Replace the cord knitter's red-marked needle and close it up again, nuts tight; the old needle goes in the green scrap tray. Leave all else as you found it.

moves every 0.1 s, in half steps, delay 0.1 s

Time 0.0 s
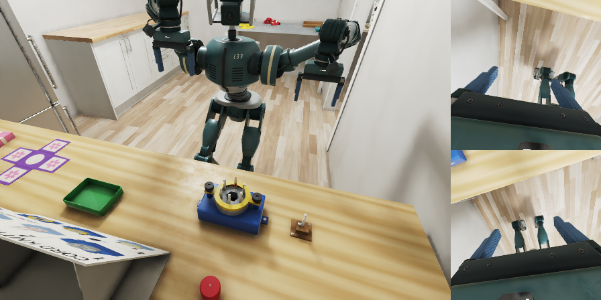C539 R460564439501600499406501534110e436526509 L579585422500600500406500534110e620544485

hold
R500496500 L500496500
R500484500e500484500 L500482500e500484500
R500466500e500466500 L500466500e500466500
R500452500e502456500 L500452500e500454500
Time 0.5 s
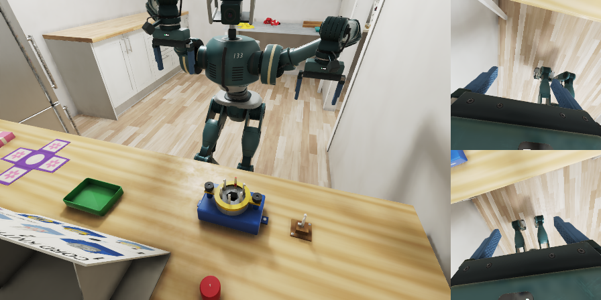C539 R460562439501600500406501534110e437525509 L579582422500600500406500534110e620543485

R500448500e504456499 L500448500e498452500
R500452500e502458500 L500452500e498454500
R500456500e500458500 L500456500e500456500
R500458500e500458500 L500458500e500458500
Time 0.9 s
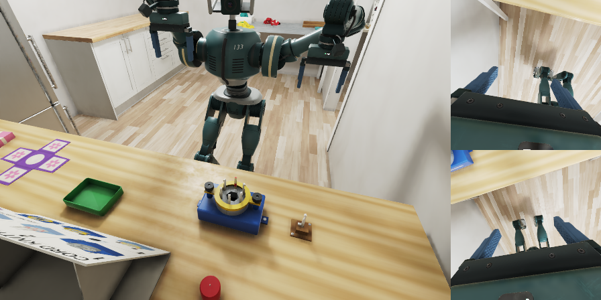C539 R460551439501600499406501534110e437515509 L579572422500600500406500534110e620533485

R500460500e500458500 L500460500e500458500
R500460500e500458500 L500462500e500460500
R500468500e496458501 L500468500e502462500
R500482500e494470501 L500482500e504476499
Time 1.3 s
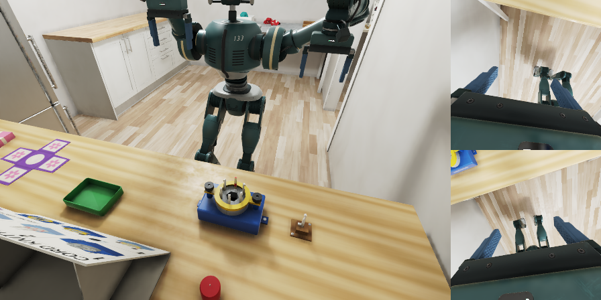C539 R460542439501600499406501534110e437506509 L579563422500600500406500534110e620524485

hold
hold
hold
hold
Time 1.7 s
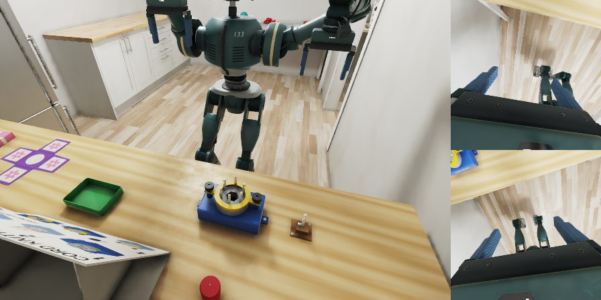C539 R460541439501600500406501534110e436503509 L579562422500600500406500534110e620521485

hold
B503501500
B511504501
B521507502
B531511503
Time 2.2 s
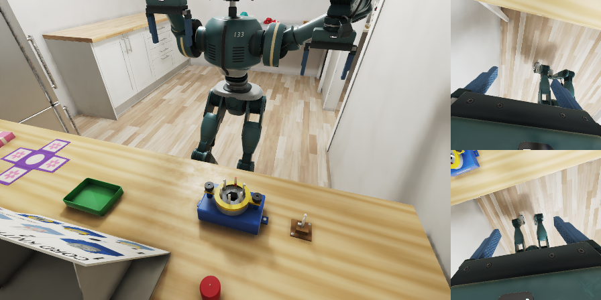C539 R460541437501600499406501534110e436503507 L579561420500600500406500534110e620521483

B540514503
B548517504
B555519505
B559521505
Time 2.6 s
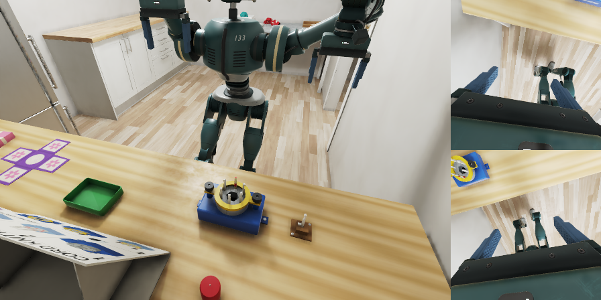C539 R461541417501600499406501533110e437503490 L581561402500600500405500533110e621521467

B563523505
B565523506
B565523506
B564523506
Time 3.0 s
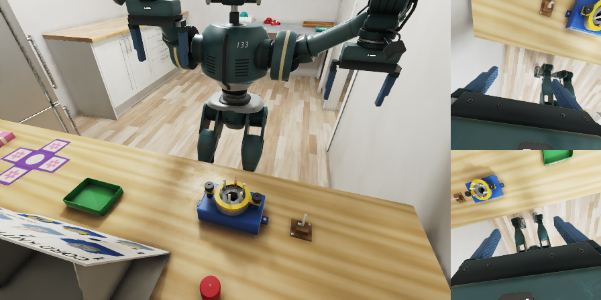C539 R463541388500600500405501532110e438503460 L583562374500600500405500531110e622521441

B561522505
B557520505
B551518505
B544515504
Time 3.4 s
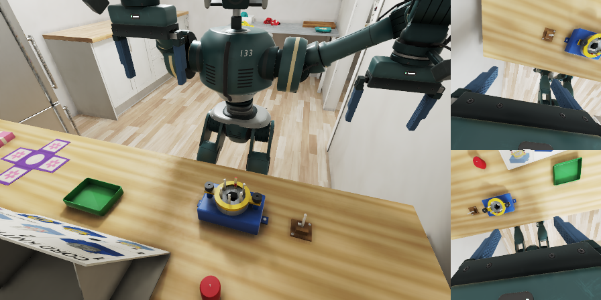C539 R466541360501600500405501530110e439503431 L586562348500600500404500530110e624521415

B535512503
B527509502
B517506502
hold
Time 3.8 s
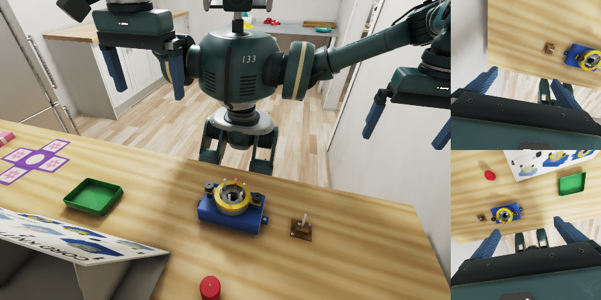C539 R467541344501600500404501529110e440503414 L587562334500600500404500529110e625521399

hold
hold
hold
hold
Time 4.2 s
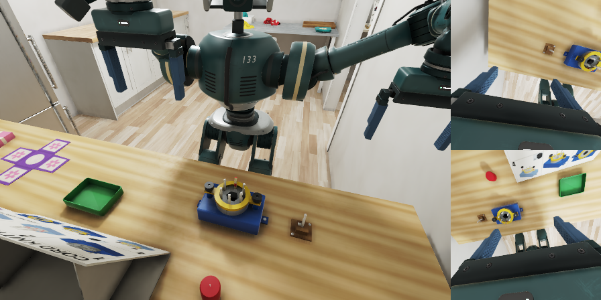C539 R468541344501600499404501529110e440503412 L588561334500600500404500529110e625521398

hold
hold
E498502
E486519
E465548
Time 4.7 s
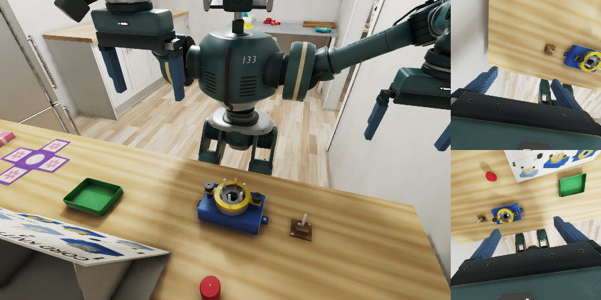C539 R468541344501600500404501529110e440503412 L588562333500600500404500529110e625521398

E442581
E426602
E425604
E439584
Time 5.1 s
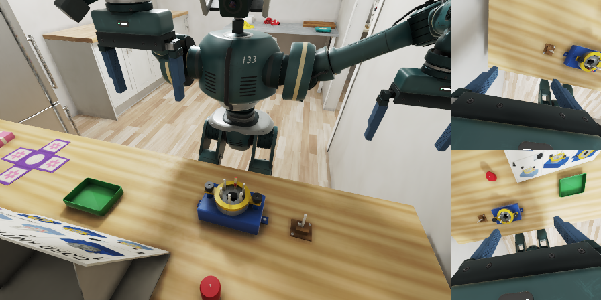C539 R468541344501600500404501529110e440503412 L588562333500600500404500529110e625521398

E462552
hold
hold
hold
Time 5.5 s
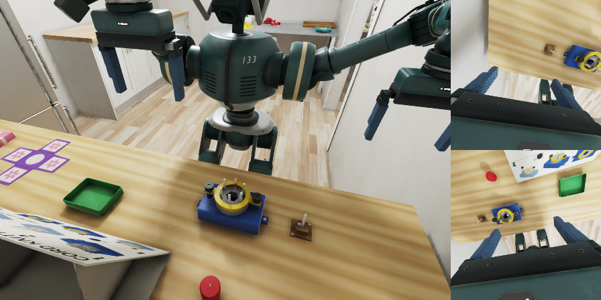C539 R468541344501600500404501529110e440503412 L588562333500600500404500529110e625521398

hold
hold
hold
R500518512500510500460 L500500500500500500460
R497540524500520500460 L500500500500506500460
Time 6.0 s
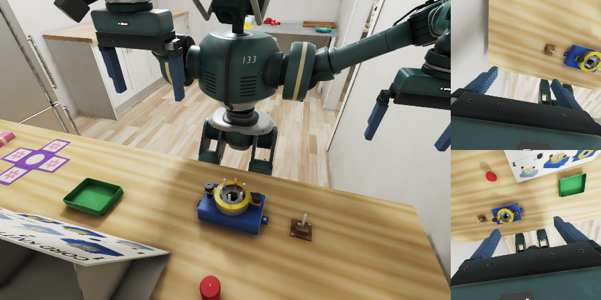C539 R468541344501600499405501530110e440503412 L588562333500600500404500529108e625521398

R494562540500532500460e452494529 L500500500500538500460
R495578549500540500460e444498531 L500500500500574500460
R496588555500546500460e440506528 L500500500500592500460
R497588557500546500462 L500500500500596500467
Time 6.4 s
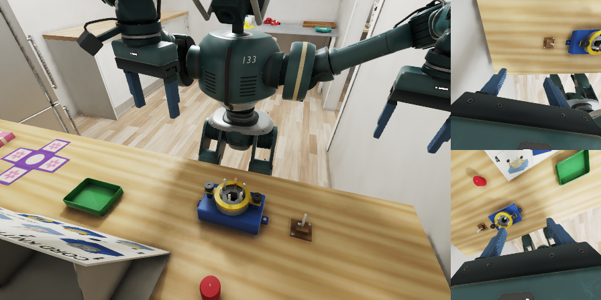C539 R467556352500600500415500553078e432501417 L588562333500600500420500560072e626522397

R494588556499546498500e456506524 L500500500500596500500
R494588556499548498500e459510518 L500500500499596498500
R495590557502548499500e462516510 L500500500499594498500
R496588555502546499500e469516506 L500500500500594500500
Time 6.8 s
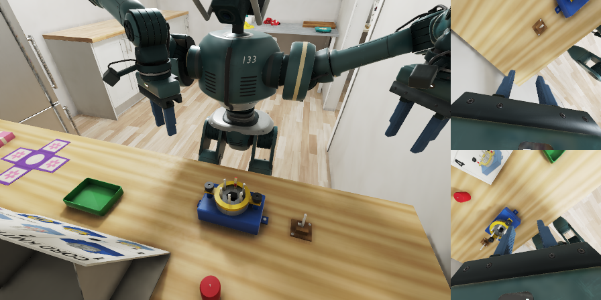C539 R466575364501600499438501578044e422503422 L588562333501600500478500598044e627525395

R496586550500546500500e470520500 L502500499500596500500
R497580545500542500500e474522494 L500500500500588500500
R497568531502528499500e477526487 L500500500500556500500
R498550517e480528484 L500500500500522500500
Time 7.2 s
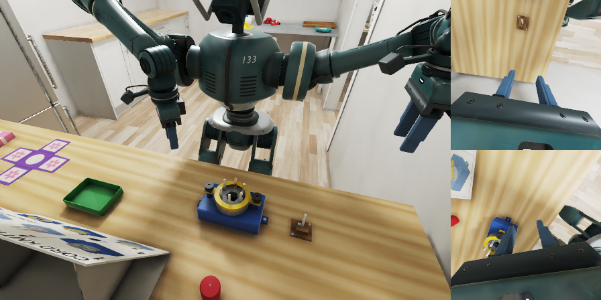C539 R465593374500600499465501594044e416507422 L588562333500600500541500591044e628528394

R498532505500502500500e488522486
R501520502
hold
R500502500
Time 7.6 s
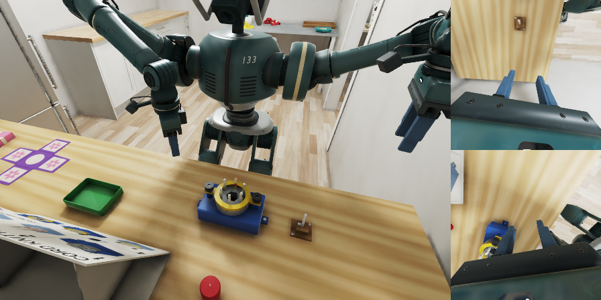C539 R465599376500600500467501595044e413511419 L588562333500600500545500589044e628528394

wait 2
R500500500
L504502500
L510504501
L515508503501500502500
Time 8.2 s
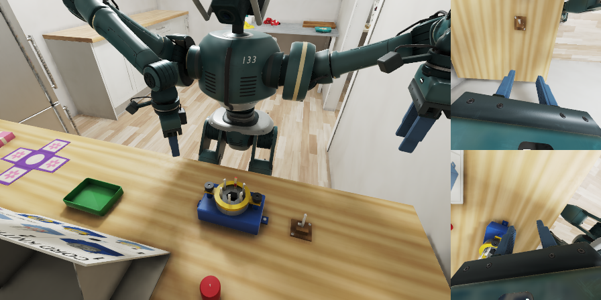C539 R465599376500600499467501594044e413511419 L588562333500600500545500589044e628528394

L521510505500498504500e513510516
L526516506500498504500e518514520
L530520509501500506500e520522521
L533526510501502506500e520528521
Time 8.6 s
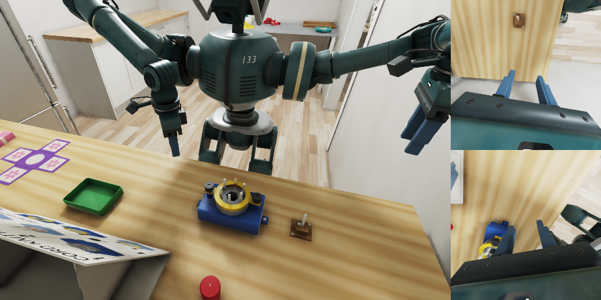C539 R465599376500600499467501594044e413511419 L593564335498600500544501590044e631531397

L531532510500502509500e522532524
L528536510501504511500e522540520
L524542510502506512500e522548515
L516550509502508512500e520552516
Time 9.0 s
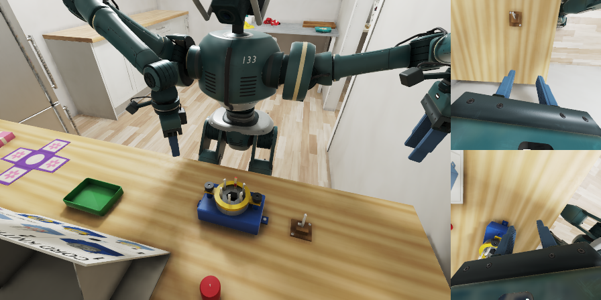C539 R465599376500600499467501594044e413511419 L600571337490600501546504589044e635538401

L505556509501512515500e516558509
L492560507501516515500e512564500
L480560504501520515500e508560498
L467562502501524518500e501562486
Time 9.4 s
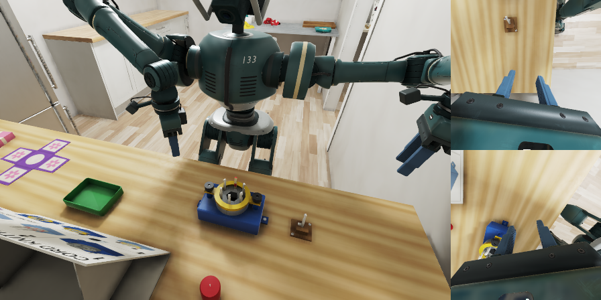C539 R465599376500600499467501594044e413511419 L601583339479598504553508584044e639551403

Re498504501 L450558500501530518500e495566478
L436556496500534516500e488566470
L419548494495538516500e480558459
L409546495496542514500e475552454
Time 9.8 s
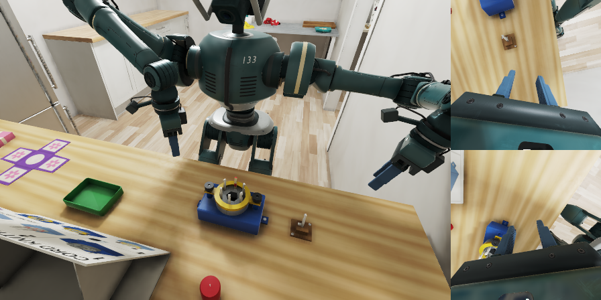C539 R465599376500600499467501594044e413511419 L590596338469594510569516571044e638564399

L404534496492544511500e466546446
L396524498490546510500e461534442
L394518501488548507500e458520441
L395510505486550503500e451512436
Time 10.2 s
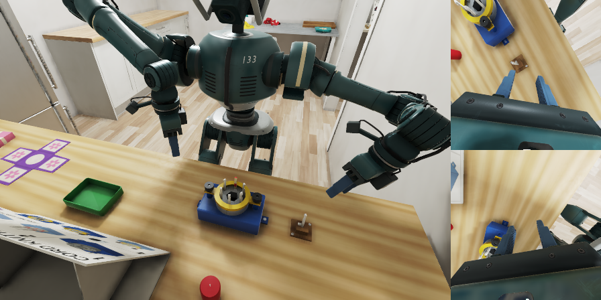C539 R465599376500600500467501594044e413511419 L569603338465592516586525544044e631574388

L399502507487550501500e450504438
L406498511486550499500e449492441
L412494514484548495500e449480444
L419494515483546493500e449472448
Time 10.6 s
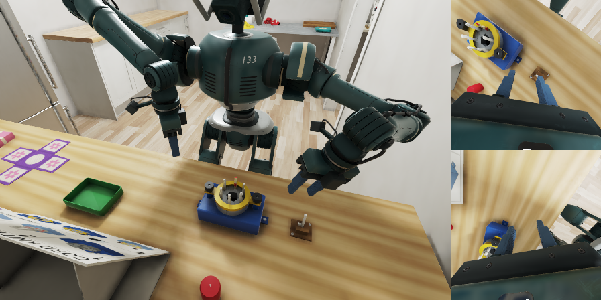C539 R465599375500600499467501594044e413511419 L548604339472594518596528507044e620575374

L430492513482544492500e446468452
L441492514483542489500e453464460
L451492515483538489500e457460467
L459494513484534488500e462460473
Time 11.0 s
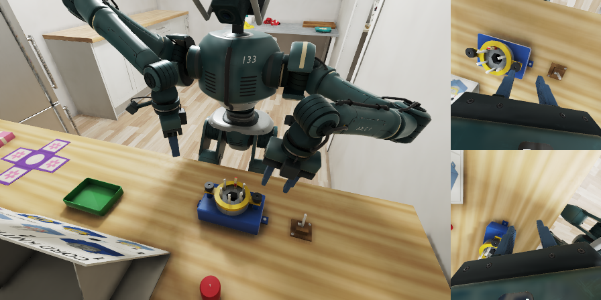C539 R465599376500600500467500594044e413511419 L533603342484598514594520473044e609568364

L466494509484530488500e464460476
L473494508487526489500e467466482
L479494507487522489500e472468486
L486498503490518490500e476468490
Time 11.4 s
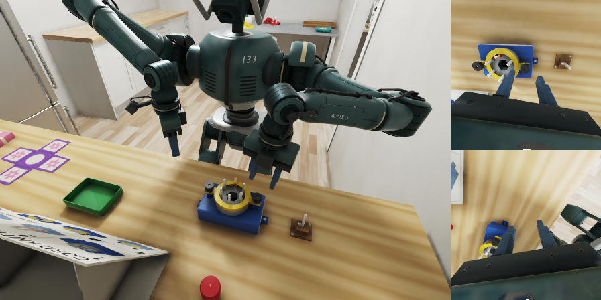C539 R465599375500600499467501594044e413511419 L526601344494600506587508452044e601560359

L489498501492514493500e483478493
L492496502494510494500e488486495
L496496502496506497500e492488498
hold
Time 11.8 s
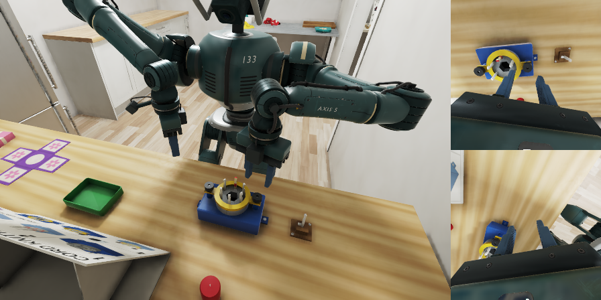C539 R465599376500600499467501594044e413511419 L524601344500600500582500443044e597555357

L500500500500500500500
hold
hold
L503520496500500500497
L504540495500498500497
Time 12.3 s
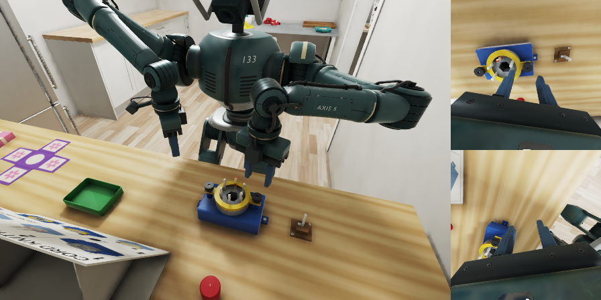C539 R465599376500600499467501594044e413511419 L524601344500600500582500443043e597554357

L506554494
L503556496
L502550499
L500540500
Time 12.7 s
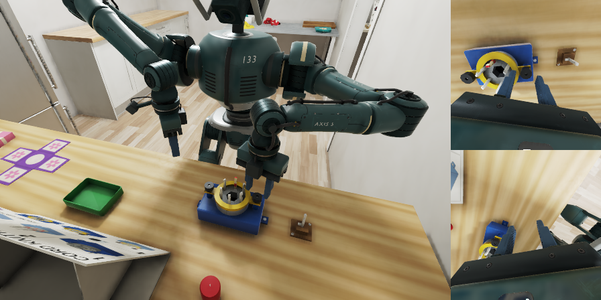C539 R465599376500600499467501594044e413511419 L525612344500600500583500444041e598559357

L500526500
L499516498
L500508500
hold
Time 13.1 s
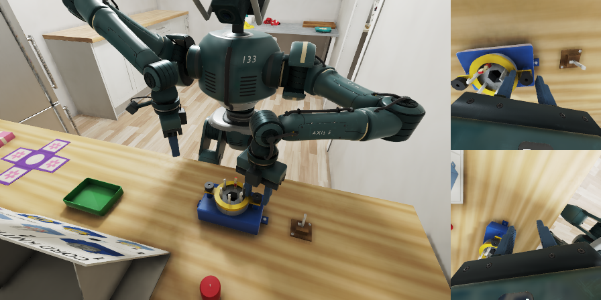C539 R465599376500600499467501594044e413511419 L525617343500600500583500444041e598562357

hold
L500500500500500500473
hold
hold
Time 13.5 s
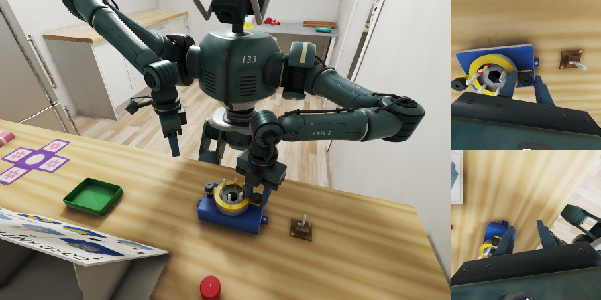C539 R465599376500600499467501594044e413511419 L525618343500600500583500444030e598562357

L500500500
hold
hold
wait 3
L498500501501456502500e502492499
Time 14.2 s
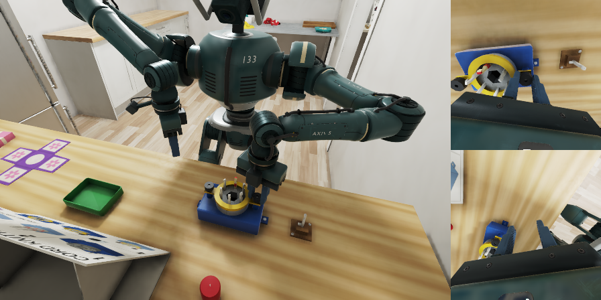C539 R465599376500600500467501594044e413511419 L525618343500600500583499444025e598562357

L498500501501412502500
L498500501501392502500
L498500501500390504500
L500500500500390504500
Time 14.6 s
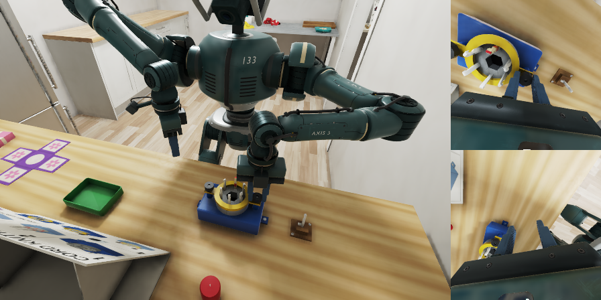C539 R465599376500600500467501594044e413512419 L525618343501600500600499501025e597562357

L500500500500390504500
L500500500499390503500e503496501
L500500500499390503500
L500500500499390503500
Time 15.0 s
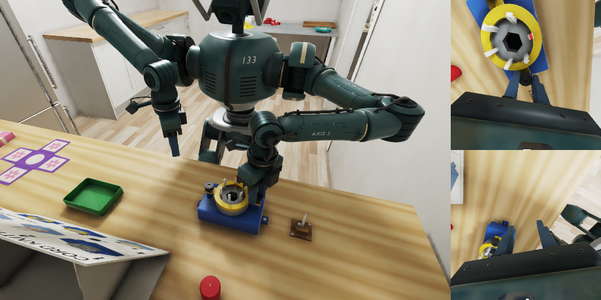C539 R465599375500600499467501594044e413512419 L525618343501600501569499573025e597562357

L500500500497392504500
L501500502497392504500e505498502
L501500502497390504500
L501500502499390503500
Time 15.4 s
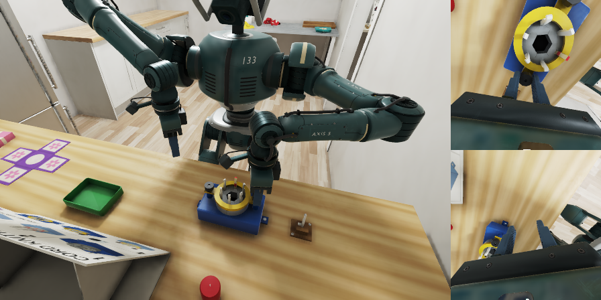C539 R465600376500600500467500594044e413512419 L525617343500600500496500600025e598562357

L501500502499390503500
L501500502499392503500
L501500502499390503500e505494502
L502500504499390503500
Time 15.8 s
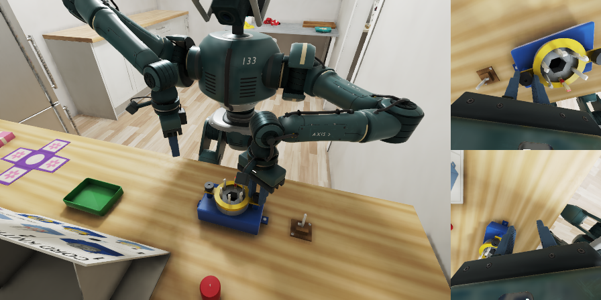C539 R465599375500600500467501594044e413512420 L525617343500600500426500567025e598563357

L500500504499390503500
L500500504499392503500
L500500504500392504500
L499500503500392504500
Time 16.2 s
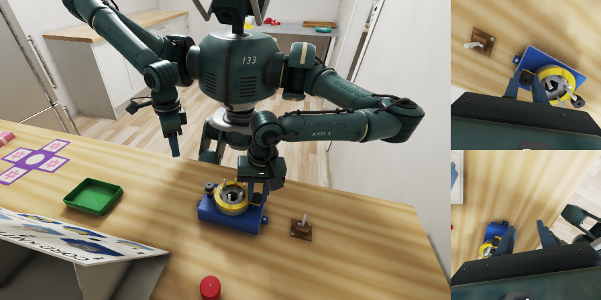C539 R465599375500600500467501594044e413512419 L525617343501600499400501493025e598563357

L499500503500392504500e505498502
L499500503500390504500
L497500504500390504500
L497500504500392504500
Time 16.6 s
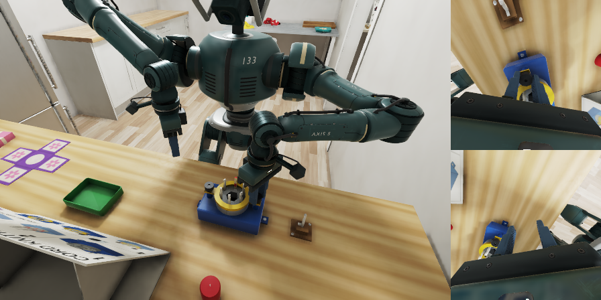C539 R465599376500600500467500594044e413512419 L525617343501600500435501424025e598563357

L497500504498398505510e505496502
Re500496500 L497500504497436504500
L496500502499476503500e505498502
hold
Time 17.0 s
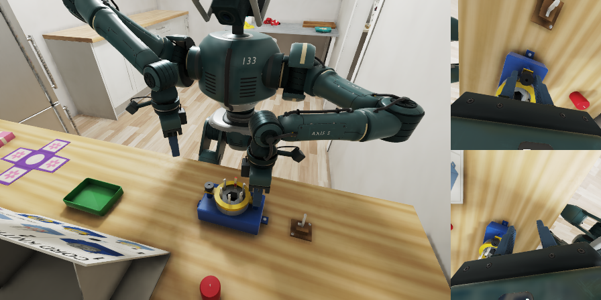C539 R465599376500600499467501594044e413512420 L525617344501600500488500401035e598562357

L502502499500506500500
L500498500500544500500
L500498500500586500500
L500500500499608498500
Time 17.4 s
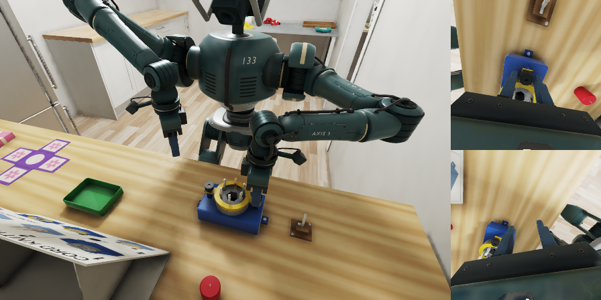C539 R465599376500600499467501594044e413512420 L525617343500600500468500405035e598563357

L500500500499612498500
L500500500499612498500e503496501
L500500500499610498500
L500500500501610497500
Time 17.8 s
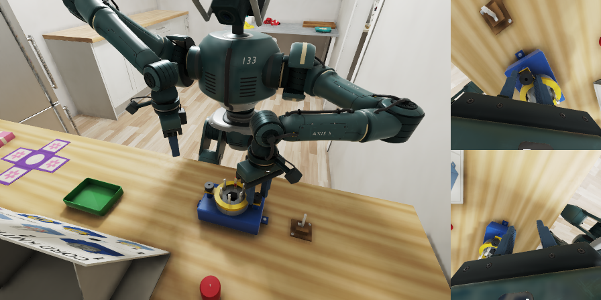C539 R465599376500600499467501594044e413512420 L525617343500600499409500458035e598563357

L500500500501612497500
L499500498499612498500e500494500
L500500500499610498500
L500500500499612498500
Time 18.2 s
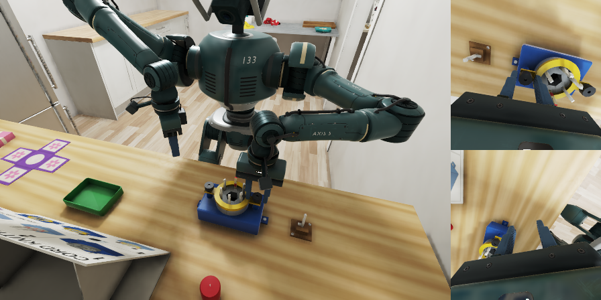C539 R465599375500600499467501594044e413511419 L525617343500600500407500537035e598563357

L500502500501612497500
L500500500501610497500
L500498500499610498500e497494499
L500500500499612498500
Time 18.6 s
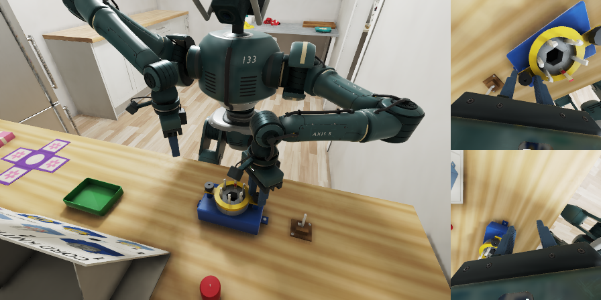C539 R465599376500600500467501594044e413511419 L525617343500600500463500593035e598563357

L502500499499604498500
L500500500501566497500
L500500500500526500500
hold
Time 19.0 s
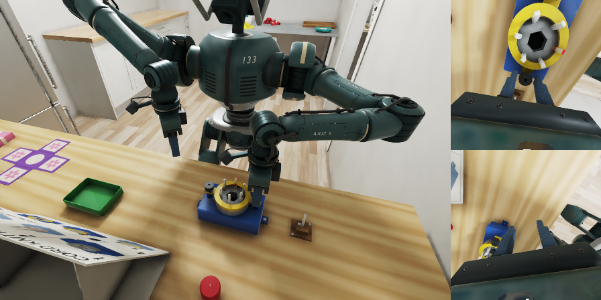C539 R465599376500600500467501594044e413511419 L525617343500600500522500598035e598563357

L501500502500500500479
hold
L500500500
hold
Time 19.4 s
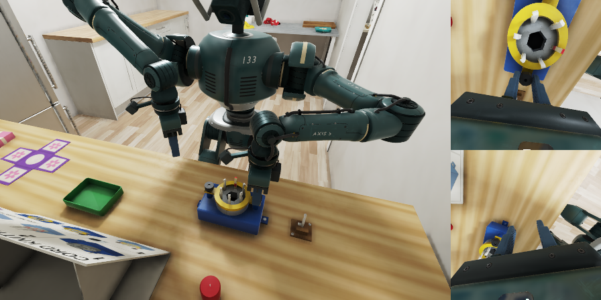C539 R465599375500600500467501594044e413511419 L525617343500600500522500597025e598563357

L501500502500492500500
L501500502500454500500
L501500502501414502500e500494500
L501500502501392502500
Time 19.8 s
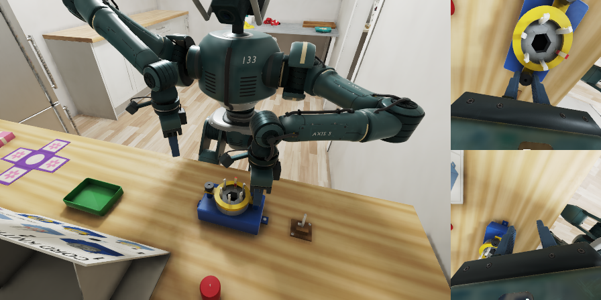C539 R465599375500600500467501594044e413511419 L525617343500600500501500600025e598563357

L501500502499388503500
L501500502499388503500
L499500503499388503500
L499500503499388503500e500498500
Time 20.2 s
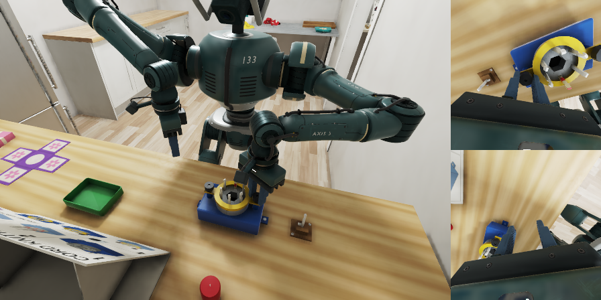C539 R465599375500600500467501594044e413511419 L525617343500600500429500570025e598563357

L499500503500388504500
L499500503500388504500
L499500503500386504500
L499500503500386504500e505498502
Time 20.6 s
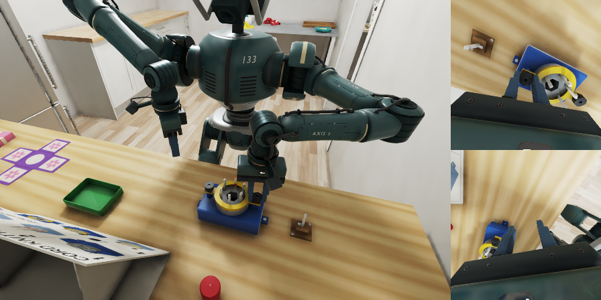C539 R465599375500600500467501594044e413511419 L525617343501600499400501497025e598563357

L499500503500388504500
L499500503500388504500
L499500503500388504500
L499500503498386505500e505498502
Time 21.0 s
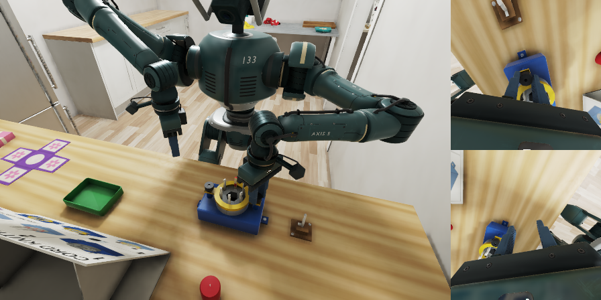C539 R465599375500600500467500594044e413511419 L525617343501600500434501425025e597563357

Re500500500 L499500503498396505510
L499500503499432503500
L498500501
hold
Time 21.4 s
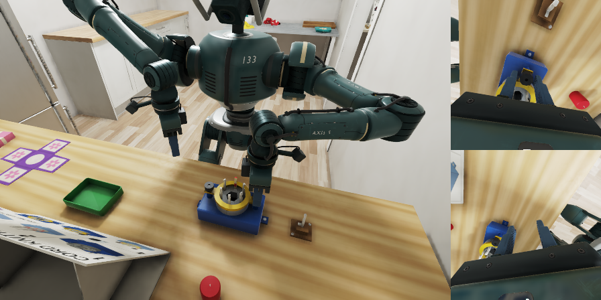C539 R465599376500600499467501594044e413511419 L525617343501600500488500401035e598562357

hold
hold
L500500500500544500500
L500500500500590500500
L500500500499612498500
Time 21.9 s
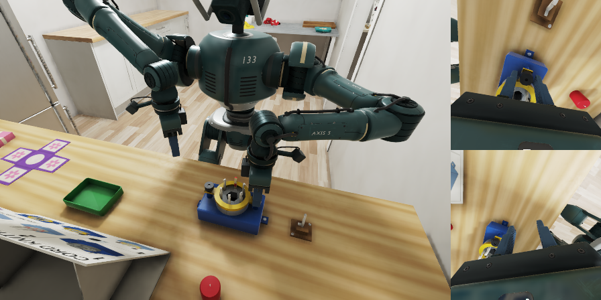C539 R465599376500600500467501594044e413511419 L525617343500600500477500403035e598562357

L500500500499614498500
L500500500499612498500
L500500500501612497500
L500500500501612497500e497494499
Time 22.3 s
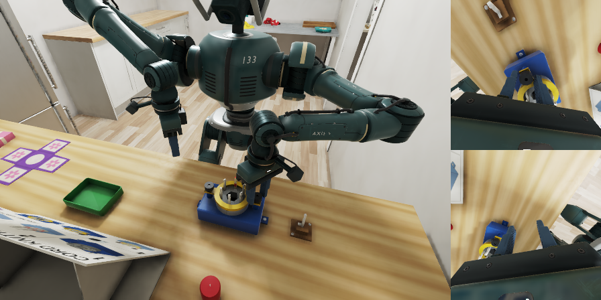C539 R465599376500600499467501594044e413511419 L525617343500600500413500451035e598563357

L500500500499612498500
L500500500499612498500
L500500500501612497500
L500498500501612497500
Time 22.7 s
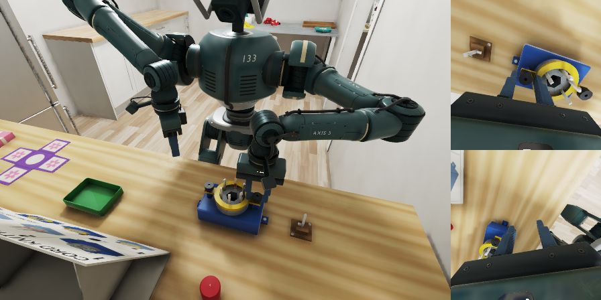C539 R465599376500600499467501594044e413511419 L525617343500600500405500530035e598563357

L500500500499612498500e500496500
L500500500499614498500
L500500500501614497500
L500500500501612497500
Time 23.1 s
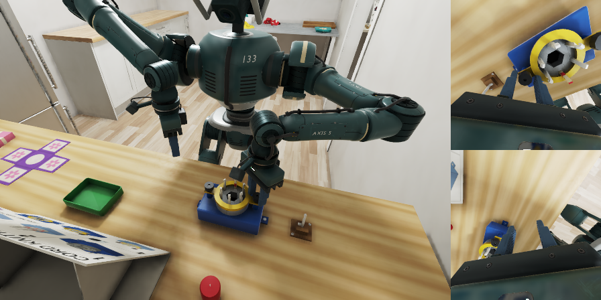C539 R465599376500600500467501594044e413511419 L525617343500600500457500590035e598562357

L500500500499612498500e497494499
L500500500499612498500
L502500499499614498500
L500500500501614497500
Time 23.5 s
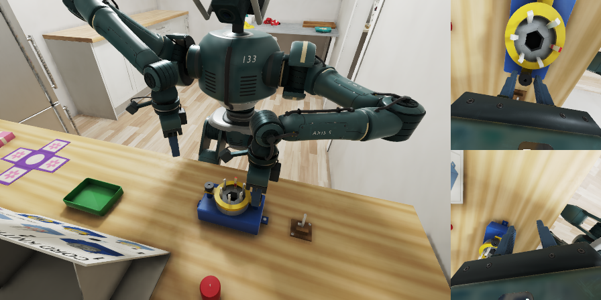C539 R465599376500600500467501594044e413511419 L525617343500600500537500593035e598562357

L500500500501612497500
L500500500499612498500e497494499
L500500500499612498500
L500500500499612498500
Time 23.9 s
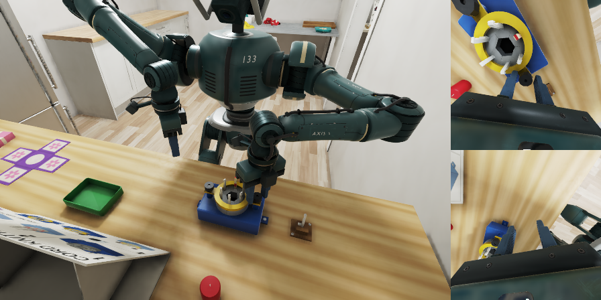C539 R465599376500600499467501594044e413511419 L525617343500600500593500536035e598562357

L500500500501614497500
L500500500501614497500
L500500500501612497500e502492499
L500500500499612498500
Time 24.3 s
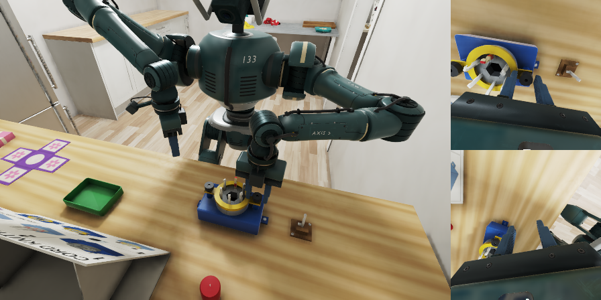C539 R465599376500600499467501594044e413511419 L525617343501600500590499456035e598562357

L500500500500606500500
L500500500500568500500
hold
hold
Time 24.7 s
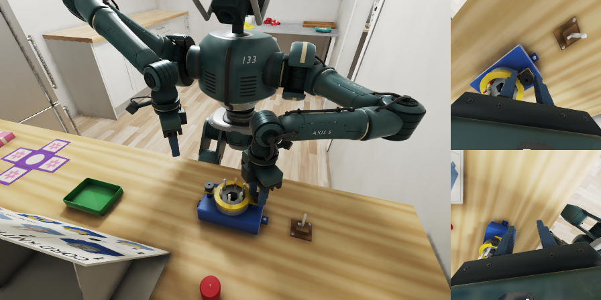C539 R465599376500600499467501594044e413511419 L525617343500600500541500409035e598562357

L500500500500500500479
hold
hold
hold
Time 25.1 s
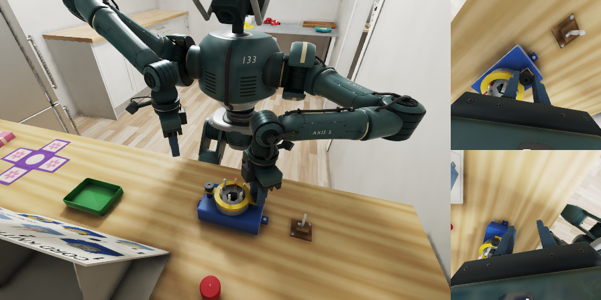C539 R465599375500600499467501594044e413511419 L525617343500600499539499408025e598562357

L499500503500492500500
L499500503500454500500
L499500503501412502500
L499500503501392502500e502496499
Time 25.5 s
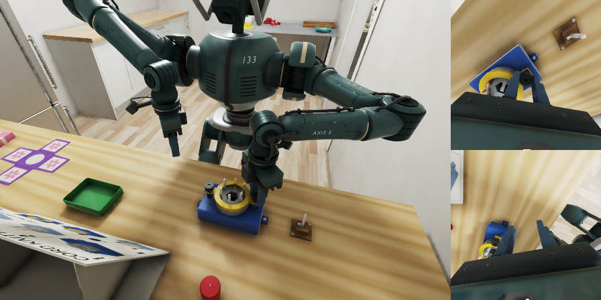C539 R465599375500600500467501594044e413511419 L525617343500600499551499414025e598562357

L499500503502388504500
L499500503502386504500
L499500503500384504500
L499500503499384503500
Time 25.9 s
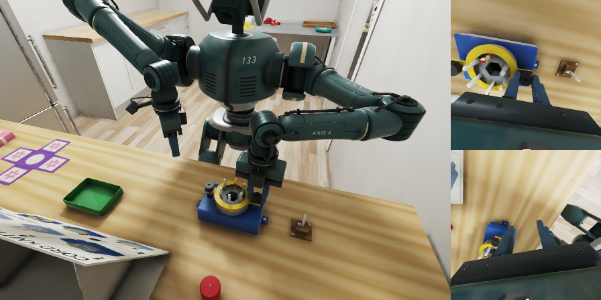C539 R465599376500600500467501594044e413511419 L525617343501600500597499476025e598562357

L499500503500386504500e503496501
L499500503500386504500
L499500503500386504500
L499500503500386504500
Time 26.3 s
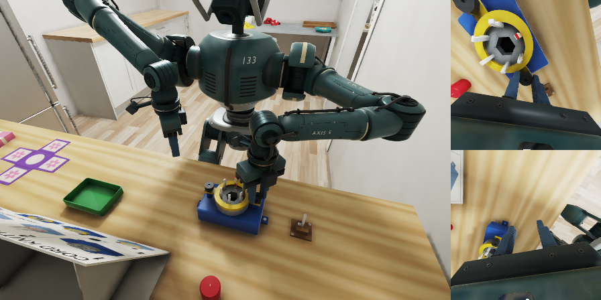C539 R465599375500600500467501594044e413512419 L525617343501600500583499555025e598562357

L499500503500386504500
L499500503499386503500e503496501
L499500503499384503500
L499500503499386503500
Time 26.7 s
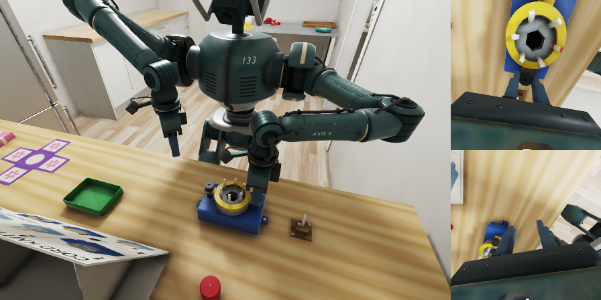C539 R465599375500600499467501594044e413511419 L525617343501600501516499599025e598562357

L499500503497386504500
L499500503497386504500
L499500503499386503500e503498501
L499500503499386503500
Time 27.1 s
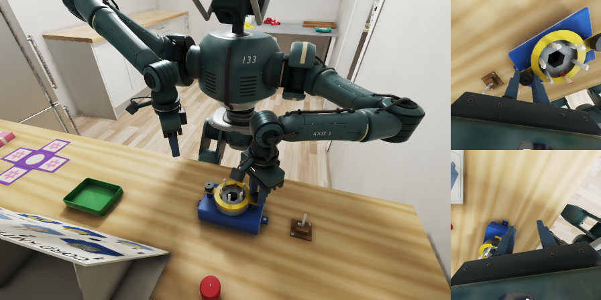C539 R465599375500600500467501594044e413511419 L525617343500600500438500579025e598563357

L499500503499386503500
L499500503500386504500
L499500503500386504500e505498502
L499500503500386504500
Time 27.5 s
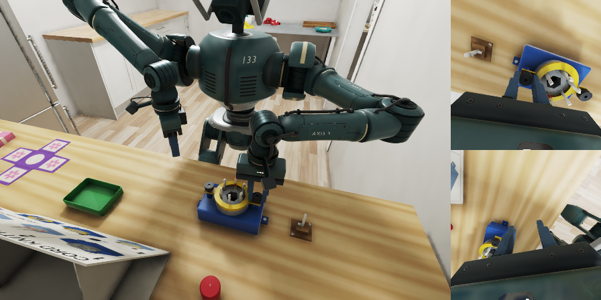C539 R465599375500600500467501594044e413511419 L525617343501600500400501509025e598563357

L499500503500386504500
L499500503500386504500
L499500503500386504500e505500502
L499500503498386505500
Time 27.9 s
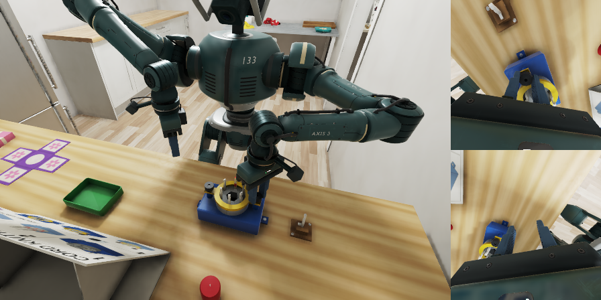C539 R465599375500600500467501594044e413511419 L525617343501600500426501433025e597563357

L499500503497394504510
L499500503499430503500
hold
hold
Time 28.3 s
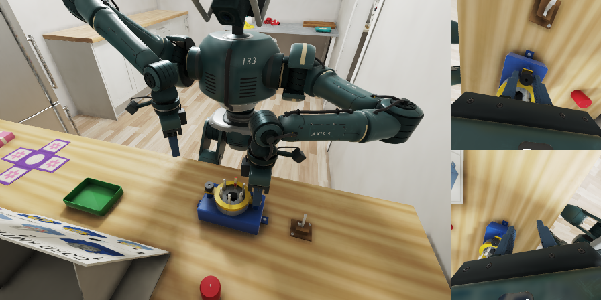C539 R465599376500600499467501594044e413512420 L525617343501600500486501401034e597563357

hold
hold
L500500500500546500500
L499500498499590498500e500494500
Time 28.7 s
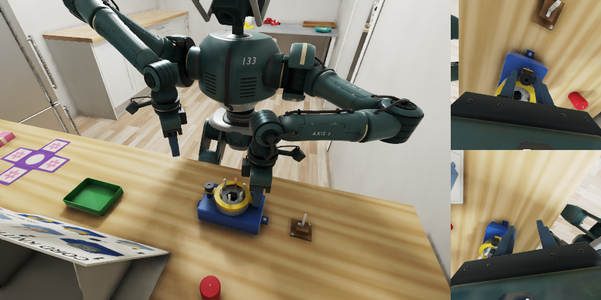C539 R465599376500600499467501594044e413512420 L525617343500600500485500401035e598563357

L500500500499610498500
L500500500499612498500
L500500500499614498500
L499498498499612498500e497496499
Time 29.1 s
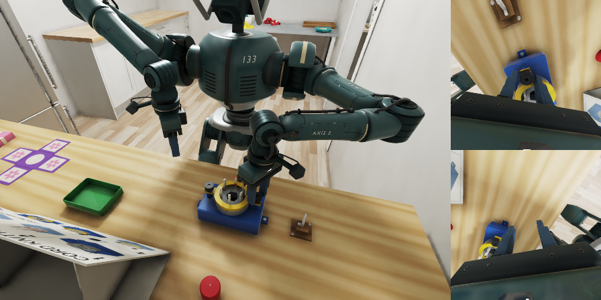C539 R465599376500600500467501594044e413511419 L525617343500600500419500442035e598563357

L500500500501612497500
L500500500501612497500
L500500500501614497500
L500500500499614498500e500494500
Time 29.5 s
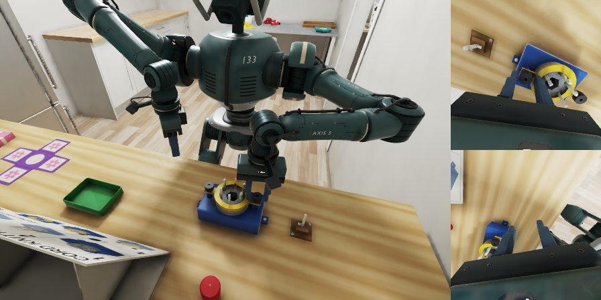C539 R465599376500600500467501594044e413511419 L525617343500600500402500520035e598563357

L500500500499612498500
L500500500499612498500
L500500500501614497500
L502500499501612497500
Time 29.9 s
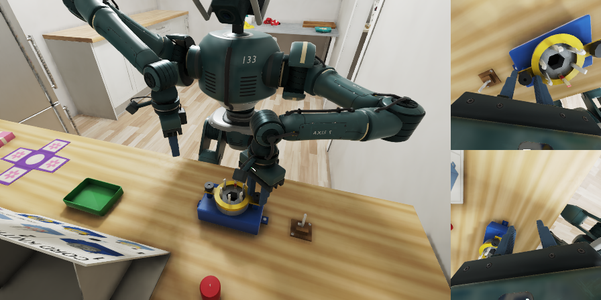C539 R465599376500600499467501594044e413511419 L525617343499600500448500585035e598562357

L500500500501612497500e502492499
L500500500499612498500
L500500500499614498500
L500500500499612498500
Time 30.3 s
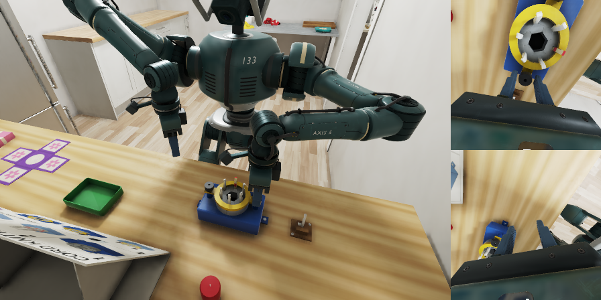C539 R465599376500600500467501594044e413512419 L525617343500600500527500596035e598562357

L500500500499612498500
L500500500501612497500e502492499
L501500502501614497500
L500500500499612498500
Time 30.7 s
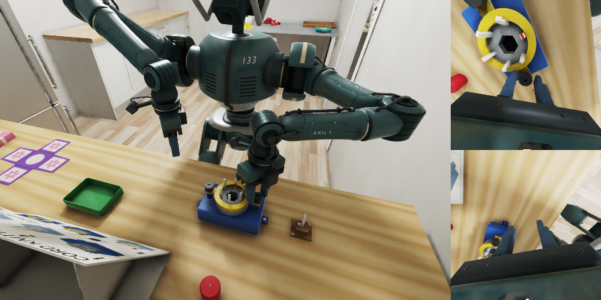C539 R465599375500600499467501594044e413511419 L525617343500600501589499546035e598562357

L500500500499612498500
L500500500499612498500
L500500500499614498500
L500500500501614497500e502492499
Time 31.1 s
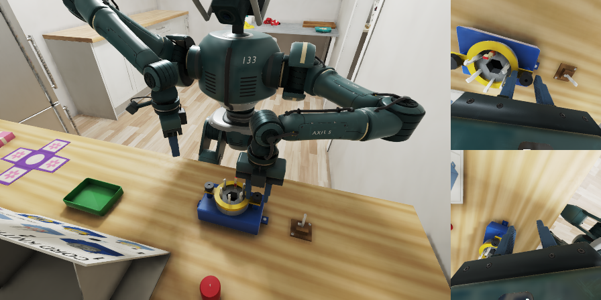C539 R465599376500600500467501594044e413511419 L525617343500600500594500466035e598562357

L500500500501612497500
L500500500499604498500
L500500500500568500500
hold
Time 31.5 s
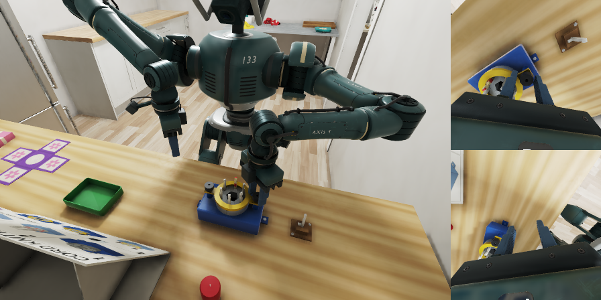C539 R465599376500600499467501594044e413511419 L525617343500600500544499410035e598561357

hold
L500500500500500500479
hold
hold
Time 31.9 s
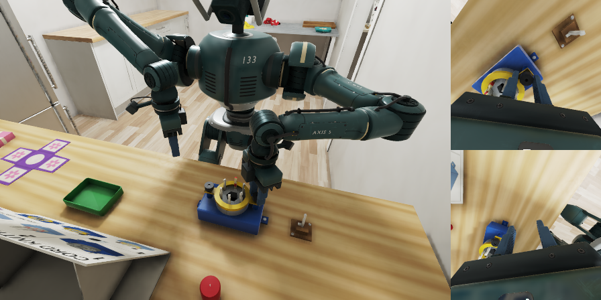C539 R465599376500600500467501594044e413511419 L525617343500600500539500408026e598562357

hold
L499500503500492500500
L499500503500456500500
L499500503501416502500
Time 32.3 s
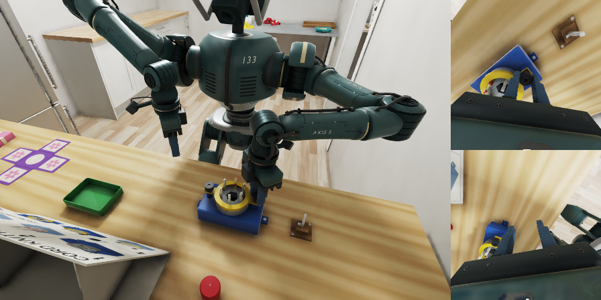C539 R465599375500600500467501594044e413511419 L525617343500600500544500410025e598562357

L499500503501394502500e502496499
L499500503501388502500
L499500503499388503500
L499500503500388504500
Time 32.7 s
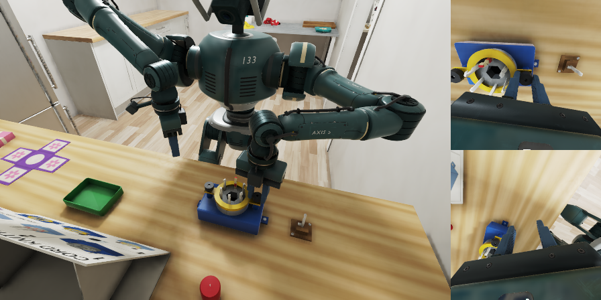C539 R465599376500600500467501594044e413511419 L525617343501600500594499465025e598561357

L499500503500388504500
L499500503500388504500e503496501
L499500503500388504500
L499500503500390504500
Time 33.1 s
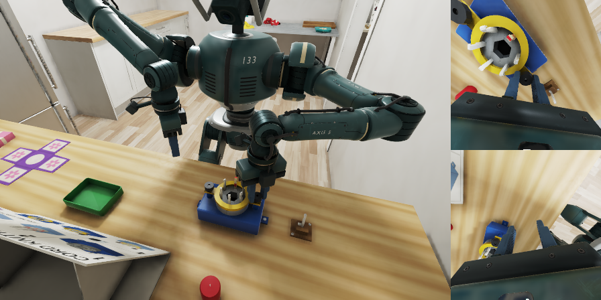C539 R465599375500600500467501594044e413511419 L525617343501600500590499543025e598562357

L499500503500390504500
L499500503499390503500
L499500503499388503500e503498501
L499500503499388503500
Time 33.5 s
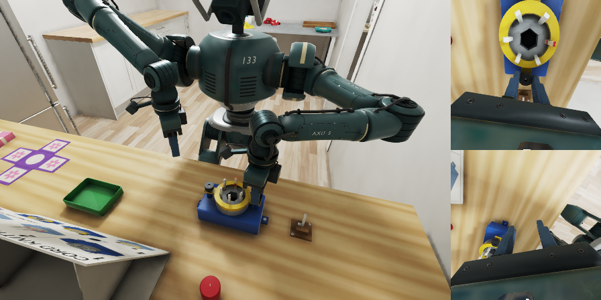C539 R465599375500600500467501594044e413511419 L525617343501600501532499595025e598562357

L499500503499388503500
L499500503497390504500
L499500503497390504500e508498502
L499500503499388503500
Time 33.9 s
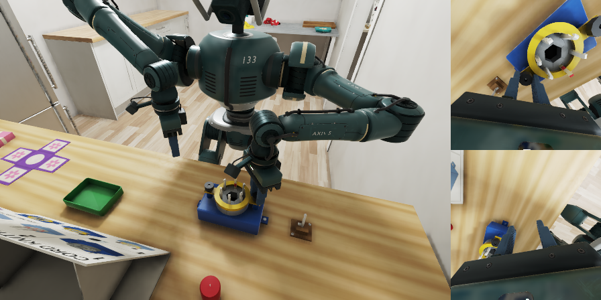C539 R465599375500600500467501594044e413511419 L525617343500600500454500589025e598563357

L499500503499388503500
L499500503499388503500
L499500503500390504500e503496501
L499500503500390504500
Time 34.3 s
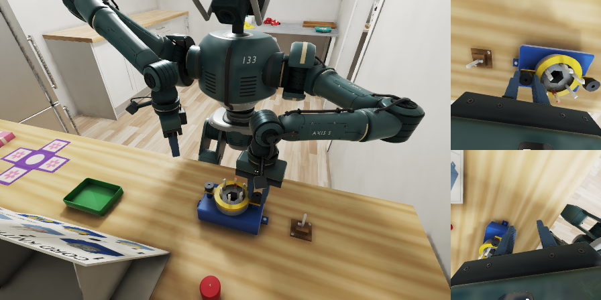C539 R465599375500600500467501594044e413511419 L525617343501600500404501529025e598563357

L499500503500388504500
L499500503500388504500
L499500503500390504500
L499500503500390504500e503498501
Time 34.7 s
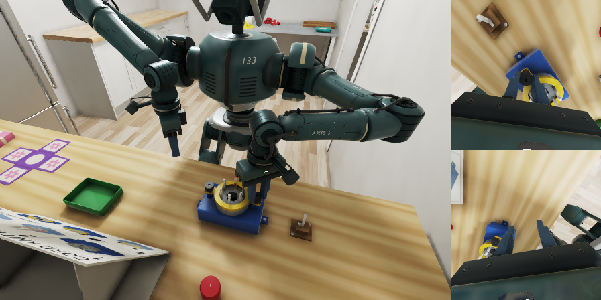C539 R465599375500600500467501594044e413512420 L525617343501600500413501451025e598563357

L499500503500390504500
L499500503499396503500
L498496501501434502500
L498494501
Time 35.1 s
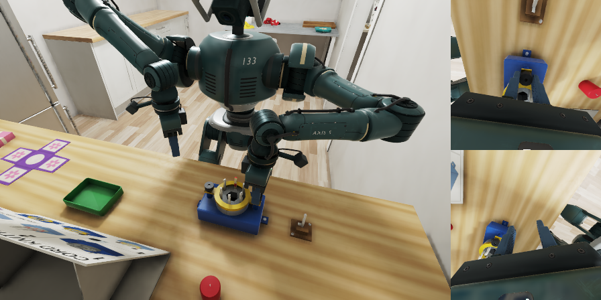C539 R465599375500600500467501594044e413512420 L525617343500600500470500405025e598563357

L500494500
L500496500
hold
hold
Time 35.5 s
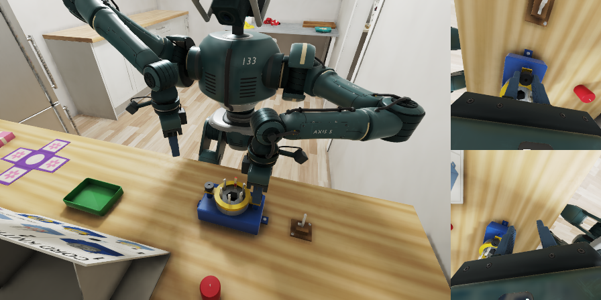C539 R465599376500600499467501594044e413512420 L525616343500600500474500403025e598563357

L501478502
L504460503499500498500
L521460514499504498500
L541480525500508500500
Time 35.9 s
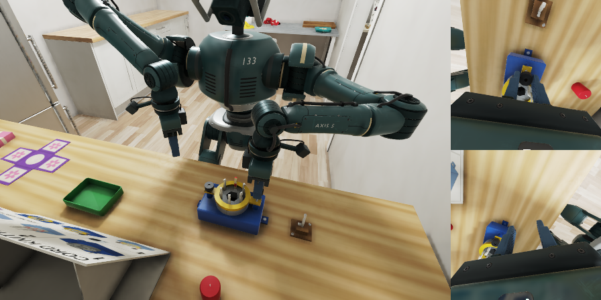C539 R465599376500600499467501594044e413512420 L526610344500600500474500404025e598561357

L560512535500512500500
L573542542500516500500
L577556545502518499500e577514553
L575556545502516499500
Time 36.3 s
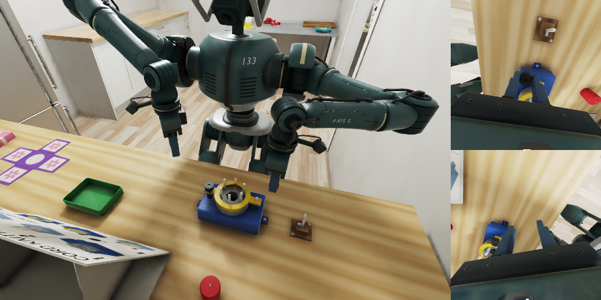C539 R465599376500600500467501594044e413512420 L539614352500600499464499407025e610562364

L575554545500516500500
L572556545500516500500
L561554537500514500500
L545552528502512499500
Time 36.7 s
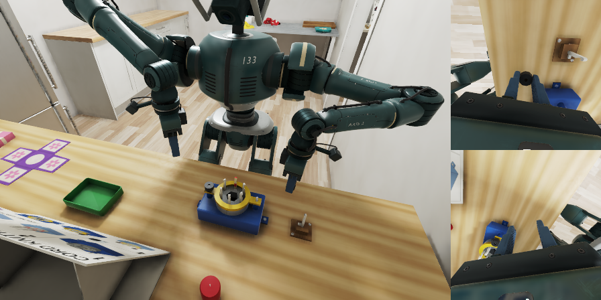C539 R465599376500600500467501594044e413512419 L555626361500600499453499411025e625565378

L527548517
L514542508
L504530503501500502500
L500520500
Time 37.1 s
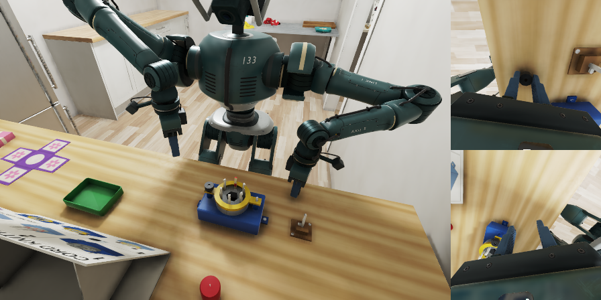C539 R465599376500600500467501594044e413512419 L560636365501600500450500414025e630567385

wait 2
L500502500
hold
L500502500500500500517
hold
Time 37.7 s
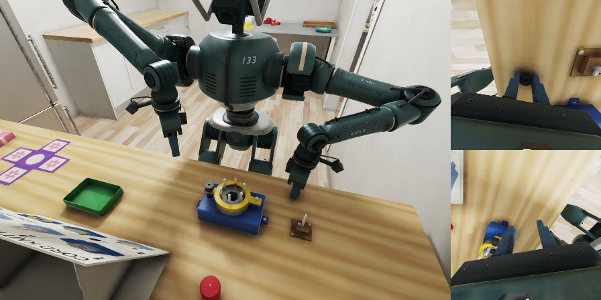C539 R465599376500600499467501594044e413512419 L560637365500600500450500414025e630567385

hold
hold
R500500500500504500500 L500496500
R504500495500518500500 L500480500
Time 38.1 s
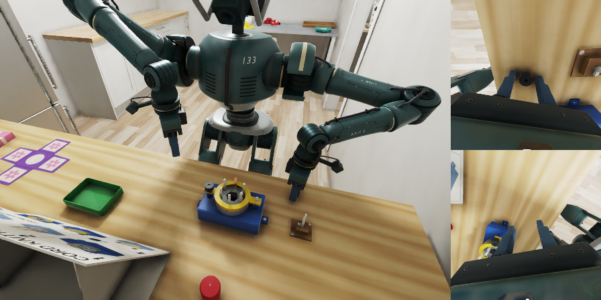C539 R465599376500600500467501594044e413512419 L560638365500600500450500414042e630567385

R510500492500534500500 L501460497500500500480
R516500487500556500500 L504444486499498498500
R519498485500576500500e522492486 L505436472499494498500
R522498481499586498500e528490485 L508438448500488500500
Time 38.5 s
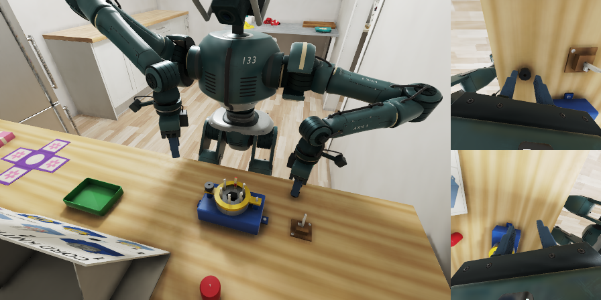C539 R467599374500600500491501600044e416510418 L560630364500600500450500413030e631566385

R522500481499588498500e539482488 L511446428500484500500
R523500480500590500500e533490486 L513452415500482500500
R523498480500590500500e531494485 L512454414500480500500
R523498483502590499500 L512458418499480498500
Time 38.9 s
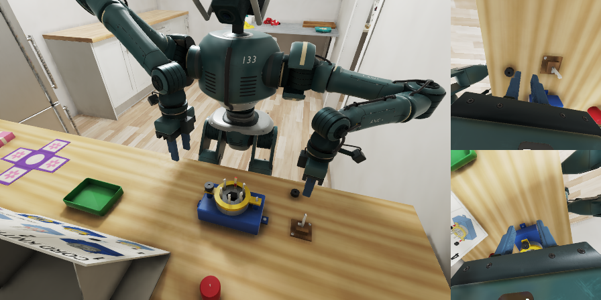C539 R471599370500600499552501585044e423508415 L563618350500600500460500409022e629563383

R522498481500590500500e532494487 L510464426499482498500
R523498480500590500500e532494487 L509488445500488500500
R522500481500590500500e530496488 L505508463498494501500
R522498481500590500500e530496488 L502518483
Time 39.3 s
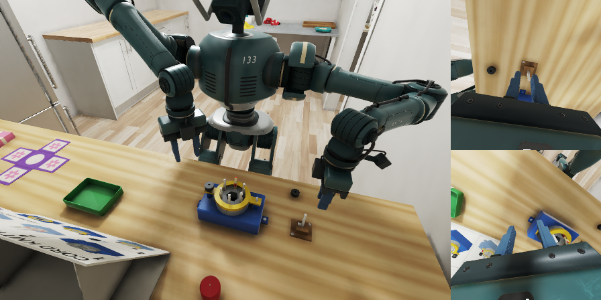C539 R476599366500600500594500535044e430506412 L565611335500600501471500404022e625561378

R524500482500590500500e534496491 L499516494
R524500482500590500500e530498488
R522498481500590500500e529500491 L502504499500498500500
R522498481500590500500e526502488
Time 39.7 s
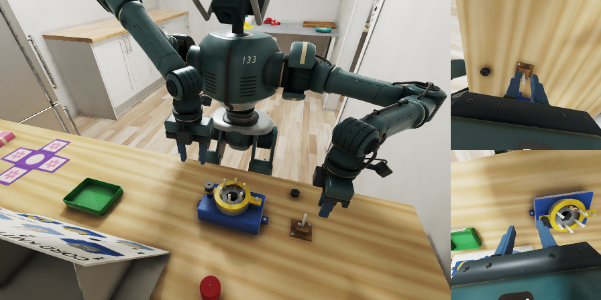C539 R481598362500600500596500470044e437506410 L565615332500600500472500404022e625562377

R522500481500590500500e529500491
R523500480500590500500e528502489
R523500480500590500500e523506487
R521502484500590500500e521508488
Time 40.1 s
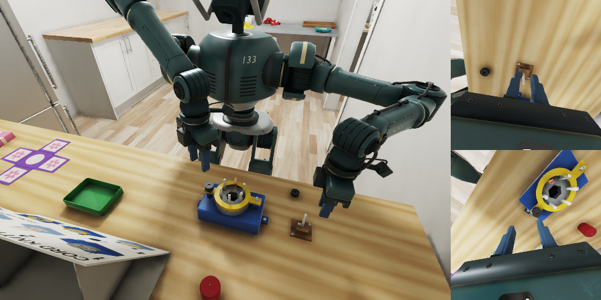C539 R486598358500600500557500418044e443506407 L565615332500600500473500404022e625562377

R519504485500590500500e517508489
R516506487500586500500e523504492
R514510488500578500500e532500496
R513520491500552500500e530504493
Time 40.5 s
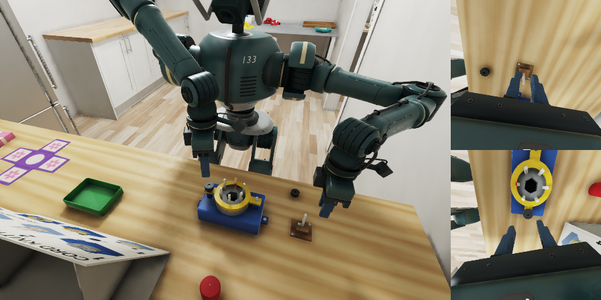C539 R490599355500600500496500400044e448507405 L565615332500600500473500404022e625562377

R513528491500522500500
R508528493
R503522496
hold
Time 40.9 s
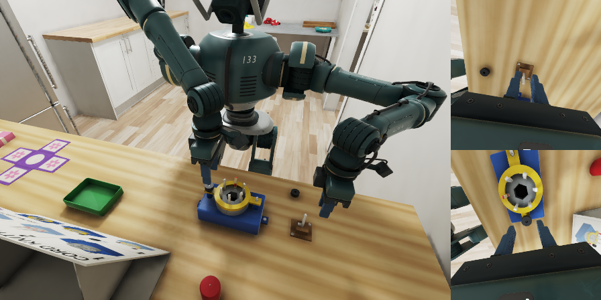C539 R492604353500600500472500404044e453509403 L565615332500600500473500404022e625562377

hold
hold
hold
R495516503500504500497
R490532503500506500500
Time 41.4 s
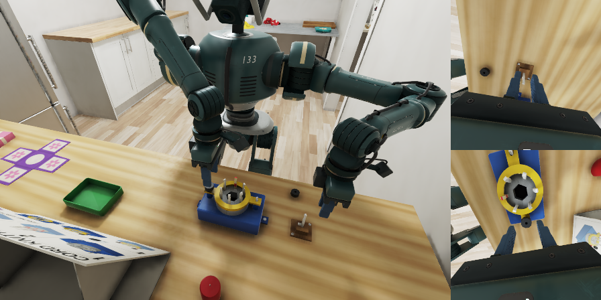C539 R492605353500600500473500404044e453510402 L565615332500600500473500404022e625562377

R492540502
R496538502
R501530502
R500518500
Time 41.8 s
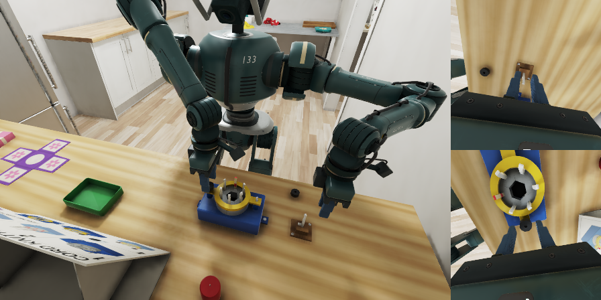C539 R491612353500600500470500405041e454512400 L565615332500600500473500404022e625562377

R500508500
hold
R500500500
R500500500500500500473
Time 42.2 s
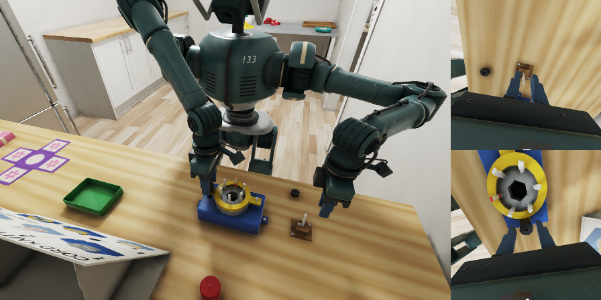C539 R491615353500600500470500405041e454513399 L565615332500600500473500404022e625562377

hold
hold
hold
R500500500
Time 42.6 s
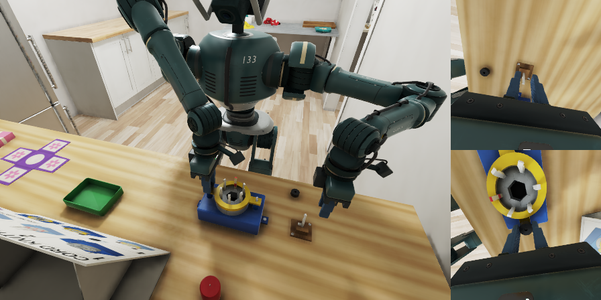C539 R491615353500600500470500405025e454514399 L565615332500600500473500404022e625562377

hold
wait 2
R500500500500456500500e474516489
R502500499500414500500e450530484
R502500499500394500500
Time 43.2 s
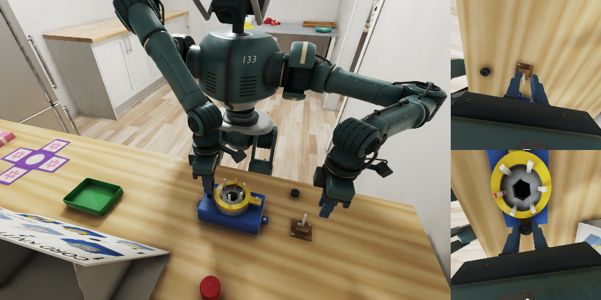C539 R491615353500600500490500400025e452515398 L565615332500600500473500404022e625562377

R502500499500392500500
R502500499500392500500
R502498499502392499500
R502498499502394499500
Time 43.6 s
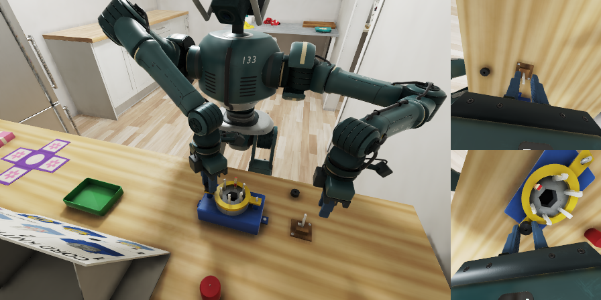C539 R491615353499600500563500423025e443521396 L565615332500600500473500404022e625562377

R504498498501394497500
R504498498499392498500
R504498498499392498500
R504498498499392498500
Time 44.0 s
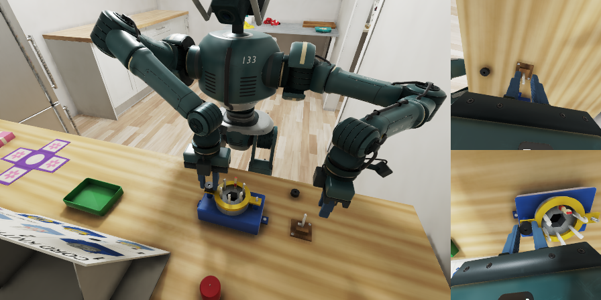C539 R491615353499600500600501490025e437527394 L565615332500600500473500404022e625562377

R504498498501394497500e485522494
R505498497501392497500
R505498497499392498500
R505498497499392498500
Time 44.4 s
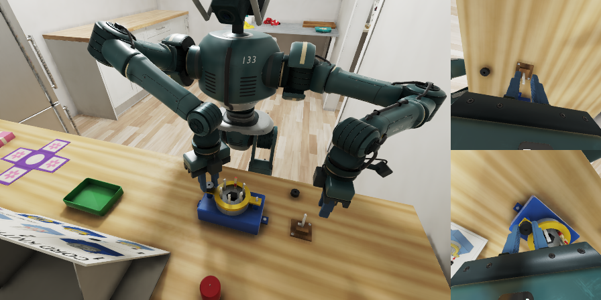C539 R491615353499600500577501563025e434532392 L565615332500600500473500404022e625562377

R505498497501392497500
R505498497501392497500
R505498497501392497500e492516498
R505498497501392497500
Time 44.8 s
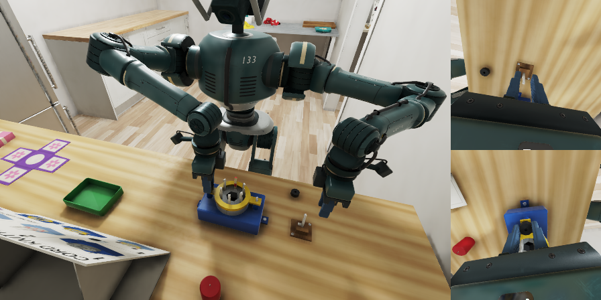C539 R490615353499600500510500599025e431537391 L565615332500600500473500404022e625562377

R505498497501394497500
R505496497501394497500
R506496499502392499500
R506496499500392500500
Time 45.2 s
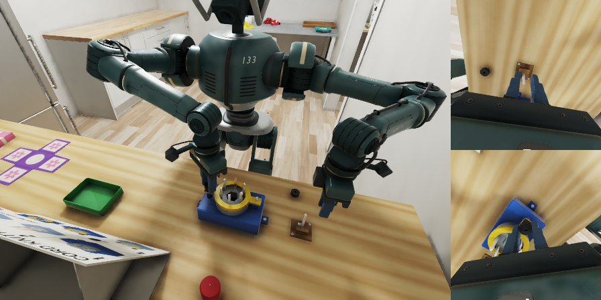C539 R490615353499600500437500578025e429541391 L565615332500600500473500404022e625562377

R506496499500392500500e501508497
R505496497500392500500
R505496497500392500500
R505496497500394500500
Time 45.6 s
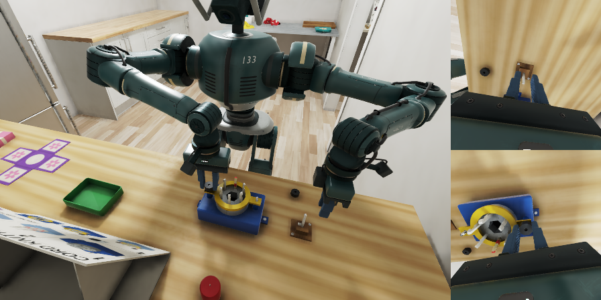C539 R491615353499600500400499510025e428544390 L565614332500600500473500404022e625562377

R504496498500400500510
R504496498500436500500
R504498500502476499500
hold
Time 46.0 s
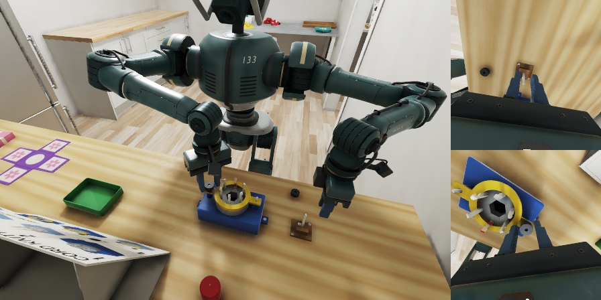C539 R491615353500600500411500454035e427547390 L565615332500600500473500404022e625562377

R501500502500508500500
R498500501500544500500e503488501
R500500500500586500500
R500500500500608500500
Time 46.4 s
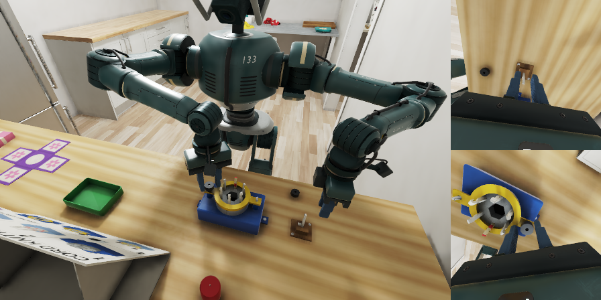C539 R491615353500600500403500474035e427546390 L565615332500600500473500404022e625562377

R500500500500610500500
R500500500500610500500e506480503
R500500500500612500500
R500500500500612500500
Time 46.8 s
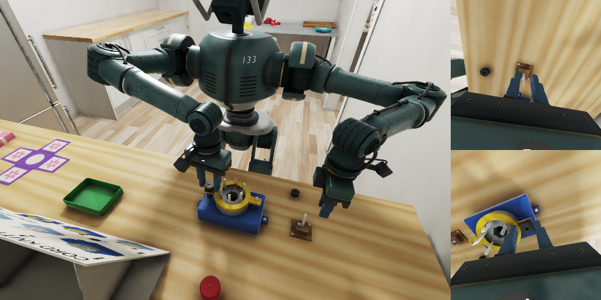C539 R491615353500600500414500552035e428543390 L565615332500600500473500404022e625562377

R500500500502612499500
R500500500500610500500
R500500500500610500500e506480503
R500500500500612500500
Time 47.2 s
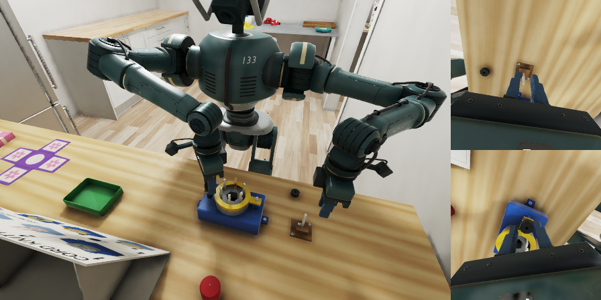C539 R491615353500600500479500598035e430540391 L565615332500600500473500404022e625562377

R500500500500612500500
R500500500500612500500e512476505
R501500502500610500500
R501500502500610500500
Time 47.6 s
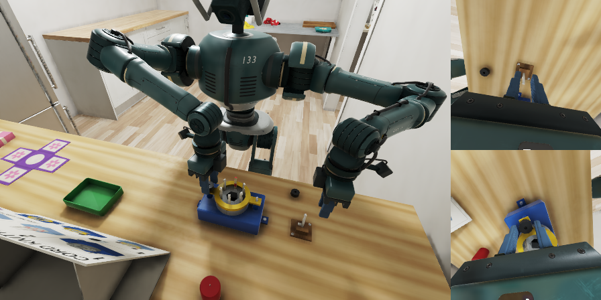C539 R491615353500600500557500582035e432535392 L565615332500600500473500404022e625562377

R498500501500604500500
R497500499500566500500
R500500500500526500500
R500500500500504500500
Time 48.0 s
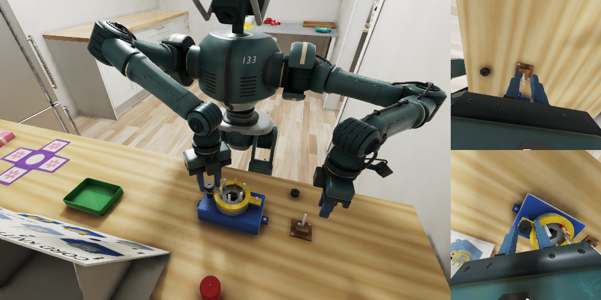C539 R491615353500600500593500537035e434531393 L565615332500600500473500404022e625562377

R500500500500500500479
hold
hold
hold
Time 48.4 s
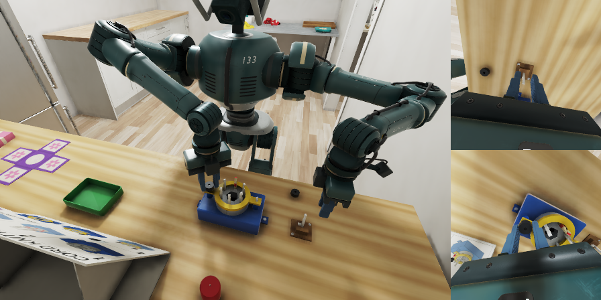C539 R491615353500600500593500536025e434531393 L565615332500600500473500404022e625562377

hold
hold
R503500501500492500500
R503500501500454500500
R503500501500412500500e491516496
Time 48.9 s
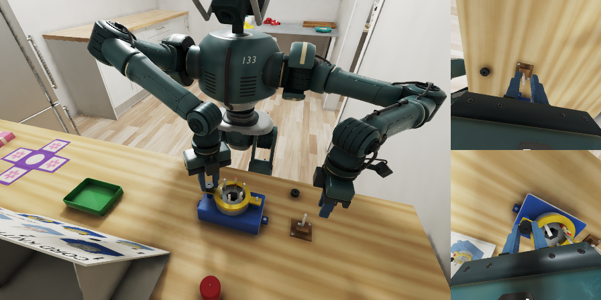C539 R491615353500600500593500538025e434531393 L565615332500600500473500404022e625562377

R503500501500392500500
R503500501500388500500
R502498499500388500500
R502498499500388500500e492516498
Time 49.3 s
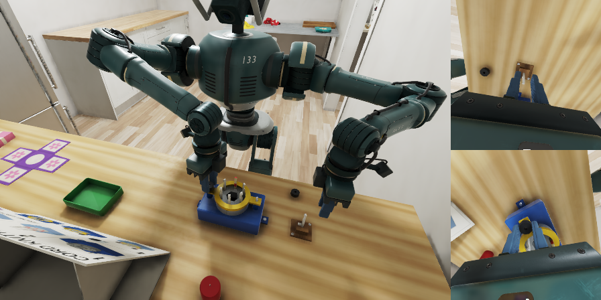C539 R491615353500600500547500588025e432536392 L565615332500600500473500404022e625562377

R502498499500388500500
R502498499500388500500
R503498496502388499500 L500500500
R503498496502388499500
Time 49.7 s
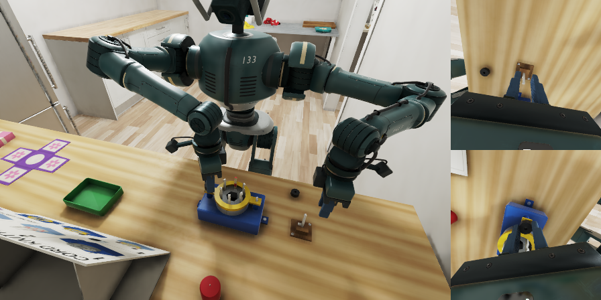C539 R491615354500600500468500595025e430539391 L565615332500600500473500404022e625562377

R503498496500388500500e496514497
R503498496499388498500
R503498496499388498500
R504498495499388498500
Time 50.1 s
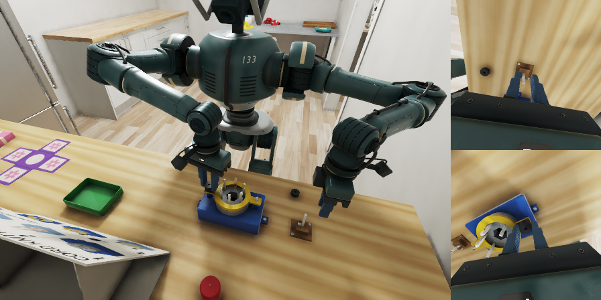C539 R491615354500600501409499542025e428543391 L565614332500600500473500404022e625562377

R504498495499388498500
R504498495499394498510e499510498
R504498495499432498500
hold
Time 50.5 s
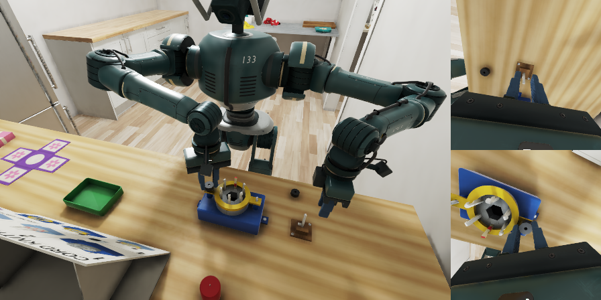C539 R491615354499600500407499464028e427546390 L565615332500600500473500404022e625562377

hold
hold
hold
hold
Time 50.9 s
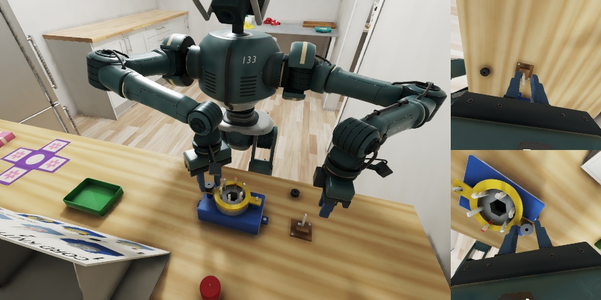C539 R491615353500600500411500454035e427547390 L565615332500600500473500404022e625562377

R500500500500544500500
R500500500500590500500
R500500500500612500500e505482502
R500500500500614500500
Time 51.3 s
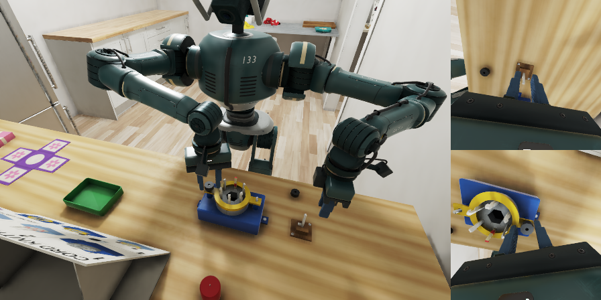C539 R491615353500600500400500494035e427546390 L565615332500600500473500404022e625562377

R502500499500612500500
R500500500500612500500
R500500500500612500500e508480502
R500500500500614500500
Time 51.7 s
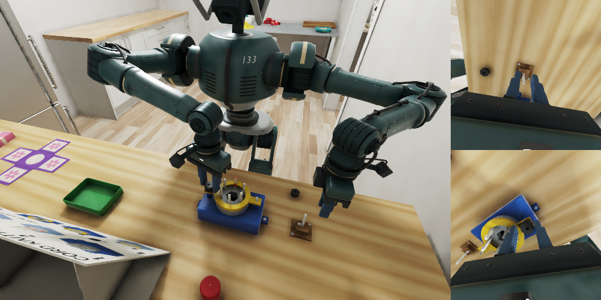C539 R491615353500600500428500569035e429543390 L565615332500600500473500404022e625562377

R500500500500614500500
R500500500500612500500
R500500500500612500500
R500500500500612500500e509476504
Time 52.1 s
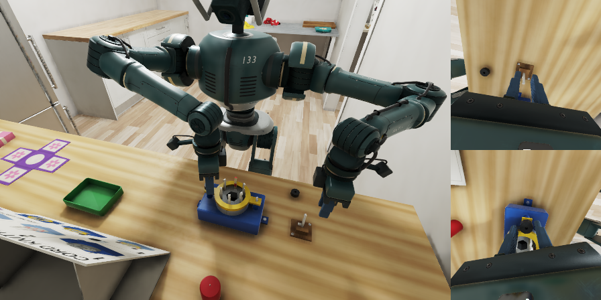C539 R491615353500600500502500600035e430539391 L565615332500600500473500404022e625562377

R500500500500612500500
R500500500500612500500
R498500501500614500500
R500500500500614500500e516472507
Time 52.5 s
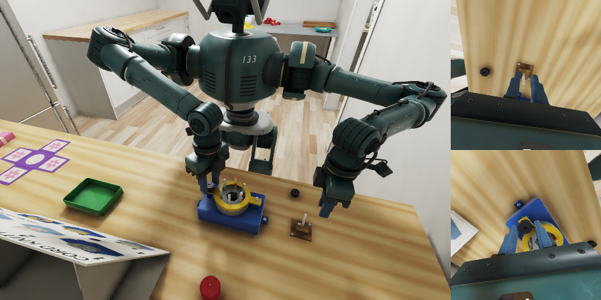C539 R491615353500600500575500567035e432534392 L565615332500600500473500404022e625562377

R501500502500612500500
R500500500500612500500
R498500501500612500500
R500500500500612500500
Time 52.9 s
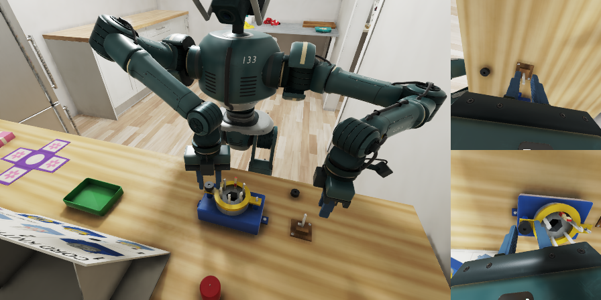C539 R491615353500600500600500491035e436529393 L565615332500600500473500404022e625562377

R500500500501612502500
R500500500501614502500e530468509
R500500500500612500500
R500500500500612500500
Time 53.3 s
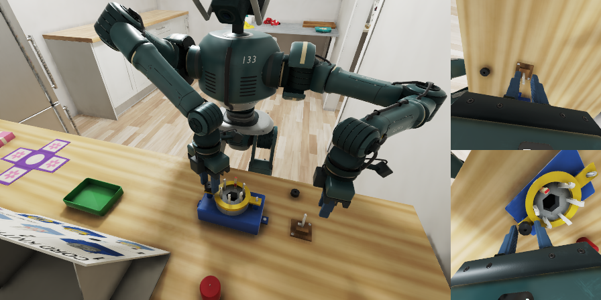C539 R491615353500600500561500421035e441523395 L565615332500600500473500404022e625562377

R498500501500612500500
R500500500501614502500
R500500500501612502500
R500500500500604500500
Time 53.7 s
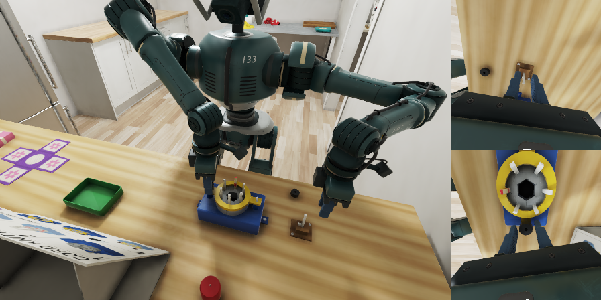C539 R491615353500600500483500401035e447517397 L565615332500600500473500404022e625562377

R498500501500566500500
R500500500500526500500
hold
R500500500500500500479
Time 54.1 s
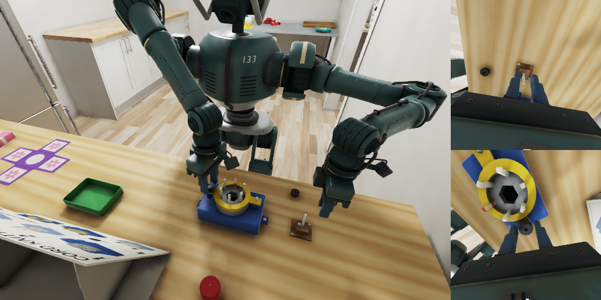C539 R491615353500600500446500416035e452514398 L565615332500600500473500404022e625562377

hold
hold
hold
R500500500500492500500
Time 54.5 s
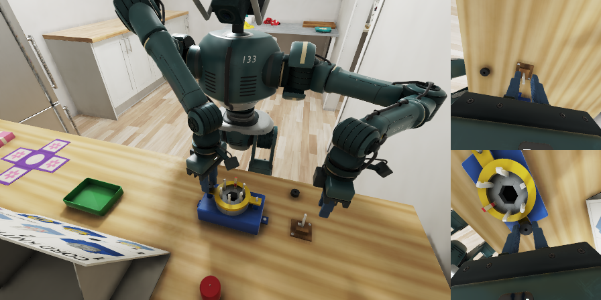C539 R491615353500600500446500416025e452514398 L565615332500600500473500404022e625562377

R500500500500454500500
R500500500500412500500
R500500500500390500500
R502500499501386497500
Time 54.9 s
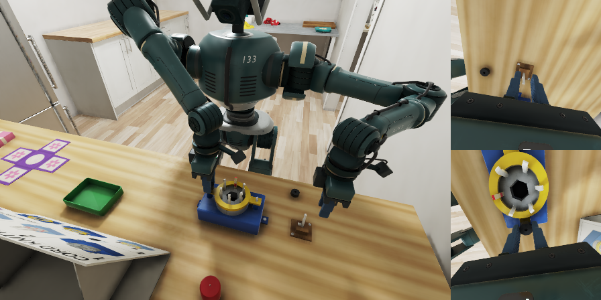C539 R491615353499600500485500401025e449516397 L565615332500600500473500404022e625562377

R502498499501388497500
R502498499499388498500
R502498499500388500500
R502498499499388498500
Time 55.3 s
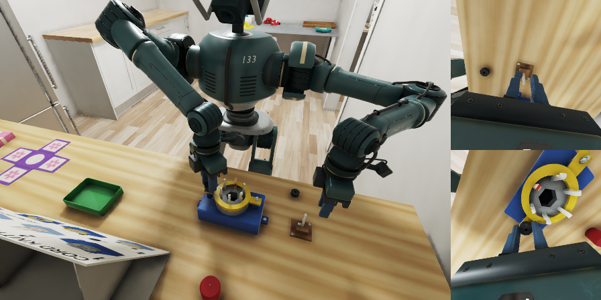C539 R491615353500600500562500422025e441522395 L565615332500600500473500404022e625562377

R504498498499388498500
R504498498499388498500
R503498496499388498500e484522495
R504498498499386498500
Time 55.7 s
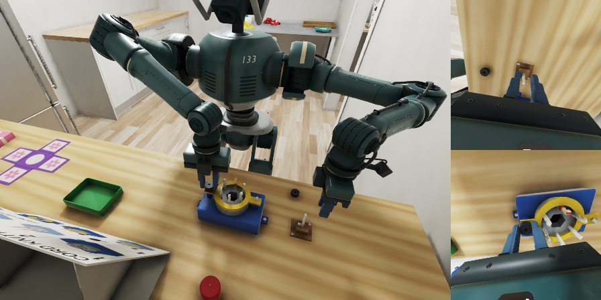C539 R491615354499600500600501492025e436528393 L565615332500600500473500404022e625562377

R505498497501386497500
R505498497501388497500
R505498497501388497500
R505498497499388498500
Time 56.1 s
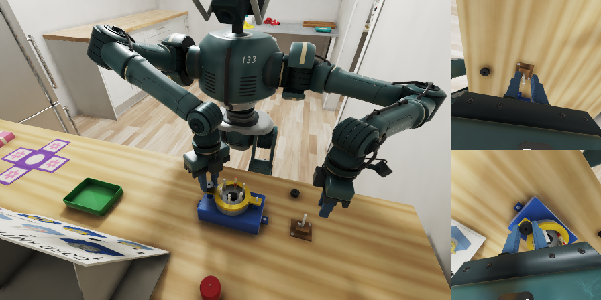C539 R490615354499600500573501568025e433533392 L565615332500600500473500404022e625562377

R505498497500388496500e489518497
R505496497501388497500
R505496497501386497500
R505496497501386497500
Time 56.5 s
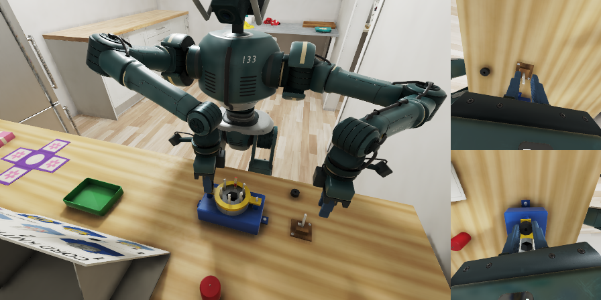C539 R490615353499600500500500600025e430538391 L565615332500600500473500404022e625562377

R505496497499388498500
R505496497499388498500
R506496499499386498500e496514497
R506496499499386498500
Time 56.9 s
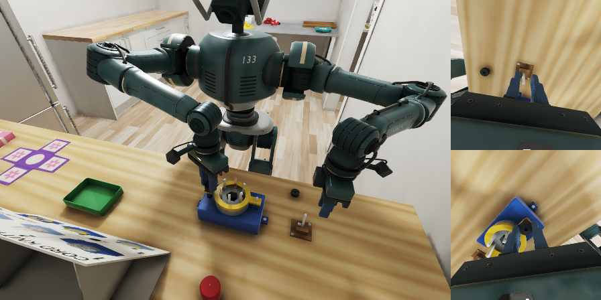C539 R490615353499600500427499568025e428542391 L565615332500600500473500404022e625562377

R506496499499388498500
R505496497500388500500
R505496497500388500500e497510499
R504496498499394498510
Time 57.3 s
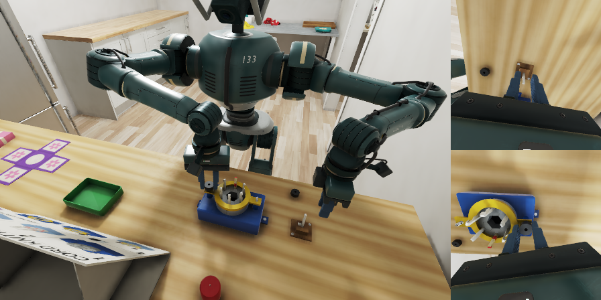C539 R491615353499600500400499493025e427546390 L565615332500600500473500404022e625562377

R504496498499432498500
R503500501500474500500
hold
hold
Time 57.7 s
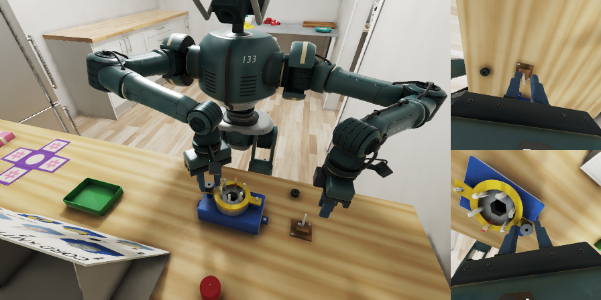C539 R491614353500600500411500454035e427547390 L565615332500600500473500404022e625562377

hold
R500500500502546499500
R500500500502592499500e505484502
R500500500500610500500
R501498502500612500500
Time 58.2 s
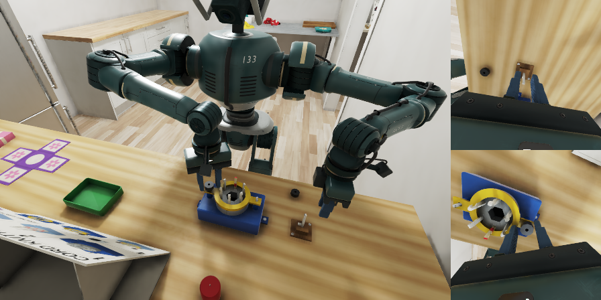C539 R491615353500600500401500485035e427546390 L565615332500600500473500404022e625562377

R501500502500612500500
R500500500500612500500
R500500500500614500500e508478502
R500500500502614499500
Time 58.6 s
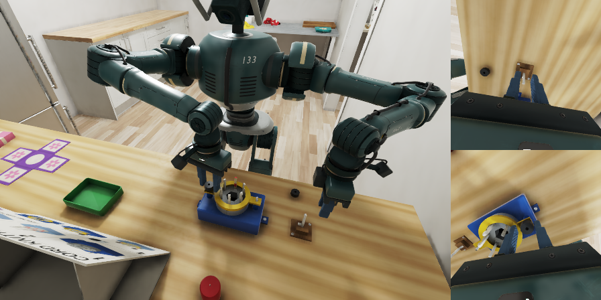C539 R491615353500600500421500561035e428543390 L565615332500600500473500404022e625562377

R498500501502612499500
R500500500500612500500
R500500500500612500500
R500500500500612500500e511476503
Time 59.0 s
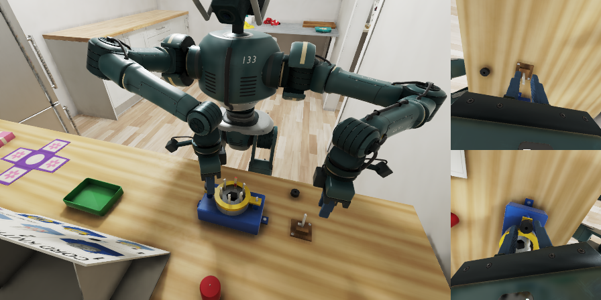C539 R491615353500600500492500600035e430539391 L565615332500600500473500404022e625562377

R498500501500612500500
R500500500500614500500
R500500500500614500500
R500500500500612500500
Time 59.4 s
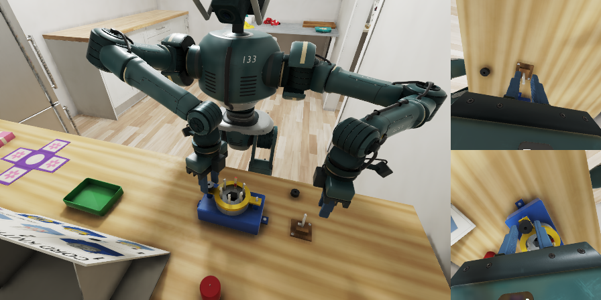C539 R491615353500600500567500574035e432535392 L565615332500600500473500404022e625562377

R500500500500612500500e519472506
R500500500500612500500
R500500500500612500500
R500500500502614499500
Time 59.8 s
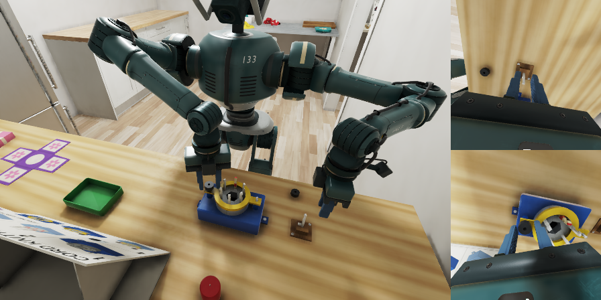C539 R491614353500600499600500501035e435529393 L565615332500600500473500404022e625562377

R500500500501614502500
R500500500501612502500e530470509
R498500501500612500500
R498500501500612500500
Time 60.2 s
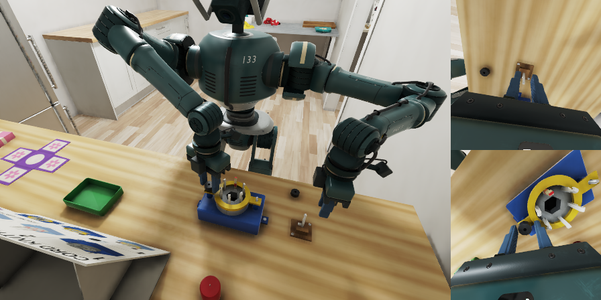C539 R491615353500600500568500427035e440524394 L565615332500600500473500404022e625562377

R500500500501612502500
R500500500501612502500
R500500500500612500500
R498500501500606500500
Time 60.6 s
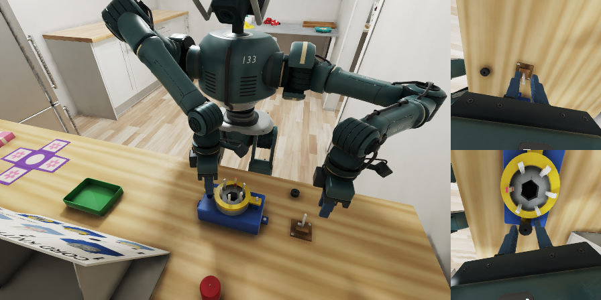C539 R491614353500600500493500400035e447518397 L565615332500600500473500404022e625562377

R498500501500566500500
R500500500500524500500
hold
R500500500500500500479
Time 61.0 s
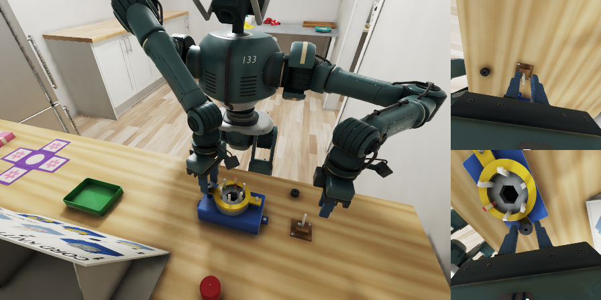C539 R491614353500600500446500416035e451515398 L565615332500600500473500404022e625562377

hold
hold
hold
R500500500500492500500
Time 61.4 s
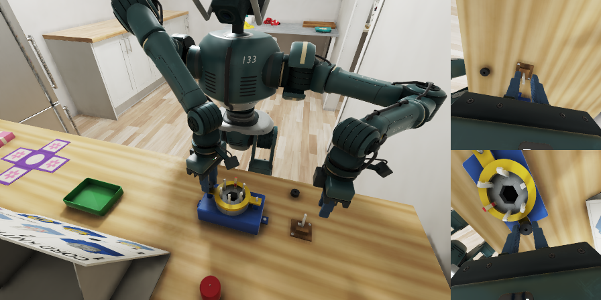C539 R491614353500600500446500416025e451515398 L565615332500600500473500404022e625562377

R500500500500454500500
R500500500500414500500
R500500500500394500500
R502500499500388500500
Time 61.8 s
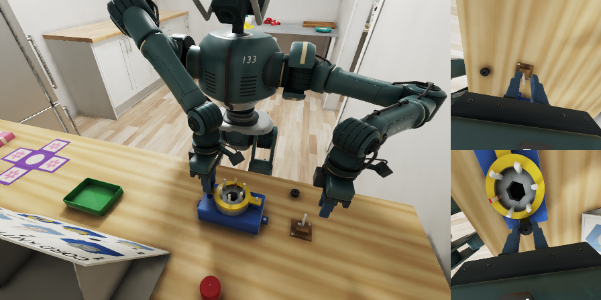C539 R491614353500600500475500403025e448517397 L565615332500600500473500404022e625562377

R502500499500388500500
R502500499499388498500
R502498499501388497500
R502498499499388498500
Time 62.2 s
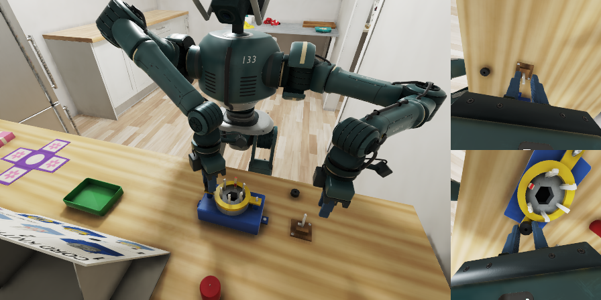C539 R491614353500600500553500415025e441522395 L565615332500600500473500404022e625562377

R503498496499388498500
R503498496499388498500
R503498496499388498500e484522495
R503498496499390498500
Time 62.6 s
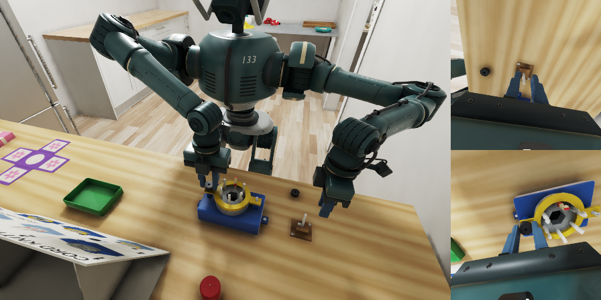C539 R491615354499600500598501481025e435529393 L565615332500600500473500404022e625562377

R504498495499388498500
R505498497499388498500
R505498497501388497500
R505498497501388497500
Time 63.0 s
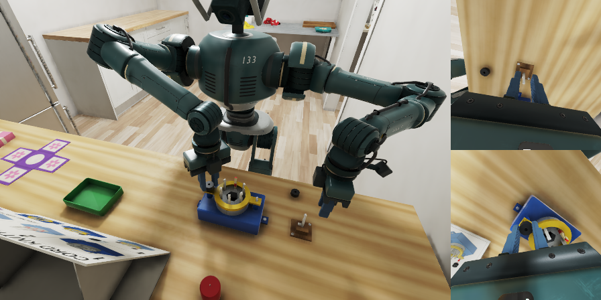C539 R490615354499600500581501559025e432534392 L565614332500600500473500404022e625562377

R505498497501388497500e491518496
R505498497501388497500
R505498497501388497500
R505498497501390497500
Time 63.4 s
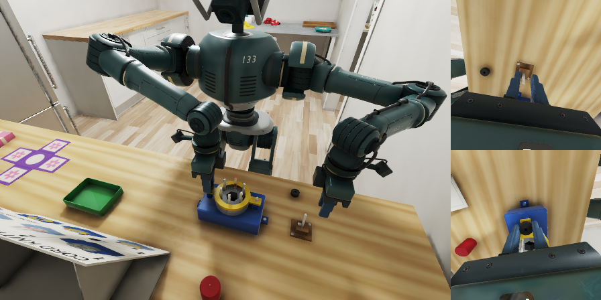C539 R490615353499600500513500599025e430538391 L565614332500600500473500404022e625562377

R505498497501388497500
R506498499501388497500e497510499
R506496499499388498500
R506496499499388498500
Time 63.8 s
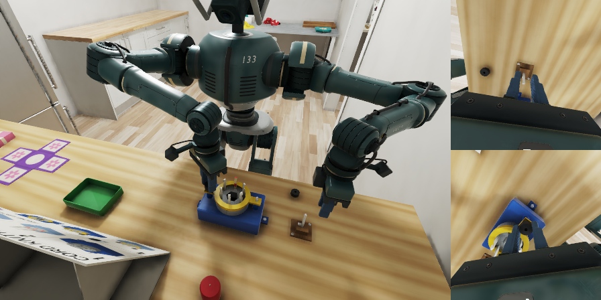C539 R490615353499600500437499578025e428542391 L565615332500600500473500404022e625562377

R506496499499388498500
R506496499499394498500
R504496500500432500500
R504494498
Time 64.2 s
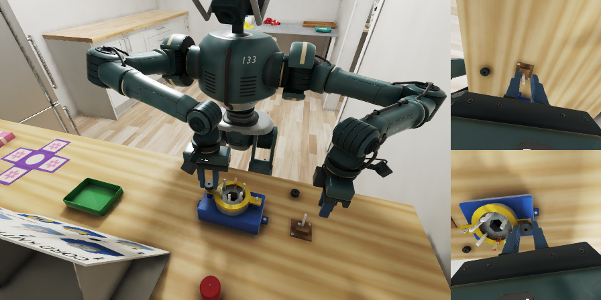C539 R491614353499600500400499509025e427545390 L565614332500600500473500404022e625562377

hold
R504496500499500498500
hold
hold
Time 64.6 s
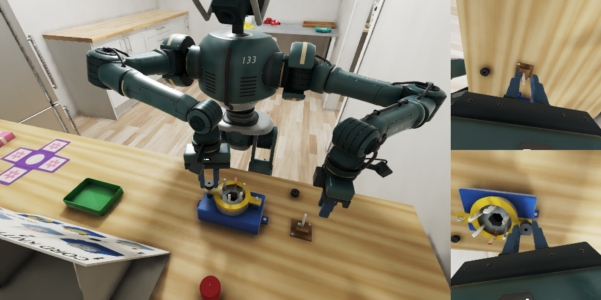C539 R491613353499600500400499497025e427545390 L565615332500600500473500404022e625562377

R503478501
R502460504500504500500
R495460516500518500500
R485476531502538499500
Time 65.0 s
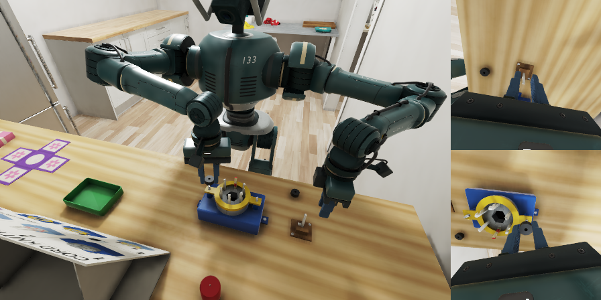C539 R491608354500600500400500499025e427543391 L565615332500600500473500404022e625562377

R476504547502560499500e464480522
R470528562500576500500e459486525
R468542570500584500500e459494525
R466546571502586499500e460494527
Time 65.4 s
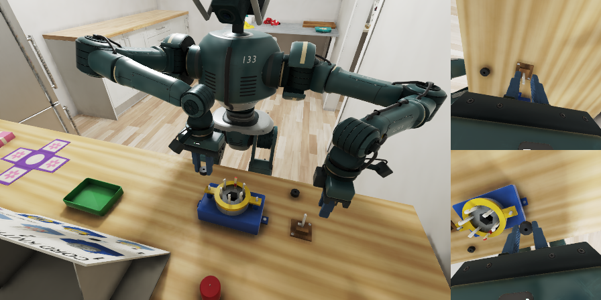C539 R486610365500600500410500544025e421539395 L565615332500600500473500404022e625562377

R466546571502586499500e463498525
R468546570502586499500e465502524
R468546570500586500500
R468546566500584500500
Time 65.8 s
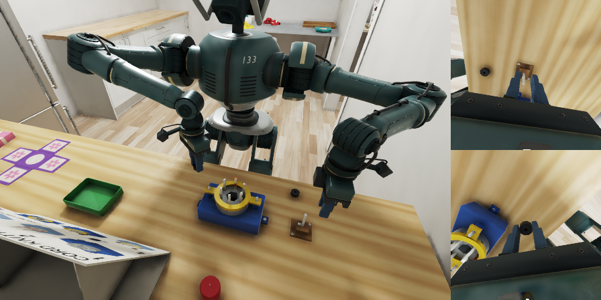C539 R479620379500600500453500588025e412539400 L565615332500600500473500404022e625562377

R476544552502568499500
R483544536502550499500
R491542521501528502500
R494536510
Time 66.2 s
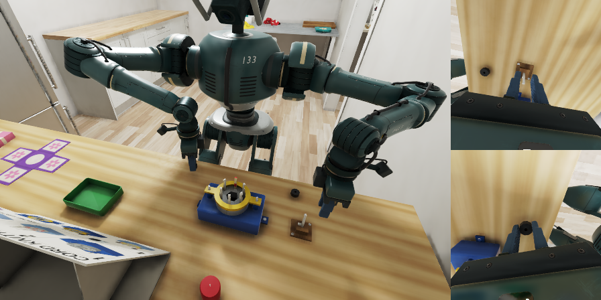C539 R474630389500600500496500600025e407542403 L565615332500600500473500404022e625562377

R497528504
R498518501
R500508500
R502502499
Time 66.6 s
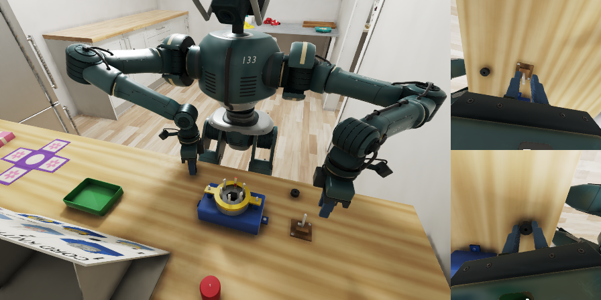C539 R473635390499600500497500600025e408546402 L565615332500600500473500404022e625562377

hold
R500500500
R500500500499500498517
hold
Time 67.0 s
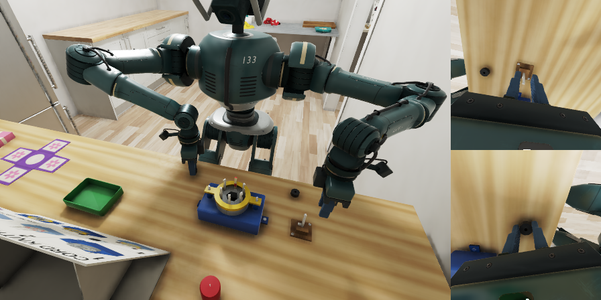C539 R473635390500600500497500600025e408546402 L565615332500600500473500404022e625562377

hold
hold
R500496500
R500478500
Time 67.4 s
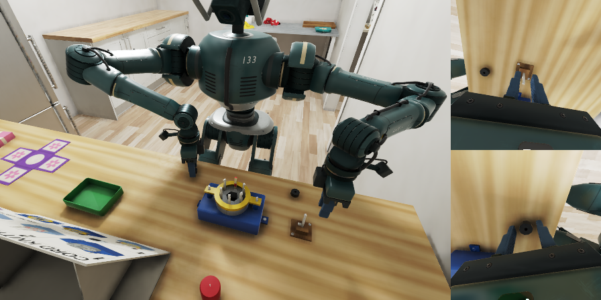C539 R473635390500600500497500600042e407546402 L565615332500600500473500404022e625562377

R500458500e495470512
R501438497e500456516
R505428493501500502540
R521430475501506502540
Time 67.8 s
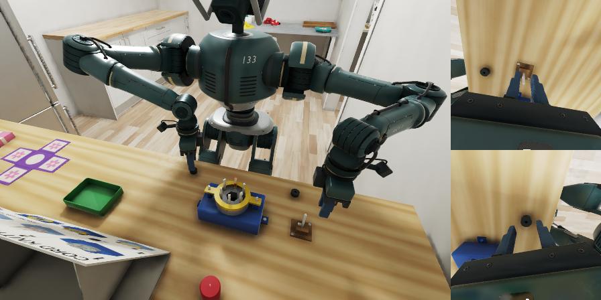C539 R474625390500600499497501600042e407541404 L565615332500600500473500404022e625562377

R537440455500512500540
R549452436500514500540
R556462428502516499540
R561466423500516500538
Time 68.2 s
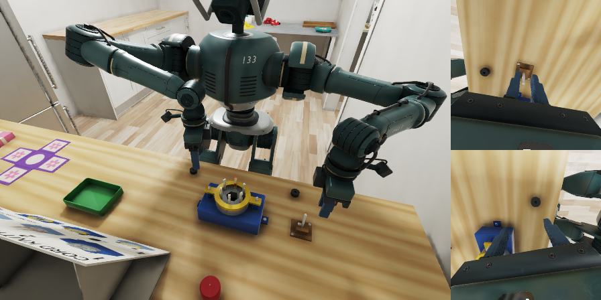C539 R482613379500600500506500600076e413535402 L565615332500600500473500404022e625562377

R563468424500516500500
R562468425500518500500
R561468423500518500500e573494471
R561468423498518501500
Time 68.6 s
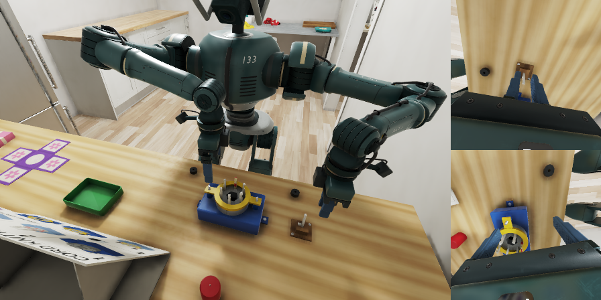C539 R495606363500600501519499598110e427534394 L565615332500600500473500404022e625562377

R558474427498516501500
R548498442497512499500
R532528459499508498500
R515550478
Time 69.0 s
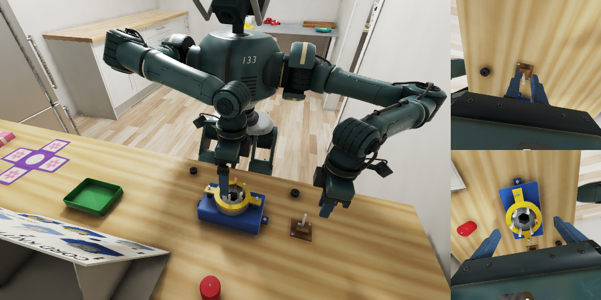C539 R506603350500600500528500596110e442535389 L565615332500600500473500404022e625562377

R505560493
R502554499
R500544500
R500532500
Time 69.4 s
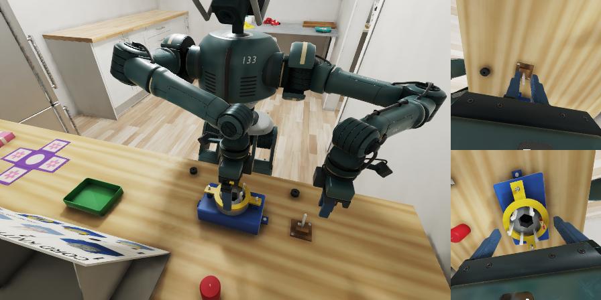C539 R507614348500600501529499596110e446541386 L565615332500600500473500404022e625562377

R498520501
R498510501
R500502500500502500500
hold
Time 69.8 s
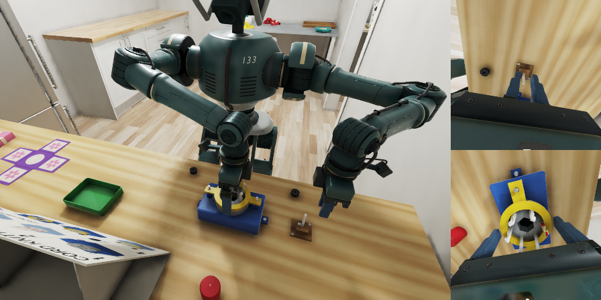C539 R507618348500600500530500596110e446544386 L565615332500600500473500404022e625562377

hold
hold
R496502502
R495502503500500500478
hold
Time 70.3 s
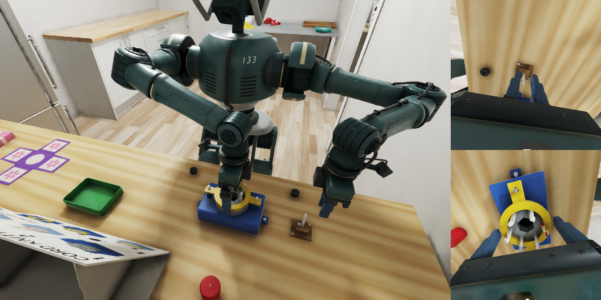C539 R507618348500600500530500595110e445544386 L565615332500600500473500404022e625562377

hold
hold
R500496500
R500478500
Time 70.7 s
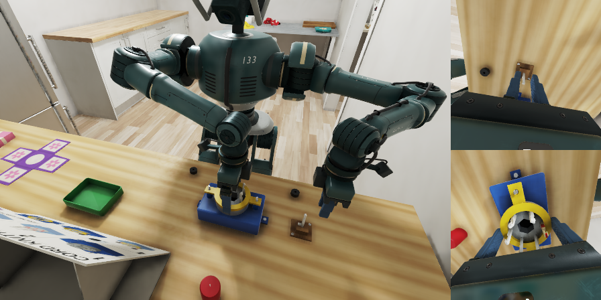C539 R507618348500600500530500595098e445544386 L565615332500600500473500404022e625562377

R500454500
R500436500
R500426500
R499422498
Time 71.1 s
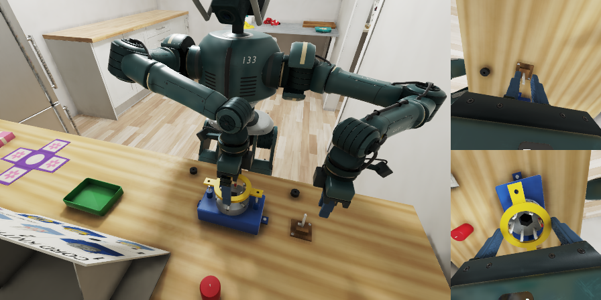C539 R507608349500600500530500595097e444540387 L565615332500600500473500404022e625562377

R497422499e501460513
R484432504e489460517
R467448511
R443488520
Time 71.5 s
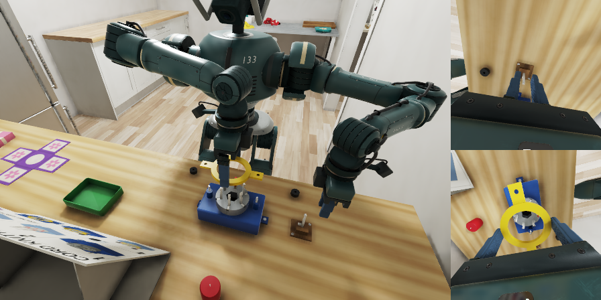C539 R505593349500600500530500595097e443532390 L565615332500600500473500404022e625562377

R419528526
R407550530500500500500
R407552530
R410552531
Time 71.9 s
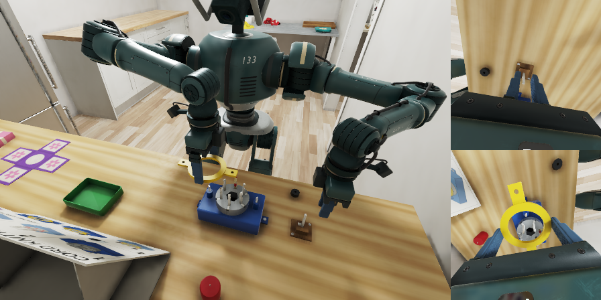C539 R488598355501600500530500595097e428531395 L565615332500600500473500404022e625562377

R409552529
R409552529e427518542
R410552531
R413552529
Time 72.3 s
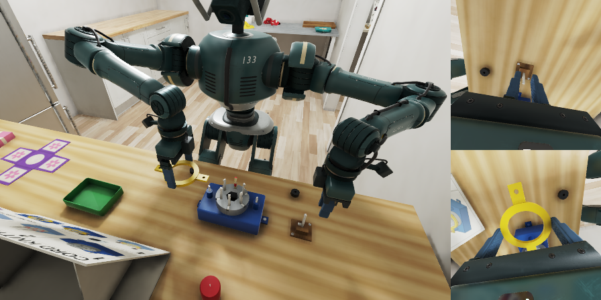C539 R468610361501600500530500595097e411536403 L565615332500600500473500404022e625562377

R425554525
R448556517
R471556509
R489556504
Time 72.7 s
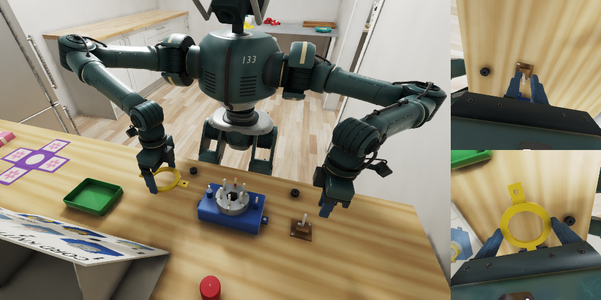C539 R454621366500600500530500595097e400542411 L565615332500600500473500404022e625562377

R496556500
R500554500e507520487
R500546500
R502532499
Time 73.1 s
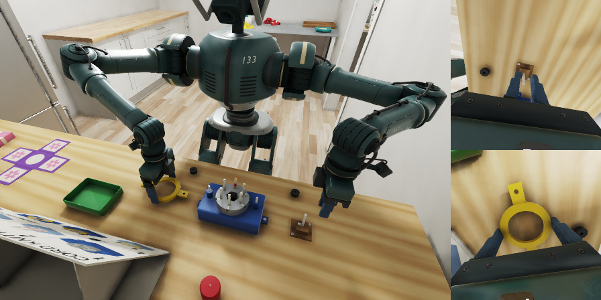C539 R453633366500600500530500595097e400547409 L565615332500600500473500404022e625562377

R500520500
R500510500
hold
hold
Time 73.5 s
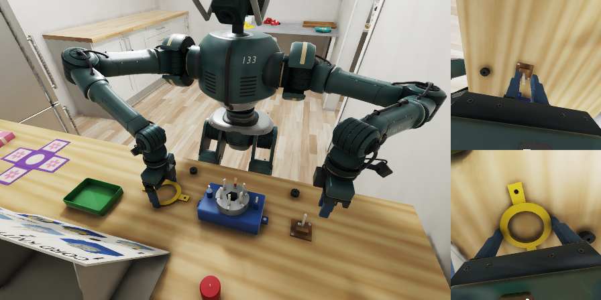C539 R453637366500600500530500595097e400550408 L565615332500600500473500404022e625562377

R500500500500500500512
hold
hold
hold
R500496500
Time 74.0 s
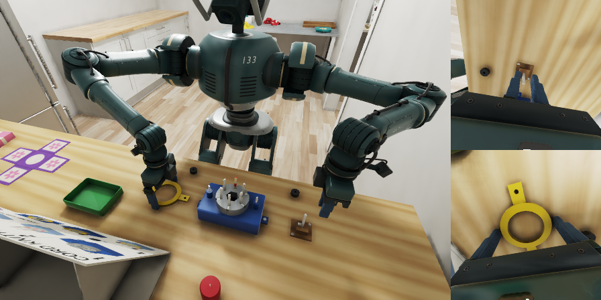C539 R453637366500600500530500595109e401550408 L565615332500600500473500404022e625562377

R500478500
R503454501500498500460
R517434498500486500460
R536428494500472500460
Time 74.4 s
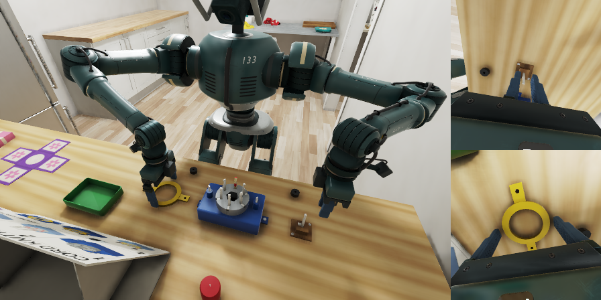C539 R454632366500600500530500595106e400548409 L565615332500600500473500404022e625562377

R562434489500450500460
R581442485500434500460
R592446484500426500460e562474455
R594448485500424500460
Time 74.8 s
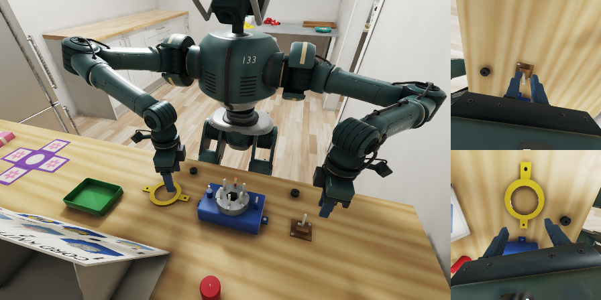C539 R466618364500600500497500600070e406542404 L565615332500600500473500404022e625562377

R594448485500424500460
R594450485500426500466
R593448483499426498500
R592448484499424498500
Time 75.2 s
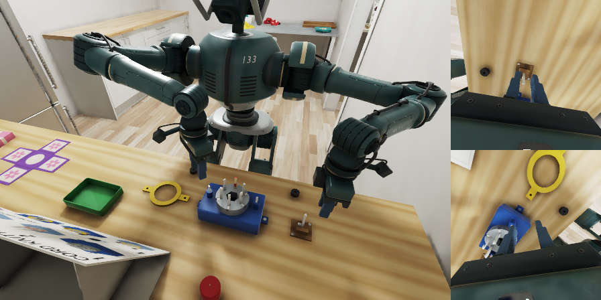C539 R486607361500600500445500583034e421538395 L565615332500600500473500404022e625562377

R590454485500424500500
R584466486500428500500
R563500490500450500500
R536534494499474498500
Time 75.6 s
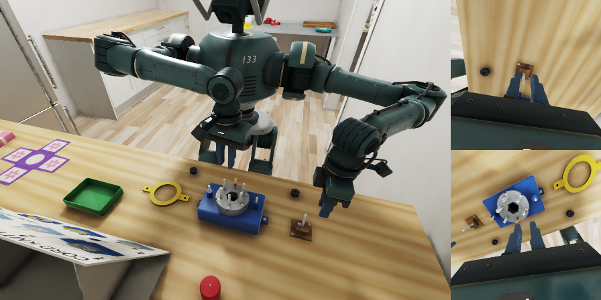C539 R505597357500600501409500542018e437537389 L565615332500600500473500404022e625562377

R514558497e513522491
R504564498
R500558500498500501500
R498550501
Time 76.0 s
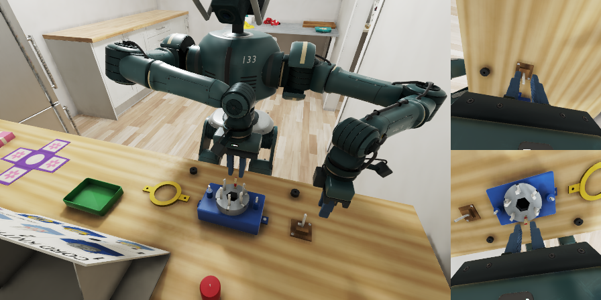C539 R509607356500600500405500531018e442542387 L565615332500600500473500404022e625562377

R500534500
R500522500
R500510500
hold
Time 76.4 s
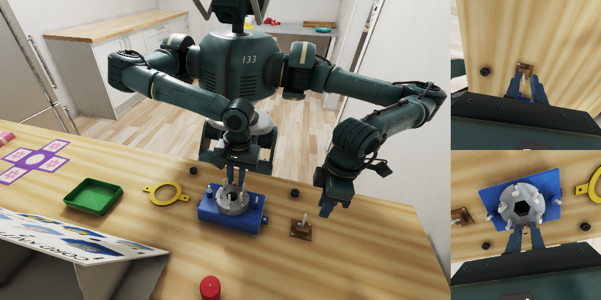C539 R509615356500600500405500531018e442546386 L565615332500600500473500404022e625562377

R500500500
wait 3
R499500498500500500492
hold
R500500500502500499495
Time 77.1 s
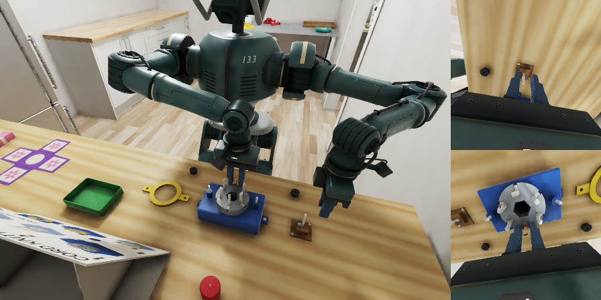C539 R509616356500600500405500531013e442546386 L565615332500600500473500404022e625562377

R500500500502500499496
R500500500500500500497
hold
R500496500
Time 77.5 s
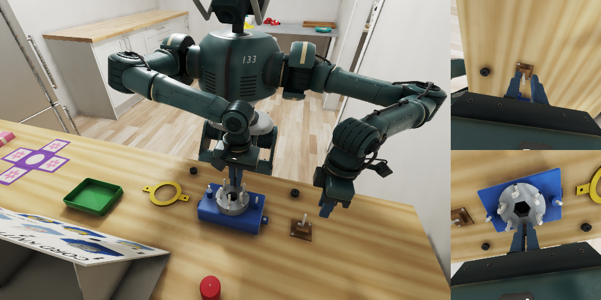C539 R509616356500600500405500531005e442546386 L565615332500600500473500404022e625562377

R500478500
R500456500
R500434500
R497424499
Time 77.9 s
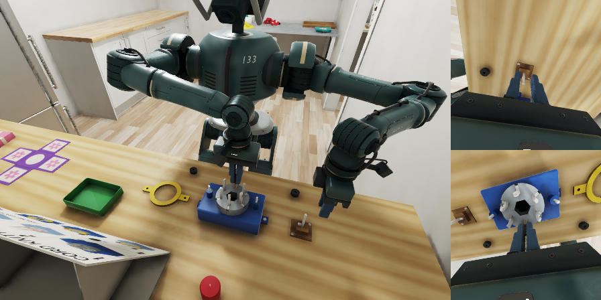C539 R509611356500600500405500531005e442544386 L565615332500600500473500404022e625562377

R497418499
R491420500501502502500
R464442501501512506500
R430468502501524513500
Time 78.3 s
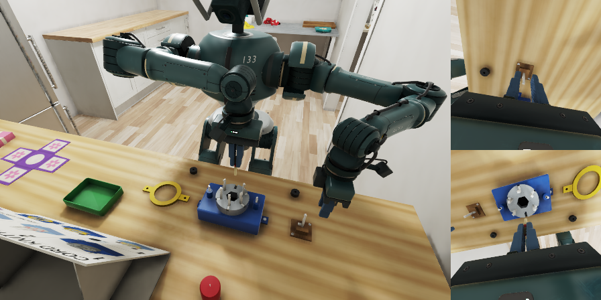C539 R509594356500600500405500532005e441536389 L565615332500600500473500404022e625562377

R406498504501534518500e455476522
R395516505500538521500
R391524505498538522500
R390524503496538523500
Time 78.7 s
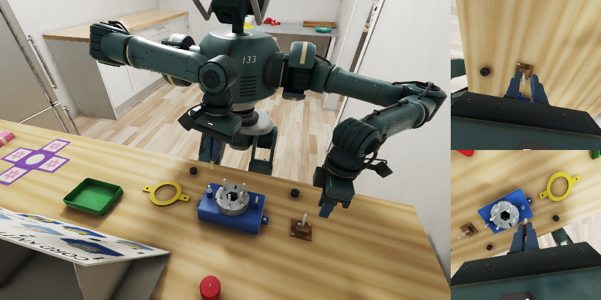C539 R491592357489599501415490552005e432532393 L565615332500600500473500404022e625562377

R393524504495538521500
R393524504494536522500
R393524504494536522500e458494528
R393524504492536523500
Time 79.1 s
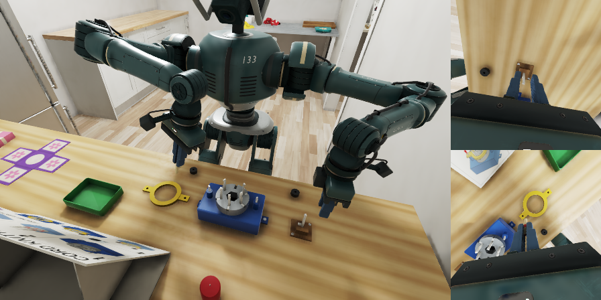C539 R468597358474597503435480573005e421531398 L565615332500600500473500404022e625562377

R393522504489536522500
R393522504489534522500
R391522505487534523500
R393522504486534524500
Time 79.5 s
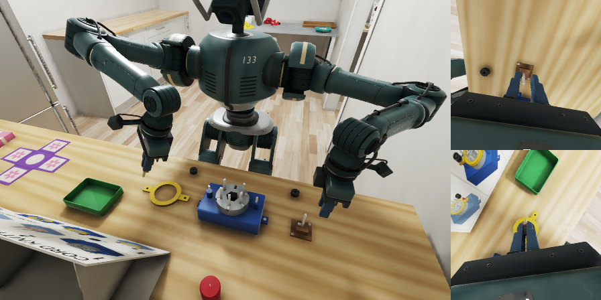C539 R445602359460592505460477589005e412531404 L565615332500600500473500404022e625562377

R393522504485534522500e471502525
R393522504483532523500
R393522504481532524500
R395524505480530522500
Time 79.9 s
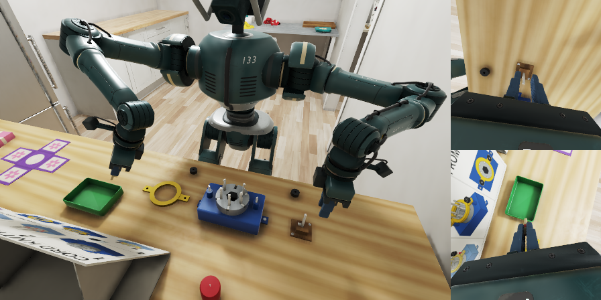C539 R422607360447585507487483598005e406532409 L565615332500600500473500404022e625562377

R402526504480530522500e470530516
R412530502480528522500e471538514
R439536501487518514500e481536506
R469538501494506506500e486532503
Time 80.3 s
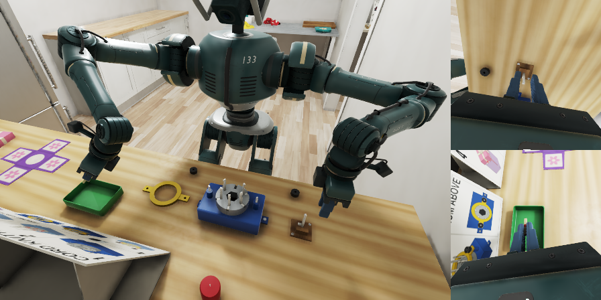C539 R401613361436576509511497599005e400538413 L565615332500600500473500404022e625562377

R488530500e489530501
R497520499e493524499
R500510500e496514500
hold
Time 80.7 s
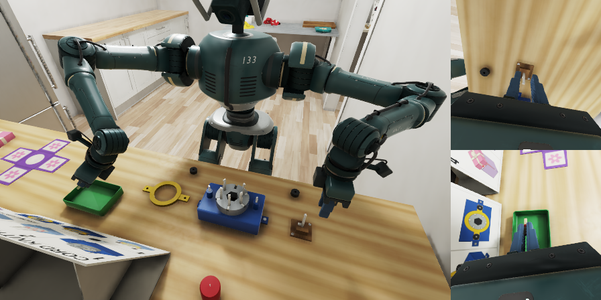C539 R396619361434574509514500599005e397544413 L565615332500600500473500404022e625562377

hold
hold
R500516500 L482496505500500496497
R500534500 L466494509501502493497
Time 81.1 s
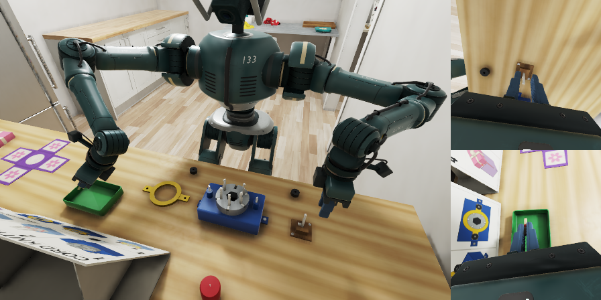C539 R396619361434575509513500599005e397545413 L565615332500600500473500404021e625562377

R500542500 L459510509501502493500
R500538500 L464530509500500496500
R502528499 L476546506
R502518499 L489552501e492510493
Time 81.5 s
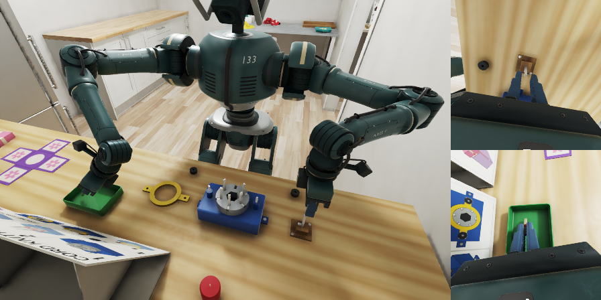C539 R396628361434574509513500599005e398549411 L557618334505600500472501404019e619563372

L497548499
R500502500 L500536500
L500524500
L500516500
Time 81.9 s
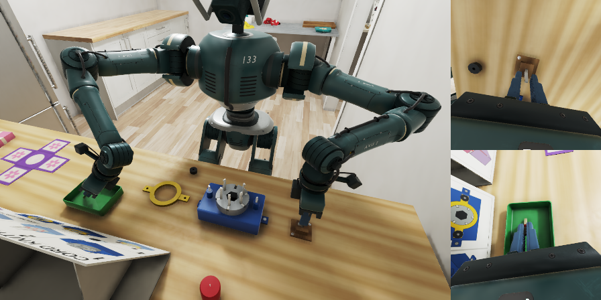C539 R396629361434574509513500599005e398550411 L557627334505600500472501404019e618565371

hold
hold
L500500500
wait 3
R500500500500500500521 L502502499500500500492
hold
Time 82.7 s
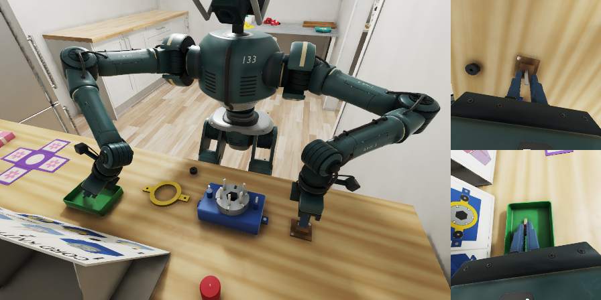C539 R396629361434574509513500599005e398550411 L557629334505600500472501404019e618566371

hold
L500500500500500500496
hold
L500500500500500500497
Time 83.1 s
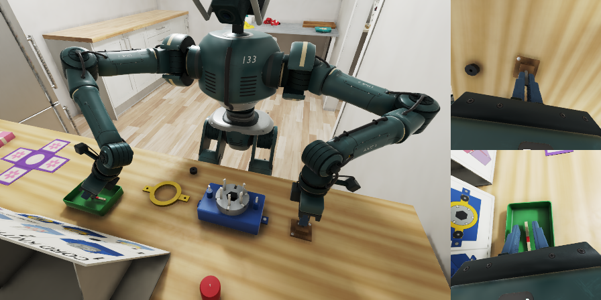C539 R396629361434574509513500599026e398550411 L557629334505600500472501404005e618566371

hold
hold
R501498502 L500496500
R509482500 L498476501
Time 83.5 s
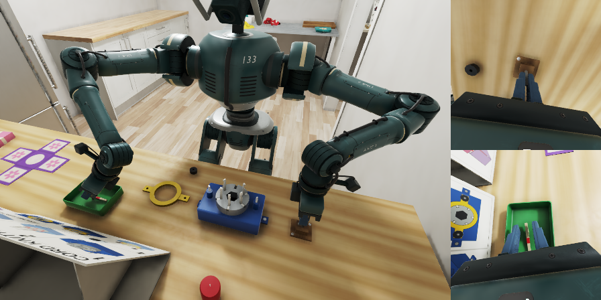C539 R396629361434574509513500599026e398550411 L557629334505600500472501404005e618566371

R522464499499500498540 L497450499
R541456500498502492540 L497428499
R556464501496504484540 L498418501
R571478504493506474540 L495414503
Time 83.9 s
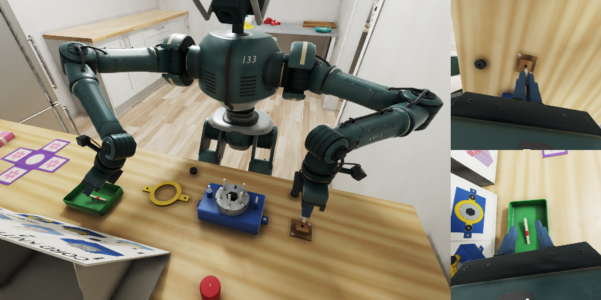C539 R403622361437577508514501599042e398547411 L556618334504600500472501404005e618564371

R583490507492508468540 L486416508501506497500e487468489
R589496508491508464540 L466432517502532499500e476468481
R592498509491508464540 L443450529503562501500
R590500510492508465536e497504504 L425468539504582500500
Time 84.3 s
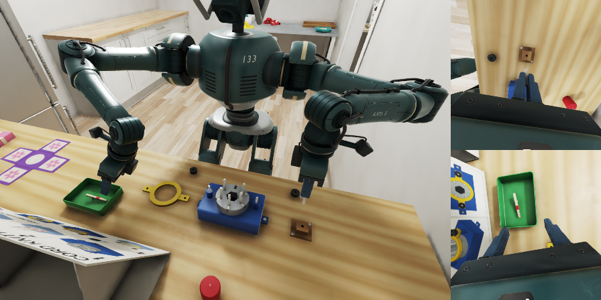C539 R420620363457590506520503598078e397546412 L551602337504600500458502409005e616557369

R591496507492508465500e498500501 L415474544504590500500
R591496507494508464500e496504502 L410480547505594502500
R589498508494510464500 L408480548504594503500
R580502509494510464500 L410480547502594504500
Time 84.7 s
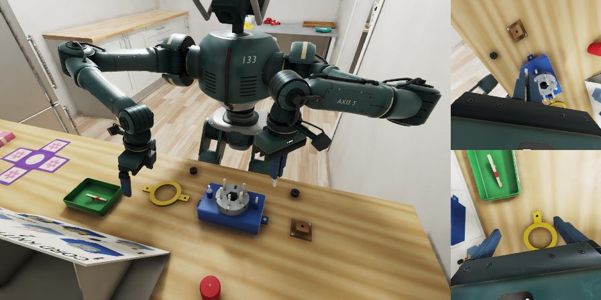C539 R440619364481598503526503596109e397547413 L532596346502600501411503455005e604554361

R567508506496508468500 L413482545502592504500
R546520505497504479500 L424494540504582503500
R529528502 L439512531501566502500
R514528501 L462536518501540502500
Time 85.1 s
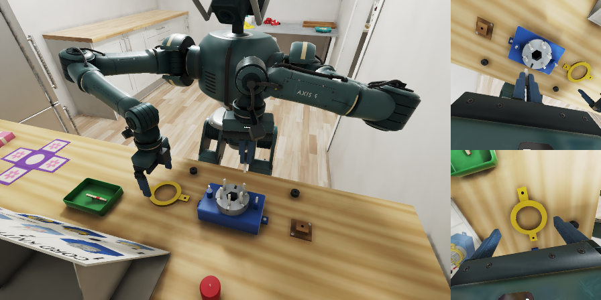C539 R452622365500600500531500595109e396550413 L515594354500600502401500517005e589553354

R506520499 L484556509
R502510499 L495560503
L498552501
L500536500
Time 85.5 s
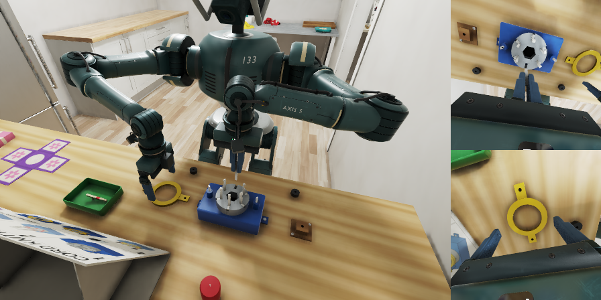C539 R453626365500600500531500595109e397553411 L511604356500600502404500528005e584559353

L502524499
hold
L500504500
hold
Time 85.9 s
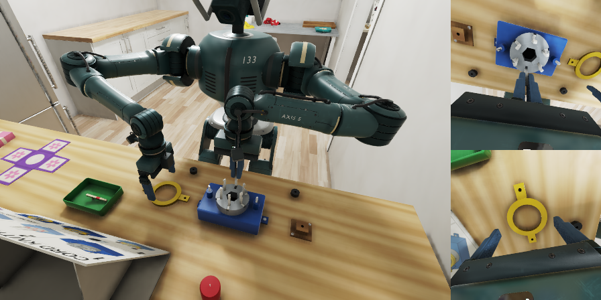C539 R453625365500600500531500595109e397553411 L511609356500600501404500528005e585562353

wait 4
L500502500
L497506499
L497510499
L499510498
L500510500e500494500
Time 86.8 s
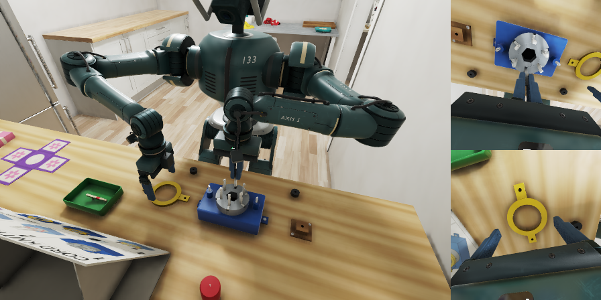C539 R453625365500600500531500595109e397553411 L511610356500600502404500528005e584562353

L500510500e500494500
L500510500e503504501
L500512500
L500496500
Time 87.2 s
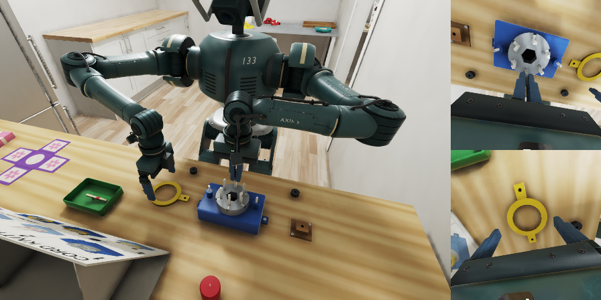C539 R453625365500600500531500595109e397553411 L511612356500600501404500528005e585562353

hold
hold
hold
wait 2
L500494500
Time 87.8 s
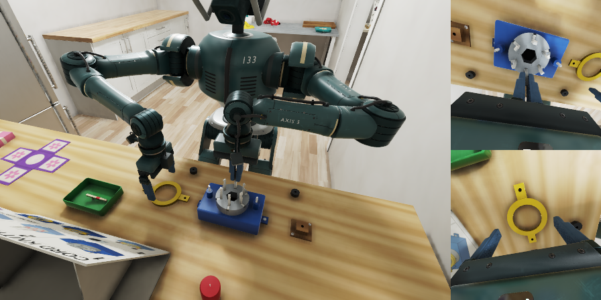C539 R453625365500600500531500595109e397553411 L511612356500600501404500528005e585562353

L500486500
L500488500
hold
hold
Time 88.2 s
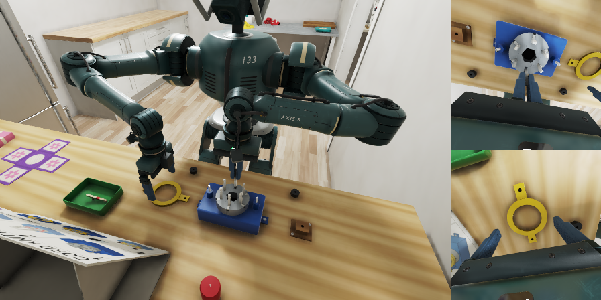C539 R453625365500600500531500595109e397553411 L511610356500600501404500528005e585561353

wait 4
L500502500
L500506500499500498500
L500510500497500499500
L500512500
L500512500
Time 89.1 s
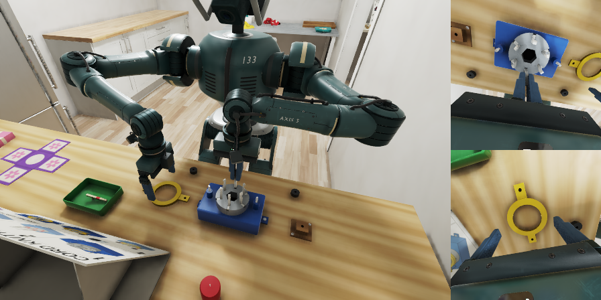C539 R453625365500600500531500595109e397553411 L511611356501600500404500528005e584562353

L500512500
L500510500
L500510500
L500512500
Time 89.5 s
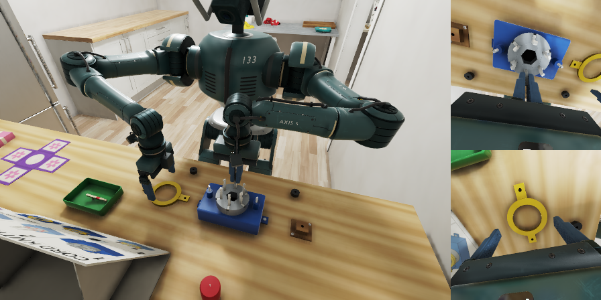C539 R453625365500600500531500595109e397553411 L511614356500600500404500527005e584563353

L500512500
L500512500
L500510500
L500510500
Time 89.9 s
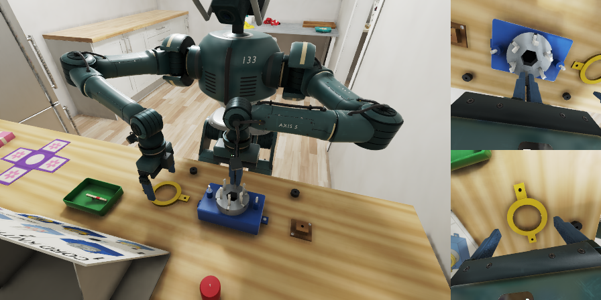C539 R453625365500600500531500595109e397553411 L511616356501600500404501528005e585564353

L500510500
L500510500
hold
L500500500
hold
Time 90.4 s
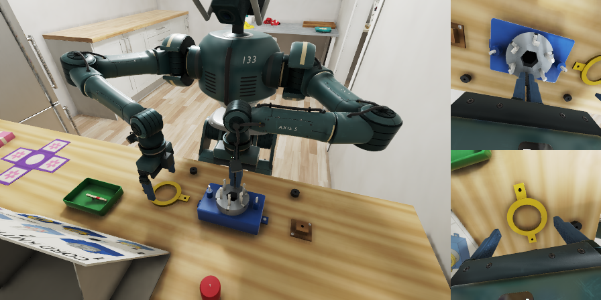C539 R453625365500600500531500595109e397553411 L511618356501600500404501528005e585565353

hold
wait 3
L500500500500500500513
hold
hold
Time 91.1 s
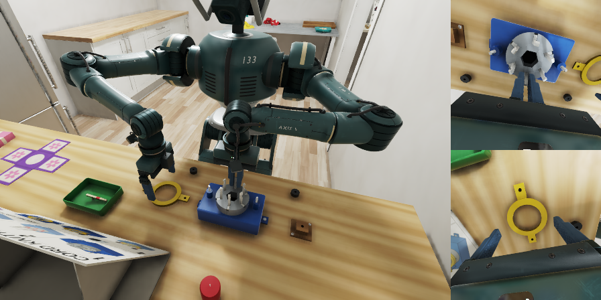C539 R453625365500600500531500595109e397553411 L511618356501600500404501528014e585565353

hold
R501510502 L500490500
R502530504 L500472500
R502546504 L503450501
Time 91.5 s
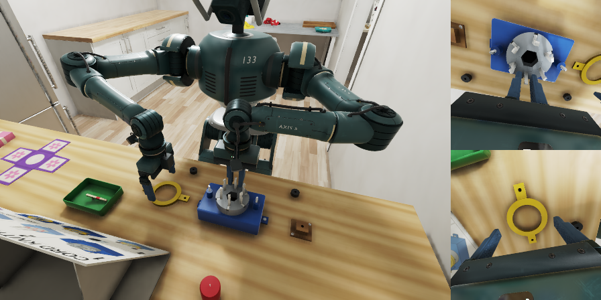C539 R453627365500600500531500595109e397553411 L511616356501600500404500527018e585565353

R500550504500498500500 L507436501
R502542504 L525444504500492500526
R501528502 L558476509500474500500
R500516500 L582508512500460500500
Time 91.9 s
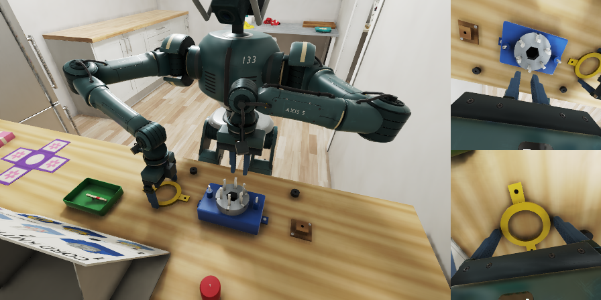C539 R454636366500600500530500595109e398558410 L514605357500600500403500523027e586560353

R500506500 L592526514500456500500
L592534514501458502500
L592538514501458502500
L593538515503458501500
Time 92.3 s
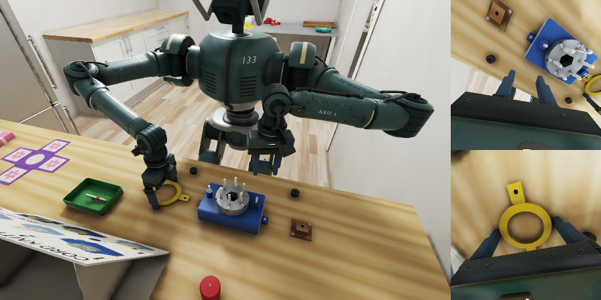C539 R454638366500600500530500595109e398559410 L534610360500600500400500492044e605562361

L591536516502458499500
R500500500 L586538515500458500500
L577542512500460500500
L559542508501470502500
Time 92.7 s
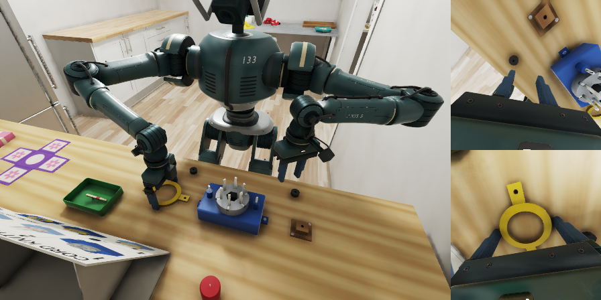C539 R454638366500600500530500595109e398559410 L553618363500600500408500462044e624565376

L535540506501484502500
L515534503
L504524500
L502514499
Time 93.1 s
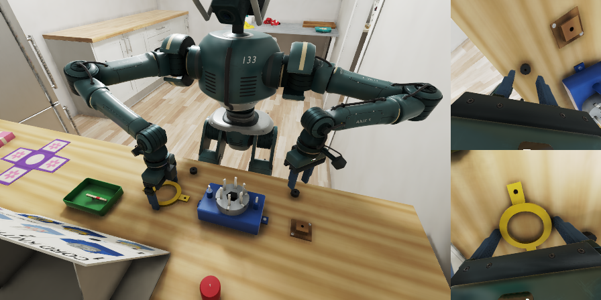C539 R454638366500600500530500595109e398559410 L560626365499600500412500452044e631566386

hold
L500502500
hold
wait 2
R499502498500502500478
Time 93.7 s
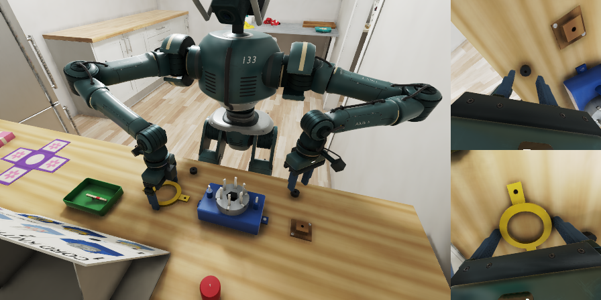C539 R454638366500600500530500595109e398559410 L560628364499600500412500452044e631566386

hold
hold
hold
R500496500
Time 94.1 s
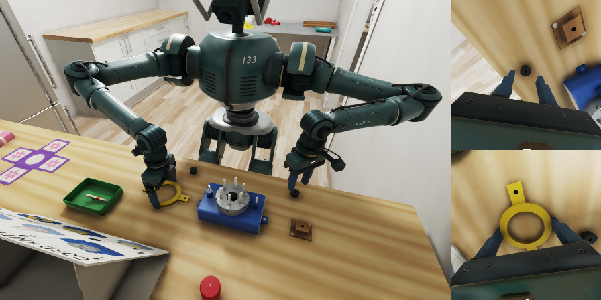C539 R454638366500600500531500595098e398559410 L560627364500600500412500452044e631566386

R500478500
R500454500
R500434500
R504420498
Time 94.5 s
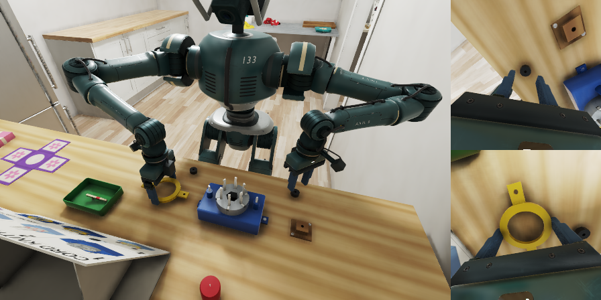C539 R454631366500600500531500595097e397557410 L560627364500600500412500452044e631566386

R519420494e512458493
R541426487e525456479
R565442478
R585454472
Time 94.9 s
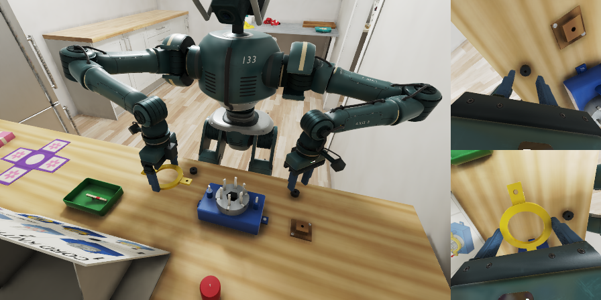C539 R459615364500600500531500595097e399549410 L560627364500600500412500452044e631566386

R595460469
R596460468
R596460468
R595460469
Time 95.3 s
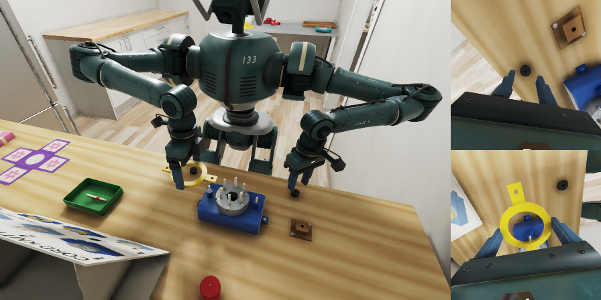C539 R479606357500600500531500595097e414544398 L560627364500600500412500452044e631566386

R595460469
R592462468
R583480473
R569502476
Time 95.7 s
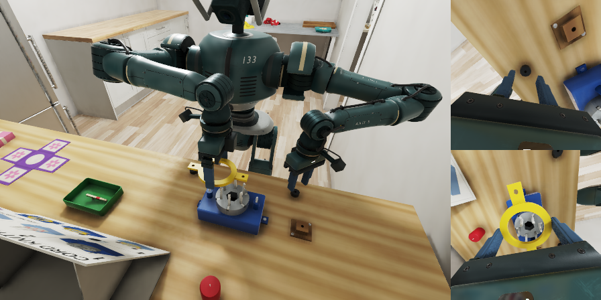C539 R499598351500600500531500595097e433541390 L560627364500600500412500452044e631566386

R542526486
R517538493e517512493
R502534499
R500522500
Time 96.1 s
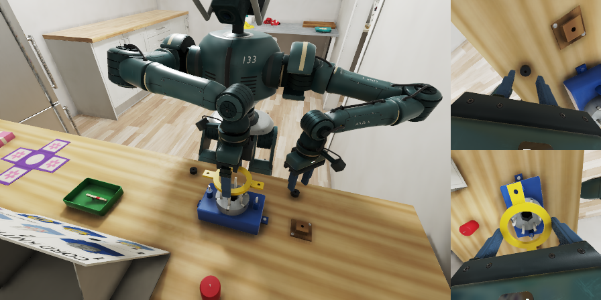C539 R507604348500600500531500595097e442543386 L560627364500600500412500452044e631566386

hold
hold
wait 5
R501502502
R502506504
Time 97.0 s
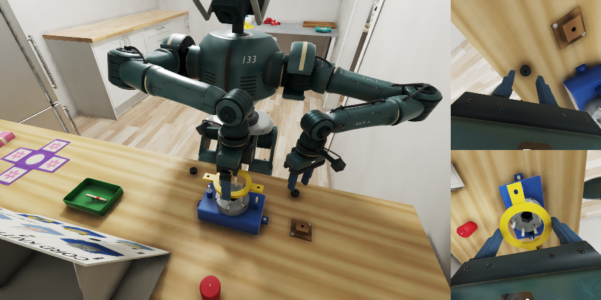C539 R507606348500600500531500595097e442544386 L560627364500600500412500452044e631566386

R502510504
R501512502
R500512500
R500510500
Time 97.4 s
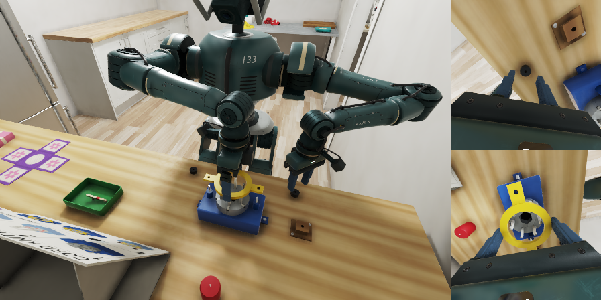C539 R507607349500600500531500595097e442545386 L560627364500600500412500452044e631566386

R500510500
R500510500
R500512500
R500512500
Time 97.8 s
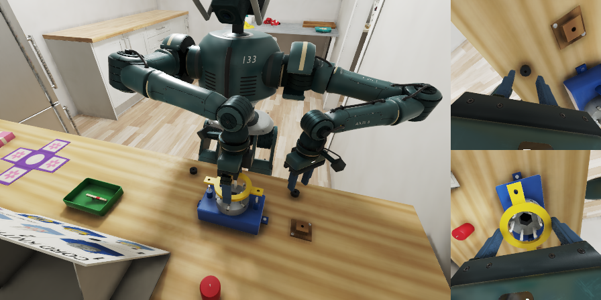C539 R507610349500600500531500595097e442546386 L560627364500600500412500452044e631566386

R500510500
R500510500
R500510500
R500510500
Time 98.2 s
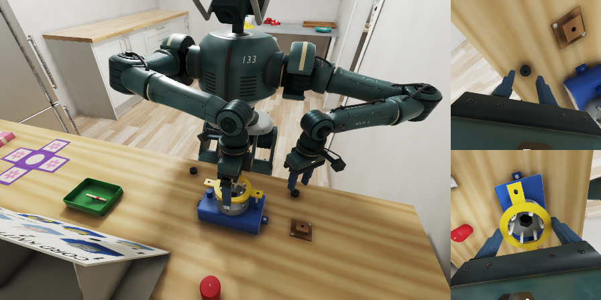C539 R507612349500600500531500595097e442547386 L560627364500600500412500452044e631566386

R500510500
R500510500
R500510500
R500512500
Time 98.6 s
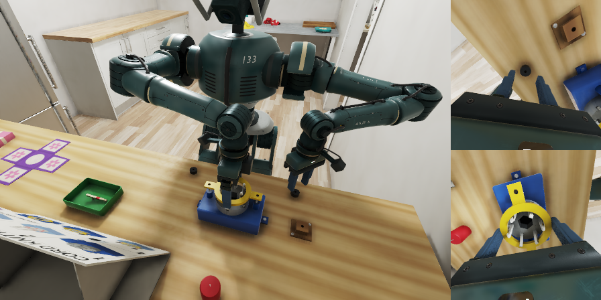C539 R507614349500600500531500595097e443548385 L560627364500600500412500452044e631566386

R500512500
R500510500
R500510500
R500512500
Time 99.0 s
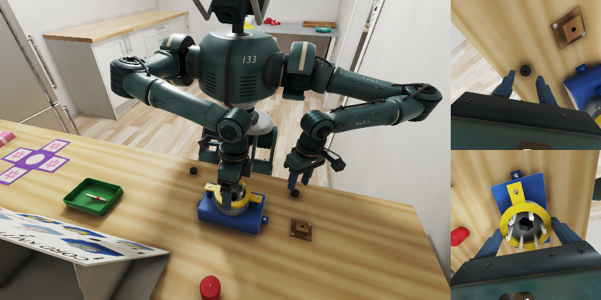C539 R507617349500600500531500595097e443549385 L560627364500600500412500452044e631566386

R500512500
R500510500
R500506500
hold
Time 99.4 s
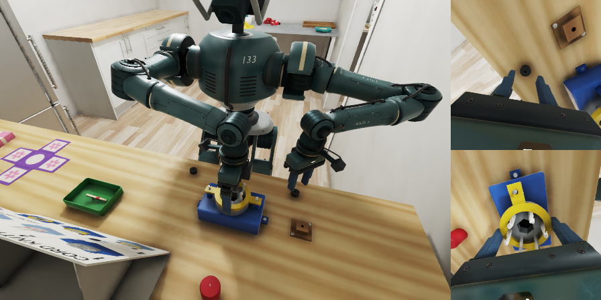C539 R507619349500600500531500595097e443551385 L560627364500600500412500452044e631566386

hold
R500500500
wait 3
R500500500500500500512
hold
hold
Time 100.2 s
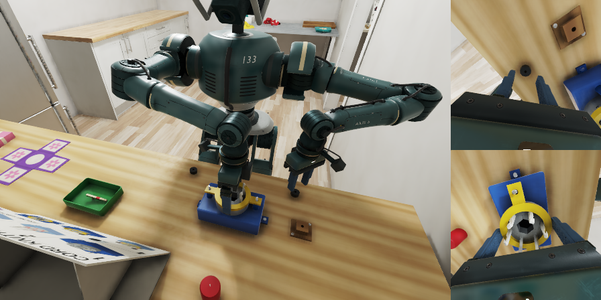C539 R507619349500600500531500595105e443551385 L560627364500600500412500452044e631566386

hold
R500492500 L500506500500502500500
R500474500 L500520500500510500500
R499452498 L500532500500514500500
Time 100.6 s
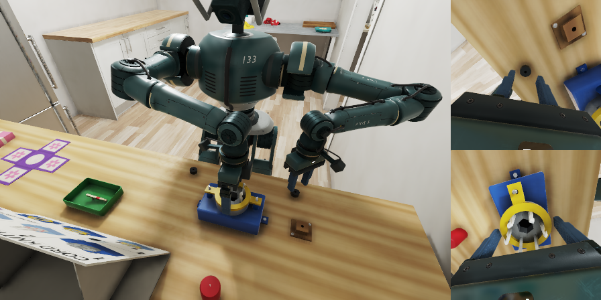C539 R507618349500600500531500595109e443551385 L560628364500600500411500453044e631566386

R500434500 L498536501500512500500
R496428505500494500460 L499534503500508500500
R488436516500482500460 L498526501
R475458530500464500460 L500516500
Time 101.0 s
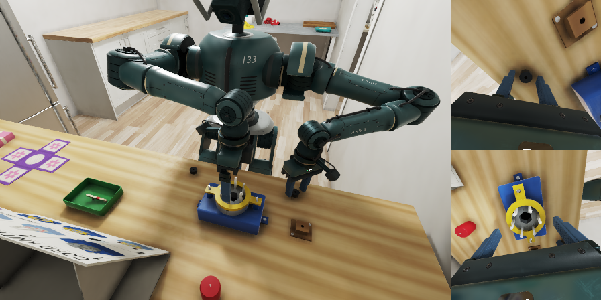C539 R506604349500600500528500596103e442544386 L560636365500600500408500461044e631568386

R460490547501438502460
R450514559501420502460 L500502500
R447526566502414499463
R447528566502412499500
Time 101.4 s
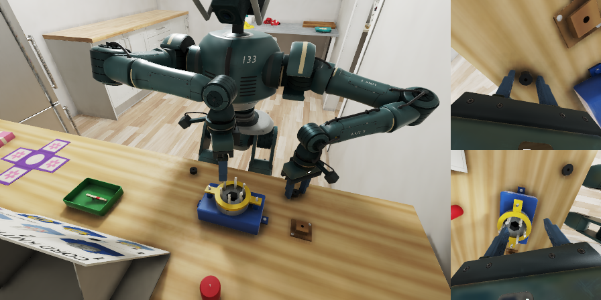C539 R498603360499600500481500598067e431543389 L560637365500600500408500461044e630569385

R448530567500412500500
R448530567500412500500e439514531
R445530567501412502500
R445530567501412502500
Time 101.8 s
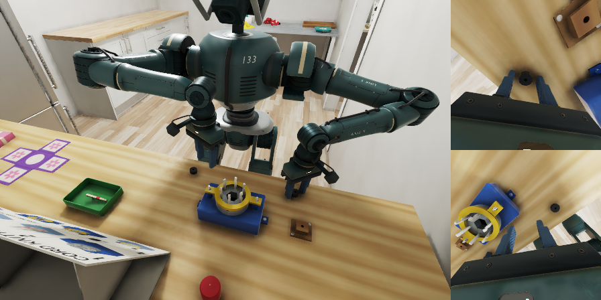C539 R487609374500600499425501567044e417547395 L560637365500600500408500461044e630569385

R448530567500412500500
R451532561500418500500
R461538549501434502500
R473542533501454502500
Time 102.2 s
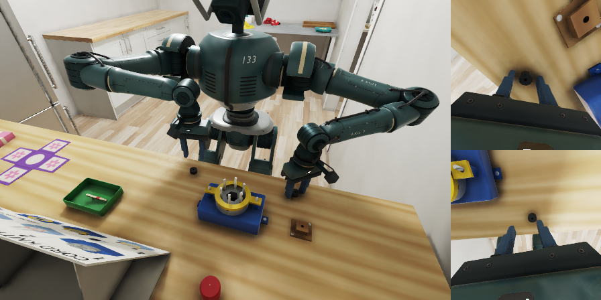C539 R476616387500600499401501512044e404552404 L560637365500600500408500461044e630569385

R486544519503476501500
R493538508
R499528503500500500500
R500516500
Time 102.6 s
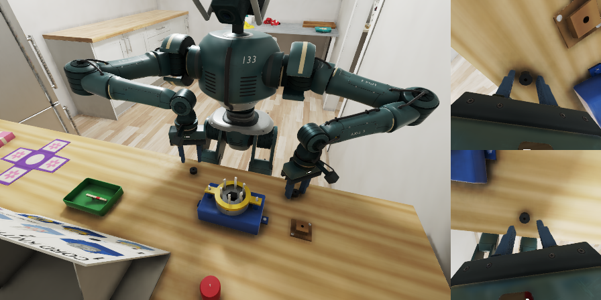C539 R473625391500600500400500496044e401557407 L560637365500600500408500461044e630569385

hold
hold
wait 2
L502502499500500500470
hold
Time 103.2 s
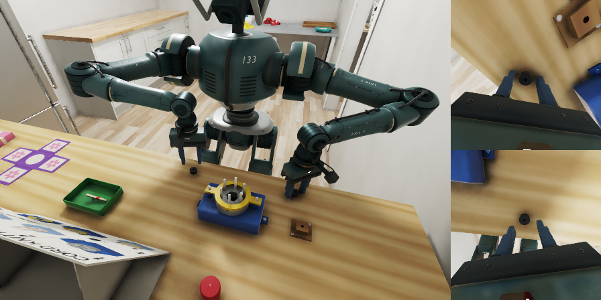C539 R473626391500600500400500496044e401558407 L560637365500600500408500461044e630569385

hold
hold
hold
hold
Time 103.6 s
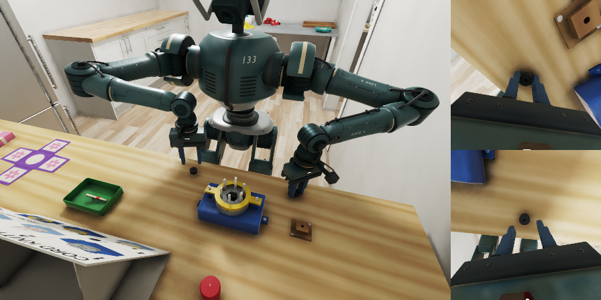C539 R473626391500600500400500496044e401558407 L560637365500600500408500461025e631569386

L500496500
L500478500
L497458499500498500500
L487442493500490500500
L473434483499480498500
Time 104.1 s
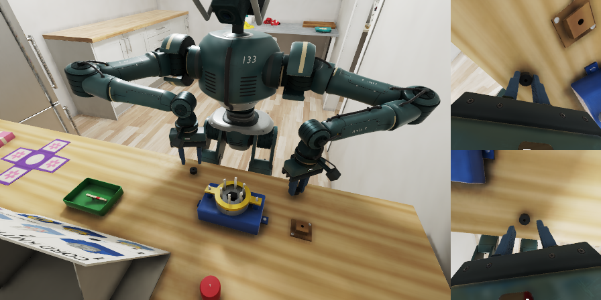C539 R473626391500600500400500496044e401558407 L560633364500600500408500460025e631568386

L452438471502464499500
L436444462502452499500
L428448455500446500500e430492427
L425450455498444501500e427486433
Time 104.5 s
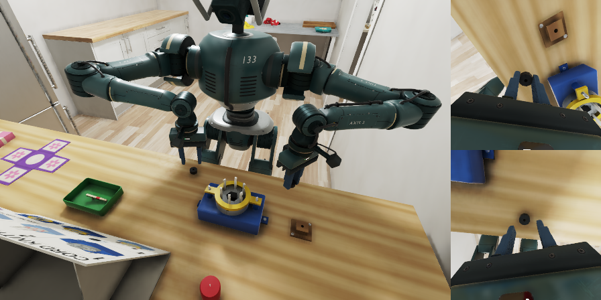C539 R473626391500600500400500496044e401558407 L551620359500600501421501439025e623567375

R500502500 L425450455498444501500e428480439
Re500498500 L426454456498444501500e427484446
L430462459498444501500
L436474462499448503500
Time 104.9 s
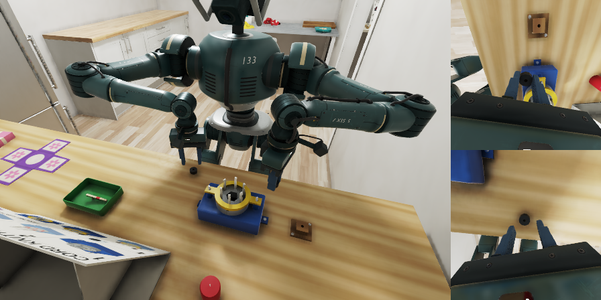C539 R473626391500600500400500496044e401558407 L535610349500600500451500413025e607564362

L457502476500468500500
L479522486500488500500
L493528495
L497520499
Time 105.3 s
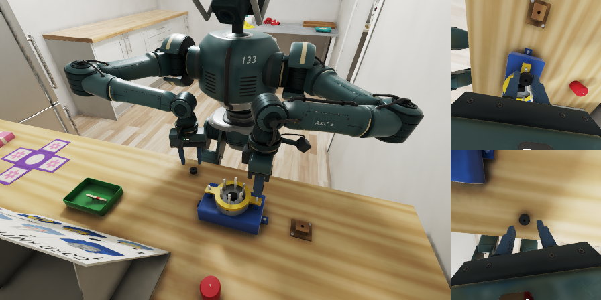C539 R473626391500600500400500496044e401557406 L525609343501600501475501403025e597563357

hold
L500502500
hold
hold
hold
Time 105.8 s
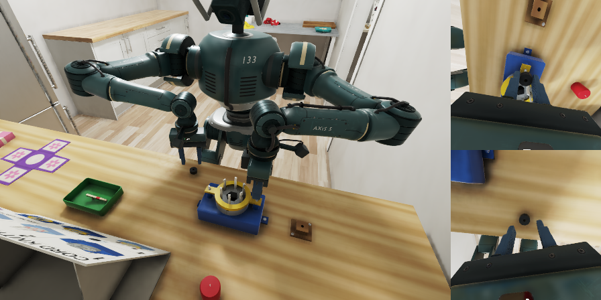C539 R473626391500600500400500496044e401557407 L525611343500600500475500403025e597565357

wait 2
L500502500
L503506501
L503510501
L502512499
L500512500
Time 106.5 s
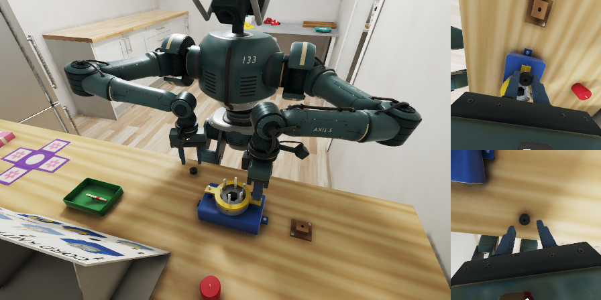C539 R473626391500600500400500496044e401557407 L525613343500600500474500403025e597565357

L500512500
L500512500
L500512500
L500500500
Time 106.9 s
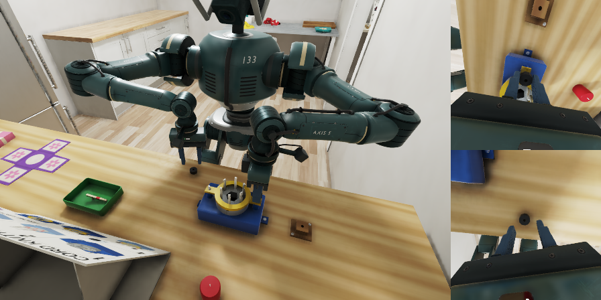C539 R473626391500600500400500496044e401557407 L525615343500600500475500403025e597566357

hold
hold
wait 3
L500498500
L500492500
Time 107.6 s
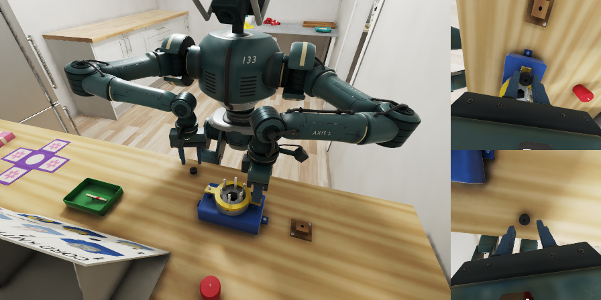C539 R473626391500600500400500496044e401557407 L525615343500600500475500403025e597566357

L500484500
L500484500
L500488500
L500494500
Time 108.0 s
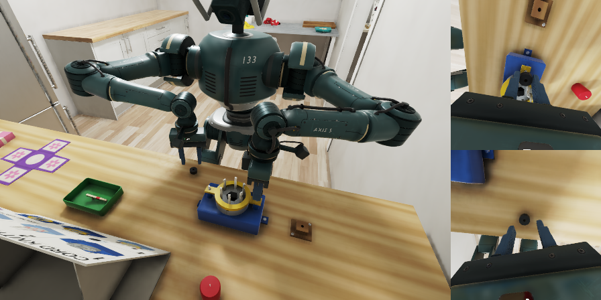C539 R473626391500600500400500496044e401557407 L525612343500600500475500403025e597565357

hold
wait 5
L500502500
L500506500
L500510500
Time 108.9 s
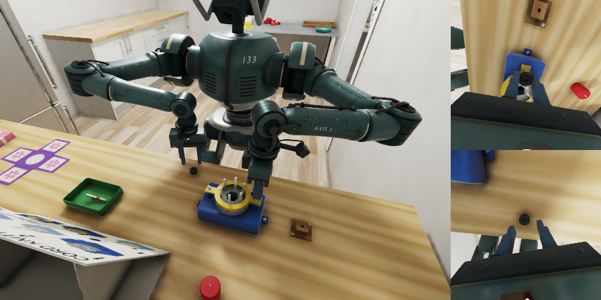C539 R473626391500600500400500496044e401557407 L525611343500600500475500403025e597565357

L500512500
L500512500
L500512500
L500512500
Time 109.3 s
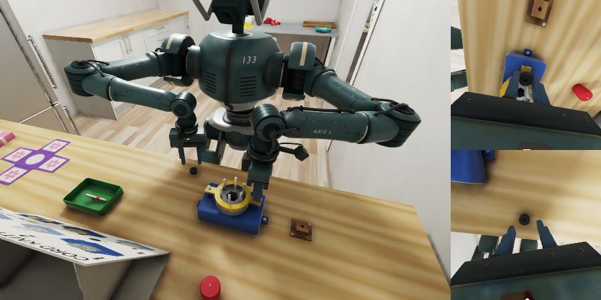C539 R473626391500600500400500496044e401557407 L525614343500600500475501403025e597566357

L500512500
L500514500
L500512500
L500508500
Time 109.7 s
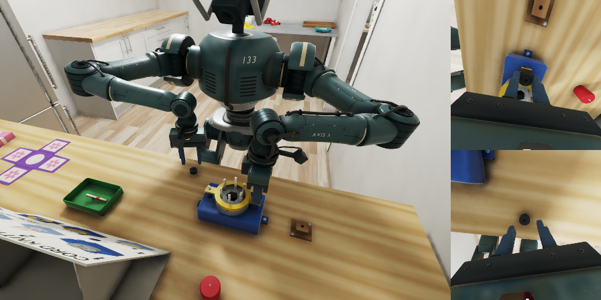C539 R473626391500600500400500496044e401557407 L525616343500600500475500403025e598567357

hold
hold
L500504500500544500500
L498504501500590500500
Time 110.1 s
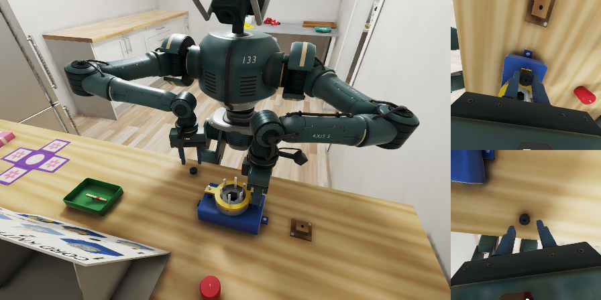C539 R473626391500600500400500496044e401557407 L526617343500600500472500404025e598568357

L498504501500610500500
L498504501500610500500e500494500
L501504502501612497500
L501504502501612497500
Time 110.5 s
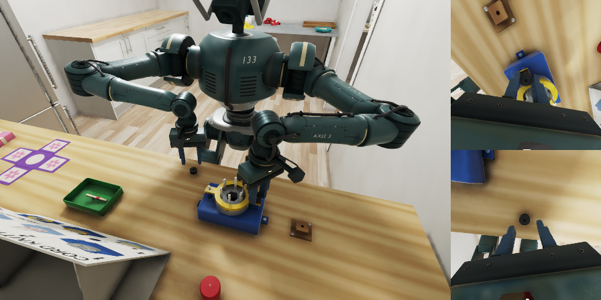C539 R473626391500600500400500496044e401557406 L525617343499600500413500451025e598567358

L501504502501612497500
L501504502501612497500
L501504502500612496500e499494498
L501504502500612496500
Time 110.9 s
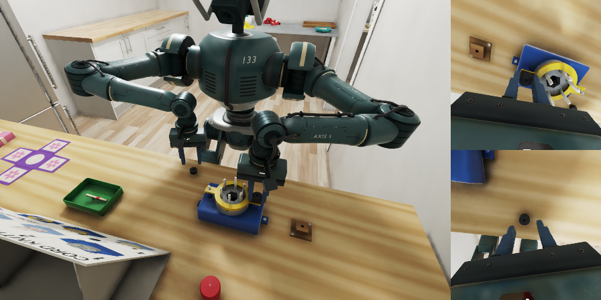C539 R473626391500600500400500496044e401557407 L525617343499600501404499529025e598567358

L501504502498612496500
L503504501498614496500
L503504501500612496500
L503504501498612496500e495492498
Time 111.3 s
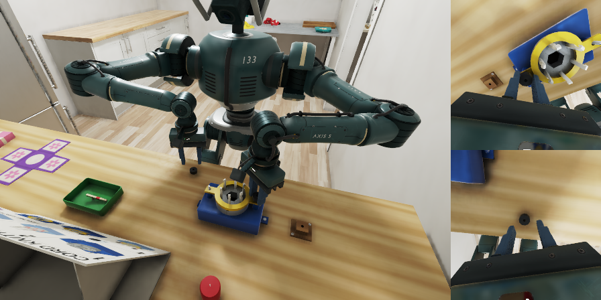C539 R473626391500600500400500496044e401557407 L525617343499600501455499590025e598566357

L503502501498612496500
L503502501498612496500
L504502500498612496500
L504502500498612496500
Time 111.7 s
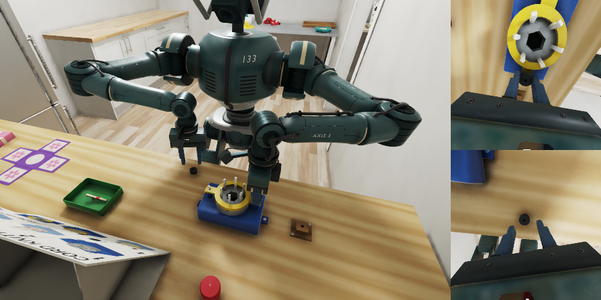C539 R473626391500600500400500496044e401557406 L525617343500600501534499594025e598566357

L504502498498612496500
L504502498498612496500e502492499
L502502499498612496500
L502502499498612496500
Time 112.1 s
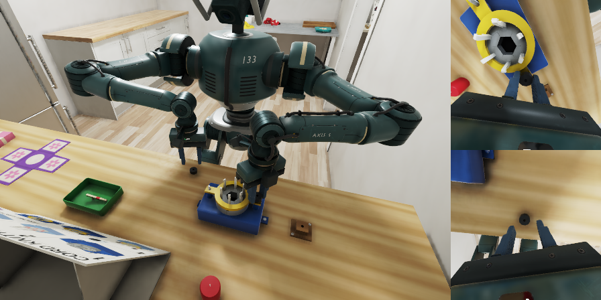C539 R473626391500600500400500496044e401557406 L525617343500600501591500541025e598565357

L502502499498612496500
L502502499499610498500
L502502499499610498500e503490501
L502502499498612496500
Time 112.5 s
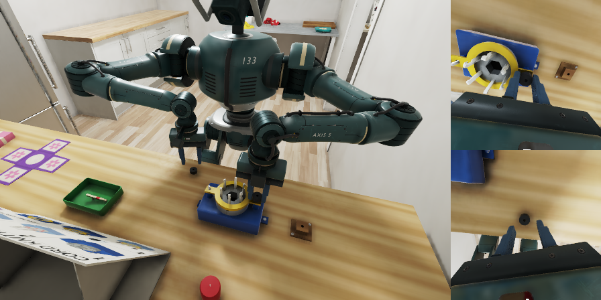C539 R473626391500600500400500496044e401558407 L525617343500600501592500462025e598565357

L502502499498610496500
L502502499498602496510
L500502500499566498500
L499500498499526498500
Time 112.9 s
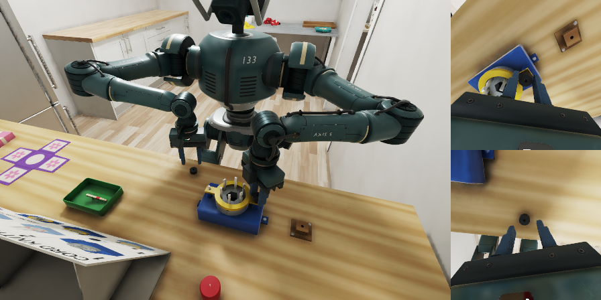C539 R473626391500600500400500496044e401558407 L526617343500600500542501409033e598564358

hold
L500500500497492499500
L500500500498454501500
L500500500501414502500
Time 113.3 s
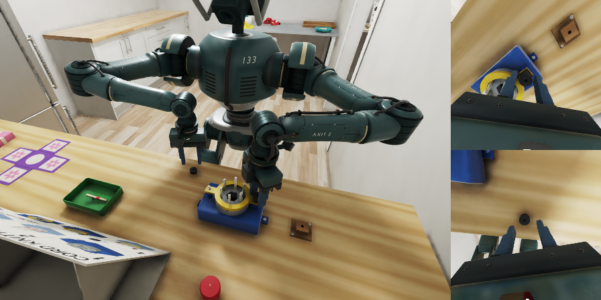C539 R473626391500600500400500496044e401557407 L525617343500600499542499409035e598564357

L500500500501392502500e497498499
L500500500500388500500
L500500500498388501500
L500500500499388503500
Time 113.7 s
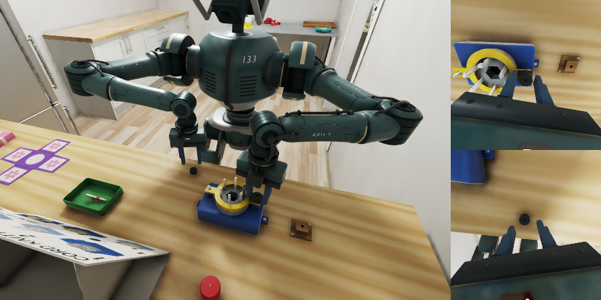C539 R473626391500600500400500496044e401557406 L525617343501600500593499464035e598564357

L500500500499388503500e500500500
L500500500501388502500
L500500500501388502500
L500500500501388502500
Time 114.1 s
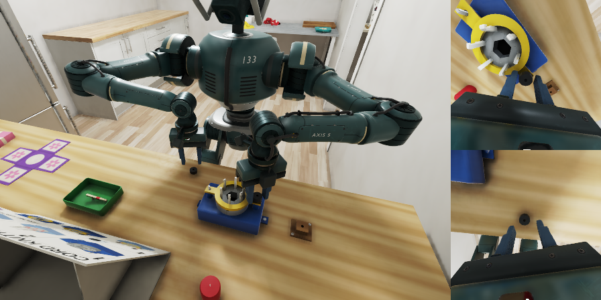C539 R473626391500600500400500496044e401557406 L525617343501600500590499544035e598565357

L500500500500388500500e502496499
L500500500500388500500
L500500500498388501500
L500500500499388503500
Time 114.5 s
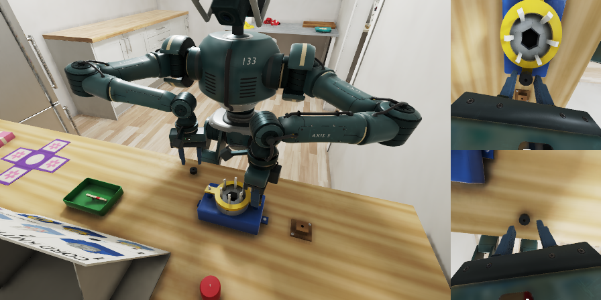C539 R473626391500600500400500496044e401558407 L525617343501600501529499596035e597565357

L500500500501388502500
L500500500501386502500e503498501
L500500500501388502500
L500500500499388503500
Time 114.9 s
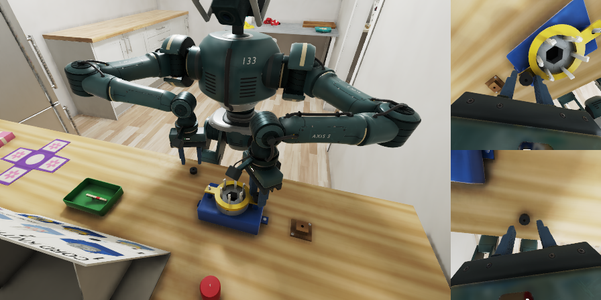C539 R473626391500600500400500496044e401558407 L525617343501600501450499587035e598566357

L500500500498388501500
L500500500500388500500
L498500501501388502500e503500501
L500500500501396502500
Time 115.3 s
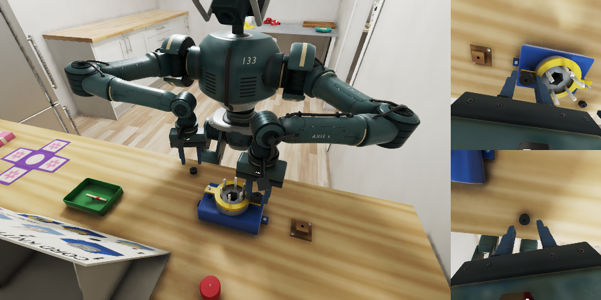C539 R473626391500600500400500496044e401558407 L525617343501600501403500523035e598567357

L500500500501434502500
L500502500500474500500
L500500500
L501500502500500500479
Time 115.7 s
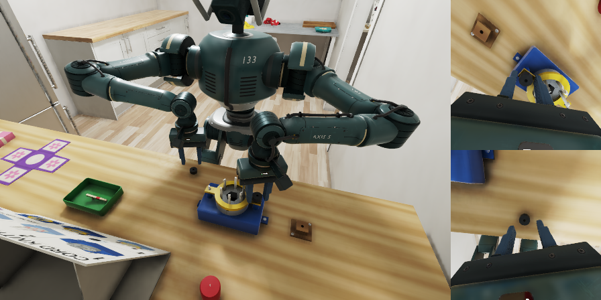C539 R473626391500600500400500496044e401557407 L525618343500600501402500483035e598567357

hold
L500500500
hold
hold
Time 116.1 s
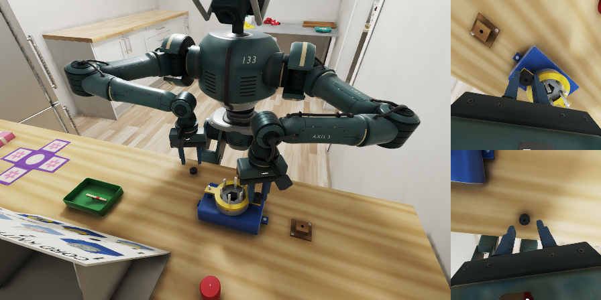C539 R473626391500600500400500496044e401557407 L525617343500600501402500483025e598567358

hold
L500500500500546500500
L502500499499592498500
L502500499499610498500e497494499
L502500499499612498500
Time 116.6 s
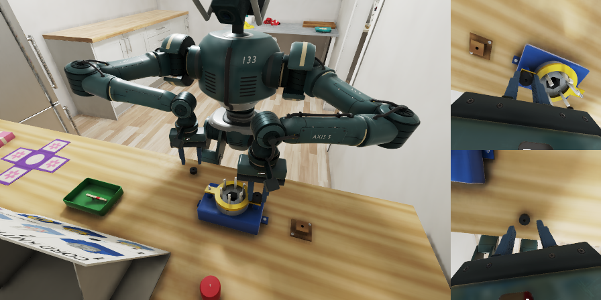C539 R473626391500600500400500496044e401557407 L525617343500600501403499525025e598567358

L502500499498612496500
L502500499498612496500
L500500500498612496500
L500500500498612496500e499492498
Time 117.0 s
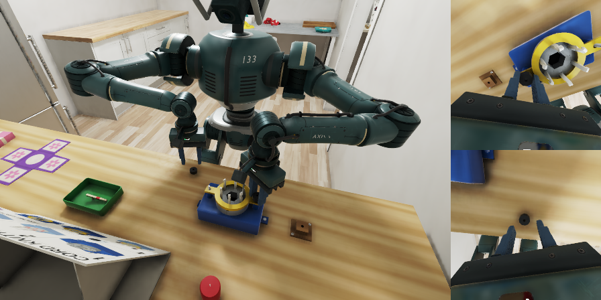C539 R473626391500600500400500496044e401557406 L525617343500600501451499587025e598567358

L502500499498612496500
L502500499499612498500
L502500499499614498500
L500500500499612498500
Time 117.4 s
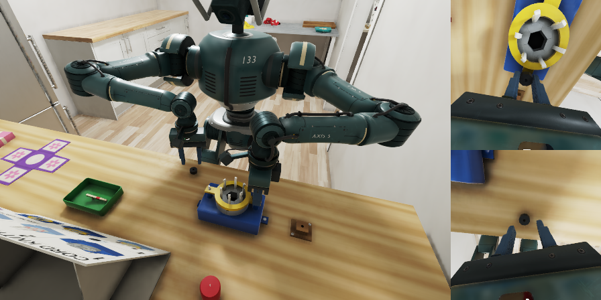C539 R473626391500600500400500496044e401557406 L525618343500600501531499595025e598566357

L500500500498612496500e502492499
L500500500498612496500
L501500502501612497500
L503500501501614497500
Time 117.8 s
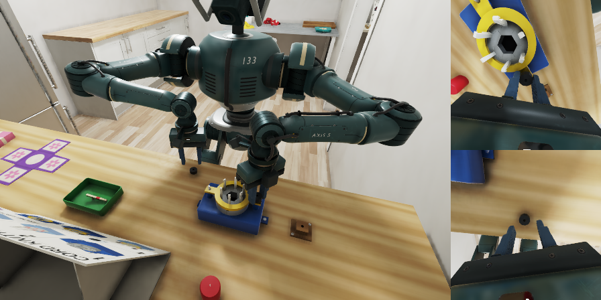C539 R473626391500600500400500496044e401558407 L525618343500600500590500543025e598565357

L503500501501612497500e500494500
L503500501500612496500
L503500501498612496500
L503500501498612496500
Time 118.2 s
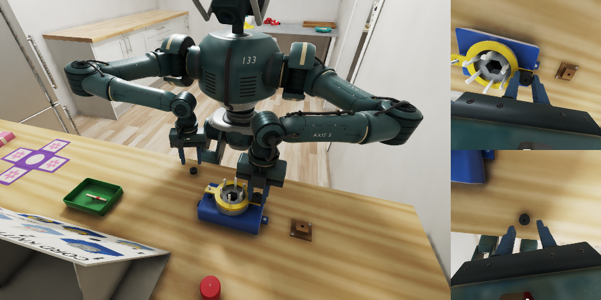C539 R473626391500600500400500496044e401557407 L525618343500600500593501463025e598565357

L503500501498612496500
L503500501498604496510e495492498
L503500501498568496500
L500500500
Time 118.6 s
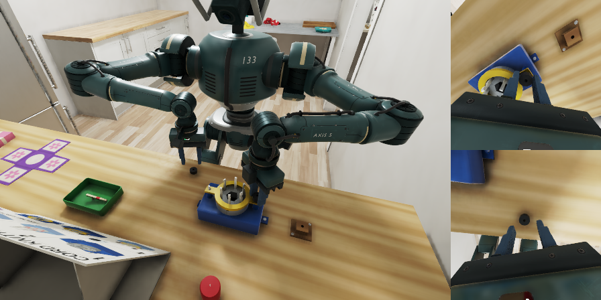C539 R473626391500600500400500496044e401557407 L526618343500600500542501409032e598565358

hold
L499500498500492500500
L500500500500454500500
L500500500500412500500
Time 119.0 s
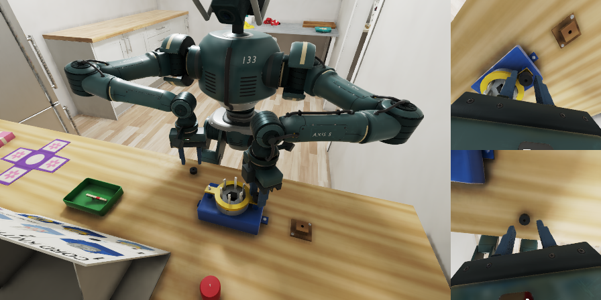C539 R473626391500600500400500496044e401557407 L525618343500600500542500409035e598564357

L500500500500392500500
L500500500499388503500e503498501
L500500500499388503500
L502500499501388502500
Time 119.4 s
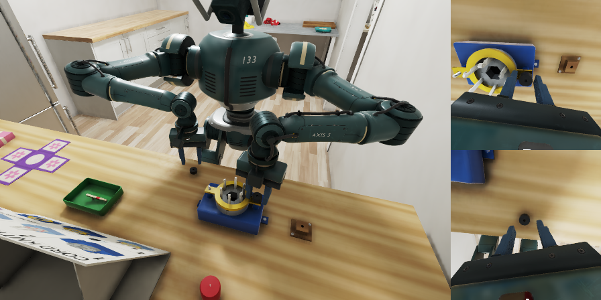C539 R473626391500600500400500496044e401557407 L525618343500600500594500465035e598565357

L500500500500386500500
L500500500500386500500
L500500500499388503500e503498501
L500500500499388503500
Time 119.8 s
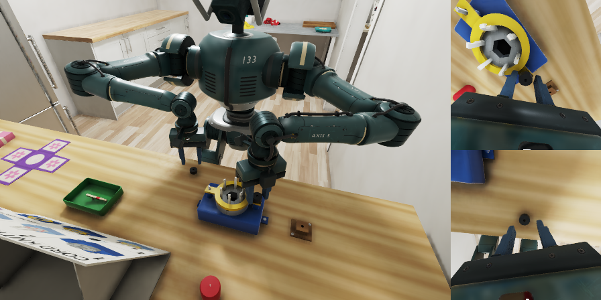C539 R473626391500600500400500496044e401557407 L525618343501600500589499545035e597566357

L500500500501388502500
L500500500501388502500
L500500500500388500500e497498499
L500500500500386500500
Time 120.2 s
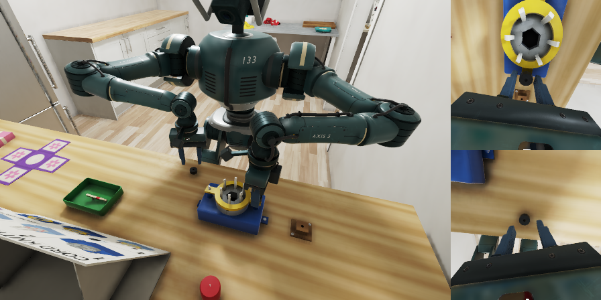C539 R473626391500600500400500496044e401557407 L526618343501600501528499596035e598566357

L498500501499386503500
L500500500499388503500
L500500500501388502500e497498499
L500500500501388502500
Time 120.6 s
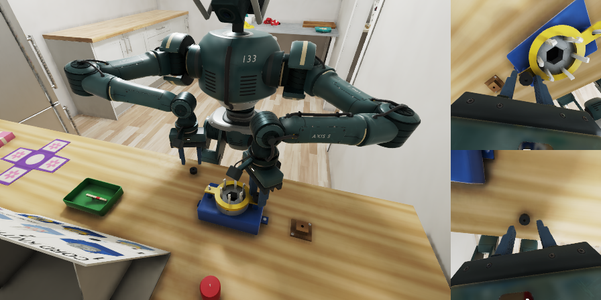C539 R473626391500600500400500496044e401557406 L525618343500600501449500586035e598567357

L500500500501388502500
L500500500501388502500
L500500500500388500500
L500500500498386501500e497498499
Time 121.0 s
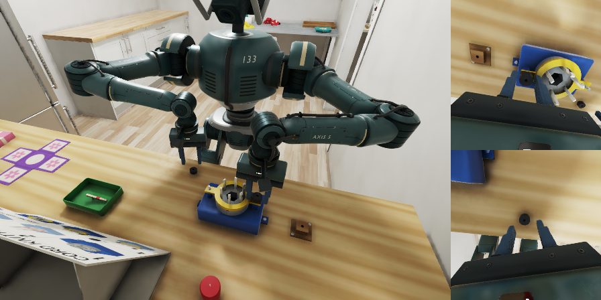C539 R473626391500600500400500496044e401557406 L525618343500600501402500521035e598567358

L500500500499386503500
L500500500499388503500
L500500500501388502500
L500500500501388502500e500500500
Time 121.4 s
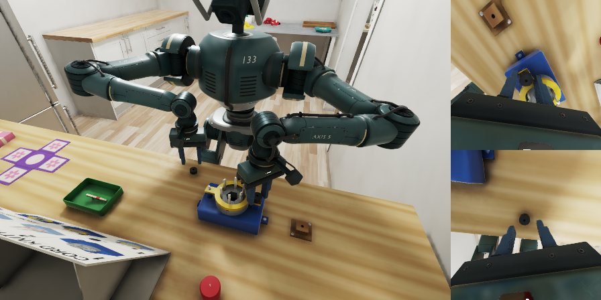C539 R473626391500600500400500496044e401557407 L525618343500600500418500443035e598567358

L500500500501388502500
L500500500498394501500
L500500500500432500500
L500500500500474500500
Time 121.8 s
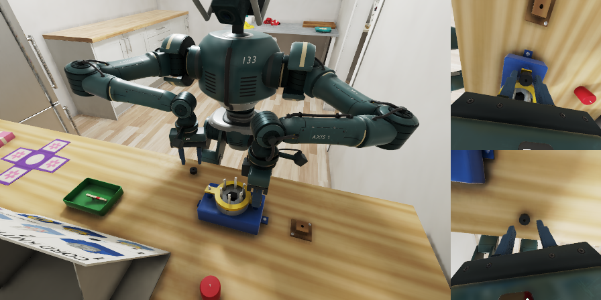C539 R473626391500600500400500496044e401557407 L525618343500600500481500402035e598568358

hold
L500500500500502500479
hold
L500500500500500500500
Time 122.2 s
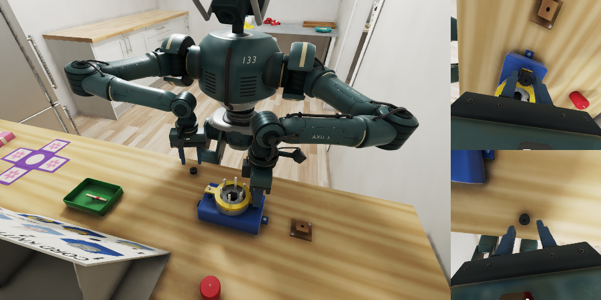C539 R473626391500600500400500496044e401557407 L525618343500600500486500401028e598568358

hold
hold
hold
L500500500500546500500
L500500500500592500500e500492500
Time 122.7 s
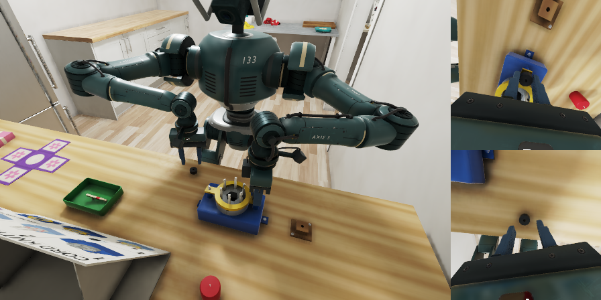C539 R473626391500600500400500496044e401557407 L525618343500600500483500402025e598568358

L500500500499610498500
L500500500499612498500
L500500500501614497500
L501500502501614497500
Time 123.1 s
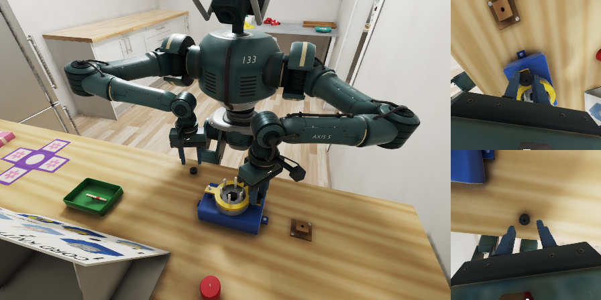C539 R473626391500600500400500496044e401557407 L525618343499600500417500444025e598567358

L501500502501612497500e499490498
L501500502501612497500
L501500502501612497500
L501500502501614497500
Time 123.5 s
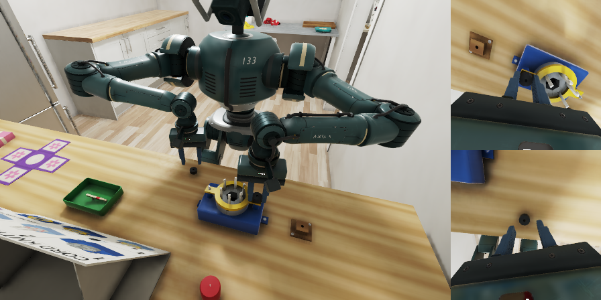C539 R473626391500600500400500496044e401558407 L525618343499600501403499522025e598566358

L501500502498614496500
L503500501498614496500
L503500501498612496500e495492498
L503500501500612496500
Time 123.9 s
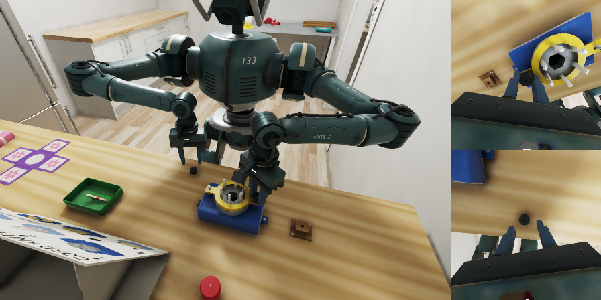C539 R473626391500600500400500496044e401558407 L525618343500600501450499587025e598567357

L503500501501612497500
L503500501499612498500
L503500501499614498500e500494500
L503500501499614498500
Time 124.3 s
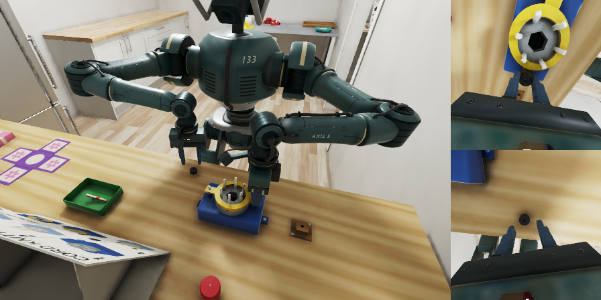C539 R473626391500600500400500496044e401557407 L525618343500600501530499596025e598566357

L502500499498612496500
L502500499498612496500
L502500499499612498500
L502500499501614497500e500494500
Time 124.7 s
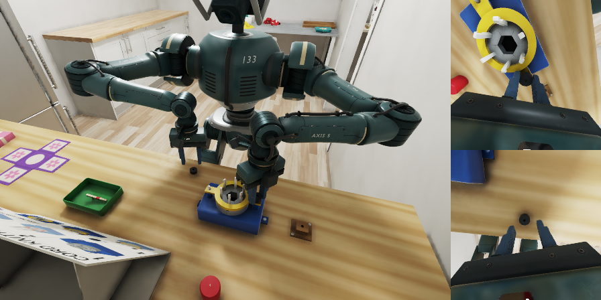C539 R473626391500600500400500496044e401557406 L525618343500600500590500543025e598566357

L502500499500614496500
L502500499498612496500
L502500499498612496500
L502500499498612496500
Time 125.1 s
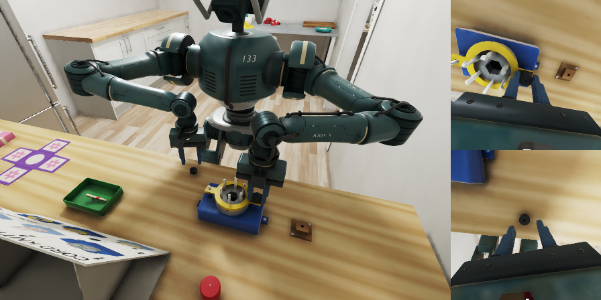C539 R473626391500600500400500496044e401557406 L525618343500600500593500463025e598565358

L502500499498614496500e502492499
L502500499498606496510
L500500500498568496500
hold
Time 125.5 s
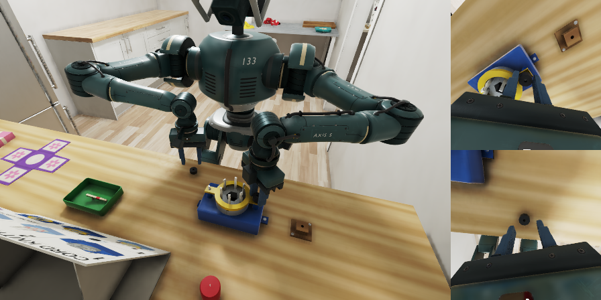C539 R473626391500600500400500496044e401558407 L526618343500600501541501409033e598564358

hold
L500502500500492500500
L502500499500456500500
L502500499498416501500
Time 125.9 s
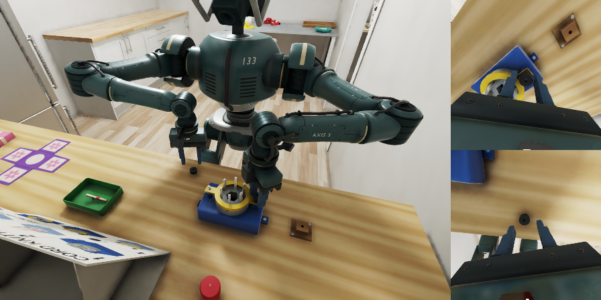C539 R473626391500600500400500496044e401558407 L525618343500600500542500409035e598564357

L500500500499396503500e503498501
L500500500499392503500
L500500500501392502500
L500500500501392502500
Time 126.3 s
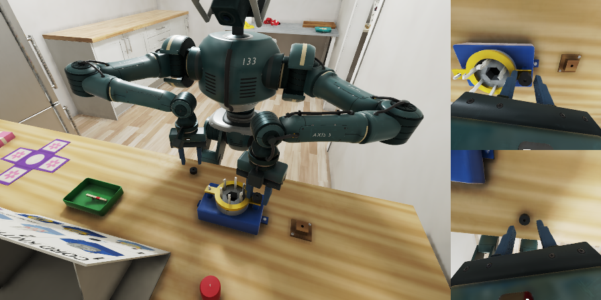C539 R473626391500600500400500496044e401558407 L526618343500600500592500462035e598564357

L500500500500392500500
L500500500500392500500e495498498
L500500500500392500500
L500500500499392503500
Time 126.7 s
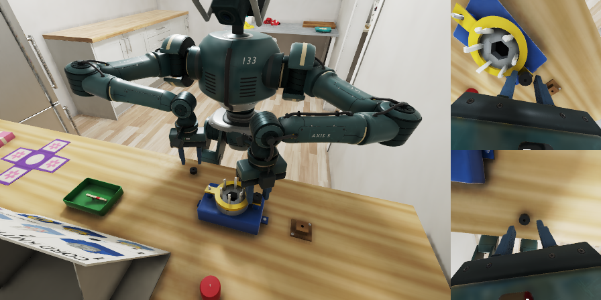C539 R473626391500600500400500496044e401558407 L526618343501600500592499539035e598565357

L500500500499392503500
L500500500501392502500e500498500
L498500501501392502500
L498500501500392500500
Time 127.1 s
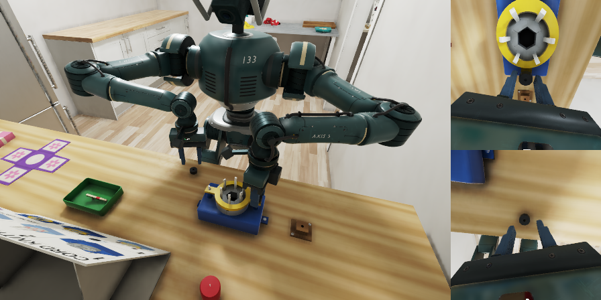C539 R473626391500600500400500496044e401557406 L526618343501600501538499593035e598566357

L500500500500392500500
L500500500499392503500
L500500500499392503500e505498502
L500500500501392502500
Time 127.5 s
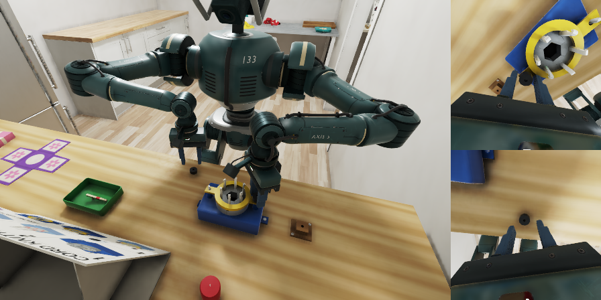C539 R473626391500600500400500496044e401557406 L525618343500600501461499592035e598567357

L500500500501392502500
L500500500501392502500
L500500500500392500500
L500500500500392500500e497498499
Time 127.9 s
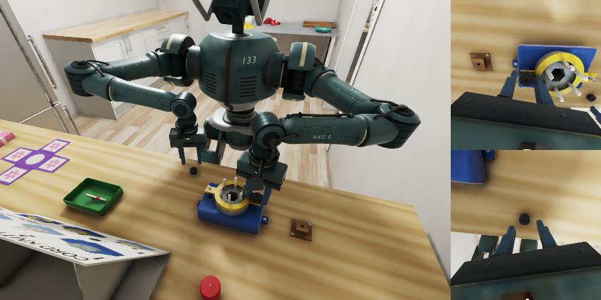C539 R473626391500600500400500496044e401558407 L525618343500600501407500537035e598567358

L500500500499392503500
L500500500499392503500
L500500500501392502500
L499500498501400502500e497500499
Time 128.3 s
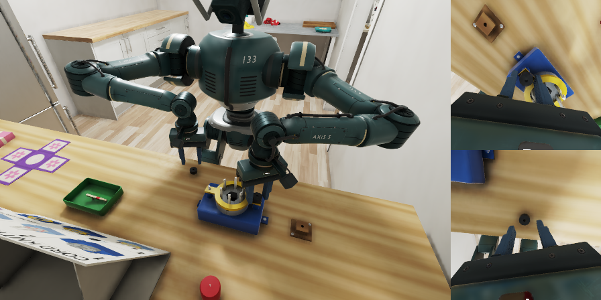C539 R473626391500600500400500496044e401557407 L525618343500600501408500460035e598567358

L500500500500436500500
L500500500500474500500
L500500500500496500500
L500500500500500500479
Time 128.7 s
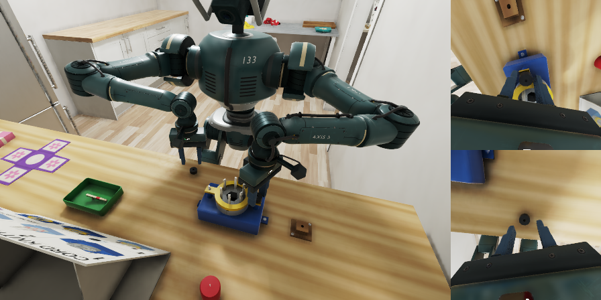C539 R473626391500600500400500496044e401557407 L525618343500600501431500428035e598567358

hold
hold
hold
L500500500500508500500
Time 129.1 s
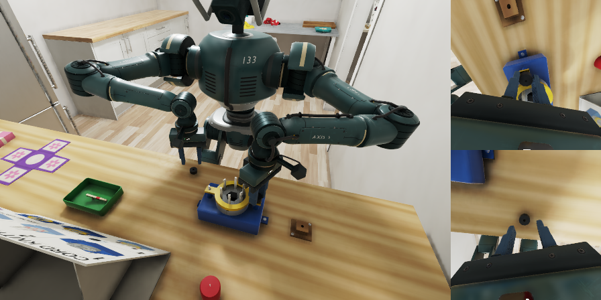C539 R473626391500600500400500496044e401557407 L525618343500600501431500428025e598567358

L500500500500546500500
L500500500499588498500
L500500500499608498500
L501500502499612498500e497492499
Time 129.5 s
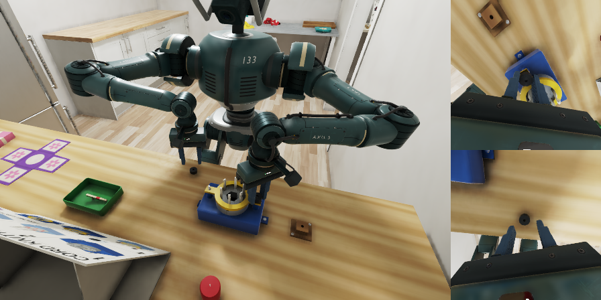C539 R473626391500600500400500496044e401557407 L525618343500600501407500463025e598568358

L501500502501614497500
L501500502501614497500
L501500502501614497500
L501500502500614496500
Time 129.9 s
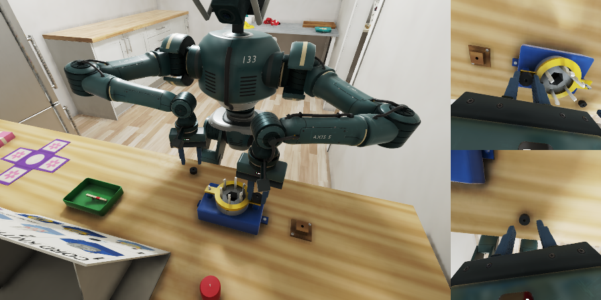C539 R473626391500600500400500496044e401557406 L525618343499600501410499543025e598567358

L503500501498614496500e499492498
L503500501499612498500
L503500501498612496500
L503500501498606496500
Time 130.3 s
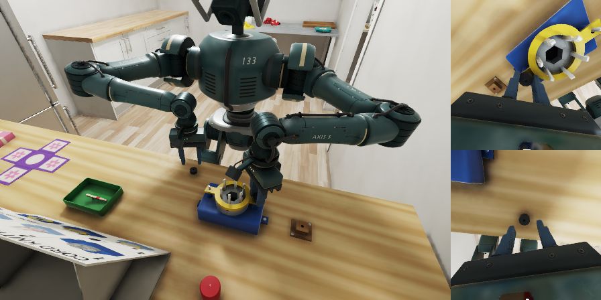C539 R473626391500600500400500496044e401558407 L525618343500600501470499595025e598566357

L503500501499566498500
L502500499499526498500
hold
hold
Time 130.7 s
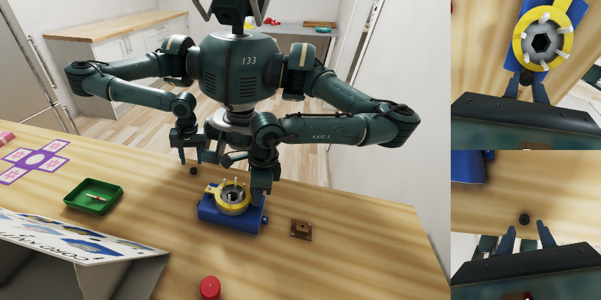C539 R473626391500600500400500496044e401558407 L525618343500600501511499599025e598566357

L503500501499520498500
L503500501499544498500
L503500501499554498500e500492500
L502500499499556498500
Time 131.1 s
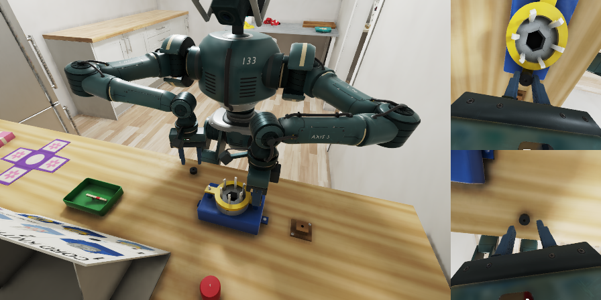C539 R473626391500600500400500496044e401558407 L525618343501600501530499595025e598566357

L502500499499556498500
L502500499499556498500
L502500499499556498500
L502500499499556498500
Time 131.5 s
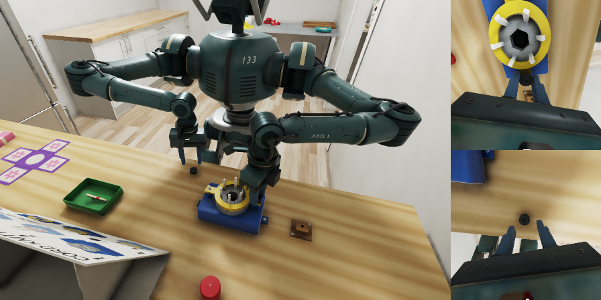C539 R473626391500600500400500496044e401557407 L525618343501600500566499575025e598566357

L502500499501556497500
L502500499501556497500
L502500499499554498500
L502500499499556498500e497492499
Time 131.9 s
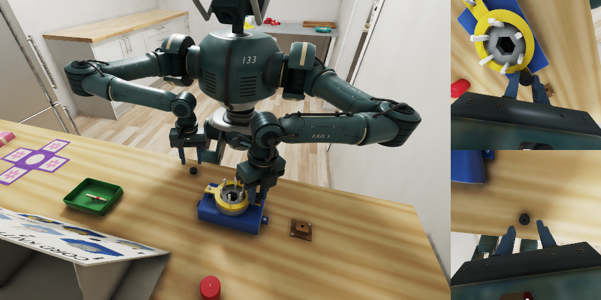C539 R473626391500600500400500496044e401557407 L525618343500600500590500543025e598566357

L502500499499556498500
L502500499499554498500
L502500499499542498500
L502500499499530498500
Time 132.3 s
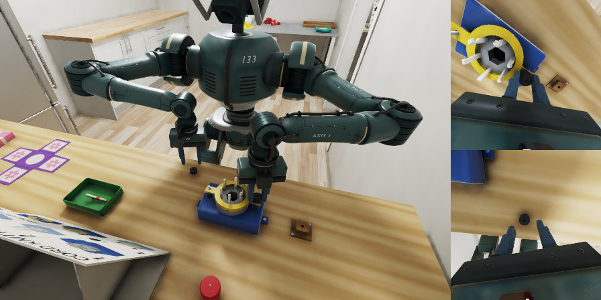C539 R473626391500600500400500496044e401557406 L525618343500600500600500507025e598565357

L500500500500488500500
hold
hold
hold
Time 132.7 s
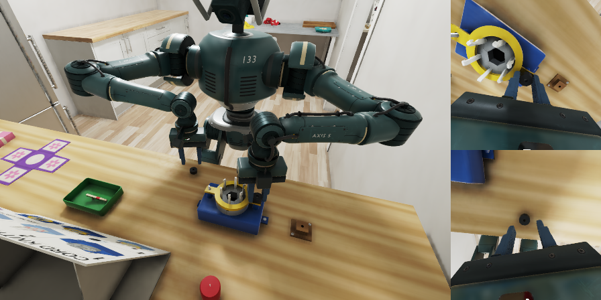C539 R473626391500600500400500496044e401557406 L525618343500600500600500508025e598565357

hold
L500500500500498500517
hold
hold
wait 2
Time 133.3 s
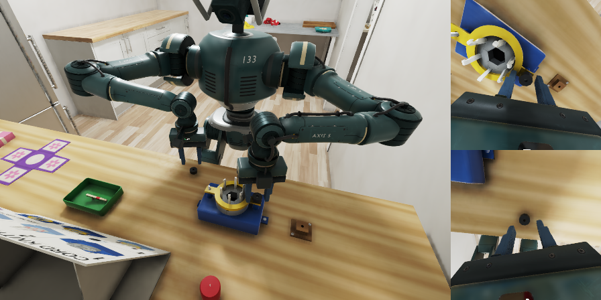C539 R473626391500600500400500496044e401557406 L525618343500600500600500509042e598565357

hold
R500504500500496500500 L500488500
R502510499500490500500 L500464500
R504518498500482500500 L505440502
R503526496500474500500 L511424503
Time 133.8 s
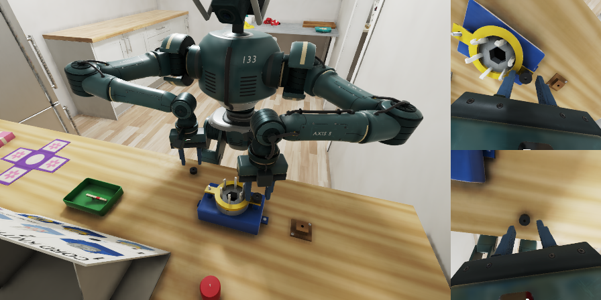C539 R473627391500600500400500493044e401558406 L525615343500600500600500509042e598564357

R503530496500476500500 L533428509500500500540
R504532498500484500500 L563446520500500500540
R502528499 L592466530499500498540e582482549
R502520499 L604480532501498497540
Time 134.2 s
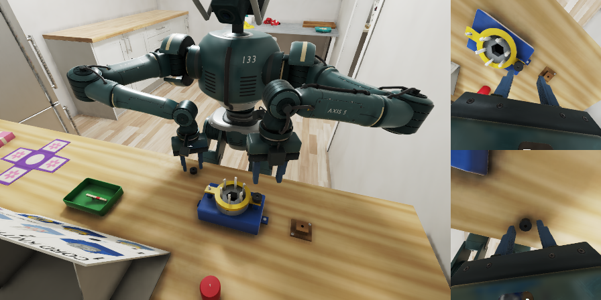C539 R473633390500600500403500478044e402561405 L532600345499600500600501509052e604559360

R500512500 L605484534502500499539
R500506500 L602488533
L589498529
L563516520
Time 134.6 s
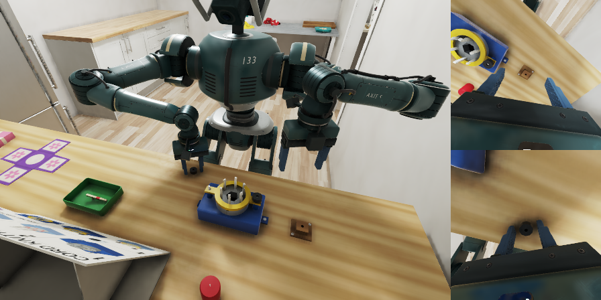C539 R474636390500600500403500477044e402563405 L554596353499600500600501509088e623558375

L535526510
L514524504
L504516503
hold
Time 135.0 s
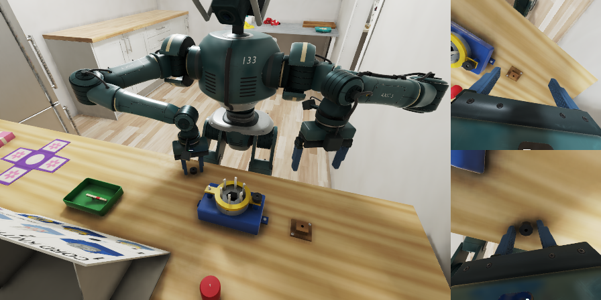C539 R474636390500600500403500477044e402563405 L563600356500600500600500509100e630559384

hold
hold
R500500500500498500470
hold
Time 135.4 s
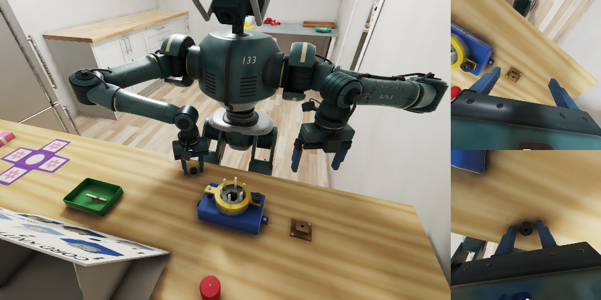C539 R474636390500600500403500477044e402563405 L563601356500600500600500509100e630560385

R500500500500500500500
hold
hold
hold
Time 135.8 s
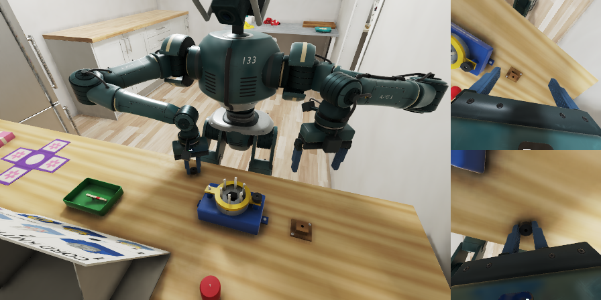C539 R474636390500600500403500477025e402563405 L563601356500600500600500509100e630560385

R500488500
R500468500
R502448492500498500500
R509436479500492500500
R519434460500484500500
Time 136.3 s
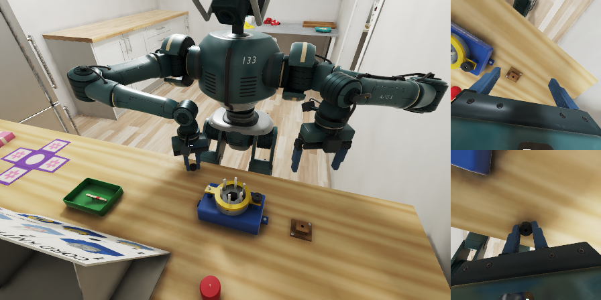C539 R474630390500600500403500476025e402560405 L563601356500600500600500509100e630560385

R528438439500474500500
R534444424500470500500e543466467
R536446421500468500500
R536446421498468501500
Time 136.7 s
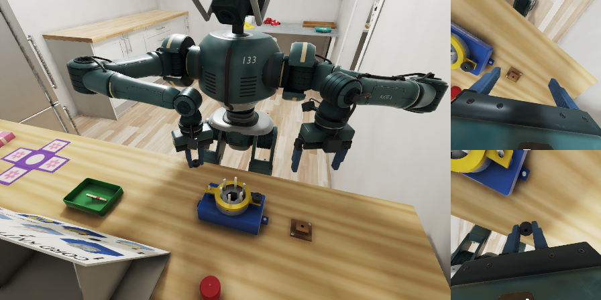C539 R479617378500600500408500460025e408553400 L563601356500600500600500509100e630559385

R537448422498468501500
R536456423498470501500
R532472430500470500500
R523494446500478500500
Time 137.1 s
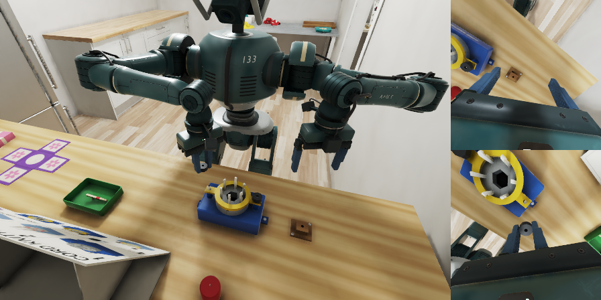C539 R487606361500600500420500440025e419548393 L563601356500600500600500509100e630559385

R513520470497488499500
R506530490
R502526499500500500500
R500514500
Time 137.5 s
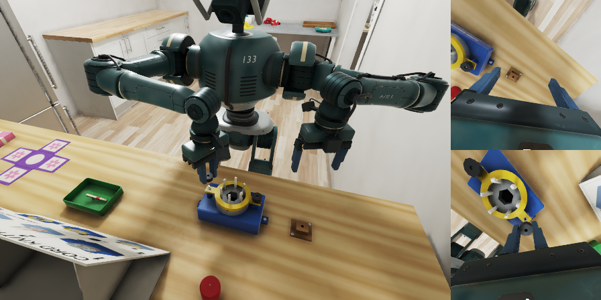C539 R490608354500600500427500432025e425550390 L563601356500600500600500509100e630559385

hold
hold
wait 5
R500502500
R501506497
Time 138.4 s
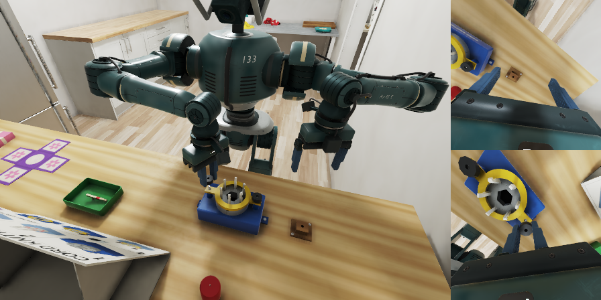C539 R490610354500600500427500432025e425551390 L563601356500600500600500509100e630559385

R503510496
R502510499
R500510500
R500510500
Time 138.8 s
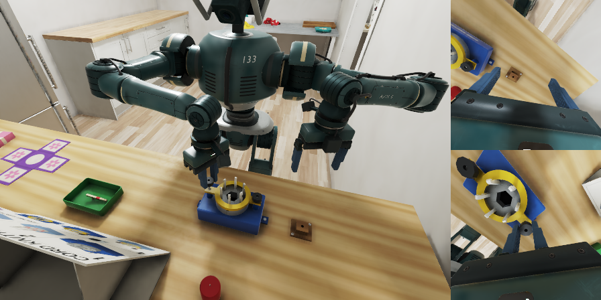C539 R491611353500600500427500432025e425552390 L563601356500600500600500509100e630559385

R500510500
R500510500
R500510500
R500510500
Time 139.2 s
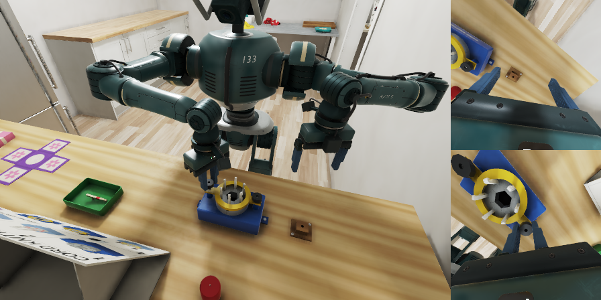C539 R491613353500600500427500432025e425553390 L563601356500600500600500509100e630559385

R500510500
R500510500
R500508500
hold
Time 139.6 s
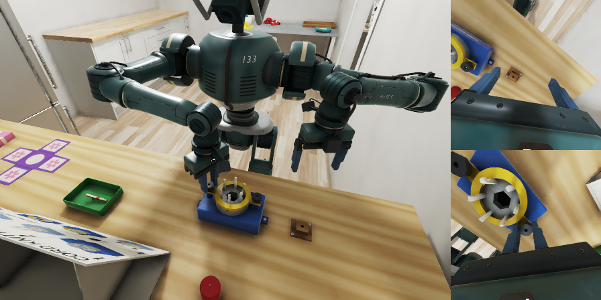C539 R491615353500600500427500432025e425554390 L563601356500600500600500509100e630559385

R500500500
hold
hold
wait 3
R500500500500544500500
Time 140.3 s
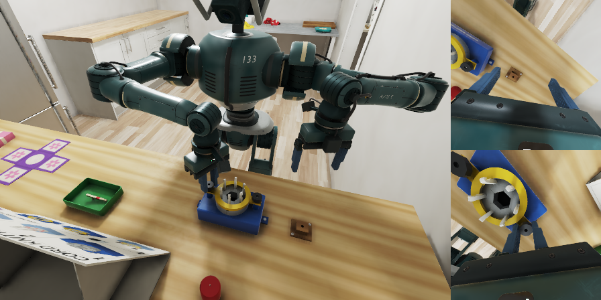C539 R491615353500600500427500432025e425554390 L563601356500600500600500509100e630559385

R500500500500590500500
R500500500500610500500
R500500500500610500500
R500502500500610500500
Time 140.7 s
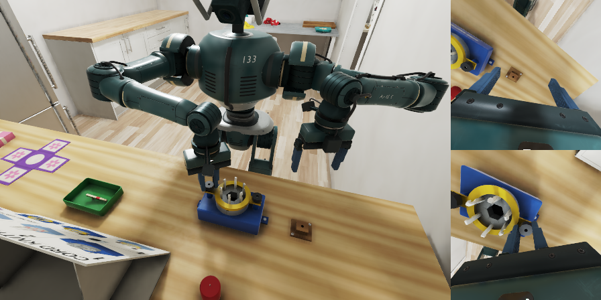C539 R491615353500600500403500477025e425554390 L563601356500600500600500509100e630559385

R500502500500610500500
R502502499500610500500e504486500
R503502501500612500500
R503502501500612500500
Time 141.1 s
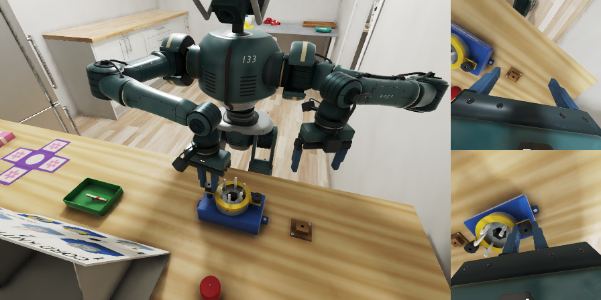C539 R490615353500600500416500554025e426552390 L563601356500600500600500509100e630559385

R503502501500610500500
R503502501500610500500
R502502499502610499500
R502502499502610499500
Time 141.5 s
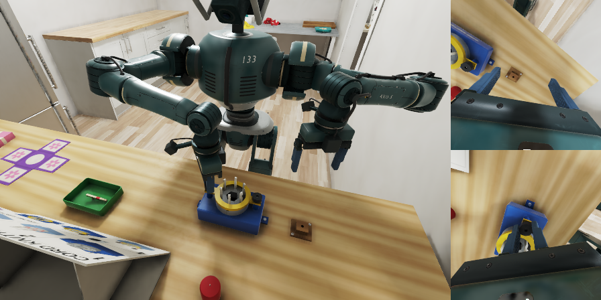C539 R490615354499600500482500598025e426550390 L563601356500600500600500509100e630559385

R502502499500610500500
R502502499500612500500e503488501
R502502499500612500500
R502502499500610500500
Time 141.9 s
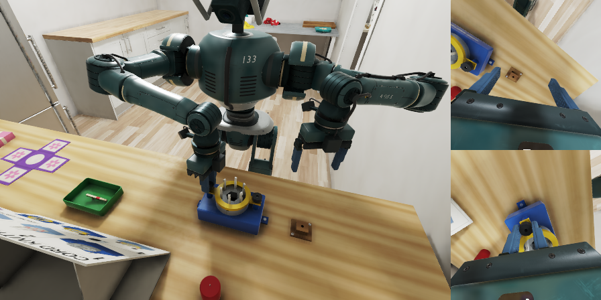C539 R490615354499600500558500581025e426549390 L563601356500600500600500509100e630559385

R502502499500610500500
R502502499500610500500e507484501
R502502499499612498500
R502502499500612500500
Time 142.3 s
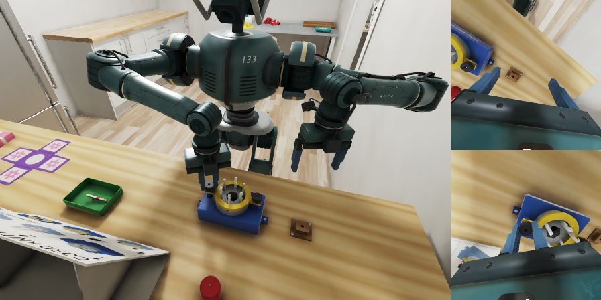C539 R490615354499600500599501515025e427546390 L563601356500600500600500509100e630559385

R502502499502610499500
R501504497499610498500
R501504497500610500500
R499504498500610500500
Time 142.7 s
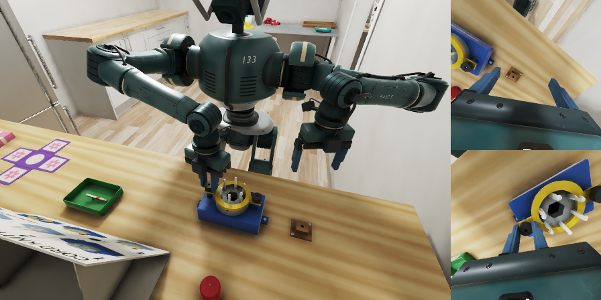C539 R491615354500600500579500438025e428543391 L563601356500600500600500509100e630559385

R500504500500612500500
R500504500500612500500e508478502
R500504500500604500510
R500504500500566500500
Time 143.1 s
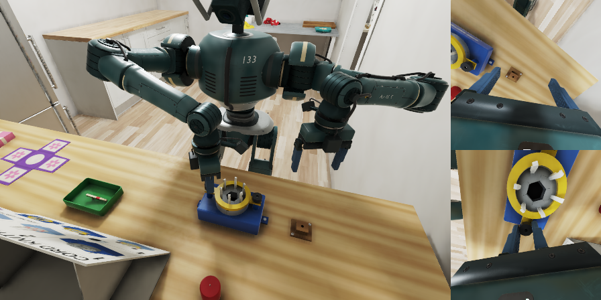C539 R491615353500600500509500400025e429540391 L563601356500600500600500509100e630559385

hold
R500500500500504500500
R500500500500492500500
R500500500500454500500
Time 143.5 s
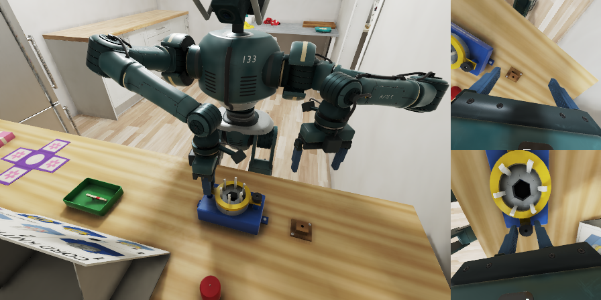C539 R491616353500600500480500402035e430538391 L563601356500600500600500509100e630559385

R500500500500414500500
R499498498500394500500
R499498498500390500500
R500500500500390500500
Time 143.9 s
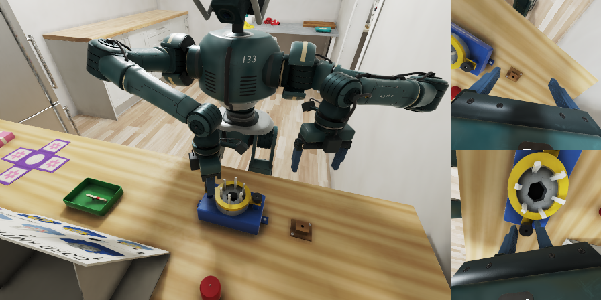C539 R491616353500600500531500405035e429541391 L563601356500600500600500509100e630559385

R500502500499388498500
R500500500499388498500
R500500500500388500500
R500500500500390500500
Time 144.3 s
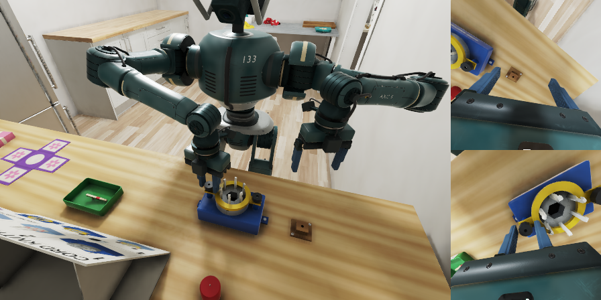C539 R491616353500600500590500457035e427545390 L563601356500600500600500509100e630559385

R500500500500390500500
R500500500500388500500
R500500500500388500500e502504499
R500500500499390498500
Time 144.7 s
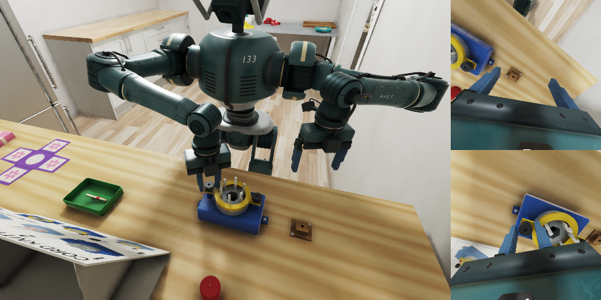C539 R491616354500600501593500536035e427548390 L563601356500600500600500509100e630559385

R500500500499390498500
R500500500500388500500
R499500498498396501500
R500500500500434500500
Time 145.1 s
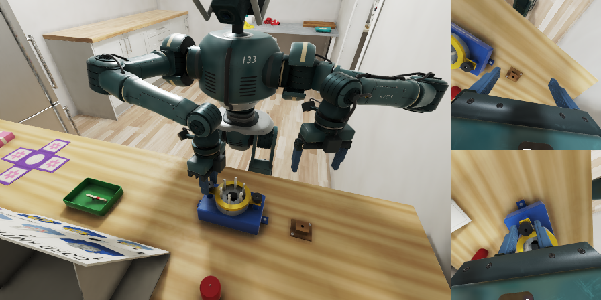C539 R491616353500600501538500593035e427549390 L563601356500600500600500509100e630559385

hold
R500500500500496500500
R500500500500500500479
hold
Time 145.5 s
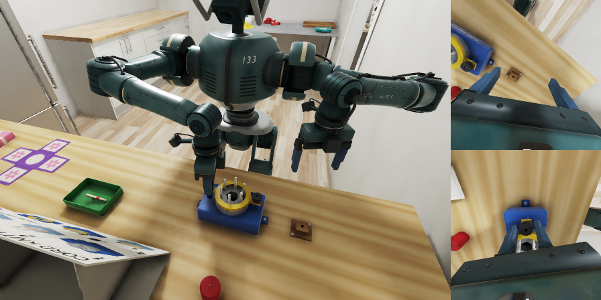C539 R491616353500600501509499600035e426550390 L563601356500600500600500509100e630559385

hold
hold
R500500500500508500500
R500500500500546500500
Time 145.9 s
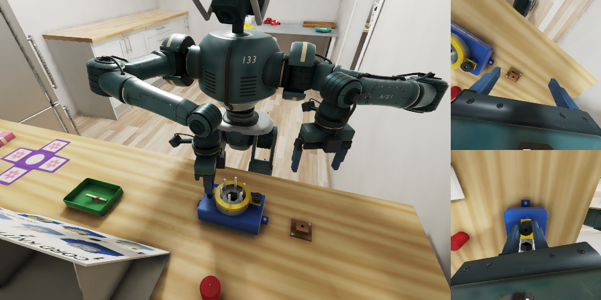C539 R491616354500600501509499600025e426550390 L563601356500600500600500509100e630559385

R500500500500586500500
R500500500500606500500
R500500500500610500500e503484501
R500500500500610500500
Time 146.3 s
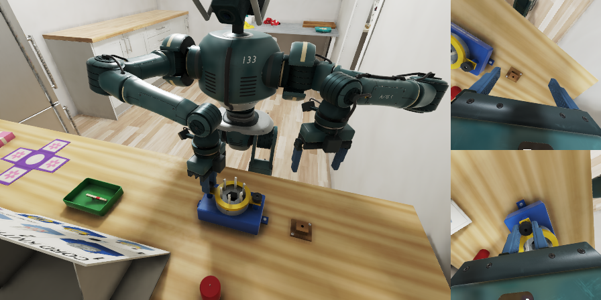C539 R491616353500600501557500582025e426549390 L563601356500600500600500509100e630559385

R500500500500612500500
R500500500500612500500
R500500500500610500500
R501500502500610500500
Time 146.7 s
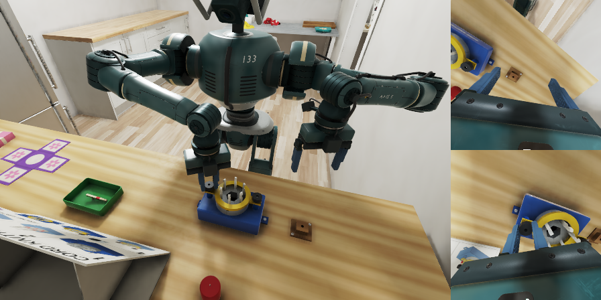C539 R491616353500600500599500515025e427547390 L563601356500600500600500509100e630559385

R501500502500612500500e507484501
R501500502502612499500
R503500501502612499500
R503502501502610499500
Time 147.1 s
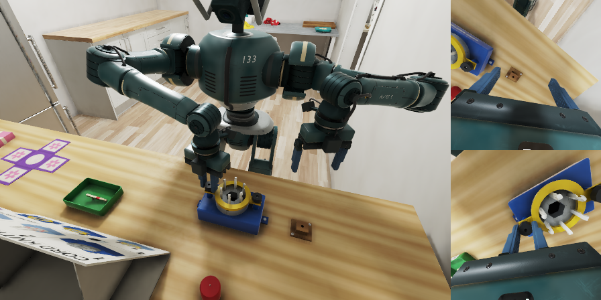C539 R490616353500600500579500438025e428544391 L563601356500600500600500509100e630559385

R503502501502610499500
R503502501502612499500e508480502
R503502501502604499510
R503502501502566499500
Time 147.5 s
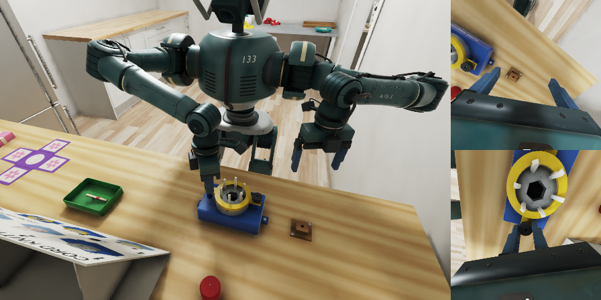C539 R490616353500600500510500400025e429540391 L563601356500600500600500509100e630559385

R500500500
R499498498500504500500
hold
R500500500
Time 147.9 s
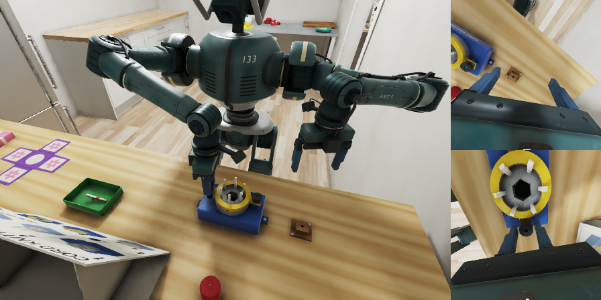C539 R491616353500600500480500402035e430539391 L563601356500600500600500509100e630559385

hold
hold
R500500500500454500500
R500500500500408500500
R499500498500390500500
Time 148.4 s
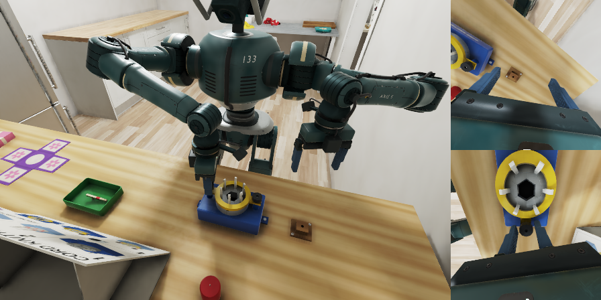C539 R491616354500600500502500400035e430539391 L563601356500600500600500509100e630559385

R500500500500388500500
R500500500500388500500
R500500500500386500500
R500500500500388500500
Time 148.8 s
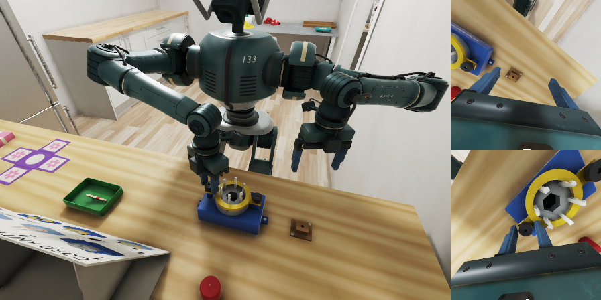C539 R491616353500600501574500433035e428543390 L563601356500600500600500509100e630559385

R500500500499388498500
R500502500500388500500
R500500500500388500500
R500500500500388500500e500504500
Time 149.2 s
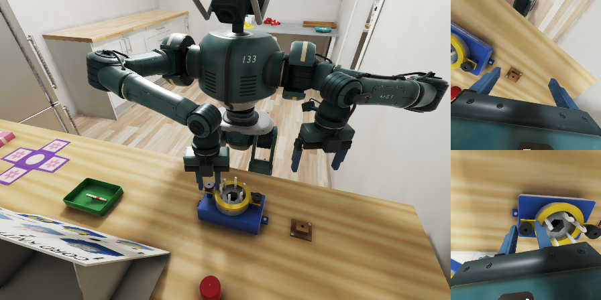C539 R491616353500600501600500509035e427547390 L563601356500600500600500509100e630559385

R500500500499386498500
R500500500499386498500
R500500500500388500500
R500500500498388501500
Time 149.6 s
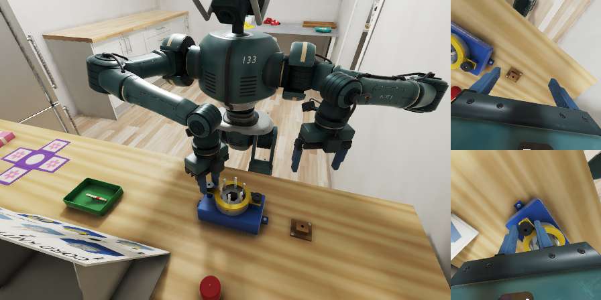C539 R491616354500600501561499579035e427549390 L563601356500600500600500509100e630559385

R500500500500388500500
R500500500500388500500
R499500498500388500500
R500500500500388500500
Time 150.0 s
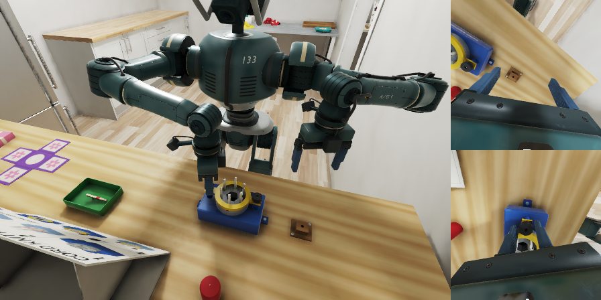C539 R491616353500600500484500599035e426551390 L563601356500600500600500509100e630559385

R500500500500388500500e500500500
R500500500500388500500
R500500500500386500500
R500500500500386500500
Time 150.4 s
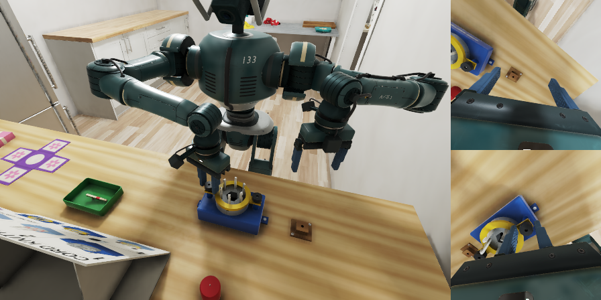C539 R491616353499600500417500555035e426552390 L563601356500600500600500509100e630559385

R500500500500388500500
R500500500500388500500
R500500500500388500500
R500500500500386500500
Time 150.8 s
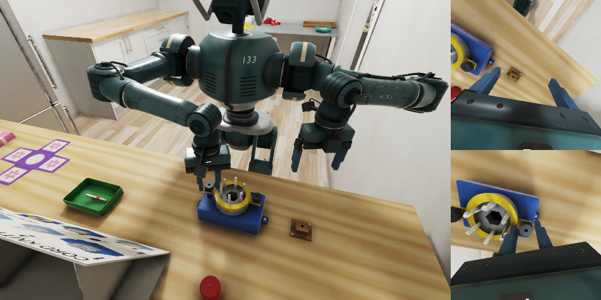C539 R491616353500600500403500476035e426554390 L563601356500600500600500509100e630559385

R500500500500394500500
R500500500500434500500
R502500499500474500500
hold
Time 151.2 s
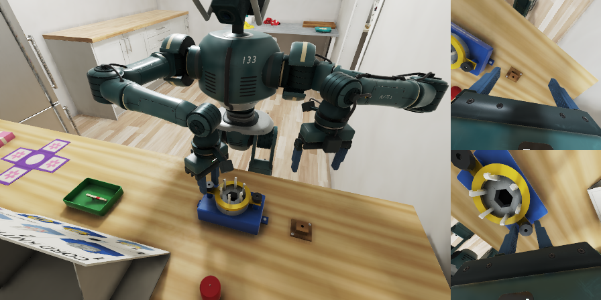C539 R491616354500600500434500425035e425556390 L563601356500600500600500509100e630559385

R500500500500500500479
hold
hold
hold
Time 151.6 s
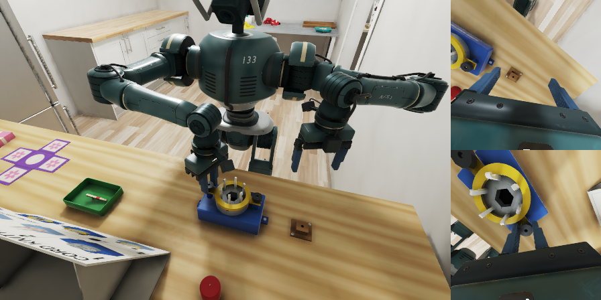C539 R491616353500600500434500425026e425556390 L563601356500600500600500509100e630559385

R500500500500508500500
R500500500500546500500
R500500500500588500500e498490501
R500500500500608500500
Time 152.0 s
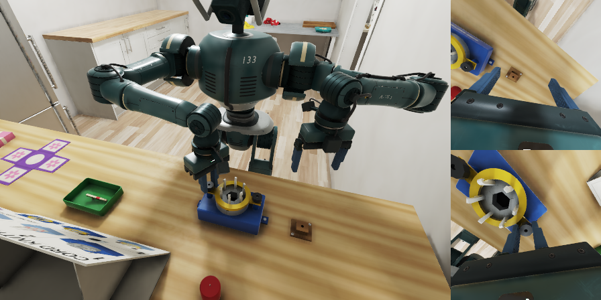C539 R491616353500600500419500441025e425556390 L563601356500600500600500509100e630559385

R500500500500612500500
R500500500500614500500
R500500500500614500500
R501500502500612500500e504488500
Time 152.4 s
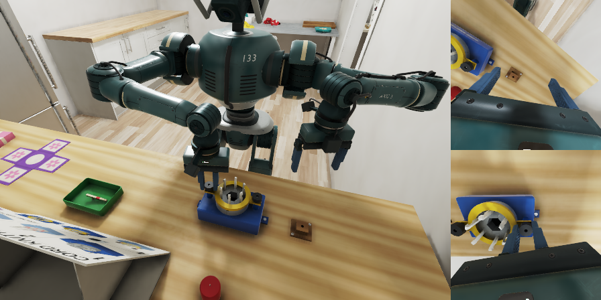C539 R490616353500600500402500519025e425554390 L563601356500600500600500509100e631558385

R503500501500612500500
R503500501502612499500
R503500501502612499500
R503500501502612499500
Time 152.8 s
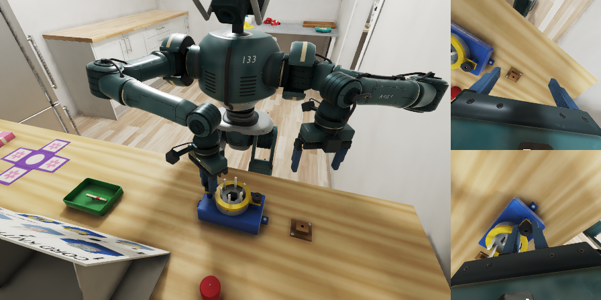C539 R490616353500600500447500585025e426552390 L563601356500600500600500509100e630559385

R503500501500612500500
R503500501500614500500e504488500
R502500499502614499500
R502500499502612499500
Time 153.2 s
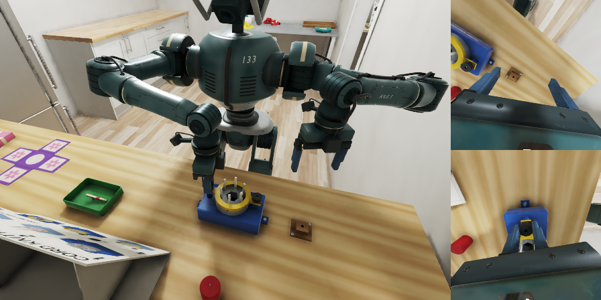C539 R490616354499600500526500596025e426550390 L563601356500600500600500509100e630559385

R502500499500612500500
R502500499500614500500
R502500499500614500500e503488501
R502500499500614500500
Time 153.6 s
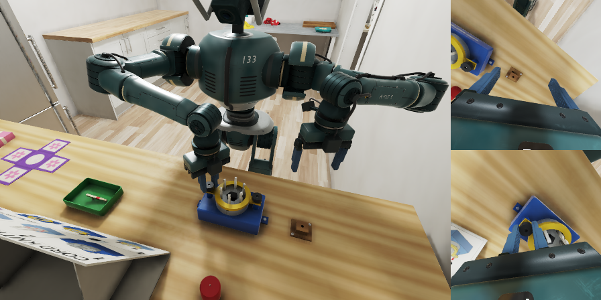C539 R490616354499600500588500547025e427549390 L563601356500600500600500509100e630559385

R502500499500612500500
R502500499500614500500e505482502
R501500497500612500500
R501502497500612500500
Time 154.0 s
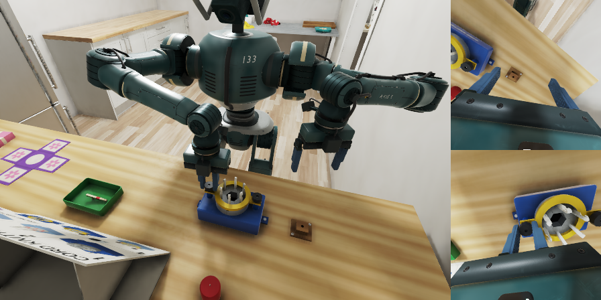C539 R491616354500600500594500467025e427546390 L563601356500600500600500509100e630559385

R501502497500614500500
R499502498500614500500
R500502500500612500500
R500502500500612500500
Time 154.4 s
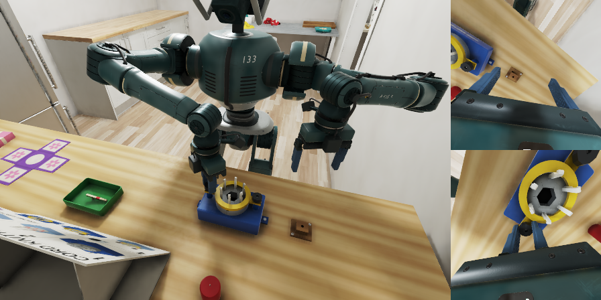C539 R491616354500600500540500408025e428543391 L563601356500600500600500509100e630559385

R500502500500606500510e508480502
R500502500500568500500
hold
R499500498500504500500
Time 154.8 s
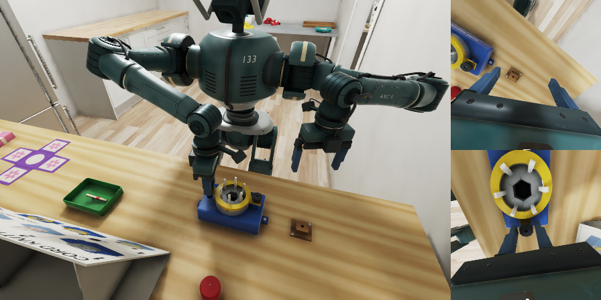C539 R491616354500600500481500402035e430539391 L563601356500600500600500509100e630559385

hold
R500498500
hold
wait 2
R500500500500454500500
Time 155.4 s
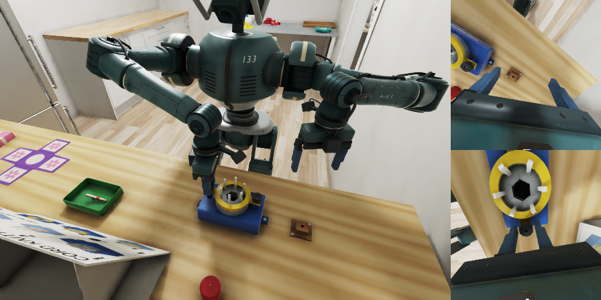C539 R491616353500600500480500402035e430539391 L563601356500600500600500509100e630559385

R500500500500408500500
R500500500500390500500
R500500500500388500500
R500500500500388500500
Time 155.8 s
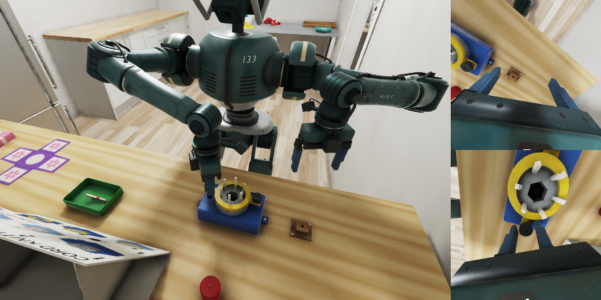C539 R491616353500600500532500405035e429542391 L563601356500600500600500509100e630559385

R500502500500386500500
R499500498500386500500
R500500500500388500500
R500500500500388500500
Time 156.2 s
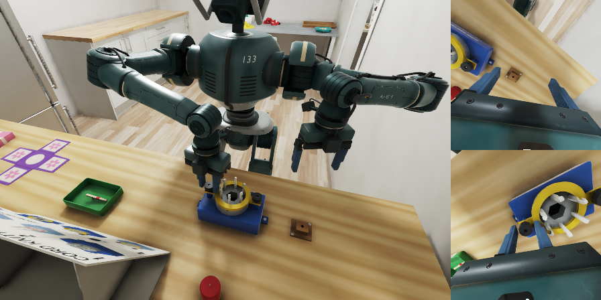C539 R491616353500600501591500459035e427546390 L563601356500600500600500509100e630559385

R500500500499388498500
R500500500499388498500e496508500
R500500500500386500500
R500500500500386500500
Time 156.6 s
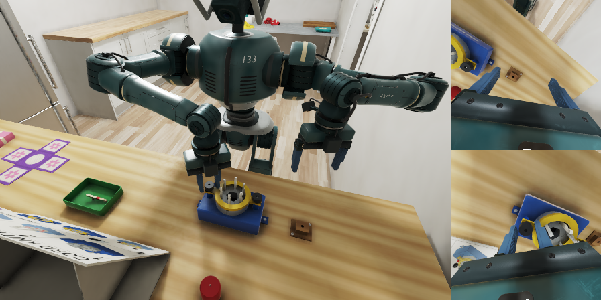C539 R491616353500600500592500538035e426548390 L563601356500600500600500509100e630559385

R500500500500388500500
R500500500500388500500
R500500500500386500500
R500500500500388500500
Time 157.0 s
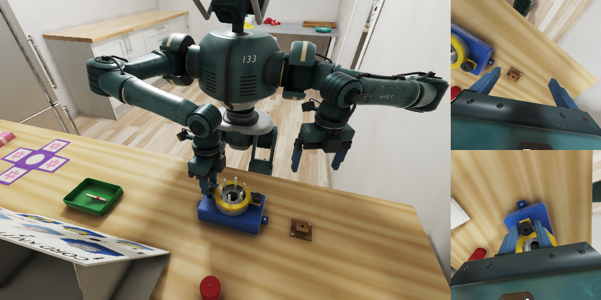C539 R491616354500600501534499594035e426550390 L563601356500600500600500509100e630559385

R500500500500388500500
R500500500499388498500e500500500
R500500500499388498500
R500500500500388500500
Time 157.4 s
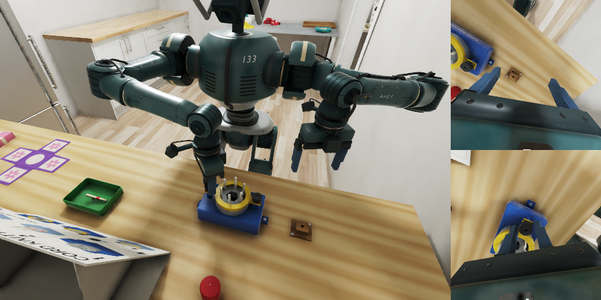C539 R491616353500600500454500589035e426552390 L563601356500600500600500509100e630559385

R500500500500386500500
R500500500498388501500
R500500500498388501500
R502500499500386500500
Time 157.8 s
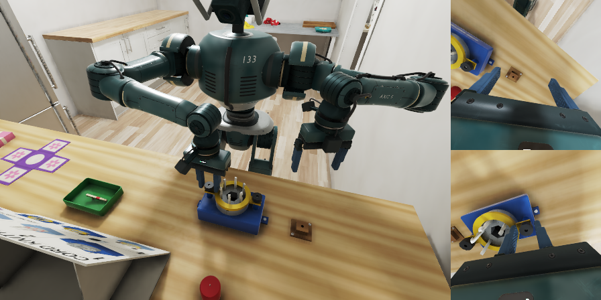C539 R491616353500600500404500527035e425553390 L563601356500600500600500509100e630559385

R502500499500386500500
R500500500500388500500
R498500501500396500500
R500500500500434500500
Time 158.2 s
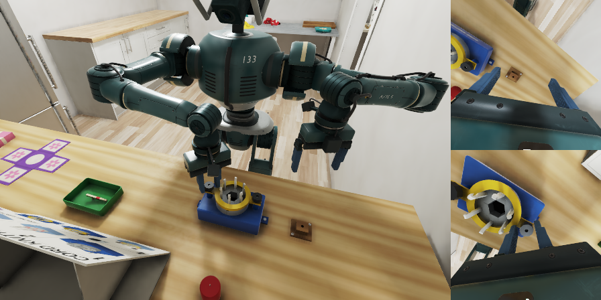C539 R491616353500600500415500448035e425555390 L563601356500600500600500509100e630559385

R500500500500474500500
hold
R500500500500500500479
hold
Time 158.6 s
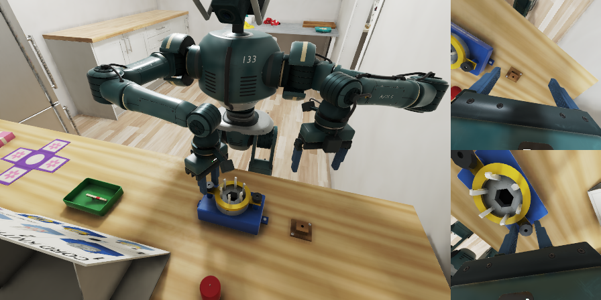C539 R491616353500600500434500425035e425556390 L563601356500600500600500509100e630559385

hold
hold
R500500500500508500500
R500500500500544500500
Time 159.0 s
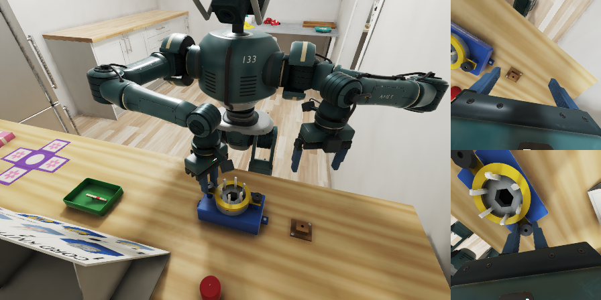C539 R491616353500600500434500425025e425556390 L563601356500600500600500509100e630559385

R500500500500584500500
R500500500500606500500e504486500
R500500500500608500500
R500500500500608500500
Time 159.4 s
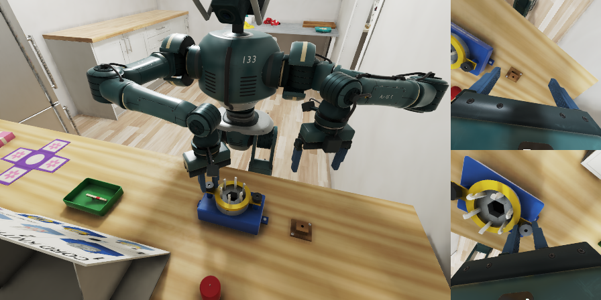C539 R491616353500600500406500466025e425554390 L563601356500600500600500509100e630560385

R500500500500608500500
R500500500500610500500
R502500499502610499500
R503500501502610499500
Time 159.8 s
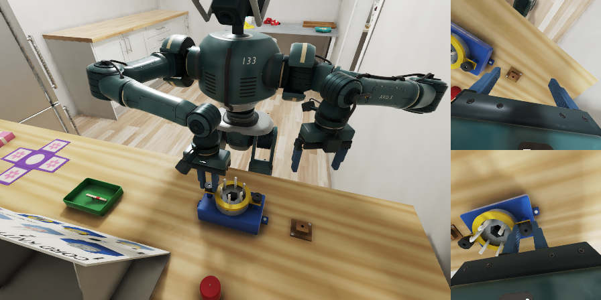C539 R490616353500600499410500543025e425553390 L563601356500600500600500509100e630560385

R503500501502608499500
R503502501500608500500
R502502499502610499500
R502502499502610499500
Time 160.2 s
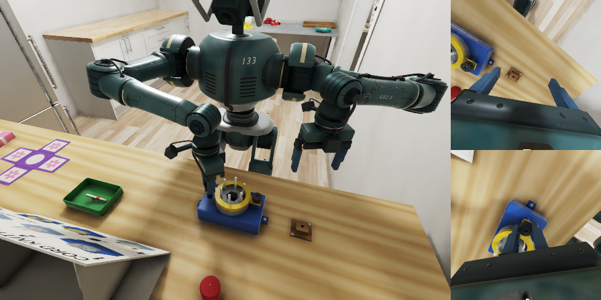C539 R490616353500600500468500595025e426552390 L563601356500600500600500509100e630560385

R502502499502610499500e506484499
R502502499500608500500
R502502499500608500500
R502502499502610499500
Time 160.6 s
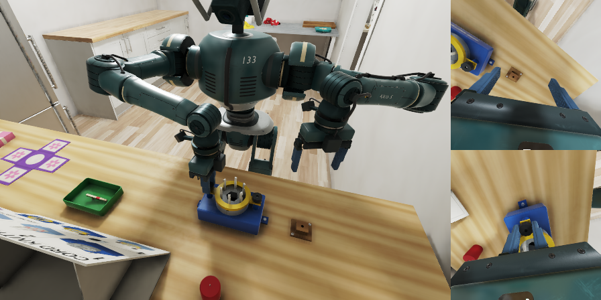C539 R490616354500600500545500589025e426549390 L563601356500600500600500509100e630559385

R502502499502602499500
R502502499500566500500
hold
hold
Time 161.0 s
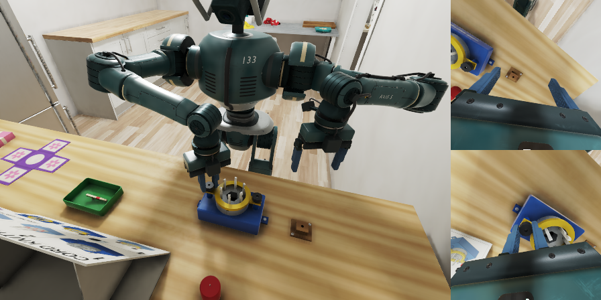C539 R490616354500600500591500542025e427548390 L563601356500600500600500509100e630560385

hold
R502502499500522500500
R502502499500544500500
R502502499500554500500
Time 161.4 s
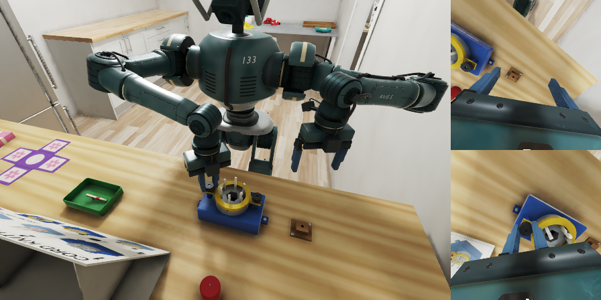C539 R490616354499600500594500535025e427548390 L563601356500600500600500509100e630560385

R502502499500554500500
R502502499500554500500
R502502499500554500500
R502502499500554500500
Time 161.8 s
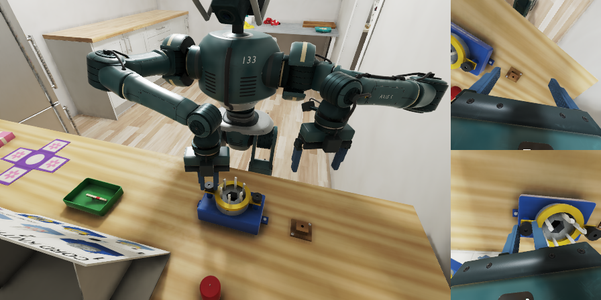C539 R491616354500600500600500496025e427547390 L563601356500600500600500509100e630559385

R502502499500554500500
R502502499500554500500
R502502499500554500500
R502502499500554500500
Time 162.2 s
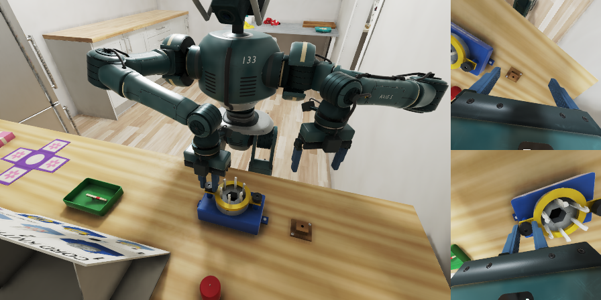C539 R491616354500600500590500457025e427546390 L563601356500600500600500509100e630560385

R502502499500554500500
R502502499500554500500
R500502500500556500500
R500502500500556500500
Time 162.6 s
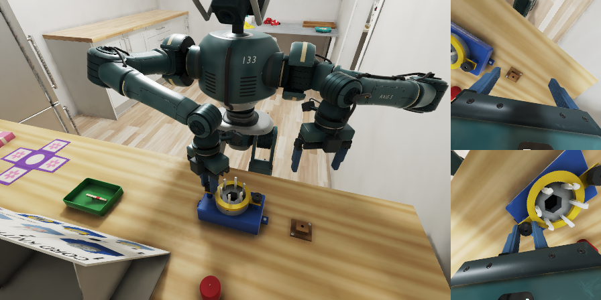C539 R491616354500600500567501426025e428544390 L563601356500600500600500509100e630560385

R500502500500552500500e503488501
R500502500500542500500
R500500500500486500500
hold
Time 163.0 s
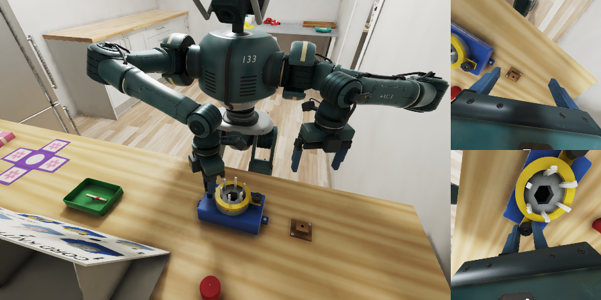C539 R491616354500600500538500407025e428542390 L563601356500600500600500509100e630559385

hold
hold
hold
R500500500500498500517
hold
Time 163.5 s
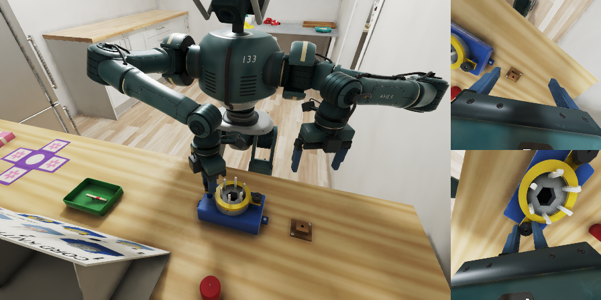C539 R491616354500600500548500412025e428543390 L563601356500600500600500509100e630559385

hold
hold
hold
hold
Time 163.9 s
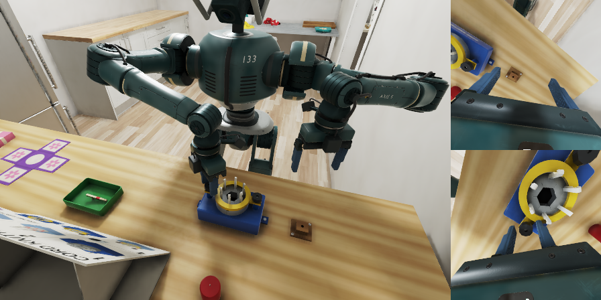C539 R491616354500600500549500413042e428543390 L563601356500600500600500509100e630559385

R500490500
R500468500
R498444501
R494428506
R482426521500500500540
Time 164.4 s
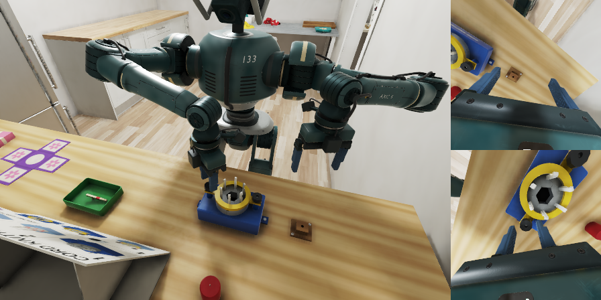C539 R491610354500600500549500413042e428540391 L563601356500600500600500509100e630559385

R462442548500500500540
R444462572500500500540
R432478583500500500540
R431486586500500500538
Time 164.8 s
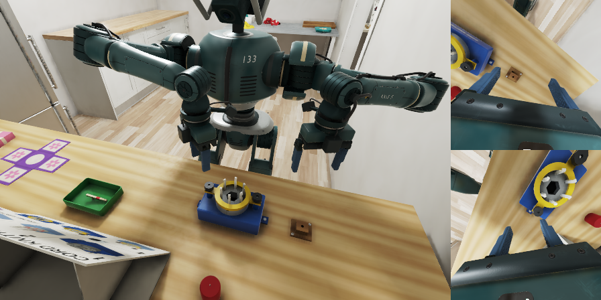C539 R483597363500600500549500413062e418533399 L563601356500600500600500509100e631559385

R433488585
R439496577
R455512559
R474526535
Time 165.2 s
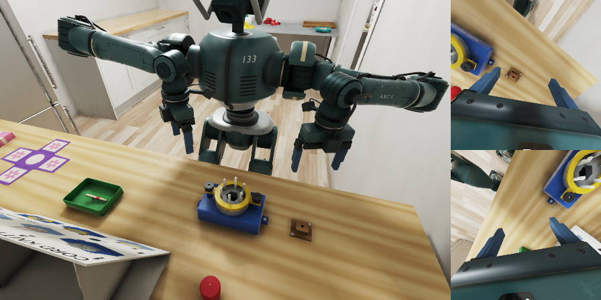C539 R470595380500600499549499413098e402532413 L563601356500600500600500509100e631559385

R488526516
R496518505
hold
R500504500
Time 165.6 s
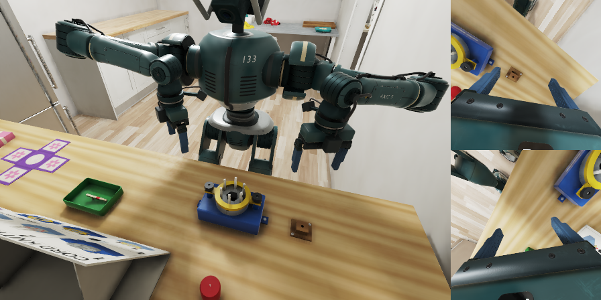C539 R466599385500600500549500413100e398534416 L563601356500600500600500509100e631559385

hold
R500500500
hold
hold
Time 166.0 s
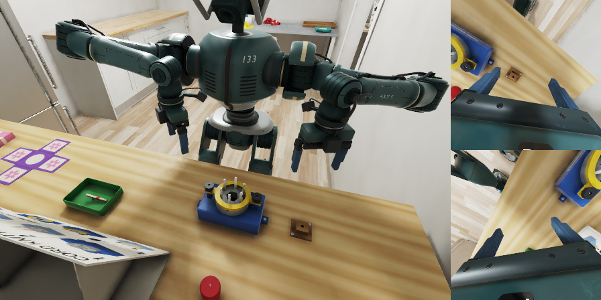C539 R466600385500600500549500413100e398534416 L563601356500600500600500509100e630559385

hold
hold
hold
hold
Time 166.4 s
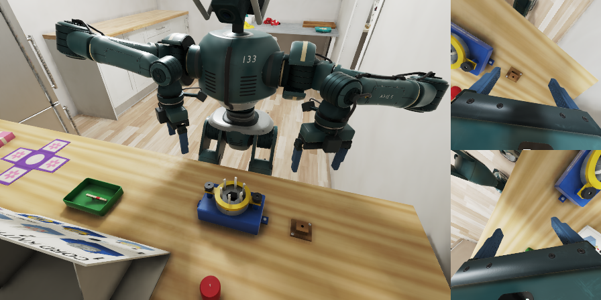C539 R466600385500600500549500413100e398534416 L563601356500600500600500509100e630559385

hold
hold
hold
hold
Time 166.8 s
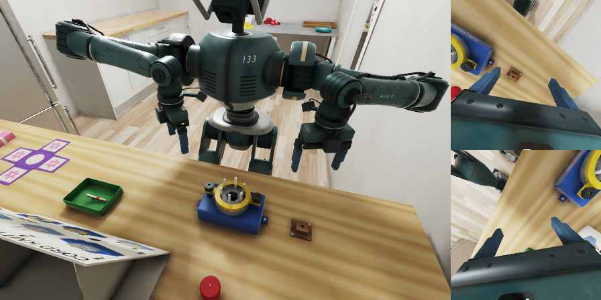C539 R466600385500600500549500413100e398534416 L563601356500600500600500509100e630559385

done
